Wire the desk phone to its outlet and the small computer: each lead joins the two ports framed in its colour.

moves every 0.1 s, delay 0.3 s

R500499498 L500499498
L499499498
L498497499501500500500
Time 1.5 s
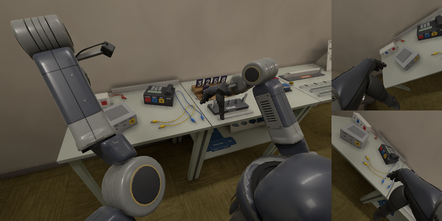C539 R550590369500600500452500588096t515488623i521606624m504606625r487607622l472604602e598592303 L439563346500600500548500412096t515512623i521394624m504394625r487393622l472396602e487564281 E471539

R499499499 L497494500503500499500e495500503
L495490501505501498500e492502504
L493487502506501498500e490501505
L491483503508502498500e488500506
L491479503510503498500e483502508
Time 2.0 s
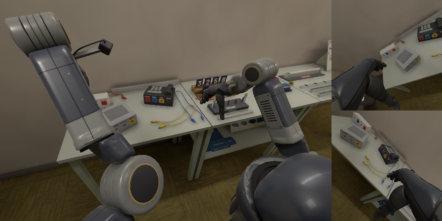C539 R550590369500600500452500588096t515488623i521606624m504606625r487607622l472604602e598592304 L439561347501600503548502412096t515512623i521394624m504394625r487393622l472396602e486564281 E471539

L489475502511503499500e480500509
L489472502512503499500e478499509
L489469501513505499500e475500509
L490466499514506501500e472501509
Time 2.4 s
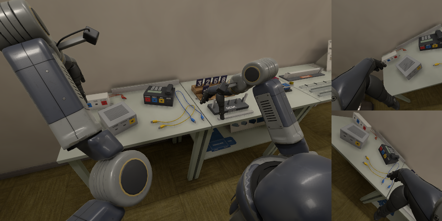C539 R550590369500600500452500588096t515488623i521606624m504606625r487607622l472604602e598592304 L435553349504599515545512412096t515512623i521394624m504394625r487393622l472396602e481564284 E471539

L491464496514507502500e470502508
L494463494514509503500e468501507
L496463491514510505500e465500506
L500464489514511506500e464501504
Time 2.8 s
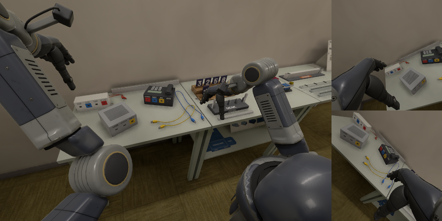C539 R550590369500600500452500588096t515488623i521606624m504606625r487607622l472604602e598592303 L431539351505594534538530412096t515512623i521394624m504394625r487393622l472396602e470564288 E471539

L504466487513512508500e463501502
L508471484511514510500e461501500
L513477482509515511500e460500498
L518483482506515512500e458500495
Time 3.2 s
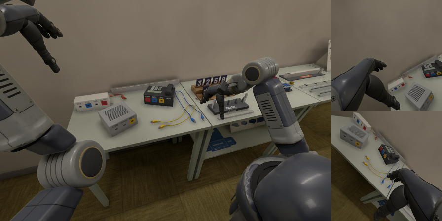C539 R550590369500600500452500588096t515488623i521606624m504606625r487607622l472604602e598592304 L430523348503585552521550416096t515512623i521394624m504394625r487393622l472396602e455565290 E471539

L523491483502515512500e459498493
L528502484498514511500e459496490
L530513488493512509500e460494488
L529522495488507505500e466491488
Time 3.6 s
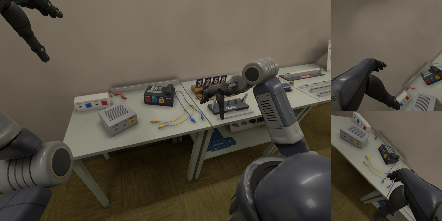C539 R550590369500600500452500588096t515488623i521606624m504606625r487607622l472604602e598592304 L437514342500580561493560421096t515512623i521394624m504394625r487393622l472396602e437565289 E471539

L525528502485501501500e473489489
L519530506485495498500e476487490
L512533509485490496500e481488490
L506534510485487495500e483487490
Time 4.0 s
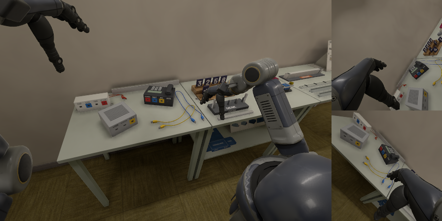C539 R550590369500600500452500588096t515488623i521606624m504606625r487607622l472604602e598592304 L450521338498587550475548416096t515512623i521394624m504394625r487393622l472396602e421562284 E471539

L501533510486485495500e486486491
L495532509488483495500e487487491
L491531508489483496500e488488491
L487530506490483496500e489489491
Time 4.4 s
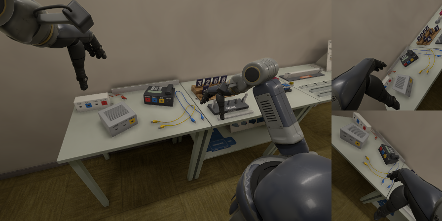C539 R550590369500600500452500588096t515488623i521606624m504606625r487607622l472604602e598592304 L454536342497596528492527404096t515512623i521394624m504394625r487393622l472396602e412556280 E471539

L485527505492483497500e491490492
L484524504494484498500e494490494
L484522502495485498500e494492494
L485518501496487498500e495494495
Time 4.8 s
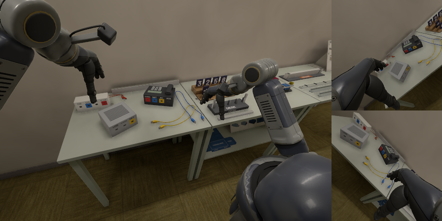C539 R550590369500600500452500588096t515488623i521606624m504606625r487607622l472604602e598592303 L450551345498599511519511402096t515512623i521394624m504394625r487393622l472396602e407550276 E471539

L486515500496489498500e497493496
L487512500497490499500e498494497
L490508499498493500500e498495497
L494504499499496500500
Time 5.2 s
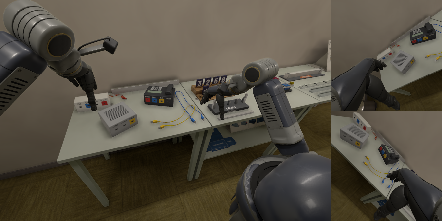C539 R550590369500600500452500588096t515488623i521606624m504606625r487607622l472604602e598592303 L443560347500600502540502408096t515512623i521394624m504394625r487393622l472396602e404547273 E471539

hold
L500500498
L500500498
hold
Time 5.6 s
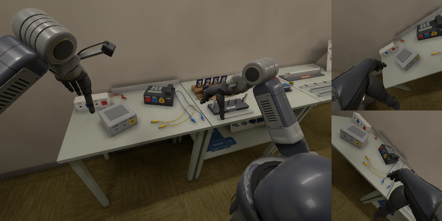C539 R550590369500600500452500588096t515488623i521606624m504606625r487607622l472604602e598592303 L440563347500600499548499412096t515512623i521394624m504394625r487393622l472396602e403544272 E471539

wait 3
L499499497
hold
hold
L500499498
hold
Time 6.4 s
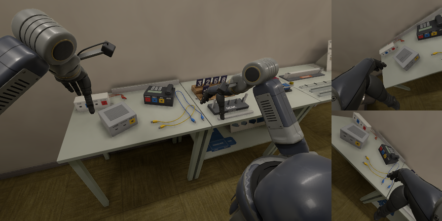C539 R550590369500600500452500588096t515488623i521606624m504606625r487607622l472604602e598592303 L440563347500600499548500412096t515512623i521394624m504394625r487393622l472396602e403544271 E471539

hold
B504499497
B511496492
B519492487
B526489482
B533487477
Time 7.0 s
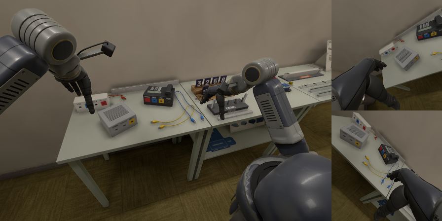C539 R550590370500600500452500588096t515488623i521606624m504606625r487607622l472604602e598592304 L440563347500600500548500412096t515512623i521394624m504394625r487393622l472396602e402545271 E471539

B539485472
B545482468
B549480465
B552478463
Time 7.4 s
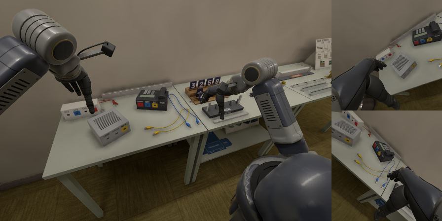C539 R550590370500600500452500588096t515488623i521606624m504606625r487607622l472604602e598592303 L440563347500600499548499412096t515512623i521394624m504394625r487393622l472396602e402545269 E471539

B554477461
B555477460
B556477460
B555477460
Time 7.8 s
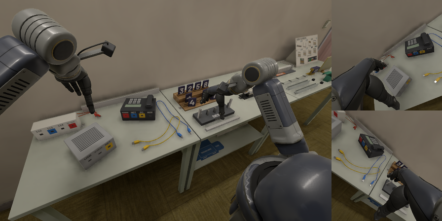C539 R550590370500600500452500588096t515488623i521606624m504606625r487607622l472604602e598592302 L440563347500600499548499412096t515512623i521394624m504394625r487393622l472396602e403545267 E471539

B554478461
B551479464
B547481467
B542483470
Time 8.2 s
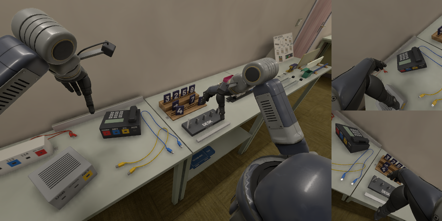C539 R551590369500600500452500588096t515488623i521606624m504606625r487607622l472604602e598592301 L440563347500600499548499412096t515512623i521394624m504394625r487393622l472396602e403544267 E471539

B536485473
B530488478
B523491483
B516494489
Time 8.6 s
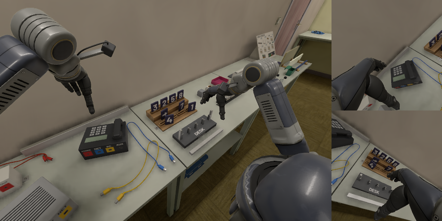C539 R551590369500600500452500588096t515488623i521606624m504606625r487607622l472604602e598592301 L440563346500600499548499412096t515512623i521394624m504394625r487393622l472396602e403544267 E471539

B509497494
hold
hold
hold
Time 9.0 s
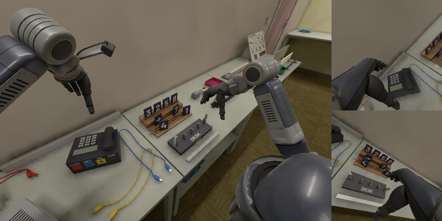C539 R550590369500600500452500588096t515488623i521606624m504606625r487607622l472604602e599592302 L440563346500600499548499412096t515512623i521394624m504394625r487393622l472396602e402544270 E471539

hold
hold
hold
hold
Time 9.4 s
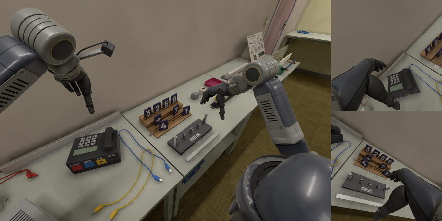C539 R550590369500600500452500588096t515488623i521606624m504606625r487607622l472604602e599592304 L440563346500600500548500412096t515512623i521394624m504394625r487393622l472396602e402544272 E471539

hold
E502501
E517505
E545514
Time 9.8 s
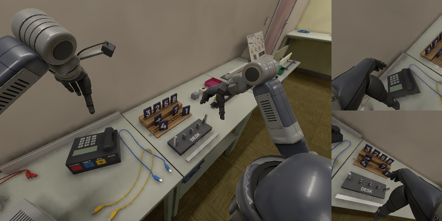C539 R550590369500600500452500588096t515488623i521606624m504606625r487607622l472604602e598592303 L440563347500600499548499412096t515512623i521394624m504394625r487393622l472396602e403544271 E471539

E579525
E609535
E628541
E632543
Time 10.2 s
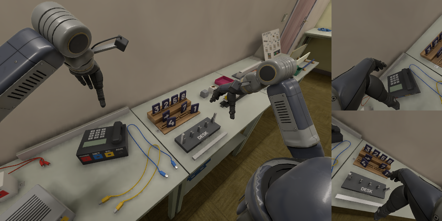C541 R565589364500600500462500592096t515488623i521606624m504606625r487607622l472604602e606591293 L453563353500600499538499408096t515512623i521394624m504394625r487393622l472396602e408544283 E478541

E621540
E596532
E562520
hold
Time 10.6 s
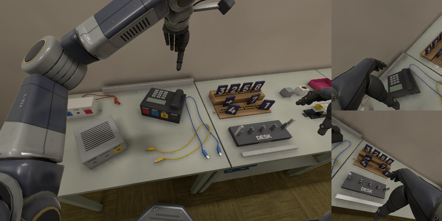C551 R624586315500600500514500599096t515488623i521606624m504606625r487607622l472604602e623588234 L522560364500600500485499401096t515512623i521394624m504394625r487393622l472396602e447541327 E508551

hold
hold
hold
hold
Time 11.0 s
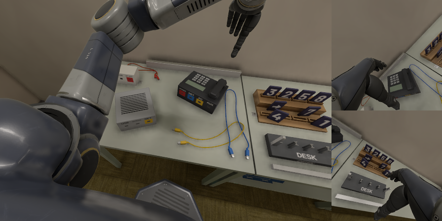C556 R642585281500600500541500591096t515488623i521606624m504606625r487607622l472604602e618587203 L557558355500600500459499409096t515512623i521394624m504394625r487393622l472396602e475539340 E524556

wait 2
Ri499500500m500496500
Ri497500500m500476497r500484501l500495502
Ri496500500m501450480r500456492l502471507
Ri495500500m502446456r502439465l506443491
Rm502467457r503454448l507443463
Rm501489475l504469455
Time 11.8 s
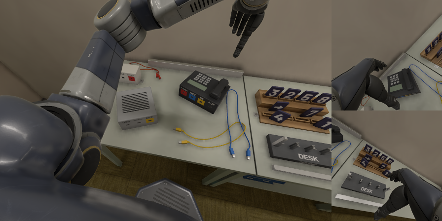C556 R642585280500600500541500591096t515488623i520606624m504598625r487603622l472603603e618587202 L558558355500600500458499409096t515512623i521394624m504394625r487393622l472396602e475539340 E525557

Rm500497493l501493468
Rm500499495l500500490
Rr500501495l501500495
Lt501499500i500499500
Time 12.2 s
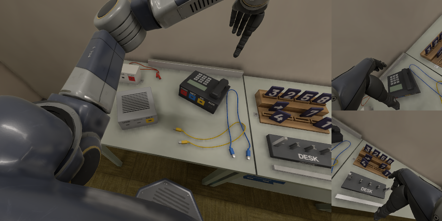C556 R642585280500600500541500591072t515488623i515605624m506545579r490540574l479538573e618587202 L558558355500600500458499409096t515512623i521394624m504394625r487393622l472396602e475539340 E525557

Rr500500498l500500498 Lt524485503i501491496m500495499r500499500
Lt552455494i503480490m500483497r499490497l499497498
Lt557427475i505465476m500470490r497479491l496495496
Rr500500499 Lt528413457i505469475m500463481r496475486l491488490
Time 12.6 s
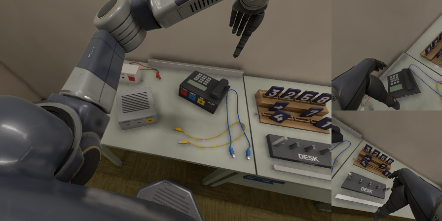C556 R642585280500600500541500591072t515488623i515605624m506544574r490540567l479539560e618587202 L558558355500600500458499409096t515512623i521394624m504394625r487393622l472396602e475539340 E525557

Rl500501500 Lt492428459i503483484m500473482r496475482l489482483
Lr498485487
Lt485485492i500501500r499495496l497495495
Lt493495498i499512509m501504503r500502502l499498498
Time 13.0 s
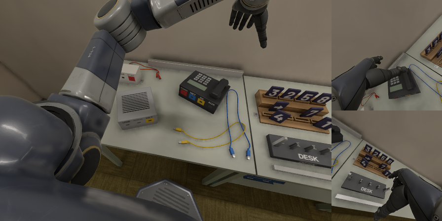C556 R642585280500600500541500591072t515488623i515605624m506544574r490540567l479538560e618587202 L558558355500600500458499409063t580440600i526362603m504362615r485373613l468392600e475539340 E525557

Lt499500500i498535515m501525514r501516510l501506505
Lt503503502i497550508m501550513r503538513l503522511
Lt505505503i498542498m500550504r503548505l506540508
Li499526492m500536494r503543494l506542497
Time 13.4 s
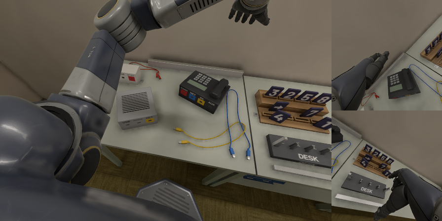C556 R642585280500600500541500591072t515488623i515605624m506544574r490540566l478539560e618587202 L558558355500600500458499409029t560399576i526361601m504350605r483359603l461379588e475539340 E525557

Lm500517495r501523492
Lm500508497
Lm500504498r500503498l500503497
Ll500502498
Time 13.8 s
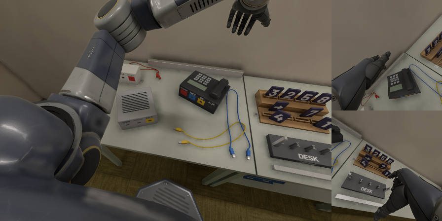C556 R642585280500600500541500591072t515488623i515605624m506544574r490540566l478539560e618587202 L558558355500600500458499409000t564403579i523415607m505407615r486412612l467420598e475539340 E525557

Lr500501499
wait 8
R496500501t500508502i500486502
R491502502500500501500t500512502i500483502
R480507506501499502500t500512501i500485501
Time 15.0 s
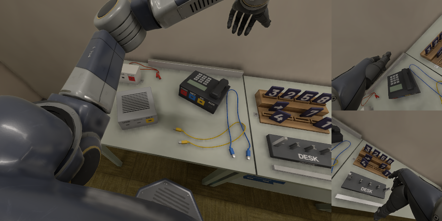C556 R642585280500600500541500591072t515488623i515605624m506544574r490540566l478539560e618587202 L558558355500600500458499409000t565404579i523419605m505416611r487422606l468431591e475539340 E525557

R469511510502499503500t500510500i500489500
R456516515502498504500t500509500i500489500
R447520519502498505500t500510500i500489500e491519510
R443522520502498506500t500510500i500489500e490520511
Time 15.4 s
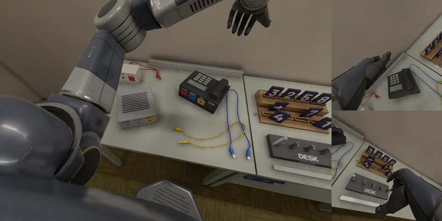C556 R636587282498600501541500591050t515500625i515588626m506544574r490540566l478539560e617589203 L558558355500600500458499409000t565404579i523419605m505416611r487422606l468431591e475539340 E525557

R442522520502498506500t500509500i500494500e488521514
R442521520503498506500t500509500i500495500e486522517
R442521520503498506500t500509500e485521518
R442522520502498506500t500502499i500493499e485520519
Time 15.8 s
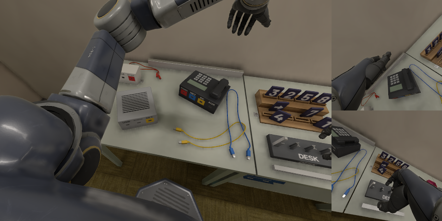C556 R613597290490599504538500592032t515512625i515574626m506544574r490540566l478539560e613598207 L558558355500600500458499409000t565404579i523419605m505416611r487422606l468431591e476539340 E525557

R442522520502498506500t501515496i502481495m500500498r500501498l501500498e484520519
R442523520502498506500t500504499i500496499m501500500r499500500l501500500e482520519
R442522520503497506500t501513498i501492498m500500498r500500499l500500499e480519519
R442522520503497506500t499496502i498511503m500500501r500500501l500500501e479517519
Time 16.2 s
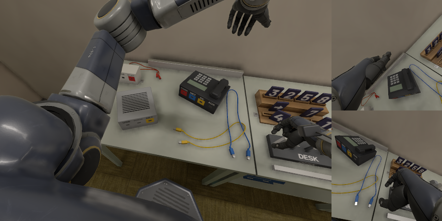C556 R588607300481598507535500594020t515520624i515568625m506544574r490540566l478539560e607607214 L558558355500600500458499409000t565404579i523419605m505416611r487422606l468431591e476539340 E525557

R443522520502498506500i499509502r500500501e479515519
R443522520502498505500t499493501e478513519
R443523520502498506500e478512519
R443523520503498506500e479511519
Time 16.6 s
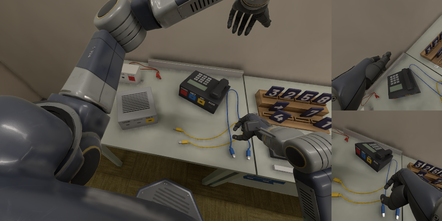C556 R562616309471595509532500595011t516528624i515565625m506544573r490540565l479539559e598615223 L558558355500600500458499409000t565404579i523419605m505416611r487422606l468431591e476539340 E525557

R444522520503498506500e480509519
R448521518502498505500e482505519
R455519516502499505500e486503518
R468516512502499504500e490502512
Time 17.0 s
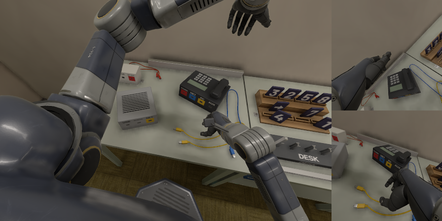C556 R537626318463592511528500596018t515523624i515570626m506544574r490540566l479539560e589620231 L558558355500600500458499409000t565404579i523419605m505416611r487422606l468431591e476539340 E525557

R481514508
R492514504
R498514501500500501500
R500510499
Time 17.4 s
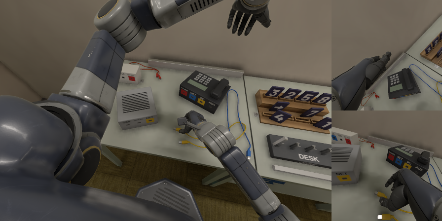C556 R519635324457590512526500597018t515523624i515570626m506544574r490540566l479539560e583622239 L558558355500600500458499409000t565404579i523419605m505416611r487422606l468431591e476539340 E525557

R501506499
hold
hold
hold
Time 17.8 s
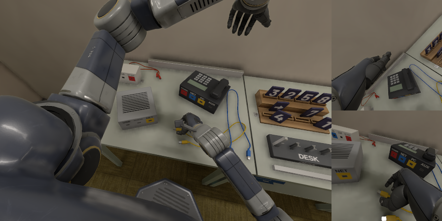C556 R518640325456589511526500597018t515523624i515570626m506544574r490540566l479539560e580623237 L558558355500600500458500409000t565404579i523419605m505416611r487422606l468431591e476539340 E525557

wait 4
R500502499t500504501i500494500
R500505499501499501500
R500509499t500505500i500494500
R500511499500499501500t500506500i500494500
R500509499500500501500t500506500i500494500
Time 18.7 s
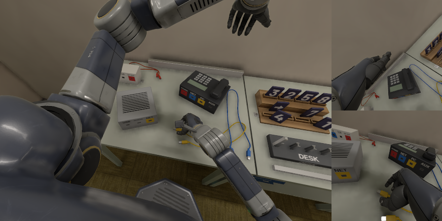C556 R518641325456589512526500597017t515524624i515569626m506544574r490540566l479539560e580624236 L558558355500600500458499409000t565404579i523419605m505416611r487422606l468431591e476539340 E525557

R500506499t500505500i501494500
R500503499t500506500i501493500
Rt500504500i501493500
Rt500509497i501491497m500500499r500500499l500500499
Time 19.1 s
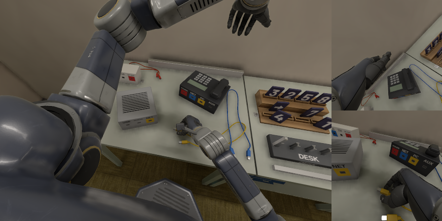C556 R518645325454588512525500597006t515531625i515561626m506544574r490540566l479539560e579625232 L558558355500600500458499409000t565404579i523419605m505416611r487422606l468431591e476539340 E525557

Rt501517493i503483492m500500497r500500497l500500497
Rt502524490i504477489
Ri504479490m500500497r500500497l501501497
Rt502524491i504478490m500500497r500500497
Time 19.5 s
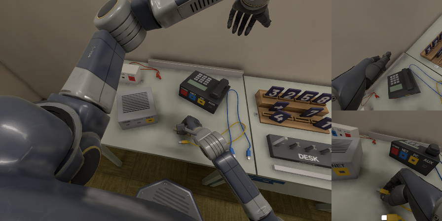C556 R518645325454588512525500597002t516533625i516557627m506544574r490540566l479539559e578625231 L558558355500600500458500409000t565404579i523419605m505416611r487422606l468431591e476539340 E525557

Rm500500497l501501498
Rm500500497r500500497l500500498
hold
Rm500500497r500501497l500500498 L500500499
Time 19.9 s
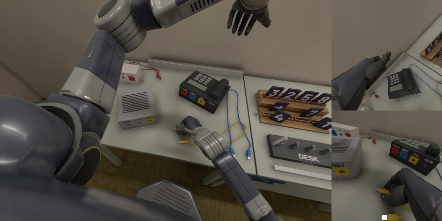C556 R518645325454588512525500597001t516534624i516556626m506544570r490540562l479540556e578625231 L558558355500600500458499409000t565404579i523419605m505416611r487422606l468431591e476539340 E525557

R500496499 L500503501500501500500
R500491499m500500497r500501498l500501498 L500508503500502499500
R499481500t501517495i503484494m500500497r500501498l500501498e508495513 L501520510500505496500
R500473500500501501500t501511497i502489496m500501498e510494517 L502532517501508494500
R502478501499505506500r500501499 L503546524501511492500
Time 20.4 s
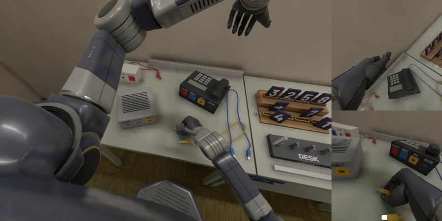C556 R518645325455588512525500597001t515534624i516556626m507544566r490541558l478541553e578625232 L558559355500600500458499409000t565404579i523419605m505416611r487422606l468431591e476540340 E525557

R505487503498510512500m500501499r499502499 L505556528501513490500e473549504
R509495506496518520500e483508483 L505560529501514489500e473551499
R513499509493524527500e471508474 L505560530502514489500e476551494
R515501510492528533500e464507473 L505561530503514488500e482549490
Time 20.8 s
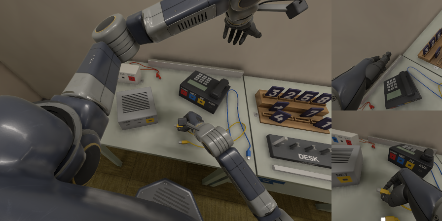C556 R519636325452587513528502596002t515534625i516557626m507545563r490542556l478542551e580624236 L560573363508600500448504415000t565404579i523419605m505416611r487422606l468431591e469552343 E525557

R515503509492529535500t501513496i502487495 L505562530503514488500e488546487
R515504510491529535500t501511497i502489496 L505560530503514488500e497541486
R513503510490528534500 L506558529503513489500e506532487
R512503509490526533500 L505552527503511490500e514526488
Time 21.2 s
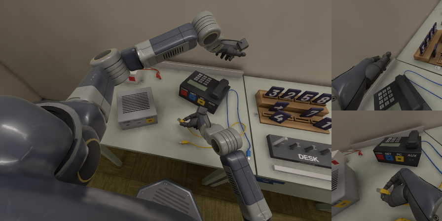C556 R523634330428564526553527580002t515534625i516557626m507545562r490543555l478542551e569628226 L563599376523597498432515428000t565404579i523419605m505416611r487422606l468431591e459574340 E525557

R512502508490526533500 L504545524503509491500e522524486
R512502508489526534500 L502538516503506493500e523520487
R511502509489526536500 L501532507502503496500e519514490
R510501510489525536500 L500526502502502498500e514510492
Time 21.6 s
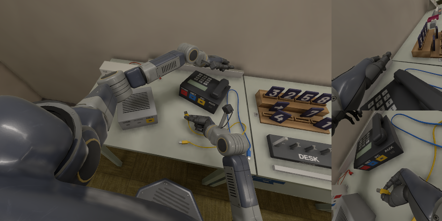C556 R529634335420529553556566549002t515534625i516557626m507545562r490543555l478542551e558629221 L566624389538592496423529443000t565404579i523419605m505416611r487422606l468431591e460588335 E525557

R509501509488524534500 L499523498501501499500e510508493
R508501508490519528500 L499516497
R507501507493513519500 L498510498
R508504509496507511500 L499507495t501503503
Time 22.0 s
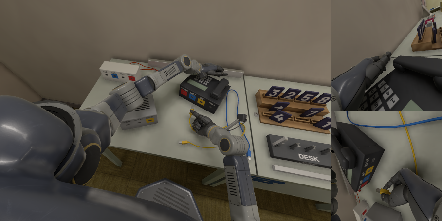C556 R534634341439501579525595518002t515534625i516557626m507545562r490543555l478542551e557629220 L567639394544590495422536449000t565404579i523419605m505416611r487422606l468431591e468595330 E525557

R508506511 L498504493
R507506509 L496504492t503505504
R504504505500500500500 L496504492t506506505
R502501501 L497504492t507507506
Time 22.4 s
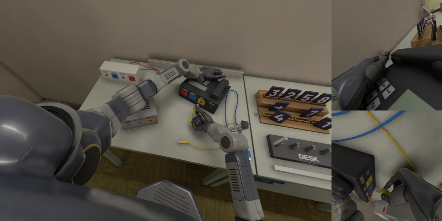C556 R538635346458495590496600504002t515534625i516557626m507545562r490543555l478542551e563629223 L567643394546589495423537449000t562401577i523419605m505416611r487422606l468431591e470597329 E525557

Lt507507506
Lt508508505
Lt507506503
R500500499 L500498498t507505501
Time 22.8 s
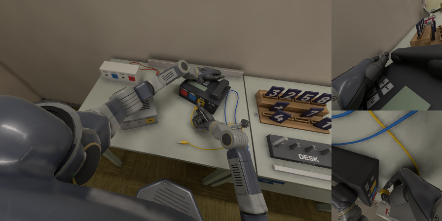C556 R540637349458494591495600504002t515534625i516557626m507545562r490543555l478542551e567628225 L565643392546589495423537448000t560401578i523419605m505416611r487422606l468431591e467598328 E525557

hold
Lt505502500
Lt505502499
Lt503500498
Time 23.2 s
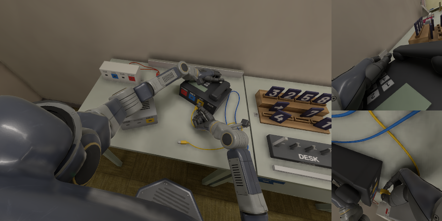C556 R541637349458495591495600504002t515534625i516557626m507545562r490543555l478542551e566628225 L565644391545589495422536449000t565407583i523419605m505416611r487422606l468431591e467598328 E525557

hold
Lt500498498
R499500499499502501500 Lt499498498
R498501500498503501500 Lt497497499
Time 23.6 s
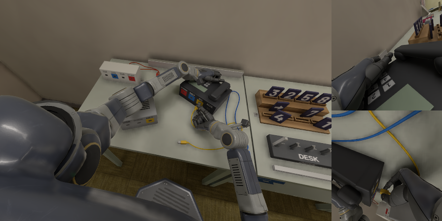C556 R541637349458495591495600504002t515534625i516557626m507545562r490543555l478542551e567628226 L565644391544589495422536449000t569408582i523419605m505416611r487422606l468431591e467598328 E525557

R497501501497504502500 Lt496498500
R497501501496505502500
R497501500497505502500
R498501500498504501500
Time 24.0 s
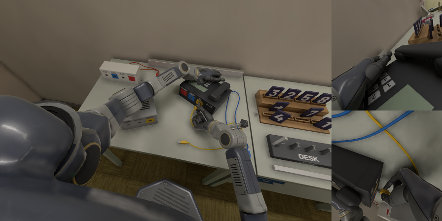C556 R540638349461496592494600502002t515534625i516557626m507545562r490543555l478542551e567628226 L565644391544589495422536450000t567405580i523419605m505416611r487422606l468431591e466598328 E525557

R500500501
R502500502
R503500502
R504499503e501499505
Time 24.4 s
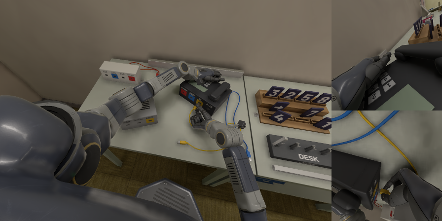C556 R540638350467499594492600498002t515534625i516557626m507545562r490543555l478542551e568628228 L565644391545589495422536449000t565405580i523419605m505416611r487422606l468431591e467598328 E525557

R504499504
R504499504
hold
Rt502514496i502486495
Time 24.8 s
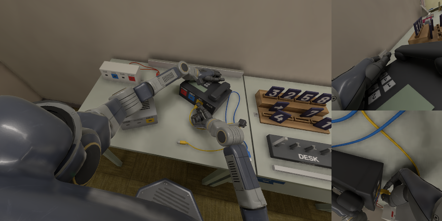C556 R541638351467499594492600498002t514534625i516557626m507545562r490543555l478542551e569628229 L565644391545589495422536449000t565405580i523419605m505416611r487422606l468431591e466598328 E525557

Rt502512496i502488496
hold
Rt502513496i502486495
R501499501499500501500t502515495i502484494
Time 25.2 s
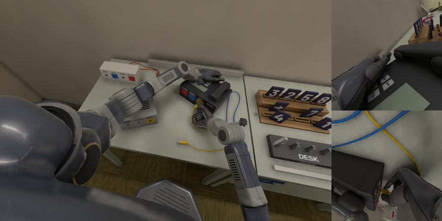C556 R542638352467499594492600498002t514534625i516557626m507545562r490543555l478542551e569627230 L565644391545589495422536449000t565405580i523419605m505416611r487422606l468431591e467598328 E525557

R502498502i502483494
R504498503t503517494i503482493
R504498503500500501500t503520493i504478491
R504498503t504523491i505475489e500500505
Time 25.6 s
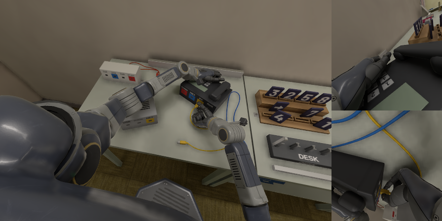C556 R542638353467500594491600497002t514535624i516557626m507545562r490543555l478542551e570627231 L565644391545589495422536449000t565405580i523419605m505416611r487422606l468431591e467598328 E525557

R505498504t504526489i505472486e499500505 L500499498
R505498504t505529487i506470484 L500499497i500502500
R505497504t506531486i507467482 Lt501500500
R505497504 Lt501500499i500503499
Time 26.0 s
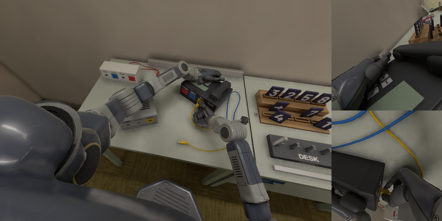C556 R543638354467500594490599496001t514535624i516557626m507545562r490543555l478542551e571627232 L565644391545589495422536449000t564404580i523418605m505416611r487422606l468431591e467598328 E525557

R505497504 L500500497
R505497504 Li500505499
hold
Lt502501500i500507498
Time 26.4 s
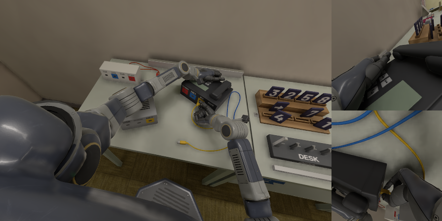C556 R544638355466500594490599496000t513535624i516557626m507545562r490543555l478542551e571627233 L565644391544589495422536449000t564404580i523416606m505416611r487422606l468431591e467598328 E525557

Li500508498
hold
Lt502502501i500509497l501501499
R503497501t505524490i505475488 L500500497i500509497
R502498499t501508498i501491497 L503500501i500510497
R500499497t500499500i500501500 L506500506
R498500496t500498500i500502500 L506499506t502501500
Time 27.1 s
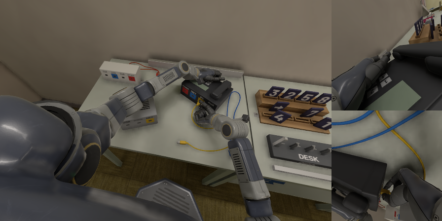C556 R545638356466500594490599496000t513536624i516557626m507545562r490543555l478542551e572626234 L565644391544589495422536449000t564404579i523417605m505416611r487422606l468431591e467598328 E525557

R497501496t500497500i500502500 L504498504t501500500i500501500l499500501
Rt500496500i500503500 L502499502t499499500i500495502
R499500497t501488499i499511499m500499505r500498504l500499504 L501498501i500494502
R500500494t501490500m500499504l500499503 L500494499
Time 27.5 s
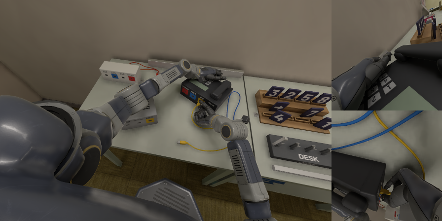C556 R544638355467500594490599497004t513533624i516559626m507545562r490543555l478542551e570627233 L568644394544589495422536449000t566405580i523426603m505416611r487422606l469432590e472596329 E525557

R502499490t501495500m500499507r500498507l501498506 L500488498
R507498480m500500503r500500504l501499503 L499479499i500499500
R509497470500500499500t501501500i500503500m500498505r500500502l500500503 L499468499
R508491469501497496500i500503500m500499504r500500502l500500502 L497462496e483488510
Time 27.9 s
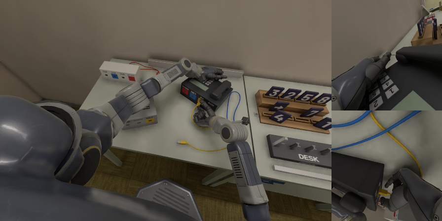C556 R544638353467499594490599497018t514523624i515567625m507544566r490541559l478541554e569627231 L568643395545589495422536449000t564404580i523420605m505416611r487422606l468432591e473595329 E525557

R505485473503494492500l501499502 L495459493e480486511
R498481479506487484500i500500501m500501502r500500502l501500501 L494458491
R492478483509480476500i500499500r500500502l501500501 L494459490
R489478484511475471500 L495471492
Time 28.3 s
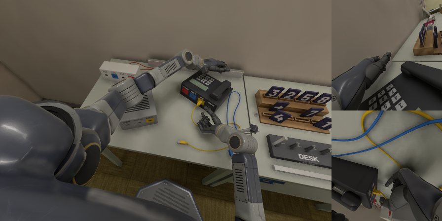C556 R548635342464500593494600498019t515523624i515571625m507543572r490541563l478540558e558629222 L568629394545589496422536449000t564404580i523420605m505416611r487422606l468432591e467592332 E525557

R487480483512471467500m499500501 L497484495
R485485483513470466500 L499493497
R485489484513469467500
R484492483513469467500
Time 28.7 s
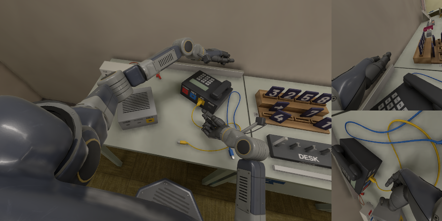C556 R543627333437507578530594515019t515523624i515571625m507543574r490541566l479539559e553629219 L565615391544589496422536449000t564404580i523420605m505416611r487422606l468432591e460587335 E525557

R483494483513469467500
R482495483512468467500
R482496483513468468500
R481501483513468469500 L500499499
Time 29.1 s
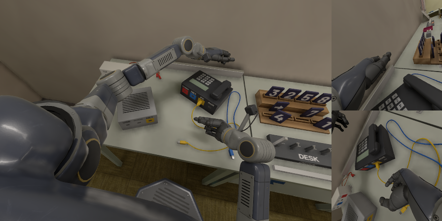C556 R536623325418533547555565552019t515523624i515571625m506543574r490541566l479539559e553629219 L565614391544589495422536449000t564404580i523420605m505416611r487422606l468432591e459586336 E525557

R481506482512468469500
R481510483512469470500
R482515484511471474500
R486518487508478481500
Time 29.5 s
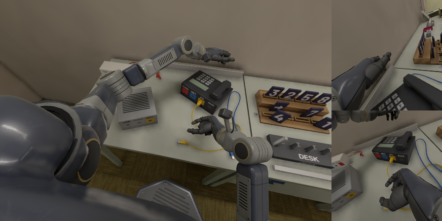C556 R528624317427566517543526586019t515523624i515571625m506543574r490541566l479539559e555629220 L565614391545589495422536449000t564404580i523420605m505416611r487422606l468432591e459586336 E525557

R492520491506486487500
R496521495503493493500e478496485
R498520498501497498500
R500515499
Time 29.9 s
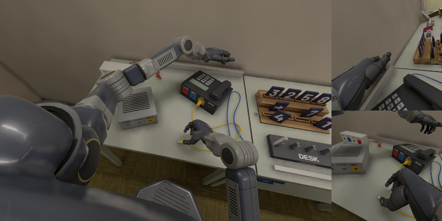C556 R522632310450587504512502599019t515523624i515571625m506543574r490541566l479539559e552628216 L565614391545589495422536449000t564404580i523420605m505416611r487422606l468432591e459586336 E525557

R501508499
R501503499
hold
hold
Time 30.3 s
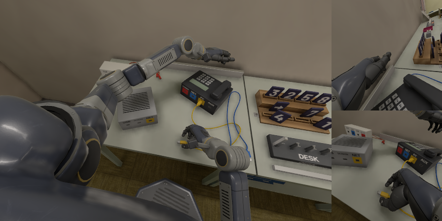C556 R522640310453588503508500600019t515523624i515571625m506543574r490541566l479539559e544627211 L565614391545589495422536449000t564404580i523420605m505416611r487422606l468432591e459586336 E525557

hold
hold
L501498499
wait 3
R500502499t500504500i500496500
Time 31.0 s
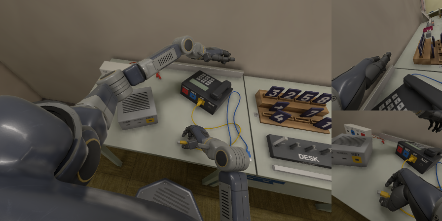C556 R522640310453588503508500600019t515523624i515571625m506543574r490541566l479539559e543627210 L566613391545589495422536449000t564404580i523420605m505416611r487422606l468432591e459586336 E525557

R500505499
R500509499500500499500t500504500i500496500
R500511498t500504500i500496500
R500510498i500496500
R500506499t500503500i500496500
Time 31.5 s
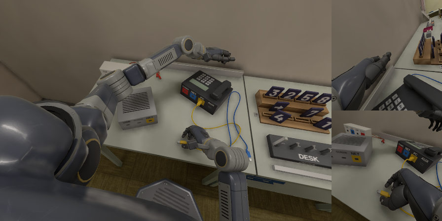C556 R522642310453588504508500600014t515527624i515568625m506543574r490541566l479539559e543626210 L566613391545589495422536449000t564404580i523420605m505416611r487422606l468432591e460586336 E525557

R500503499t500503500i500496500
Rt500503500i500496500
Rt500504500i500495500
Rt499504500i500495500
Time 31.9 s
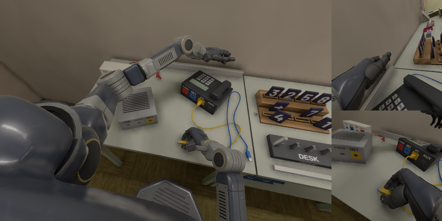C556 R522645310454589504508500600008t515530624i516563625m506543574r490541566l479539559e541626208 L566613391545589495422536449000t564404580i523420605m505416611r487422606l468432591e460586336 E525557

Rt499504500i500495500
Rt499501500i500498500
Rt500509497i501491497m500500499r500500499l500500499
Rt501518494i503483493m501500497r500500497l500500497
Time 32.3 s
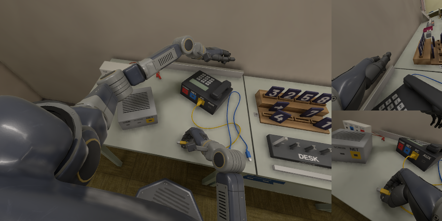C556 R522645310454589503508500600003t516533625i516559626m506543574r490541566l479539559e541626208 L566613391545589495422536449000t564404580i523420605m505416611r487422606l468432591e460586336 E525557

Rt502523491i504479490
Rm500500497r500500497l501501497
R500500499t502524491i504479491m500500497r500500497l501501498
R500496500t501520493i502481492m500500497l501501498 L497500498500499501500
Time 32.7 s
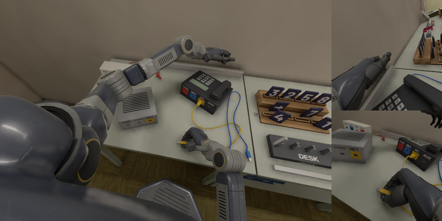C556 R522645310454589503508500600001t516534624i516556625m506543572r490541564l479539558e541626208 L566613391545589495422536449000t564404580i523420605m505416611r487422606l468432591e460586336 E525557

R500491500t501518494i503483493m500500497r500501497l500500498 L490501496499497501500
R500481499t501511497i502489496m500500497l500500498 L476502493497493502500
R499473499500501501500t501510497i502490497m500500497r500501497l500500498 L461505490495488504500e461500496
R496477500497504506500m500500497l500501498 L446507487493484506500
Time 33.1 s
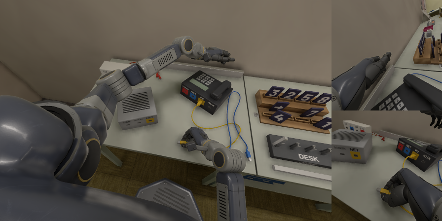C556 R522644310454589503508500600000t516535624i516557625m507544569r490541560l479540555e541626208 L565614390544590496422536448000t564404580i523420605m505416611r487422606l468432591e459586336 E525557

R493487501493507512500m500500497r500501498l500501498 L436508484492481506500
R488495503487511520500 L433509483492479506500
R483500504482516528500 L432510484492479506500
R479503505477519532500i501489496m500501499r500501499 L432510484493478505500e459513467
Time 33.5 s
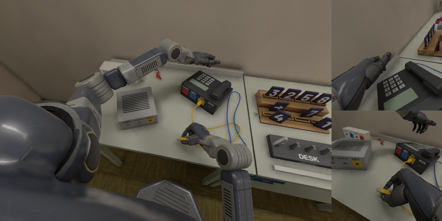C556 R521635310449586503512504599001t515534624i516558626m507544565r490542557l478541552e547628213 L545616386539592497432526431000t564404580i523420605m505416611r487422606l468432591e443587333 E525557

R477503505474521532500 L432510483494477505500e463513463
R477503504471521531500 L432510483495477505500e468514459
R476503504469520530500 L432509483495478504500e472514456
R475503504467520528500t502510497 L438509484496480503500e478512457
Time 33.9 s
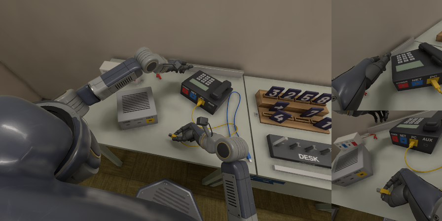C556 R511634312418557498526541587001t515534624i516557626m507544563r490543556l478541551e554629218 L515621379533594499458514410000t564404580i523420605m505416611r487422606l468432591e422593320 E525557

R475502503466520526500 L447510486498482503500e484511461
R476502502466518523500t501511497 L463513490499487503500e492510470
R478501503467515520500 L479517493499493502500
R484502504474511515500 L491520495
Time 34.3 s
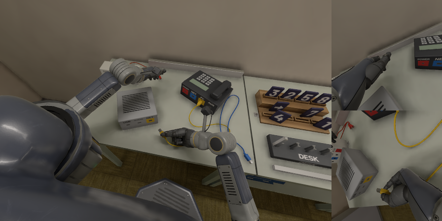C556 R500634315402518508520585548002t515534624i516557626m507545563r490543556l478541551e562629224 L487625373529596504488508401000t564404580i523420605m505416611r487422606l468432591e410600300 E525557

R489503505483507509500i502489496 L498521497
R493504509492504504500 L501515498
R496506511 L501508497
R498505509 L501503496
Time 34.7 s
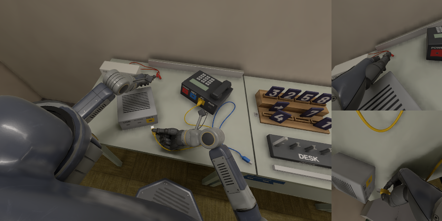C556 R491635317403499525500600505002t515534624i516557626m507545563r490543556l478541551e567628231 L478633371527596506498507400000t564404580i523420605m505416611r487422606l468432591e408604289 E525557

R499503505500500500500 L501500494
L501499493500499500500
L501499494
L501499496
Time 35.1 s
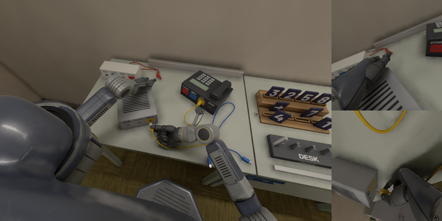C556 R489637322404498527498600500002t515534624i516557626m507545563r490543556l478541551e570626237 L479636369526596506497507400000t564404580i523420605m505416611r487422606l468432591e409607286 E525557

hold
L501499498
hold
Li501502500
hold
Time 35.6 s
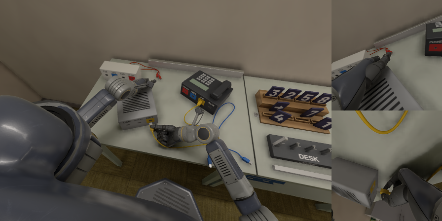C556 R489637322404498527498600500002t515534624i516557626m507545563r490543556l478541551e570626238 L479636368526596506498507400000t564404580i523418605m505416611r487422606l468432591e410607284 E525557

hold
hold
Li500503500
hold
hold
hold
hold
Li499503499
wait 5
Li501503499
hold
hold
hold
Li500503500
hold
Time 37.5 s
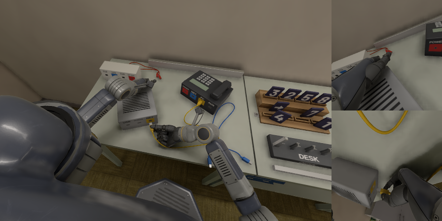C556 R489637322404498527498600500002t515534624i516557626m507545563r490543556l478541551e570626238 L479636368526596506499507400000t564404580i523420605m505416611r487422606l468432591e410607285 E525557

hold
hold
hold
R500500501498501499500 Li499501499
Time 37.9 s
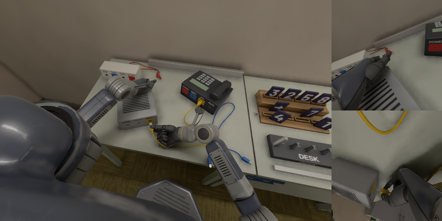C556 R489637322404498527498600500002t515534624i516557626m507545563r490543556l478541551e570626238 L479636368526596506498507400000t564404580i524420605m505416611r487422606l468432591e410607285 E525557

R500501503495502499500
R499501504494502499500
R499500504495502499500
R499500503 Li500500501
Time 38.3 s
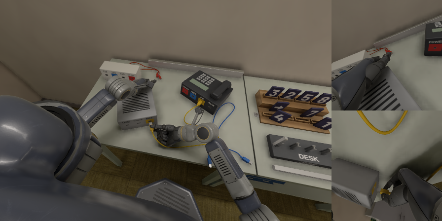C556 R489637323404500528499600498002t515534624i516557626m507545563r490543556l478541551e570626239 L479636368526596506498507400000t564404580i523421605m505416611r487422606l468432591e410607285 E525557

R499500502
R499499503 Li500499500
R500499505 Li500499500
R500500507t502513496i502486495
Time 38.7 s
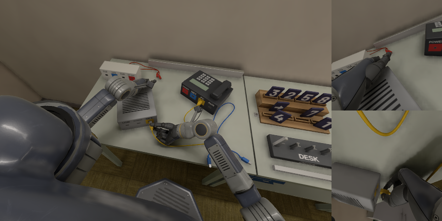C556 R488638325405502530500600492002t515534624i516557626m507545563r490543556l478541551e572625243 L479636368526596506498507400000t564404580i523421605m505416611r487422606l468432591e410607285 E525557

R499499507500501500500t503515495i503484494
R500498505t504517494i503482493
Rt504519493i503480492 Li501502500
R501499500t504521492i504478490
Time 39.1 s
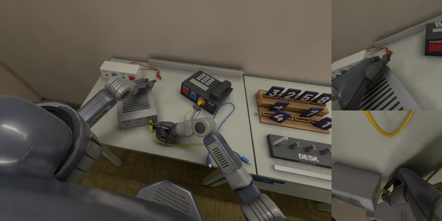C556 R488638327405502530500600492001t513535624i516557626m507545563r490543556l478541551e572624246 L479636368526596506499507400000t564404580i523419605m505416611r487422606l468432591e410607285 E525557

Rt505522492i505477490
R500499500500500500500t505526489i505473487
R500498501499500500500t506530486i506469484 Li500502499
R500497502498500500500t506531486
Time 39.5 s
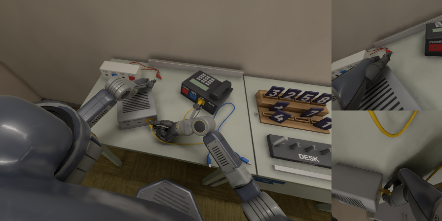C556 R488638328405503530500600491000t513536624i516557625m507545563r490543556l478541551e573624247 L479636368526596506498507400000t564404580i523419605m505416611r487422606l468432591e410607285 E525557

R499497504i506468483 Li500503499l501500499
R499497506500500500500
R499497507 L502499498
R499497507
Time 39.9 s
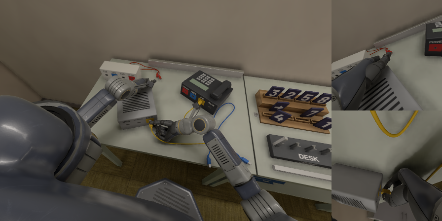C556 R487638328405504530500599489000t512537624i516558626m507545563r490543556l478541551e573623248 L479636368526596506498507400000t564404580i523419605m505416611r487422606l468431591e410607285 E525557

R499497508
R499497508 L503499497i500504499l500501500
R499497508 Li500505499
R499497508e503495510 Li500506499l500502500
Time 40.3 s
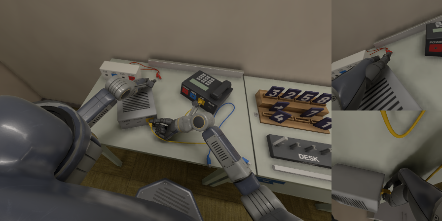C556 R487638330404504529501599488000t512537624i516558626m507545563r490543556l478541551e573622251 L479636368526596506499507400000t564404580i523418605m505416611r487422606l469431591e410607285 E525557

R499497507 Li500507499
L503500496l500504499
Li500508499
hold
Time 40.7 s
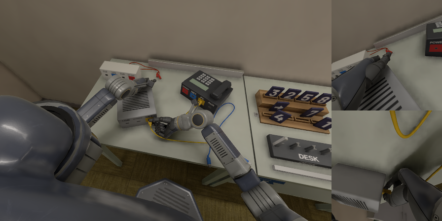C556 R486638332404504529501599488000t509537623i516558626m507545563r490543556l478541551e574621254 L479636369526596506499507400000t564404580i523417605m505416611r487422606l468429591e410607285 E525557

Li500509499l500505499
hold
Li500509498l501505499
Li500509498
R502497503t509527488i506470485 L502500498i500510498
R503498499t507513495i503484493m500501503r499500503l501499503 L500500505l501505498
R503499497t506494500i500504499m500499505r500496505l501498507 L499500509
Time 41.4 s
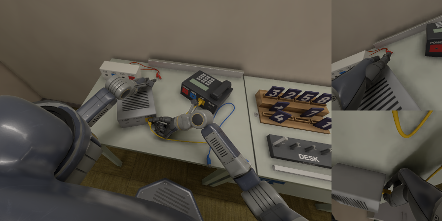C556 R486638332404504529501599488000t509537623i516558626m507545563r490543556l478541551e574620254 L479636369526596506498507400000t564404580i523418605m505416611r487422606l468430591e410607285 E525557

R503500495t505486501i499512500m500499509r500497508l500499505 L498499508l500501500
R502501494t504486501i499513500l500499503 L498498505l499497501
Rm499500505r500500504l500500502 L499499502i500495501
R502500497t500497500i500503500l500500503 L500498501i500493501e497496504
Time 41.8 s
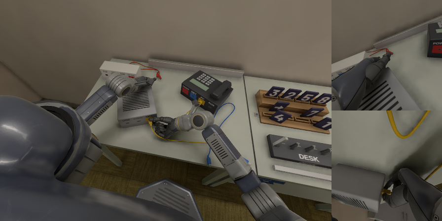C556 R487638331405504530500599489003t513534623i516560625m507544567r490541560l479539556e574621252 L479636372526596505498506400000t564404580i523427604m505416611r487422606l469435590e410606288 E525557

R505500497m500500502r500500502l501500503 L500494500i500493501e497495505
R511499495l501500503 L500488499
R521498492 L500478499
R528495490 L501471499
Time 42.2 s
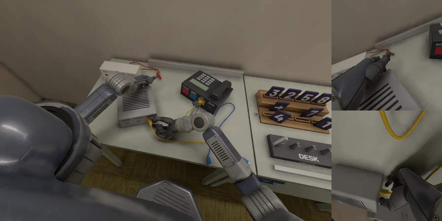C556 R488638330405503530500599489020t515523624i515571625m506544573r490540565l478539559e574622251 L478636374526596506498507400000t564404580i523422604m505416611r487422606l468432591e409605289 E525557

R529491490i500499500 L501469498
R524482491l500500499 L500470499e494485514
R517470493 L500473499e494484514
R512462496 L500479499
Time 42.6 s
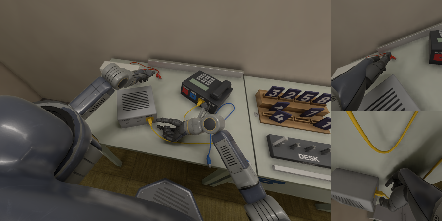C556 R497636327405504530500599489020t515523624i515571625m507544574r490540567l479539561e575624245 L478626373526596506498507400000t564404580i523419605m505416611r487422606l468432591e408602292 E525557

R509461497 L501486499
R507467497e512492513 L501492499
R504479497
R502490498
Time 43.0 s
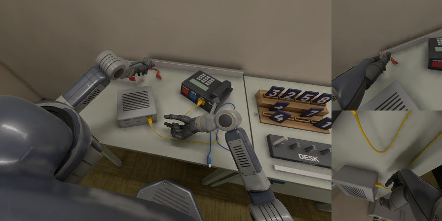C556 R504623325405504530501599489019t515523624i515570625m507544574r490540566l479539560e577623244 L478616374526596506498507400000t564404580i523419605m505416611r487422606l468432591e406597298 E525557

hold
R500499499
hold
hold
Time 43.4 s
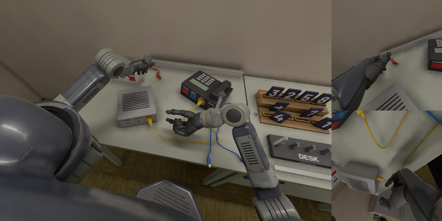C556 R506615324405504530500599489019t515523624i515570625m507544574r490540566l479539560e580621247 L478615373526596506498507400000t564404580i523419605m505416611r487422606l468432591e406596299 E525557

Lt502502501i500500502m500501500
Lt511519512i498495510m500509497r500504499
Lt508549531i496486518m500521491r501518492l502508498
Lt482577541i494479516m501534475r502532477l505520489
Lt447585531i494483507m501530469r503530470l508526477
Lt450560514r502518471l507520475
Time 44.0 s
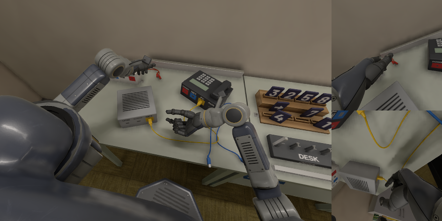C556 R506615324405504530500599489019t515523624i515570625m507544574r490540566l479539560e580621247 L478615374526596506498507400000t571415587i522415612m505422609r487424605l468432591e406596299 E525557

Lt465531500i498498499m501505489l507508483
Lt487513497m500502495
Lt492505498m500501497r500501497l502500496
hold
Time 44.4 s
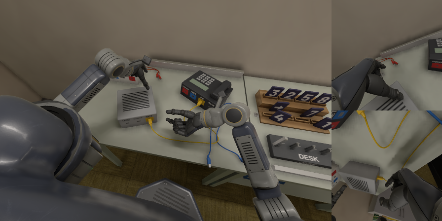C556 R506616324405504530500599489019t515523624i515570625m507544574r490540566l479539560e580621247 L478615374526596506498507400063t526504625i516398625m506455578r490458571l476460566e406596299 E525557

Rt509505501i500504501m499500503 Li500498499
Rt534521495i500528498m499504523r500500511l500499503
Rt549540481i502553487m497541549r497516541l498504523
Rt541555465i509560476m497594533r493564551l490533543
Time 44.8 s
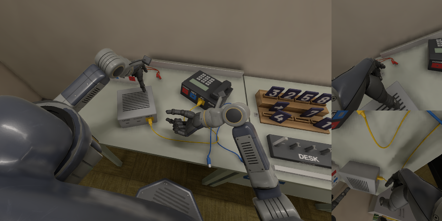C556 R506616324405504530500599489019t516523624i515570626m507544574r490540566l479539560e580621247 L478615374526596506498507400071t515512623i515396624m506457574r490460566l479461560e406596298 E525557

Rt508560456i509540477m499598504r493597522l484571530
Rt491542467i508517487m502562481r495585488l484574502
Rt492519484i504507493m502521485r500535485l489546485
Rt496506494i502498501m501506494r500509493
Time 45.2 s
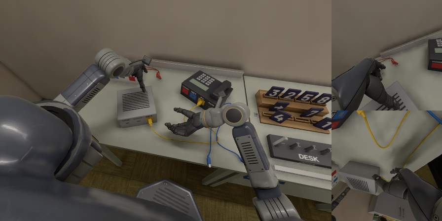C556 R506616324405504530500599489035t571571599i521631610m502611626r485578620l477557598e580621247 L478615374526596506498507400070t515512623i515399625m506457574r490460566l479461560e406596299 E525557

Rt500500501i499477512m501489507r501494504l499505495
Rt502497503i497454511m500461514r502475510l501489506
Rt502495505i497451501m500450508r503453507l505468509
Rt502496503i499466492m500453496r503452497l506458504
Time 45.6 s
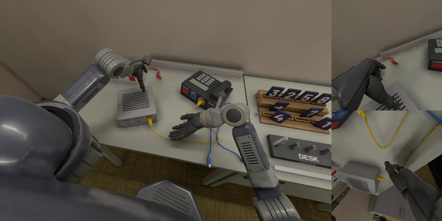C556 R506616324405504530500599489027t561601575i526637603m504649606r483638604l461619590e580621247 L478615374526596506498507400070t515512623i515399625m506457574r490460566l479461560e406596299 E525557

Rt502497502r502470493l504468496
Rl502483495
Rm500496498r500496497
Rr500498498l501496497
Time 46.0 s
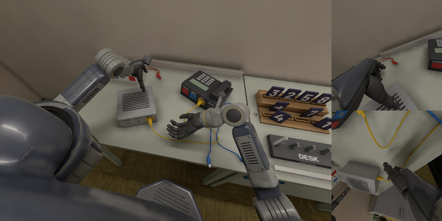C556 R506616324405504530500599489000t563597579i523583606m505591614r486586610l467581597e580621247 L478615374526596506498507400070t515512623i515399625m506457574r490460566l479461560e406596299 E525557

hold
hold
hold
hold
hold
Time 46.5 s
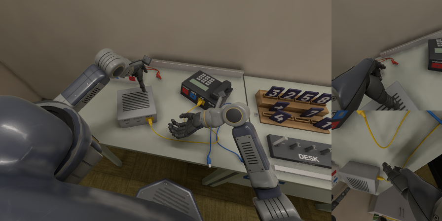C556 R506616324405504530500599489000t564595580i523581605m505584611r487579606l469569591e580621247 L478615374526596506498507400070t515512623i515398625m506457574r490460566l479461560e406596299 E525557

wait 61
R503498499502499499500 L502500497499502500500t500489502i500506501
R507496499505498497500 L505500493499504501500t500483502i500512501
R517492501513497491500 L513502484497508502500t500484501i500510500
R527488502520494484500 L523505473494513503500t500489500i500506499
R538482504526491477500e523488505 L532507464493518504500t500489500i500507499e503494513
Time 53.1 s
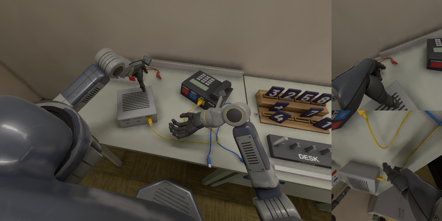C556 R507615324404504529502600491000t564595580i523581605m505584611r487579606l469569591e580621247 L478615373526596505496506400062t515506624i515403626m506457574r490460566l479461560e406596299 E525557

R544479505530488471500e529483507 L538509458492523504500t500487500i500510500e506493517
R546478504529486467500e532478509 L539510454492525503500t500488500i500511500e509496518
R546477504527485465500e534474510 L540510453492526502500t500491500i500511500e513499519
R545476504523484463500e535468511 L540510453492526501500t500502500i500501500e517501520
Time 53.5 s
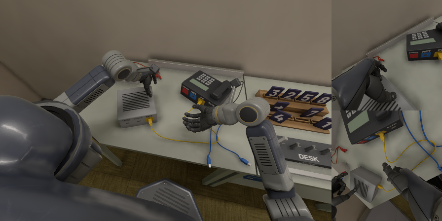C556 R520610326405523523528593525000t564595580i523581605m505584611r487579606l469569591e586618248 L489618360521597491474497403039t515489625i515414626m506457574r490460566l479461560e406594302 E525557

R544477504520484462500e534464511 L540511453493526500500t501490498i501512498m500500499r500500499l500500498e520503519
R543477504516484460500e532460510 L540511453494526498500t500498500i500504500m501500500r501500500l500500499e522505517
R542478504513484458500e530457510 L540511453494526496500t500497500i500504500m500500501e524507516
R541478504509485457500e527453509 L539510453494526495500t501486497i501514497m500500499r500500499l500500499e527509515
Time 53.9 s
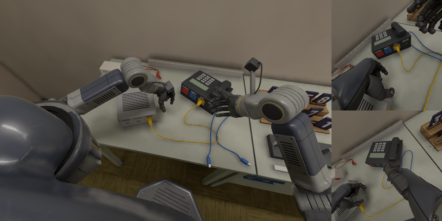C556 R541601328424563519557550565000t564595580i523581605m505584611r487579606l469569591e601607253 L506623339511596473439485422026t515481625i515423626m506457574r490460566l479461560e412594310 E525557

R539480503505486458500e522453507 L539510452495526494500t500499500i500501500m499500500r499500500l500500501e530511513
R534483503502489463500e516459505 L539510452496525492500t499503501e532512510
R527487503501492470500e511467503 L539511453496524491500t499508501m500500501r500500501e533512508
R517492501500495481500 L536510456496523491500i499497500
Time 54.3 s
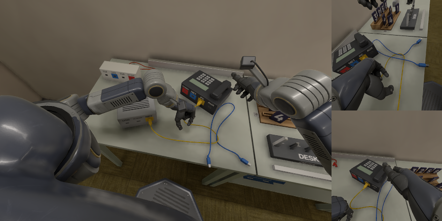C556 R561593330472594519555499584000t564595580i523581605m505584611r487579606l469569591e614587257 L524627318502592462413483454008t516470623i516437624m506457573r490460565l478461559e422596318 E525557

R508496500500498491500 L532509461496520491500t500501500
R502498500500499497500 L523509471497514492500
L514510482499509494500
R498500499500500500500 L507512491
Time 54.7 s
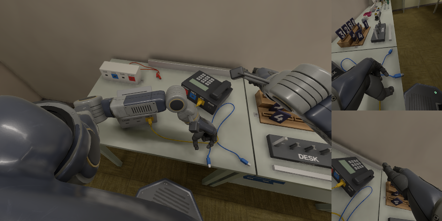C556 R573589332507598519541480589000t564595580i523581605m505584611r487579606l469569591e619573258 L540632298498590456401493490018t515477624i515430625m506457574r490460566l478461560e437601322 E525557

L502514497
L499511500500500499500
R499499499 L499507500
hold
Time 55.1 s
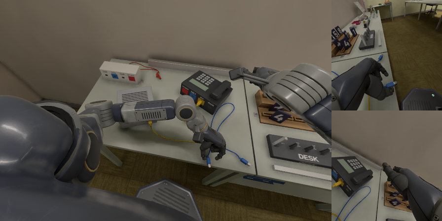C556 R573589332509598519540479589000t564595580i523581605m505584611r487579606l469569591e619572258 L546637291499589455400500501019t515477624i515429625m506457574r490460566l478461560e444605320 E525557

hold
hold
hold
L499500500
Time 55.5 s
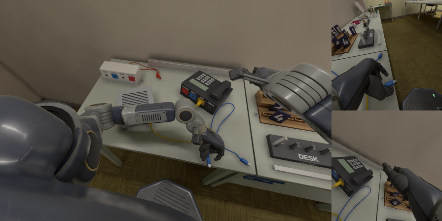C556 R573588332509598519540479589000t564595580i523581605m505584611r487579606l469569591e619572258 L546640291500589454400500501019t515477624i515429625m506457574r490460566l478461560e443607319 E525557

hold
R498500500 L499500500
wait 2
R500499499
Lt500495500i500503500
L499502499t500494500i500504500
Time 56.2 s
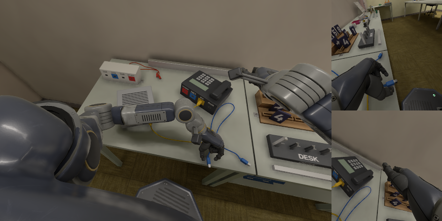C556 R573589332509598519540479589000t564595580i523581605m505584611r487579606l469569591e619572259 L546640291500589454400500501019t515477624i515429625m506457574r490460566l478461560e443607318 E525557

L500505499
L500509499t500495500i500504500e500500500
L499511499t500496500i500504500
L499509500t500496500i500504500
L500506499t500496500i500504500
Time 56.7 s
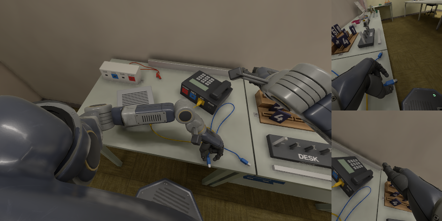C556 R573589332509598519540479589000t564595580i523581605m505584611r487579606l469569591e619572259 L546642291500589454400501501011t515471624i515433625m506457574r490460566l478461560e443607318 E525557

L500503499t500496500i500504500
L499501499t500495500i500504500
Lt500495500i501505500
Lt500496499i501504499
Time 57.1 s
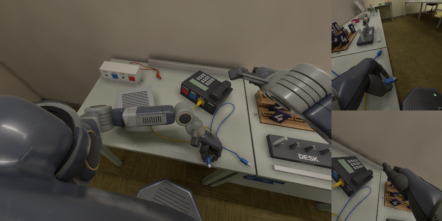C556 R573589332509598519540479589000t564595580i523581605m505584611r487579606l469569591e619572259 L546645291500589454400500501004t515466625i515438625m506457574r490460566l478461560e442608317 E525557

Lt501488495i502512495m500500498r500500498l501500498
Lt502480492i503519492m500500497r500500497
Lm500500497r500500497l501500497
Lt500488496i501510497m500500497r500500497
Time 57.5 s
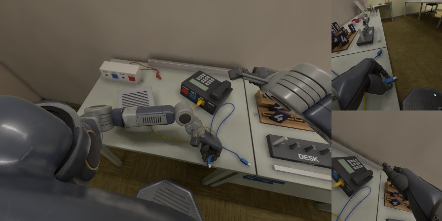C556 R573589332509598519540479589000t564595580i523581605m505584611r487579606l469569591e619572259 L546645291500589454400500501001t516464625i516440626m506457574r490460566l478461560e442608317 E525557

Lt500491497i501508498m500500497r500500497l501500497
Lm500500497r500500497
L500499499m500500497r500500497l500500498
L500496499m500500497r500500497l500500498
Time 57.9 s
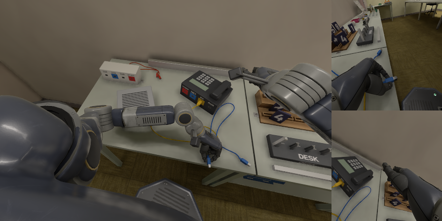C556 R573589332509598519540479589000t564595580i523581605m505584611r487579606l469569591e619572259 L546646291500589454400500501000t516463624i516440625m506456570r490460562l479461556e442608317 E525557

L499490499
L499477500m500500497r500499498l500499498
L499465501499499501500
L496458505496494503500
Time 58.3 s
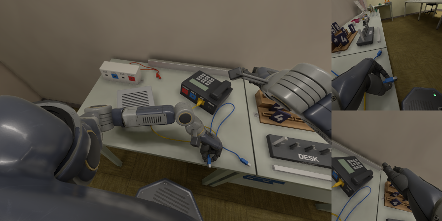C556 R573589332509598519540479589000t564595580i523581605m505584611r487579606l469569591e619572259 L546644291500589454400500501000t515463624i516440625m506456567r490460559l479461553e443608317 E525557

L491453510491489504500t501491497m500499498r499499499l500499499e495485513
R499501501 L485446518484480507500e487483511
R497504506 L479441526479472510500t501490496i501511496r500499499l500499499e481483507
R495511517501500502500 L474443531475468512500t501488496i502513495r500498499e477484503
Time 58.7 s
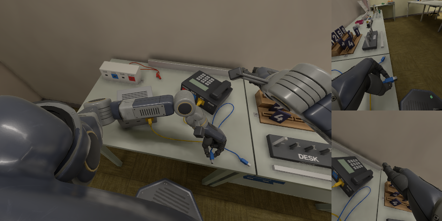C556 R573589332509598519540479589000t564595580i523581605m505584611r487579606l469569591e619572259 L545629293500587451400498495000t515463624i516440625m506456564r490459557l479460552e443604321 E525557

R494519529502501503500 L472449534472467513500t502485495i503515494e474485500
R492527541503501504500 L471462538470466512500t502483494i503516494e473489494
R490532550504501505500 L471476541470465512500t503481493i503518493
R489535554504501505500e479515521 L472492543469466511500t503479491i503520491
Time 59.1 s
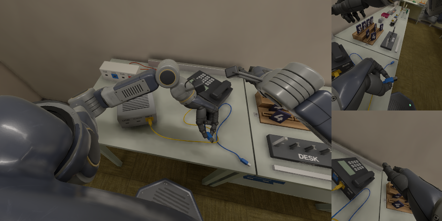C556 R572592338507598520541479589000t564595580i523581605m505584611r487578606l469569591e618573260 L536603304515568428412475459001t515463624i516441625m506455563r490458556l478458551e435597325 E525557

R489536554504501505500e476512523 L474506545469467510500
R489536555504502505500e473511524 L476518544469467510500t503482493i503517493
R489536555504502506500e470510525 L479526542468467510500t502485495i502515495
R490535554504501506500e467508525 L485536541468467510500t501492498i501509498
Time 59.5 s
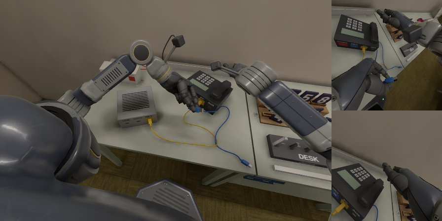C556 R567606360500597524544479587000t564595580i523581605m505584611r487578606l469569591e611579268 L525594322547536420447438441000t515463624i516441625m506455563r490457556l478458551e423594319 E525557

R490534553504501505500e463505525 L492545540468468509500t502490497i502511497
R491531547504501505500e463501524 L503553535469470508500t502487496i502514495
R493527538504501504500 L512556529472473507500t503484494i503516494
R496523524 L516549521479480505500t503482493i503518493
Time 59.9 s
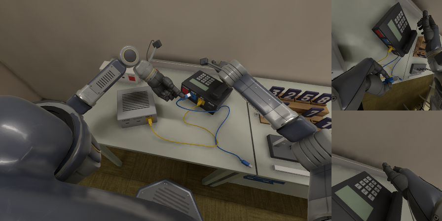C556 R562623384493596527547479586000t564595580i523581605m505584611r487578606l469569591e598583279 L518606342580510441484408463001t515463624i516440625m506455563r490457556l478458551e417599310 E525557

R497521511502501502500 L515540515487486504500t503480492i504519492e515507504
R498520503 L513528511493493502500t503479492i504521491
R499519499 L510518509
R499514497 L508509507t502483493i500517492
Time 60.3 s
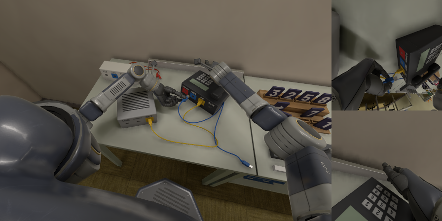C556 R559635399489595530549479584000t564595580i523581605m505584611r487578606l469569591e583584287 L523629355596500471499400498000t516463624i516441625m506455563r490457556l478458551e423606308 E525557

R499506497 L505503504501499501500t502490497i497511496
R499501496 L502500501t503492498i497509497
R498500495 Lt503491497i500509497
R497499494 Li501509497
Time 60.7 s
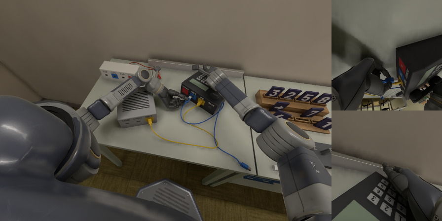C556 R558642399488594531550479584000t564595580i523581605m505584611r487578606l469569591e579586287 L527636360597500475500400502000t515463624i518441625m506455563r490457556l478458551e428607311 E525557

R497499494
hold
hold
R499499498l500499500
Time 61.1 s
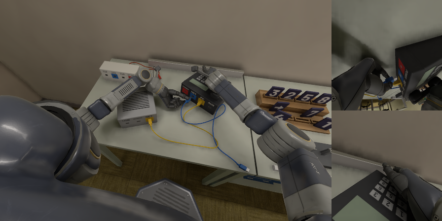C556 R557642398488594531550479584000t564595580i523581605m505584611r487578606l469569591e580587287 L527636360597501476501400501001t517463624i516440625m506455563r490457556l478458551e428607311 E525557

Ri499498499
Lt500491497
hold
R501499498i500499500
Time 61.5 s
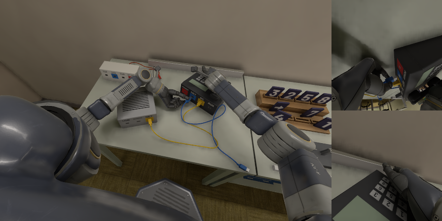C556 R557642397488594531550479584000t564595580i523581605m505584611r487578606l469569591e580588286 L527636360597501476501400501001t517463624i516440625m506455563r490457556l478458551e428607311 E525557

L501499498
hold
hold
Ri500501500
hold
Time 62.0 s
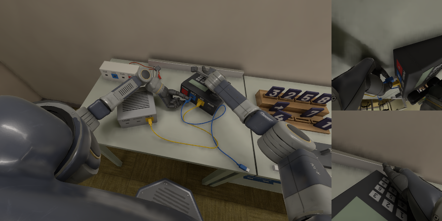C556 R557642397488594531550479584000t564595580i523580604m505584611r487578606l469568591e580588286 L527636360597501476501400501001t517463624i516440625m506455563r490457556l478458551e428607311 E525557

L501500499501500500500
L502501499504500500500
L503501499506500501500
L502501499506500501500
L502501500505500501500
L503500501t499492498
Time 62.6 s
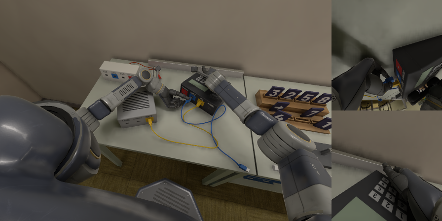C556 R557642397488594531550479584000t564595580i523580604m505584611r487578606l469568591e580588286 L528637360597501476501400499001t517463624i516440625m506455563r490457556l478458551e428607311 E525557

L504499501
L504499503
L504499504
L505499504
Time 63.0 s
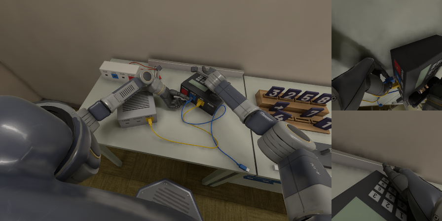C556 R557642397488594531550479584000t564595580i523580604m505584611r487578606l469568591e580588286 L529637361597504476502400492001t516464624i516440625m506455563r490457556l478458551e429607311 E525557

L504499503
Lt501491497
Lt501489496i502512496
Lt501486495i502514495
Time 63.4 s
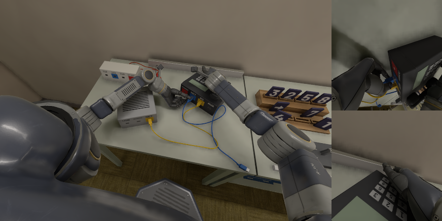C556 R557642397488594531550479584000t564595580i523581605m505584611r487578606l469568591e580588286 L530638363597504476502400492001t515464624i516440625m506455563r490457556l478458551e430606312 E525557

Ri501499501 Lt502485494i503516494
L502499500t503477490i505524489
L503498502499501500500t504471486i506529485
Rl499500500 L504497504i506529485
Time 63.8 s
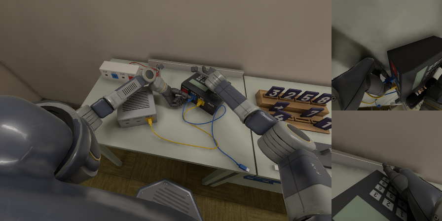C556 R557642397488594531550479584000t564595580i523581605m505584611r487578606l469569591e580588286 L531638363597504476502400492000t515463624i516440625m506455563r490457556l478458551e431606313 E525557

R500499499 L505498504i506530485
Ri500498499 L506498504
L505497504
R498499498 L505497504
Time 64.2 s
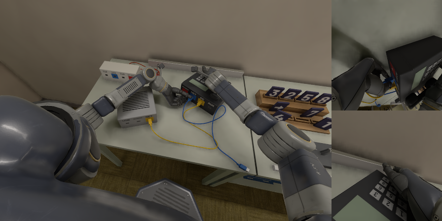C556 R557642397488594531550479584000t564595580i524581606m505584611r487578606l468569591e580588286 L532637364597504475503400493000t515462624i516441625m506455563r490457556l478458551e432605315 E525557

R497499498i500496499 L506497504
Rl501497500 L506496505
R495499498i500494498 L506496506
L506496505
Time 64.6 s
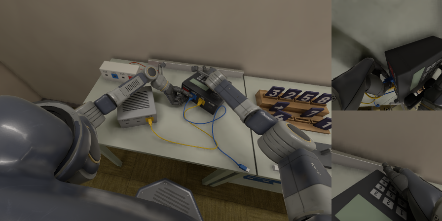C556 R558642398488594531550479584000t564595580i523583605m505584611r487578606l467570591e580587286 L533637365597504474503400494000t515462624i516441625m506455563r490457556l478458551e433605316 E525557

Ri500493498l501495499
Ri500492498l501494498
Ri499491497
Rl501493498
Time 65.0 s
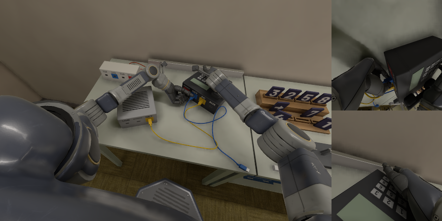C556 R558642398488594531550479584000t564595580i523584606m505584611r487578606l468572592e580587287 L534637367596505474503400494000t513462623i516440625m506455563r490457556l478458551e434604317 E525557

Ri500490497
Rl501493498 Lt508473488i506530485
R496500498i500490497 L502497502t504486495i503516494
R500500502i500490497 L500498500t501500500i500501500
R502499503l501495498 L499499499t500501500i500499500e498499500
R503499502l501497499 L498500498t500503500i500498500
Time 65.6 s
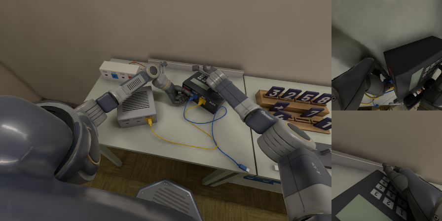C556 R558642398488594530550479584000t564595580i523582605m505584611r487578606l468570592e580587287 L534637366596505474503400494000t512462623i516440625m506455563r490457556l478458551e434604317 E525557

R503498501i500497499l501500500 L498501497t500503500i500497500
R503498500i500499500l500504501 L498501497t501510500i500493500m500500502r500501502l500501501
R502496499i500502501 L497500498t502511501i500492500m500503504r500503503l501503503
R501493499i500506502l499504501 L494499500i500495500m500501507r500502506l501502505
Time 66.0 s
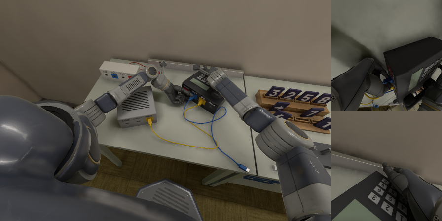C556 R559642400487594531550479584000t564595580i523574603m505584611r487578606l469564589e578586288 L534637367597504475502400493003t512464624i515437626m506455563r490457556l478458551e433604317 E525557

R501484499i500506502 L486496502m500500506r500501504
R501472498e509490501 L475493505t501502500m500499506l500500502
R502466493500499499500i500502500e516488499 L473484503m500500502r500500502l500500502
R505467486500497498500i500501500e523492493 L480472497m500500502
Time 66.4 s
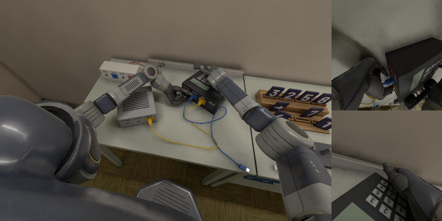C556 R560641400488594531550479584000t564595580i523576604m505584611r487578606l469568591e579586288 L532637367597504475502400493016t514475624i515430626m506457567r490460559l479461554e433604316 E525557

R512470474499495498500e533497484 L496461485503501500500m500500502r500500502
R520472459498492497500e544500472 L515453469507504499500r500500502l500500502
R525474447497489496500e549501463 L530452457515508499500r500500502
R527476441497487495500e547501456 L536456451526513499500r500500502
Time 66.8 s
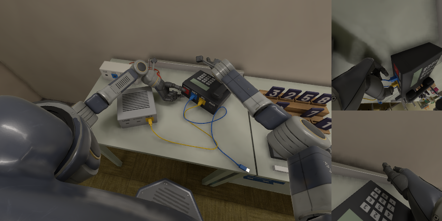C556 R561628398489594531548478585000t564595580i523580605m505584611r487578606l468569591e587582286 L522631368597504475502400493018t515476624i515429626m507457572r490460563l478461557e427603314 E525557

R527478439497487495500e543499452 L538465448534518500500l501500501
R527480439497487495500e538496449 L538477448539521501500e509487518
R527482439497487495500e534493446 L538486448541523502500e516484524
R527482439498487495500e529491442 L538491447541524505500
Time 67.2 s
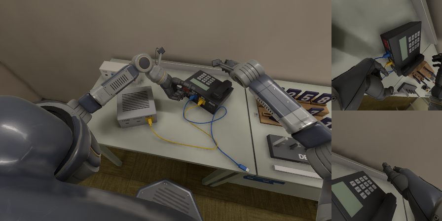C556 R571617377491596527533477591000t564595580i523580605m505584611r487578606l468569591e607583271 L532611351593510466499405470018t515476624i515429626m507457574r490460565l478461559e423600314 E525557

R527485439498487494500e523491439 L539495446541524507500
R527489439499487494500e515492437 L539497446541524508500
R525494444499488496500e508495438 L539504446539524510500
R521498453499489497500e502495447 L539515445536522512500
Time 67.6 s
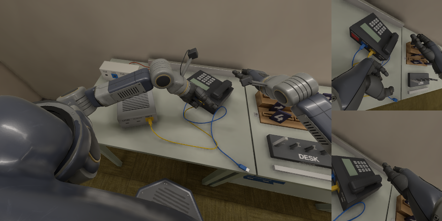C556 R583608351494597523514478597000t564595580i523580605m505584611r487578606l468569591e622580246 L548605328577541451484438423019t515476624i515429626m507457574r490460566l479461559e430592325 E525557

R515500467499492497500 L538528446530518511500
R508500481 L536538449521514508500
R502500492500498499500 L528544457512509505500e557511480
R500500498 L518545469505503502500e535516481
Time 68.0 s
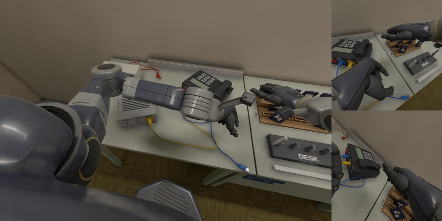C556 R593606327497598521495479598000t564595580i523580605m505584611r487578606l468569591e626578220 L564609305550578463458485410019t515476624i515429626m507457574r490460566l479461560e461580339 E525557

L510541482501500500500e516519485
L503535492e503517490
L499525498
L499513499
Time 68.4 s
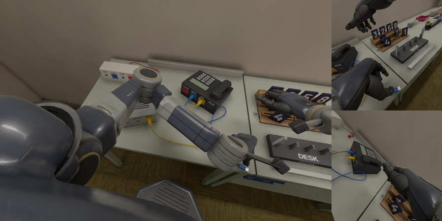C556 R596606322498598521490479597000t564595580i523580605m505584611r487578606l468569591e625578214 L577628287538589475446500416019t515476624i515429626m507457574r490460566l479461560e486583332 E525557

L499505500500500500500
hold
hold
hold
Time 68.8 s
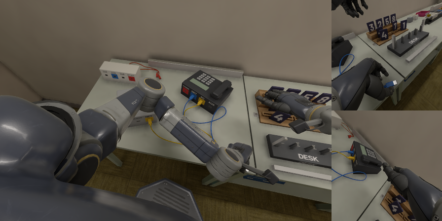C556 R596606322498598521490479597000t564595580i523580605m505584611r487578606l468569591e625578214 L578640285539589475447500415019t515476624i515429626m507457574r490460566l479461560e487588329 E525557

hold
hold
R497499500 L498499500
hold
L498500500
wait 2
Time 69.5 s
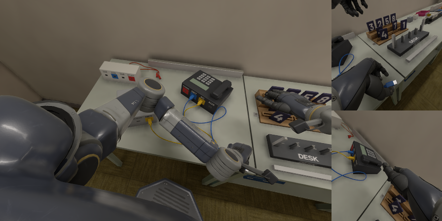C556 R596606322498598521490479597000t564595580i523580605m505584611r487578606l468569591e625578214 L578640285539589475446500416019t515476624i515429626m507457574r490460566l479461560e487589329 E525557

L498502499t500496500i499505500
L498505499500500499500t500495500
L498508499i500506500
L498510499t500496500i501507500
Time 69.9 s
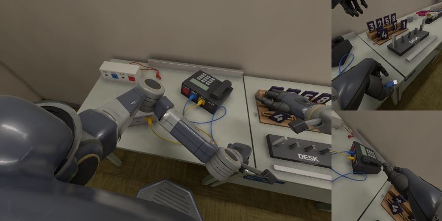C556 R596606322498598521490479597000t564595580i523580605m505584611r487578606l468569591e625578214 L578640285539589475446500416018t515476624i515429626m507457574r490460566l479461560e487589329 E525557

L499509500t500496500i501506500
L499507500t500496500i501507500
L499503500500501500500t500496500i500506500
Lt500496500e500497502
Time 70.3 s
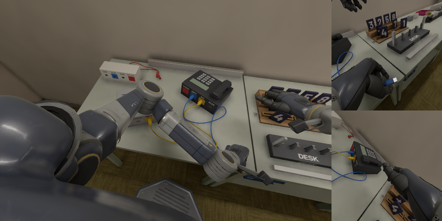C556 R596606322498598521490479597000t564595580i523580605m505584611r487578606l468569591e625578214 L577644285539589475446500416009t515471624i515437626m507457574r490460566l479461560e486591328 E525557

Lt500495499i501506498
Lt501487495i503514494m500500498r500500498l500500498
Lt502479492i504522490m500500497r500500497
Lt502481493i503519492m500500497r500500497l501500497
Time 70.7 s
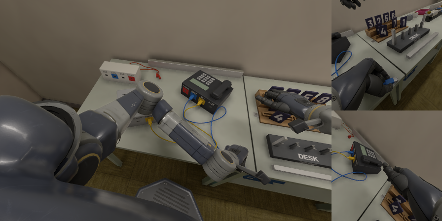C556 R596606322498598521490479597000t564595580i523580605m505584611r487578606l468569591e625578214 L578645285539589475446500416004t515468625i516441627m507457574r490460566l479461560e485591328 E525557

Lt501488497i500511496m500500497r500500497
Lt501491497i499509496m500500497r500500497l501499497
Lm500500497r500500497
Lm500500497r500500497l500500498
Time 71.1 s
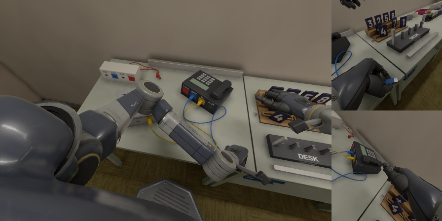C556 R596606322498598521490479597000t564595580i523580605m505584611r487578606l468569591e625578214 L577646285539589475446500416002t515467624i517443625m507457571r490460563l479461557e485591328 E525557

Li502510497m500500497r500500497l500500498
L498496499
L498490499m500500497r500499498l500499498
L499480500
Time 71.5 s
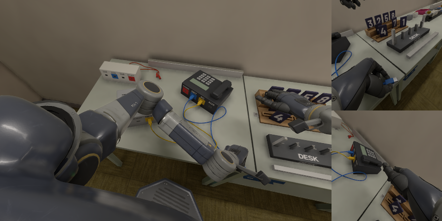C556 R596606322498598521490479597000t564595580i523580605m505584611r487578606l468569591e625578214 L577646285539589475446500416003t515468624i516443625m507456567r490460559l479460554e485591328 E525557

L498473501500499500500e503488506
L494472503499498500500t502490498m500499499r499499499l500499499e500487507
L489475506497496501500e496489507
L482473512496492502500e490490509
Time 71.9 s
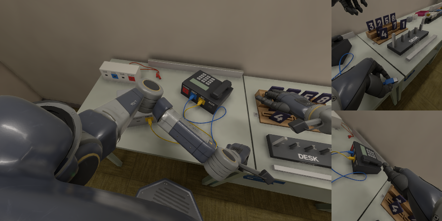C556 R596606322498598521490479597000t564595580i523580605m505584611r487578606l468569591e625578214 L577640285539589475446500416003t515468624i517443625m507456564r491459557l479459552e486590329 E525557

L475469517495488503500r500498499e486491510
L470466519494486504500t501489496i501511496e483491510
L468464521494485504500t502487496i502513495e482490510
L467463522495485504500t502485495i502515494e483490509
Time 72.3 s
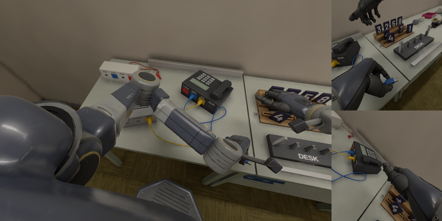C556 R596606322498598521490479597000t564595580i523580605m505584611r487578606l468569591e625578214 L571627289540588474454495411004t515468624i517442626m507455563r490458556l478459551e483584332 E525557

L466464523495484504500t503483494i503517493e483489509
L465467525495484504500t503480493i503519492e481489508
L465470528495484504500t503478492i504521491e477481510
L465478533496484503500e467467513
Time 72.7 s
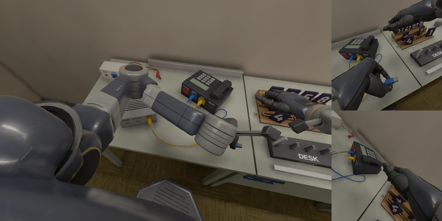C556 R596606322498598521490479597000t564595580i523580605m505584611r487578606l468569591e625578214 L558612299540588476476485404003t515467624i516443625m507455563r490457556l478459551e476580336 E525557

L465485538497483503500e459459512
L465492541497483504500t502482494i503518493e457468506
L467497542498483503500t501489496i502511496m500499499e459485500
L468500542498484503500t501491497i501509497e462497496
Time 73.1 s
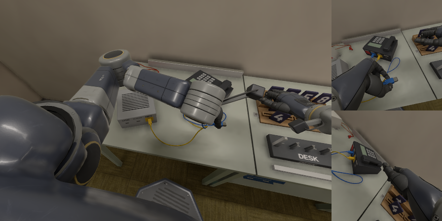C556 R596606322498598521490479597000t564595580i523580605m505584611r487578606l468569591e625578214 L543601312542589480500478402003t515467624i516443625m507455563r490457556l478459551e465571341 E525557

L468500542499484503500e466500494
L468501542500483502500e467497493
L468502542500483502500e470485492
L468502542500483503500e472484493
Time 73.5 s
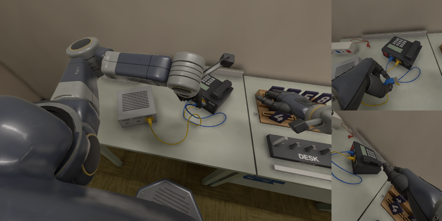C556 R596606322498598521490479597000t564595580i523580605m505584611r487578606l468569591e625578214 L529599331542590487526475407004t515468624i516443625m507454562r490457556l478459551e447563342 E525557

L468503542501483503500t502489497i502511496e478493493
L469504541502483502500t501490498i501510497e483500493
L469505541503483502500e484501493
L468509540503483502500t501490497e488501494
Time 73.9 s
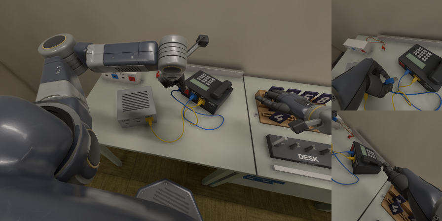C556 R596606322498598521490479597000t564595580i523580605m505584611r487578606l468569591e625578214 L515600351540592498550476417004t515468624i516442625m507454562r490457556l478459551e433558338 E525557

L468512538503483502500t501489497i502511496e490502495
L467514536504484502500t501490497i502510496e492506495
L465515534505484502500t501488496i502512495e490506494
L460515529505484502500t501489497i502511496e490507493
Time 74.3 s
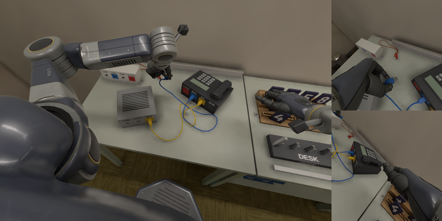C556 R596606322498598521490479597000t564595580i523580605m505584611r487578606l468569591e625578214 L501604369536593511570480432004t516467624i516442626m507454562r490457556l478459551e426558335 E525557

L456514523505484502500t501487496i502513495e487507491
L454513516506484502500t501490497i502511497e484505489
L453511511506485502500t501491497i502510497e483507487
L459509507505487502500e485512487
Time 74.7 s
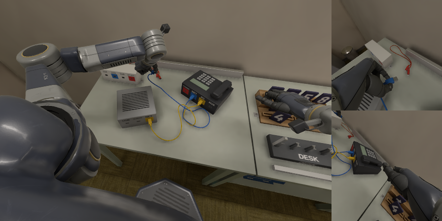C556 R596606322498598521490479597000t564595580i523580605m505584611r487578606l468569591e625578214 L484611384529592525585486450004t516467624i516442625m507454562r490457556l478459551e420561332 E525557

L467506504504490501500
L479504502503493501500
L490502501502497501500
L497500500501499501500
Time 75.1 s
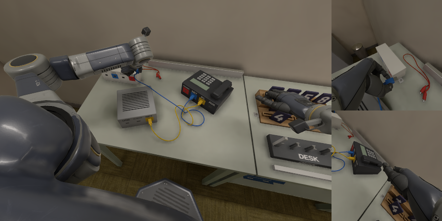C556 R596606322498598521490479597000t564595580i523580605m505584611r487578606l468569591e625578214 L465616390520591537594492468004t516467624i517442626m507454562r490457556l478459551e413565326 E525557

hold
hold
hold
hold
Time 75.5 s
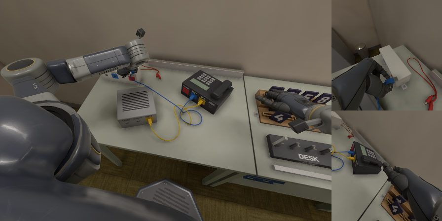C556 R596606322498598521490479597000t564595580i523580605m505584611r487578606l468569591e625578214 L461617391518590540596493472004t516467624i517442626m507454562r490457556l478459551e411567324 E525557

L501499498
hold
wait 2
L497501499
L492503498500499500500
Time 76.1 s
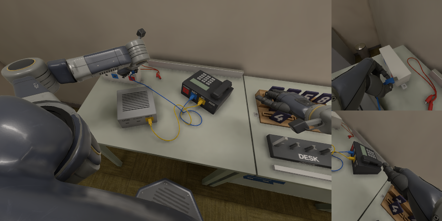C556 R596606322498598521490479597000t564595580i523580605m505584611r487578606l468569591e625578214 L461617390518590540596494472004t516467624i517442626m507454562r490457556l478459551e411567324 E525557

L482507497501498500500
L470512496502497500500
L458518495503495500500e479506476
L451522495503494501500e478505473
L451522495503495501500e480507472
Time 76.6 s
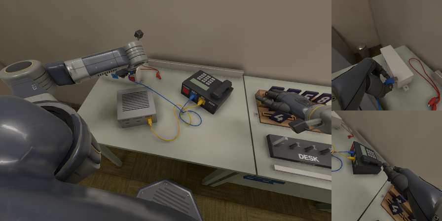C556 R596606322498598521490479597000t564595580i523580605m505584611r487578606l468569591e625578214 L457618390517590541596494474004t516468624i517442626m507454562r490457556l478459551e409568322 E525557

L455520496502496501500e484506475
L467516498502496501500
L481512502
L492509507
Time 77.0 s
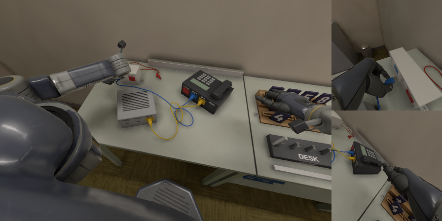C556 R596606322498598521490479597000t564595580i523580605m505584611r487578606l468569591e625578214 L438627389513588546598496481004t517468624i517442626m507454562r490457556l478459551e400571310 E525557

L499507511
L502505509
L501502505
L500500502
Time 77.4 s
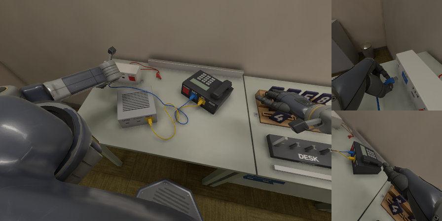C556 R596606322499598521490479597000t564595580i523580605m505584611r487578606l468569591e626578214 L428634390511587548599497484004t517468624i517442626m507454562r490457556l478459551e397573306 E525557

hold
Lt499490497
hold
hold
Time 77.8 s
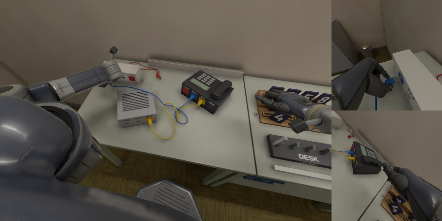C556 R596606322498598521490479597000t564595580i523580605m505584611r487578606l468569591e625578214 L428635393511587548599497484004t517468624i517442626m507454562r490457556l478459551e399574307 E525557

L500500500500501501500
L500500501500502503500
L500500502500504504500
L500501502500505504500
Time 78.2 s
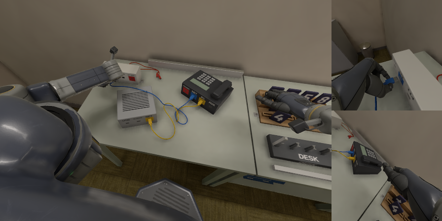C556 R596606322498598521490479597000t564595580i523580605m505584611r487578606l468569591e625578214 L428635393511587548599497484004t516468624i517442626m507454562r490457556l478459551e399574308 E525557

L500501501500504504500
L500500501500503503500e502495505
L500500502
L501500503
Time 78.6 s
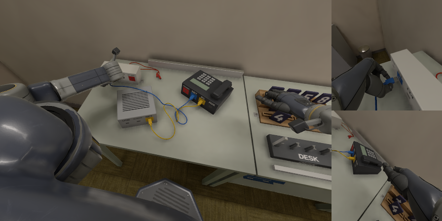C556 R596606322498598521490479597000t564595580i523580605m505584611r487578606l468569591e625578214 L428636394509588547598502479004t516468624i517442626m507454562r490457556l478459551e399574308 E525557

L501499504
L501499505
L501499505
L502499504
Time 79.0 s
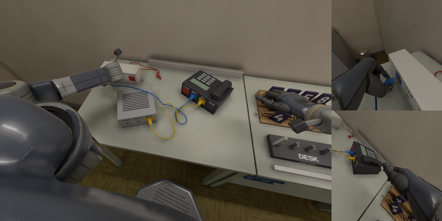C556 R596606322498598521490479597000t564595580i523580605m505584611r487578606l468569591e625578214 L429636395507588547597504476004t516468624i517442626m507454562r490457556l478459551e400573310 E525557

L501500503i501511496
Lt500490497
Lt501487496i502514495
Lt501485495i502516494
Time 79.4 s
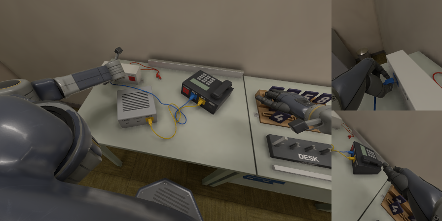C556 R596606322498598521490479597000t564595580i523580605m505584611r487578606l468569591e625578214 L429636398507588547597504477004t516467624i517442626m507454562r490457556l478459551e401573312 E525557

L501499500t502480493i504520491m500501501
L501499500500499500500t503472488i505528486
L502499501499499499500t503470487i504530484
L504499503499499499500i501530484
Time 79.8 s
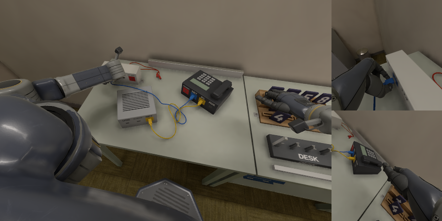C556 R596606322498598521490479597000t564595580i523580605m505584611r487578606l468569591e625578214 L429636398507588547597504477004t515467624i516443625m507454562r490457556l478459551e401573312 E525557

L504499503t505471487
L504500504
L504500505
L504500505
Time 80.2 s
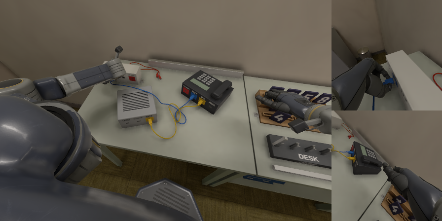C556 R596606322499598521490479597000t564595580i523580605m505584611r487578606l468569591e626578214 L429636398507589546598503479002t513466623i517443625m507455563r490457556l478459551e402573313 E525557

L504500504
L504499505
L504499506
hold
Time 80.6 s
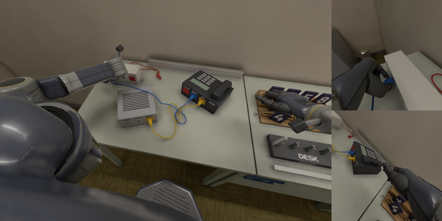C556 R596606323499598521490479597000t564595580i523580605m505584611r487578606l468569591e626578214 L430636400507589545598503479002t514466623i516443625m507455563r490457556l478459551e403573314 E525557

hold
hold
L502499502t504485495i503516494
L501499499t501500500i500501500
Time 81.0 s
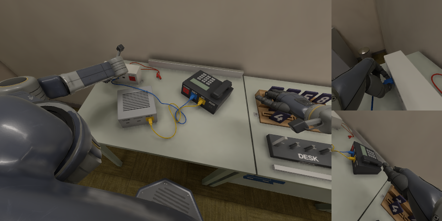C556 R596606323498598521490479597000t564595580i523580605m505584611r487578606l468569591e626578215 L430636401506589545598503480002t513466623i516443625m507455563r490457556l478459551e404573315 E525557

L500499497t500502500i500499500e497497498
L499499496t500503500i500498500
L499499496t500503500i500498499
L499498497t500507500i499492499m500500502r500501502l500501501
L499496496t501507500i499489499m500501505r500504503l501503503
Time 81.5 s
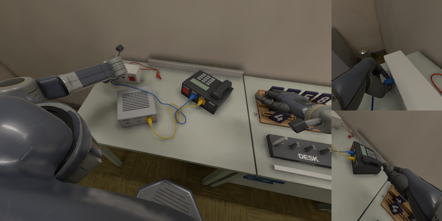C556 R596606323498598521490479597000t564595580i523580605m505584611r487578606l468569591e626578214 L430636400507589546598503479005t513467624i516440626m507455563r490457556l478459551e403573314 E525557

L499492495t502506501i500492500m500501504r500501505l500502505
L499485492i500497500m499501506r500501503
L498478490m499500506r500499505l500500502
L498473491m500500506l501500502e493484496
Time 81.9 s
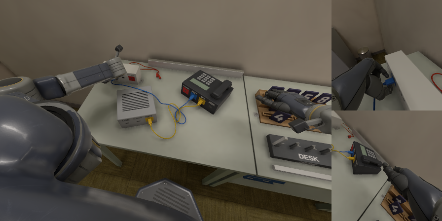C556 R596606322499598521490479597000t564595580i523580605m505584611r487578606l468569591e626578214 L429635398507589546598503478015t513474623i515433625m507456565r490459558l478460552e402572313 E525557

L499469493m500500502
L499467494m500500502r500500502l500500502
L500468496l500500502
L500477497e498487500
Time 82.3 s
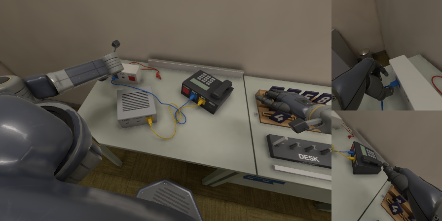C556 R596606322498598521490479597000t564595580i523580605m505584611r487578606l468569591e626578214 L429626395507589546598503478019t514477624i515429625m506457573r490459563l478461556e399568310 E525557

L500487498r500501501l501500502
L499494499
hold
hold
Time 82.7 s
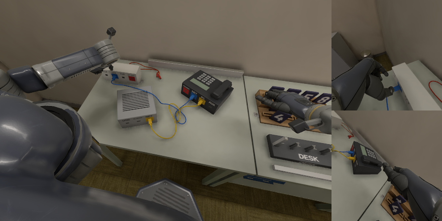C556 R596606322498598521490479597000t564595580i523580605m505584611r487578606l468569591e626578214 L429614394507589546598503478019t514477624i515429625m506457574r490459565l478461559e397562309 E525557

hold
Lt501501500i500499501
Lt500508501i499490502
Lt500521501i499478501
Lt500529500i500473499
Lt501526498i501476497
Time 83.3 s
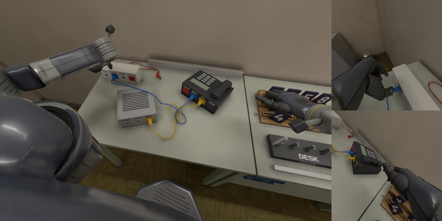C556 R596606322498598521490479597000t564595580i523580605m505584611r487578606l468569591e626578214 L428612394507589546598503478019t515477624i515429625m506457574r490460566l479461560e397561309 E525557

hold
Lt500507498
hold
hold
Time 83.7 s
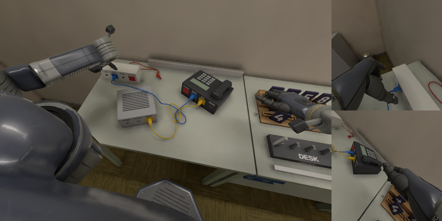C556 R596606322498598521490479597000t564595580i523580605m505584611r487578606l468569591e626578214 L428613394507589546598503478063t515506625i515399625m506457574r490460566l479461560e397561309 E525557

L502498500500501500500t500497501i500503501
L505497501498504500500t500488501i500512501
L512495503495510500500t500489501
L520493506492516499500t500489500i500511496
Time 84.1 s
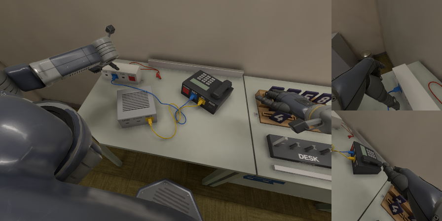C556 R596606322498598521490479597000t564595580i523580605m505584611r487578606l468569591e626578214 L429613394507589545598503478071t515512623i515396624m506457574r490460566l479461560e397561309 E525557

L528491508490522499500t500491496i500510488e505489508
L533491510489527499500t500489490i500512483e507486511
L535494511490529499500t501488483i501510486e508490512
L537499511492530500500t500491486i501510493e510497513
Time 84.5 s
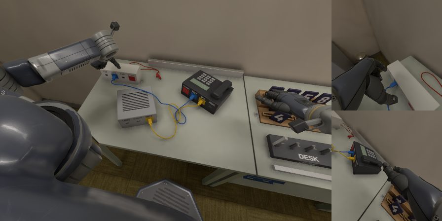C556 R596606322498598521490479597000t564595580i523580605m505584611r487578606l468569591e626578214 L436611396515592535592500461049t515499624i515412623m506457574r490460566l479461560e398559310 E525557

L537505511493531500500t501489492i501503499
L536511510494531499500t500493498i500502500
L536513510497531499500t500495498i501507498m500500499r500500499l500500499
L536514510499531499500t500501500i500503500m500499500r499500500e515513514
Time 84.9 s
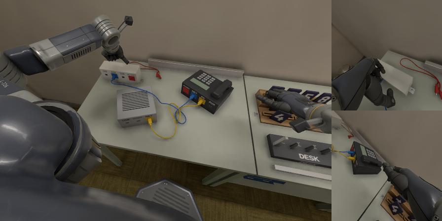C556 R596605322499598521490479597000t564595580i523580605m505584611r487578606l468569591e626578214 L452609400526596512566491425028t516484608i516427607m506457574r490460566l479461560e401555315 E525557

L537516509500532499500t500499500e516512514
L537518509502532500500t501496499i501504499m500500499
L537523509504531499500t501487496i502513495m500500497r500500497l500499498
L536527509505530498500t501500500i500499500m500501500r501500500l500500501
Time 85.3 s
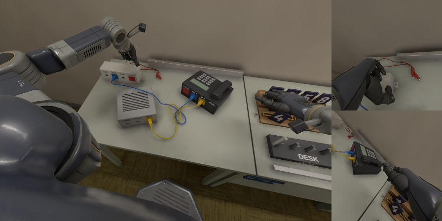C556 R596606322498598521490479597000t564595580i523580605m505584611r487578606l468569591e625579214 L468616404528596493525486404020t516479606i517431607m506456574r490460566l479461559e407560321 E525557

L535530508506529498500t500503501i499494502l500500501
L532530507507527498500m500500502r500500502
L524529504507520498500e522523506
L516526502505513499500
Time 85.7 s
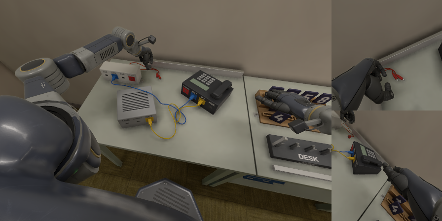C556 R596606322498598521490479597000t564595580i523580605m505584611r487578606l468569591e625578214 L484627408525596486478491403012t517473605i518435606m506457573r490460565l478461559e416569327 E525557

L507523501503507500500
L502520500
L500514499
L500508498
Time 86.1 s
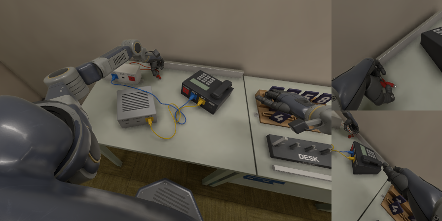C556 R596606322498598521490479597000t564595580i523580605m505584611r487578606l468569591e625578214 L494639411523596486453499412018t517476606i517430607m506457574r490460566l478461560e425579330 E525557

hold
L499500499
hold
hold
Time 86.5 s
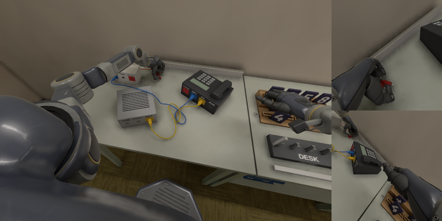C556 R596606322498598521490479597000t564595580i523580605m505584611r487578606l468569591e625578214 L494645411523596487452499412018t517476606i517430607m506457574r490460566l478461560e428583330 E525557

L499502500502500502500
L499506502503500504500
L500509501503500506500
L500510499503500506500
L500507500
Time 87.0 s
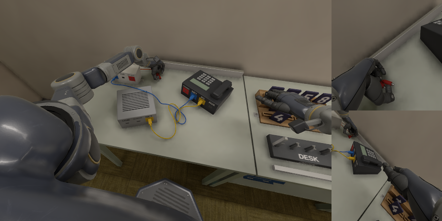C556 R596606322498598521490479597000t564595580i523580605m505584611r487578606l468569591e625578214 L494645411522597488452500412018t517476606i517430607m506457574r490460566l478461560e428583329 E525557

L500505500501500501500
L502502501
L505500503
L507499504
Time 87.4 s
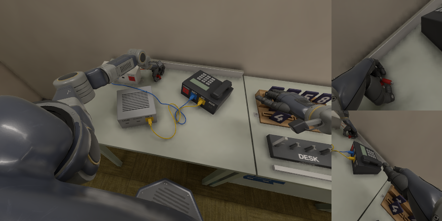C556 R596606322498598521490479597000t564595580i523580605m505584611r487578606l468569591e625578214 L494649412515599492452500412018t517476606i517430607m506457574r490460566l478461560e429583330 E525557

L508499503e510496506
L508499503500500499500
L507499504499500498500
L505499504499500498500
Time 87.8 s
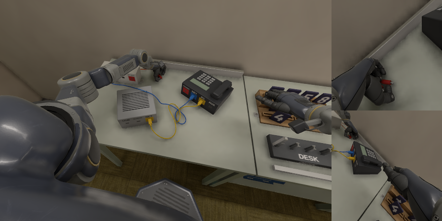C556 R596606322498598521490479597000t564595580i523580605m505584611r487578606l468569591e625578214 L496650413515599492452500412018t517476606i517430607m506457574r490460566l478461560e432584331 E525557

L502499503499500498500
L497499501499500497500
L493499498498500497500
L493499498499500498500
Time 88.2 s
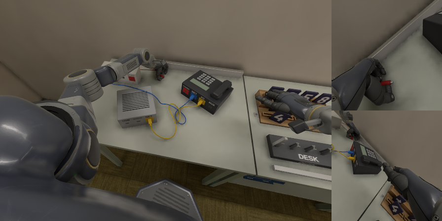C556 R596606322498598521490479597000t564595580i523580605m505584611r487578606l468569591e625578214 L499650415517598491452500412018t517476606i517430607m506457574r490460566l478461560e436583333 E525557

hold
hold
hold
L500500498500503500500t500495500i500505500
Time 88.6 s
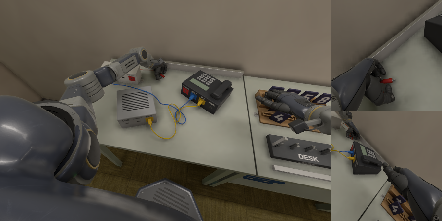C556 R596606322498598521490479597000t564595580i523580605m505584611r487578606l468569591e625578214 L497650416520597489452500412018t517476606i517430607m506457574r490460566l478461560e436584332 E525557

L499501498499507499500
L499501497499508499500
L499501497500507499500i500505500
L499501498500505500500
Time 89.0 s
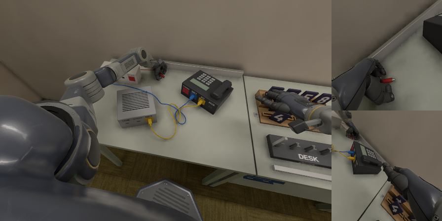C556 R596606322498598521490479597000t564595580i523580605m505584611r487578606l468569591e625578214 L497650415520597488449500414015t517474606i517432607m506457574r490460566l478461560e436585332 E525557

L499501498500504500500t500499501i501505501
Lt500498501i501505501
Lt500497500i501505500
Lt500496500i500505500
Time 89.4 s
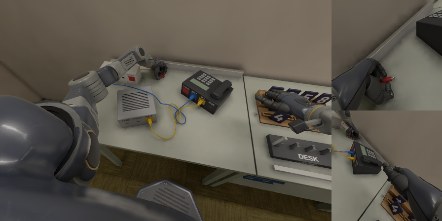C556 R596606322498598521490479597000t564595580i523580605m505584611r487578606l468569591e625578214 L497651415520597485441500419009t518471606i518438607m506457574r490460566l478461560e439585333 E525557

L499502499t500496500i500505500
Lt500499500i499500500
Lt500499499i500502499m500500499r500500499
Lt500497498i501504497m500500497r500500497l501500497
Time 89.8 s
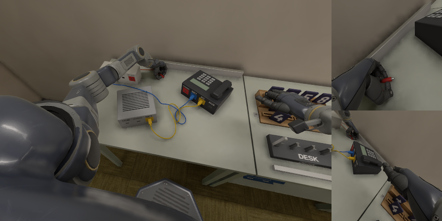C556 R596606322498598521490479597000t564595580i523580605m505584611r487578606l468569591e625578214 L497650415520597485440500420003t518468606i519443608m506457574r490460566l478461560e439585333 E525557

Lt500495498i501505497
Lt500494498i501506497m500500497r500500497
L499497498t501491496i502510495m500500497r500500497l501500497
L499491499t501491495m500500497
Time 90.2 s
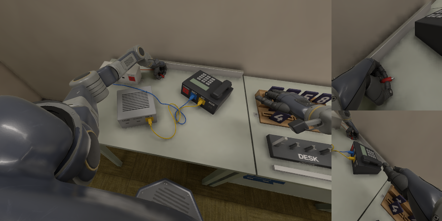C556 R596606322498598521490479597000t564595580i523580605m505584611r487578606l468569591e625578214 L497651415520597485440500420001t518466605i519444607m506457572r490460564l479461558e439585333 E525557

L499479499t501490495i502510495m500500497r500500497
L499470498499499500500t500494497i501507497m500500497r500499497l500500498e489485503
L499469497496495499500t500496498i500505498m500500497l500500498e490483504
L499472495492491497500m500500497r500499498l500499498e492485503
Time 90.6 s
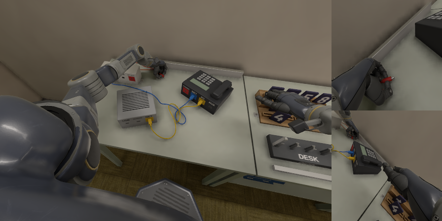C556 R596606322498598521490479597000t564595580i523580605m505584611r487578606l468569591e625578214 L497648415520597485440500420000t518466606i520445607m506456569r490460561l479461555e438585333 E525557

L497472492486484496500m500500497r500499498
L495470489481477495500i500506497m500499498l500499499
L492469485478472494500
L489469481477469494500m500499499r499499499l500499499e481479497
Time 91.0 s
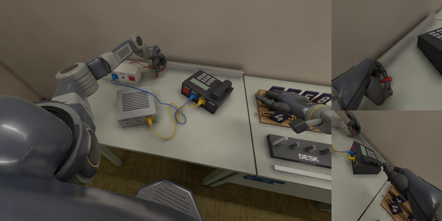C556 R596606322498598521490479597000t564595580i523580605m505584611r487578606l468569591e625578214 L496635413524595479449494414000t518466606i519444608m506456565r490459558l479460553e433578334 E525557

L484473478477467495500t500495497
L479480475477466496500t500493497i501508496r500499499l500499499
L473488474478466497500t501492496i502509495r500499499
L469494475479466497500t501491495i502510494e474491483
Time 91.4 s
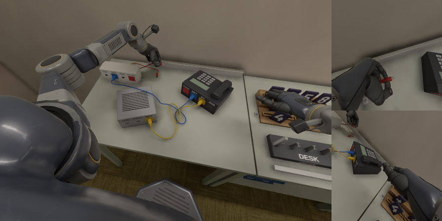C556 R596606322498598521490479597000t564595580i523580605m505584611r487578606l468569591e625578214 L493621406545582465487467406001t518466606i519444608m506455563r490458556l478459551e425570333 E525557

L466499477480465498500t501489494i502511494e476491483
L464503480480464499500t501488493i502512493e479493483
L463504484481464500500e483494485
L462505488483464501500e486493487
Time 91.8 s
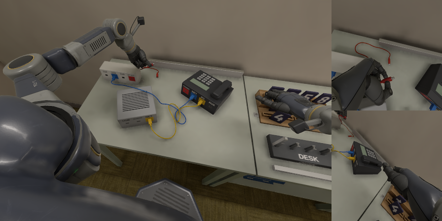C556 R596606322498598521490479597000t564595580i523580605m505584611r487578606l468569591e625578214 L482617395566569470530439427001t518466606i519445608m506455563r490457556l478458551e413565326 E525557

L463507491484465502500t502490495i499510495e489494489
L466508493486467502500t502494497i498506497e491496490
L473513495489474502500t502495497i498505497e495500494
L482520497492482502500e500505499
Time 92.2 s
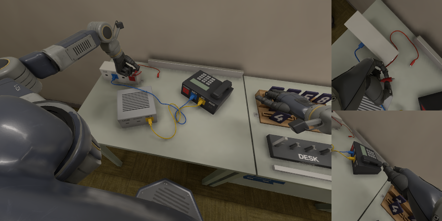C556 R596606322498598521490479597000t564595580i523580605m505584611r487578606l468569591e625578214 L466619390577563492559425471000t517465606i522445608m506455563r490457556l478458551e404562318 E525557

L491527498496490501500t501495497e502512500
L497531499499496501500e504514502
L499529500e505514503
L500524500500500500500e505512503
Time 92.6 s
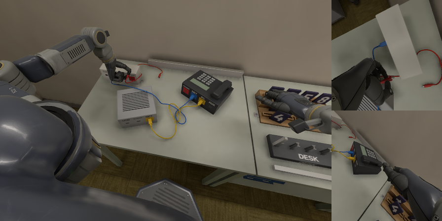C556 R596606322498598521490479597000t564595580i523580605m505584611r487578606l468569591e626578214 L455626389575565510565424505001t518466606i519444608m506455563r490457556l478458551e401562315 E525557

L500515500
L500507500
L500502499
hold
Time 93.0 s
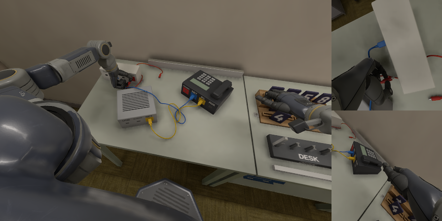C556 R596606322498598521490479597000t564595580i523580605m505584611r487578606l468569591e625578214 L455638389575566510565425507001t518466606i519444608m506455563r490457555l478458551e403568315 E525557

hold
hold
hold
hold
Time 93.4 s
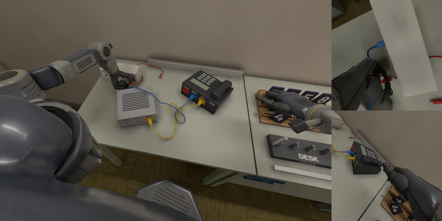C556 R596606322498598521490479597000t564595580i523580605m505584611r487578606l468569591e625578214 L455640389575566511566425506001t518466606i519444608m506455563r490457555l478458551e403569315 E525557

hold
hold
hold
hold
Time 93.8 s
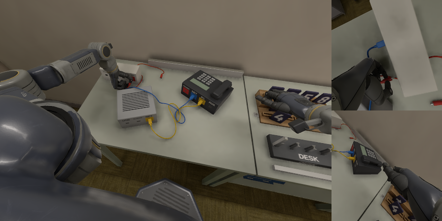C556 R596606322498598521490479597000t564595580i523580605m505584611r487578606l468569591e625578214 L455640389575566510566425506001t518466606i519444608m506455563r490457555l478458551e403569315 E525557

hold
hold
hold
hold
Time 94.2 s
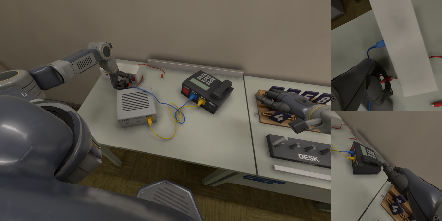C556 R596606322498598521490479597000t564595580i523580605m505584611r487578606l468569591e625578214 L455640389575566510566425506001t518466606i519444608m506455563r490457555l478458551e403569315 E525557

hold
hold
hold
hold
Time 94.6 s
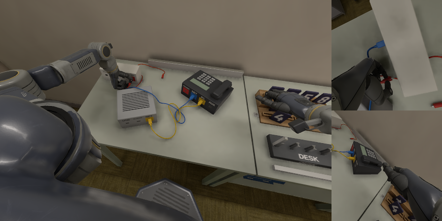C556 R596606322498598521490479597000t564595580i523580605m505584611r487578606l468569591e625578214 L455640389575566510566425506001t518466606i519444608m506455563r490457555l478458551e403569315 E525557

hold
hold
hold
hold
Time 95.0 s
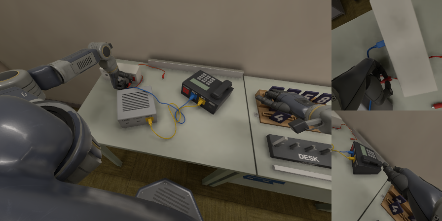C556 R596606322498598521490479597000t564595580i523580605m505584611r487578606l468569591e625578214 L455640389575566510566425506001t518466606i519444608m506455563r490457555l478458551e403569315 E525557

hold
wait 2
L500500500501502500500
L500500501502503500500
L500500502502505499500
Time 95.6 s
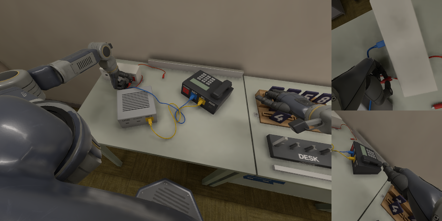C556 R596606322498598521490479597000t564595580i523580605m505584611r487578606l468569591e625578214 L455640389575566510566425506001t518466606i519444608m506455563r490457555l478458551e403569315 E525557

L500500503502505499500
L500500502502504500500
L500500501502504500500
L500500502
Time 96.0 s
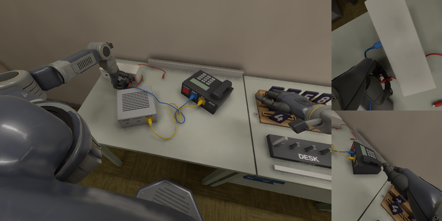C556 R596606322498598521490479597000t564595580i523580605m505584611r487578606l468569591e625578214 L455640390576565508565424501001t518466606i519444608m506455563r490457555l478458551e403569315 E525557

L501499503
L501499505t500494497i501508496
L501499506t500492497i502509496
L501499504t500491496i502510495
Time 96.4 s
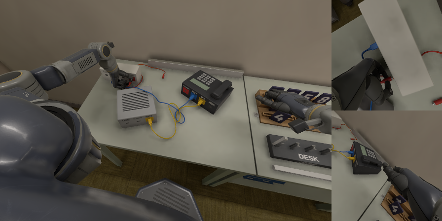C556 R596606322498598521490479597000t564595580i523580605m505584611r487578606l468569591e625578214 L455640391576565506565424497001t518466606i519444608m506455563r490457555l478458551e404570316 E525557

Lt501490495i502511494
Lt501488494i502513492
Lt502487494
Lt502485492i503516490r500500501
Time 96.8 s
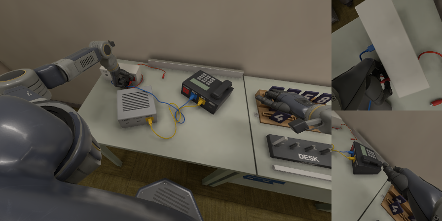C556 R596606322499598521490479597000t564595580i523580605m505584611r487578606l468569591e626578214 L456640393576565506565424497001t518465606i519445609m506455563r490457555l478458551e406570318 E525557

L500499501499500500500t503478486i505521484m500500501
L500498502498501500500t503476485i505522483
L501498504t503476484i505523482
L501499504m500500499r500499500
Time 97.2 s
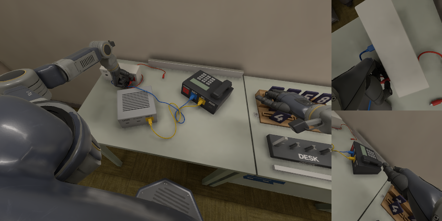C556 R596606322498598521490479597000t564595580i523580605m505584611r487578606l468569591e626578214 L456640393576565506565424497000t518465606i519445608m506455563r490457556l478458551e406570318 E525557

L501499504
L501499504
L501499504
L501498505
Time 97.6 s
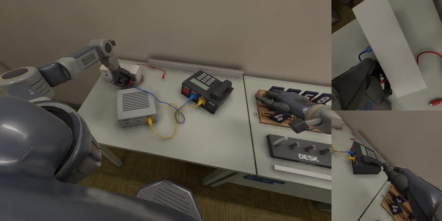C556 R596606322498598521490479597000t564595580i523580605m505584611r487578606l468569591e626578214 L456640395576565504565424498000t517465606i519445608m506455563r490457556l478458551e407570320 E525557

L501498506
L501498507
hold
L501498506
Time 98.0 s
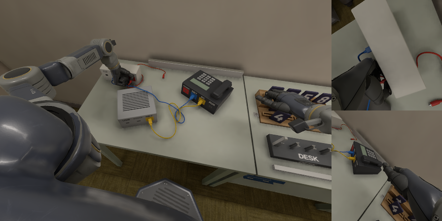C556 R596606323499598521490479597000t564595580i523580605m505584611r487578606l468569591e626578215 L456640396576565503565424498000t516464606i519445609m506455562r490457556l478458551e408570321 E525557

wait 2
L500498502
L499498500t506484492i504516488m500500503r500501502l500501501
L499498499t503499498i500499496m500501506r500501504l501502505
L499498498t502511500i499486499m500501510r500503507l500501506
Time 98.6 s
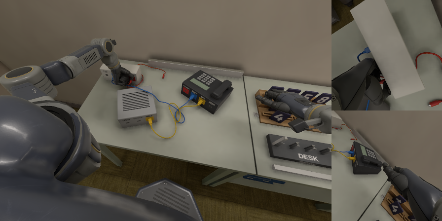C556 R596606323498598521490479597000t564595580i523580605m505584611r487578606l468569591e626578215 L456640396576565503565424498000t514464606i519445609m506455562r490457556l478458551e409570322 E525557

L499499498t501513500i498485499r500502508l501501507
L498499498t501512503i498486501m500500505r499501507
L497497498t500505500i499495500m500500503r499500504
L493494498t500501500i500500501r499500504
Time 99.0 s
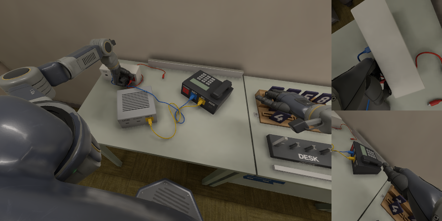C556 R596606322498598521490479597000t564595580i523580605m505584611r487578606l468569591e625578214 L456639395576565504565424498003t516466605i518441607m506456569r490459560l478460555e407570320 E525557

L486487498i500502500r500500502e494491496
L480480498i500501500r500499500e492487495
L479478497502503500500r500500498
L483480496504506500500r500500498
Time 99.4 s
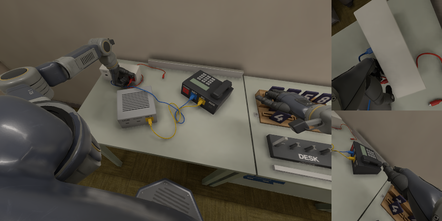C556 R596606322498598521490479597000t564595580i523580605m505584611r487578606l468569591e625578214 L454638395576565504565424498020t517477606i517428608m506457574r490460567l479460559e407570319 E525557

L492482497509514500500
L502485496514523500500
L507485495519530502500e490500487
L510484493522534504500e489498485
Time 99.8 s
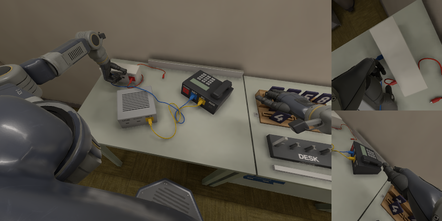C556 R596606322498598521490479597000t564595580i523580605m505584611r487578606l468569591e625578214 L446630394576565503565424493019t517477606i517429608m506457575r490460567l479460559e402565315 E525557

L512482492524536506500
L513482492525536508500
L513482492526535510500e491501484
L513482491526534512500e492498486
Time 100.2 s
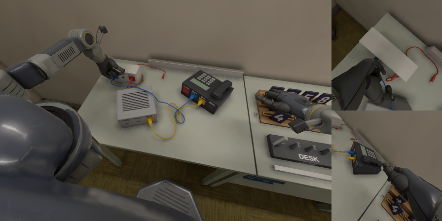C556 R596606322498598521490479597000t564595580i523580605m505584611r487578606l468569591e626578214 L448623392572569488554435447019t517477606i517429608m506457575r490460566l479460559e398565309 E525557

L513482490526533515500
L514482489526532517500
L514482489526530518500
L513483489525527519500e493493487
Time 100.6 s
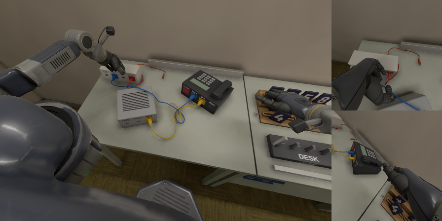C556 R596606322499598521490479597000t564595580i523580605m505584611r487578606l468569591e626578214 L453616388551584484521470407019t517477606i517429608m506457575r490460566l479460559e393565302 E525557

L511486490522522517500e496491492
L508490492517517514500
L505494495510510509500
L502497497505505504500
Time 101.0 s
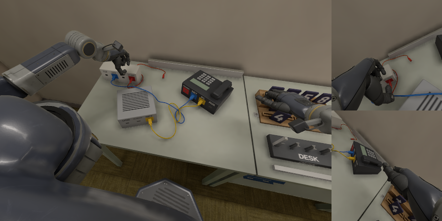C556 R596606322498598521490479597000t564595580i523580605m505584611r487578606l468569591e626578214 L458609385522598504479509403019t517477606i517429608m506457575r490460566l479460559e391563296 E525557

hold
L500499499500500500500
hold
hold
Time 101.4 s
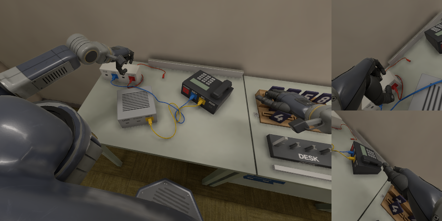C556 R596606322498598521490479597000t564595580i523580605m505584611r487578606l468569591e626578214 L460606383509598519460521411019t517477606i517429608m506457575r490460566l479460559e389561294 E525557

B500501499
B501509492
B502522479
B503537465
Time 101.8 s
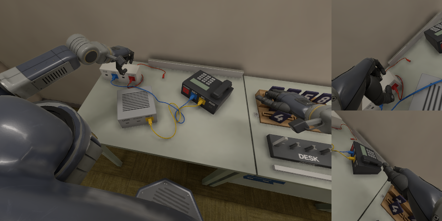C556 R596606322498598521490479597000t564595580i523580605m505584611r487578606l468569591e626578214 L460606383509598519460521411019t517477606i517429608m506457575r490460566l479460559e389561294 E525557

B505547455
B506552451
L498501500 B506551452
B504544459
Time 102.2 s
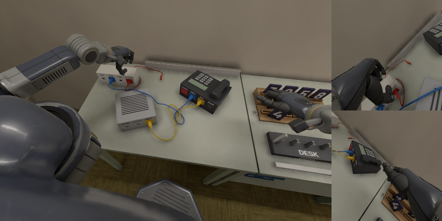C556 R595606323498598521490479597000t564595580i523580605m505584611r487578606l468569591e624578215 L459605384508598519460521411019t517477606i517429608m506457575r490460566l479460559e387562295 E525557

B503531470
R503500497500500501500 B502515484
hold
hold
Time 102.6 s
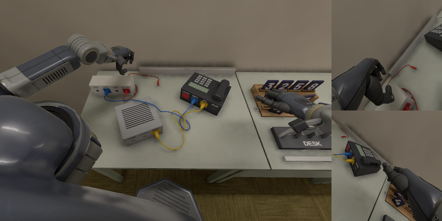C556 R596605322499598521490479597000t564595580i523580605m505584611r487578606l468569591e627578214 L460607383509598518460520411019t517477606i517429608m506457575r490460566l479460559e391561293 E525557

hold
hold
hold
hold
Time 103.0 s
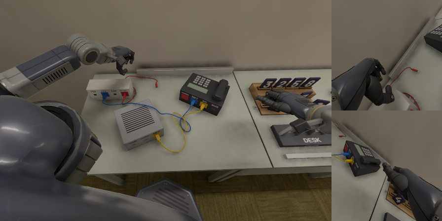C556 R596606322498598521490479597000t564595580i523580605m505584611r487578606l468569591e625578214 L460606383509598519460521411019t517477606i517429608m506457575r490460566l479460559e389561294 E525557

hold
hold
L503501500499502500500
L506506502498505501500
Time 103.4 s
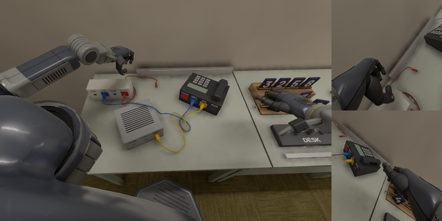C556 R596606322498598521490479597000t564595580i523580605m505584611r487578606l468569591e626578214 L460606383509598519460521411019t517477606i517429608m506457575r490460566l479460559e390561294 E525557

L515517507494513502500
L524527512489521503500
L532535517487528503500
L538540519487533501500
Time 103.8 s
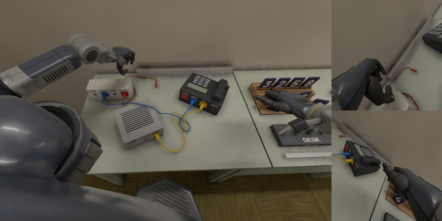C556 R596606323498598521490479597000t564595580i523580605m505584611r487578606l468569591e626578215 L461607384509598517456519412019t517477606i517429608m506457575r490460566l479460559e390561296 E525557

L537538516489532499500
L531533513491528498500
L526529512492524497500
L520526509494519497500
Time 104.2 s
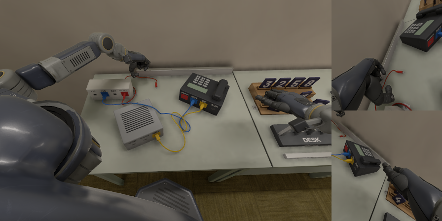C556 R596606323498598521490479597000t564595580i523580605m505584611r487578606l468569591e626578214 L474622390508600494425502434019t517477606i517429608m506457575r490460566l479460559e403568315 E525557

L514524506497513498500
L506521503499506499500
L501518500
L499512500e506502502
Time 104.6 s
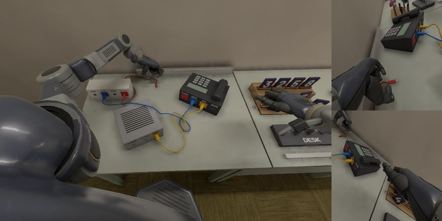C556 R596606322498598521490479597000t564595580i523580605m505584611r487578606l468569591e625578214 L486636395507597478406499466019t517477606i517429608m506456575r490460566l479460559e425577330 E525557

L499507499
hold
hold
hold
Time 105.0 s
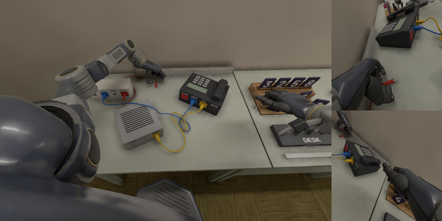C556 R596606322498598521490479597000t564595580i523580605m505584611r487578606l468569591e625578214 L488644395507597477404500471019t517477606i517429608m506456575r490460566l479460559e432580333 E525557

L500502499t501495500i501505500
L500505499501501500500
L500509499i501505500
L500510499501501500500i500505500
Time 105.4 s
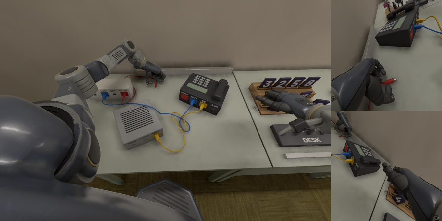C556 R596606322498598521490479597000t564595580i523580605m505584611r487578606l468569591e625578214 L488645396507597477404500471019t517477606i517430608m506456575r490460566l479460559e432580333 E525557

L500509498t500499500i500505500
L500506498t500498500i500505500
L500503499500501500500t500497500i501505500
L500501499t500496500i501505500
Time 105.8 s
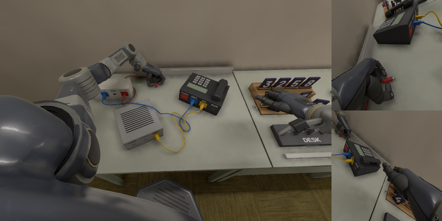C556 R596606322498598521490479597000t564595580i523580605m505584611r487578606l468569591e625578214 L488649396506597478404500473010t518472606i518437608m506457575r490460566l479460559e433582333 E525557

Lt500496500i501505500
Lt500496500i500505500
Lt500501500i500501500
Lt500499499i500502498m500500499r500500499l500500499
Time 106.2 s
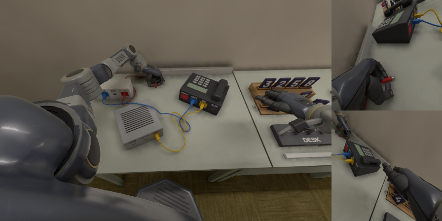C556 R596606322498598521490479597000t564595580i523580605m505584611r487578606l468569591e625578214 L488650396506597478404500474004t518468606i519443608m506457575r490460566l479460559e435582333 E525557

Lt500496498i501504497m500500497r500500497l500500497
Lt500494498i501505497
Lt500496498m500500497r500500497l501500498
Lt500495498i501506497m500500497r500500497l501499498
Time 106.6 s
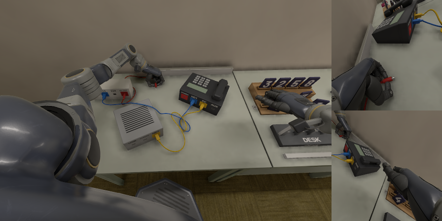C556 R596606322498598521490479597000t564595580i523580605m505584611r487578606l468569591e625578214 L488650396506597478404500474002t518468606i519444607m507456574r490460566l479460559e435582333 E525557

Lt500494498i501508497m500500497l501499498
L500496499t501490495i502511494m500500497r500500497l500500498
L500491499i502512494m500500497r500500497l500500498
L499481499t501490495i502511494m500500497l500500498
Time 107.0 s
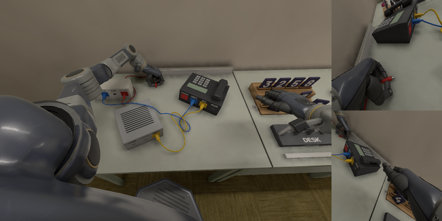C556 R596606322498598521490479597000t564595580i523580605m505584611r487578606l468569591e625578214 L488650396506597478404500474000t518466606i519444607m507456570r490460562l479460555e435582333 E525557

R499499499 L500473498499499500500t501494497i500507496m500500497r500499497l500499498
R498499501 L502474495496495501500t500495498i498506497m500500497l500499498
R495499506 L504480491491489502500t501495498e491488500
R490500517500501502500 L508484486484481503500m500499498r500499499
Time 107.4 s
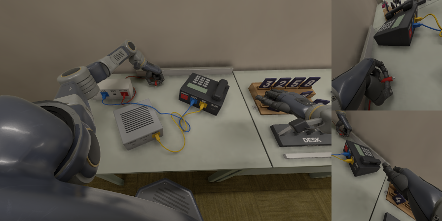C556 R596606322498598521490479597000t564595580i523580605m505584611r487578606l468569591e625578214 L488645395506597478404500473000t518466606i521445608m507456566r490460559l479459553e433581333 E525557

R483501528500502503500 L511485482478473504500r500498499
R475503540501502504500 L512485478475468505500t501494496
R470505548501502505500e495503555 L513485475473465506500t501492496i502508496e486487496
R468509551501503505500e490503557 L514486473473463507500t501491496i502509495r499499499e485484496
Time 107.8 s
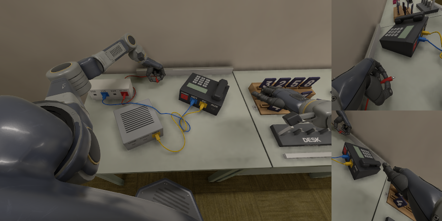C556 R592606328496598521492479597000t564595580i523580605m505584611r487578606l468569591e626578219 L491636391509592462412490454001t518466607i519445608m507456563r490459557l478459551e428576333 E525557

R469513552501503505500e483505556 L514487472473462507500t501490495i502511494e485484496
R468516552501503505500e478507554 L515491470474461507500t501489494i502511493e487485495
R468518552501503505500e473507551 L517495470475461507500t501490495i501510494e490484497
R468520553501503505500e469506549 L519500470475461507500t500494497i501506497e494485499
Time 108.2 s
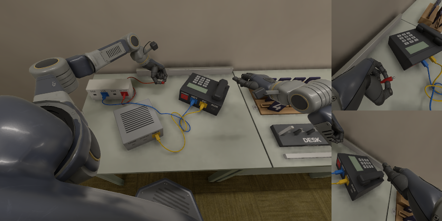C556 R579609349490597521497479598000t564595580i523580605m505584611r487578606l468569591e624579241 L498629379529574439448458426001t518466606i520445608m507455563r490457556l478459551e421571330 E525557

R469520553501503505500e465504547 L520505471476461507500t500495497e499485501
R469522552501503505500e460503544 L520510471477460508500e503486504
R470524551502503505500e456501541 L520512472478460508500e508485508
R474526545502503504500 L520512473480462508500
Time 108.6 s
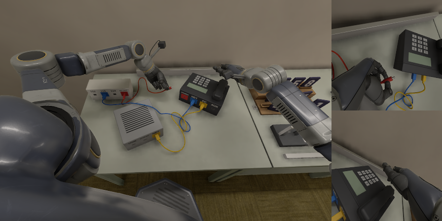C556 R565617373483596521502479598000t564595580i523580605m505584611r487578606l468569591e613581264 L507628366559554440498427432001t518466606i519445608m507455563r489457556l478459551e416564328 E525557

R479525537502502503500 L518512476482465507500
R486526523501502503500 L515510484487474505500
R493526511 L511508493492483504500
R498525503 L509507502496491502500
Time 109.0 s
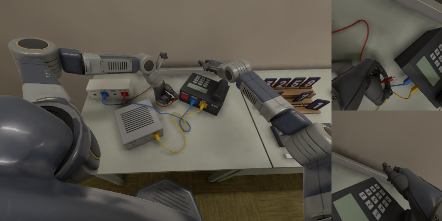C556 R552628394477595522507479597000t564595580i523580605m505584611r487578606l468569591e594582282 L517633355581548466538413468001t518466606i519445608m507455563r489457556l478459551e419557331 E525557

R500521499 L508507508498497501500
R500514497 L506505507e510504505
R500507497 L503502504
R499502496 L501500502
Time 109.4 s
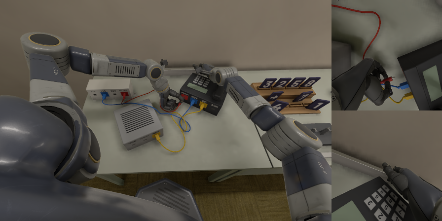C556 R548640399475594523509479597000t564595580i523580605m505584611r487578606l468569591e582585287 L521637354585548479547412488001t518466606i519445608m507455563r489457556l478459551e424556334 E525557

R498499494
R498498493
R498499493
hold
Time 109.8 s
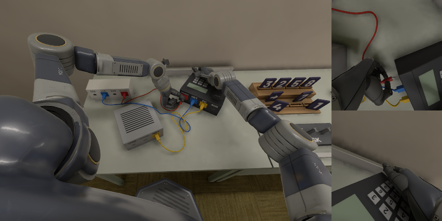C556 R548643398476594523509478597000t564595580i523580605m505584611r487578606l468569591e581587287 L522638356585548479547412488001t518466606i519445608m507455563r489457556l478459551e427557335 E525557

hold
R500499497
hold
hold
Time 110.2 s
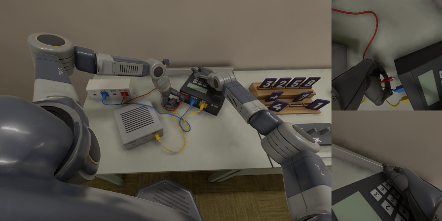C556 R547643397476594523509478597000t564595580i523581605m505584611r487578606l468569591e582587286 L522638356585548479547412488001t518466606i519445608m507455563r489457556l478459551e427557335 E525557

hold
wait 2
R501498497
R502498497
hold
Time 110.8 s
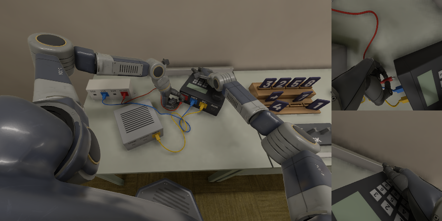C556 R547643396476594523509479597000t564595580i523581605m505584611r487578606l468569591e583588285 L522638356585548479547412488001t518466606i519445608m507455563r489457556l478459551e427557335 E525557

hold
hold
L501501500501500499500
L502502501502500499500
L502501502502500499500
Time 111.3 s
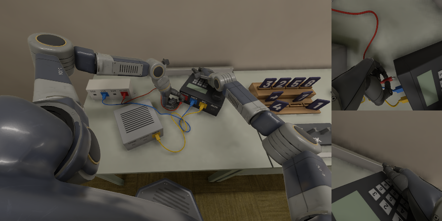C556 R548643396476594523509478597000t564595580i523580605m505584611r487578606l468569591e583588285 L522638356585548479547413488001t518466606i519445608m507455563r489457556l478459551e427557335 E525557

L502501501502500499500
L501500502
L502500502
L503499504
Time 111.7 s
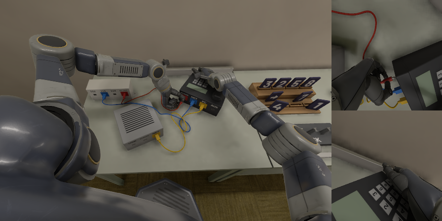C556 R548643396476594523509478597000t564595580i523580605m505584611r487578606l468569591e583588285 L523639357586548480545412486001t518466606i519445608m507455563r489457556l478459551e427558335 E525557

L504499504
L503499503
Lt501494497i502507495
Lt501493497i502509495
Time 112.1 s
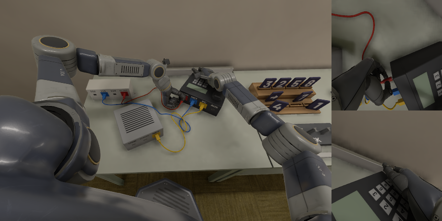C556 R548643396476594523509478597000t564595580i523580605m505584611r487578606l468569591e583588285 L524639359586548480545412485001t518466606i519445608m507455563r489457556l478459551e428558335 E525557

Lt501492496i502510494
Lt501488494i502512492
L502499501500501500500t502482489i503518487m500500501r500500501
L502498503500502500500t503477485i505522483
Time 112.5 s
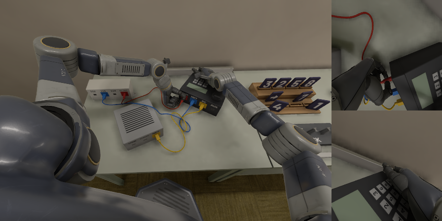C556 R548643396476594523509478597000t564595580i523581605m505584611r487578606l468569591e583588285 L524639360586548480545412486001t518466606i520445608m507455563r489457556l478459551e428559336 E525557

L502498504
L503498505t503477486m500500499r500499500
Ri501498500 L504498505
R498499498 L504498505i506523482
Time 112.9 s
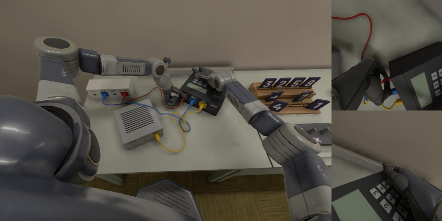C556 R548643396476594523509479597000t564595580i523582605m505584611r487578606l468569591e583588285 L525639361586547479545412485000t518465606i519445608m507455564r490457556l478458551e429559336 E525557

Ri501496499 L504498505
L504498505
Ri500495499 L505497506
Ri500493499 L505497506
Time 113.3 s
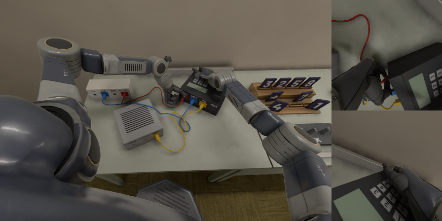C556 R548643397476594523510479597000t564595580i523583605m505584611r487578606l468569591e583587285 L525639362585547479545412485000t517464606i519445608m507455563r490457556l478459551e430560336 E525557

Ri501492498 L504497505
Ri501491498
Ri501490498
Ri501489497
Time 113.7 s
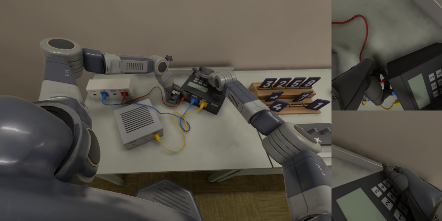C556 R549643397476594523510479597000t564595580i522585606m505584611r487578606l468569591e583587285 L526639364585548478545412485000t516464606i519445608m507455563r490457556l478459551e431560337 E525557

Ri501488497
hold
R496500497i501487496 Lt504483490i504518487
R499500501 L501498501t502494497i502507496
R503499506i500487496 L499498499t500501500i500499500
R503499506 L498499497t500502500i499498500
R503499504 L498500496t500504501i499497500
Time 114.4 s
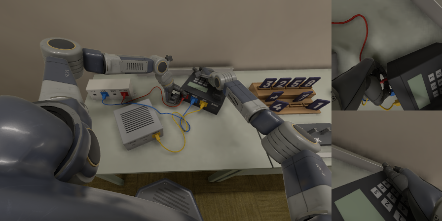C556 R549643397476594523510479597000t564595580i524582605m505584611r487578606l468569591e583587286 L526639364585548478545412485000t515464606i519445608m507455563r490457556l478459551e431560337 E525557

R503498501i500499499 L498500496t500504500i499497499
Ri500505502 Lt500512500i499487499m500501505r500502504l500500503
R501495499i500508503 L497498499t500513501i498484499m500502507r500501504l500501503
R501491499i500507503e502494502 L493495500t501510501m500501509r500501504l501502506e497495499
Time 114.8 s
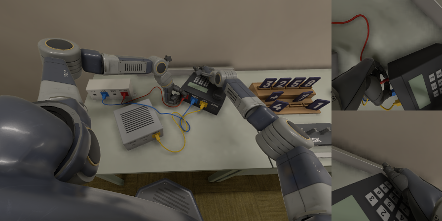C556 R550643400476594523509479597000t564595580i523571602m505584611r487578606l468569591e579586288 L525639363586547479545412485004t515468606i518442609m507455563r490457556l478459551e430560336 E525557

R500482498i500505501e508491501 L484490502t501504500r500500504
R500473497e511489500 L477484504i500499500m500499504r500500502l500500503
R500467497 L475478505t500500499r500500502l500500502
R500463498 L477472505r500500502
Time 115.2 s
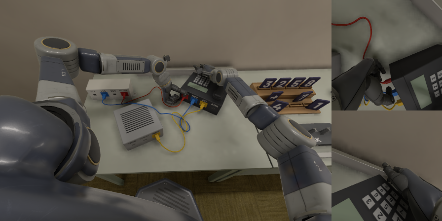C556 R550640401476594523509479597000t564595580i524579605m505584611r487578606l468569591e579585288 L523638363585547479545412485024t516481607i516426608m507457571r490458561l478460556e428559336 E525557

R500459498 L483463504
R501455498 L489455502r500501501l501500501e492476494
R500455498 L493453500m500500501r500501501e494474494
R501459498 L495457500e495479494
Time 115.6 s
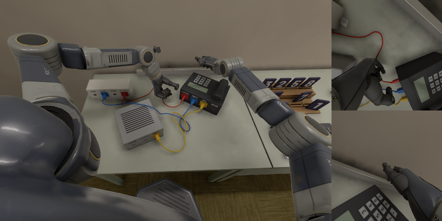C556 R550626401476594523509478597000t564595580i524581605m505584611r487578606l468569591e585580288 L512627366585548479545412485025t516481606i516426608m507456573r490458564l478461559e420554331 E525557

R500472498 L496470500r500501501
R500485499 L498484499
R500495499 L500494499
hold
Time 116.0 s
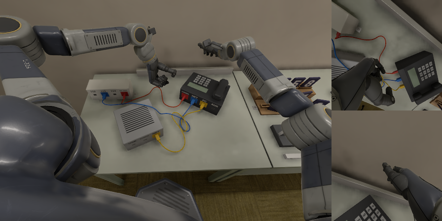C556 R550608401476594524509478597000t564595580i524581605m505584611r487578606l468569591e588572289 L509608367585548479545412485025t516481606i516426608m507456574r490459565l479461559e416544328 E525557

hold
hold
hold
R500499498
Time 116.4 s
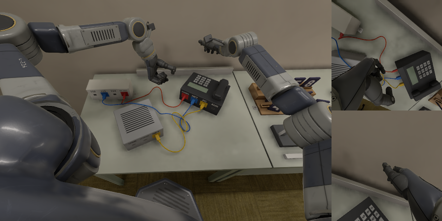C556 R550606401476594523509479597000t564595580i524581605m505584611r487578606l468569591e589570289 L509606367585547479545412485025t516481606i516426608m507456574r490460566l479461559e415542327 E525557

hold
hold
hold
hold
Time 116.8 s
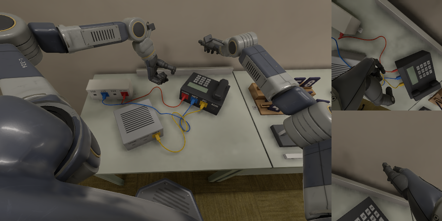C556 R550606401476594523509478597000t564595580i524581605m505584611r487578606l468569591e589570289 L509606367585547479545412485025t516481606i516426608m507456574r490460566l479461559e415542327 E525557

hold
hold
hold
hold
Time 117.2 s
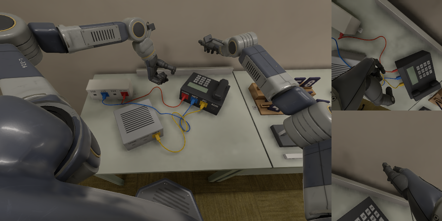C556 R550606401476594523509478597000t564595580i524581605m505584611r487578606l468569591e589570289 L509606367585547479545412485025t516481606i516426608m507456574r490460566l479461559e415542327 E525557

done
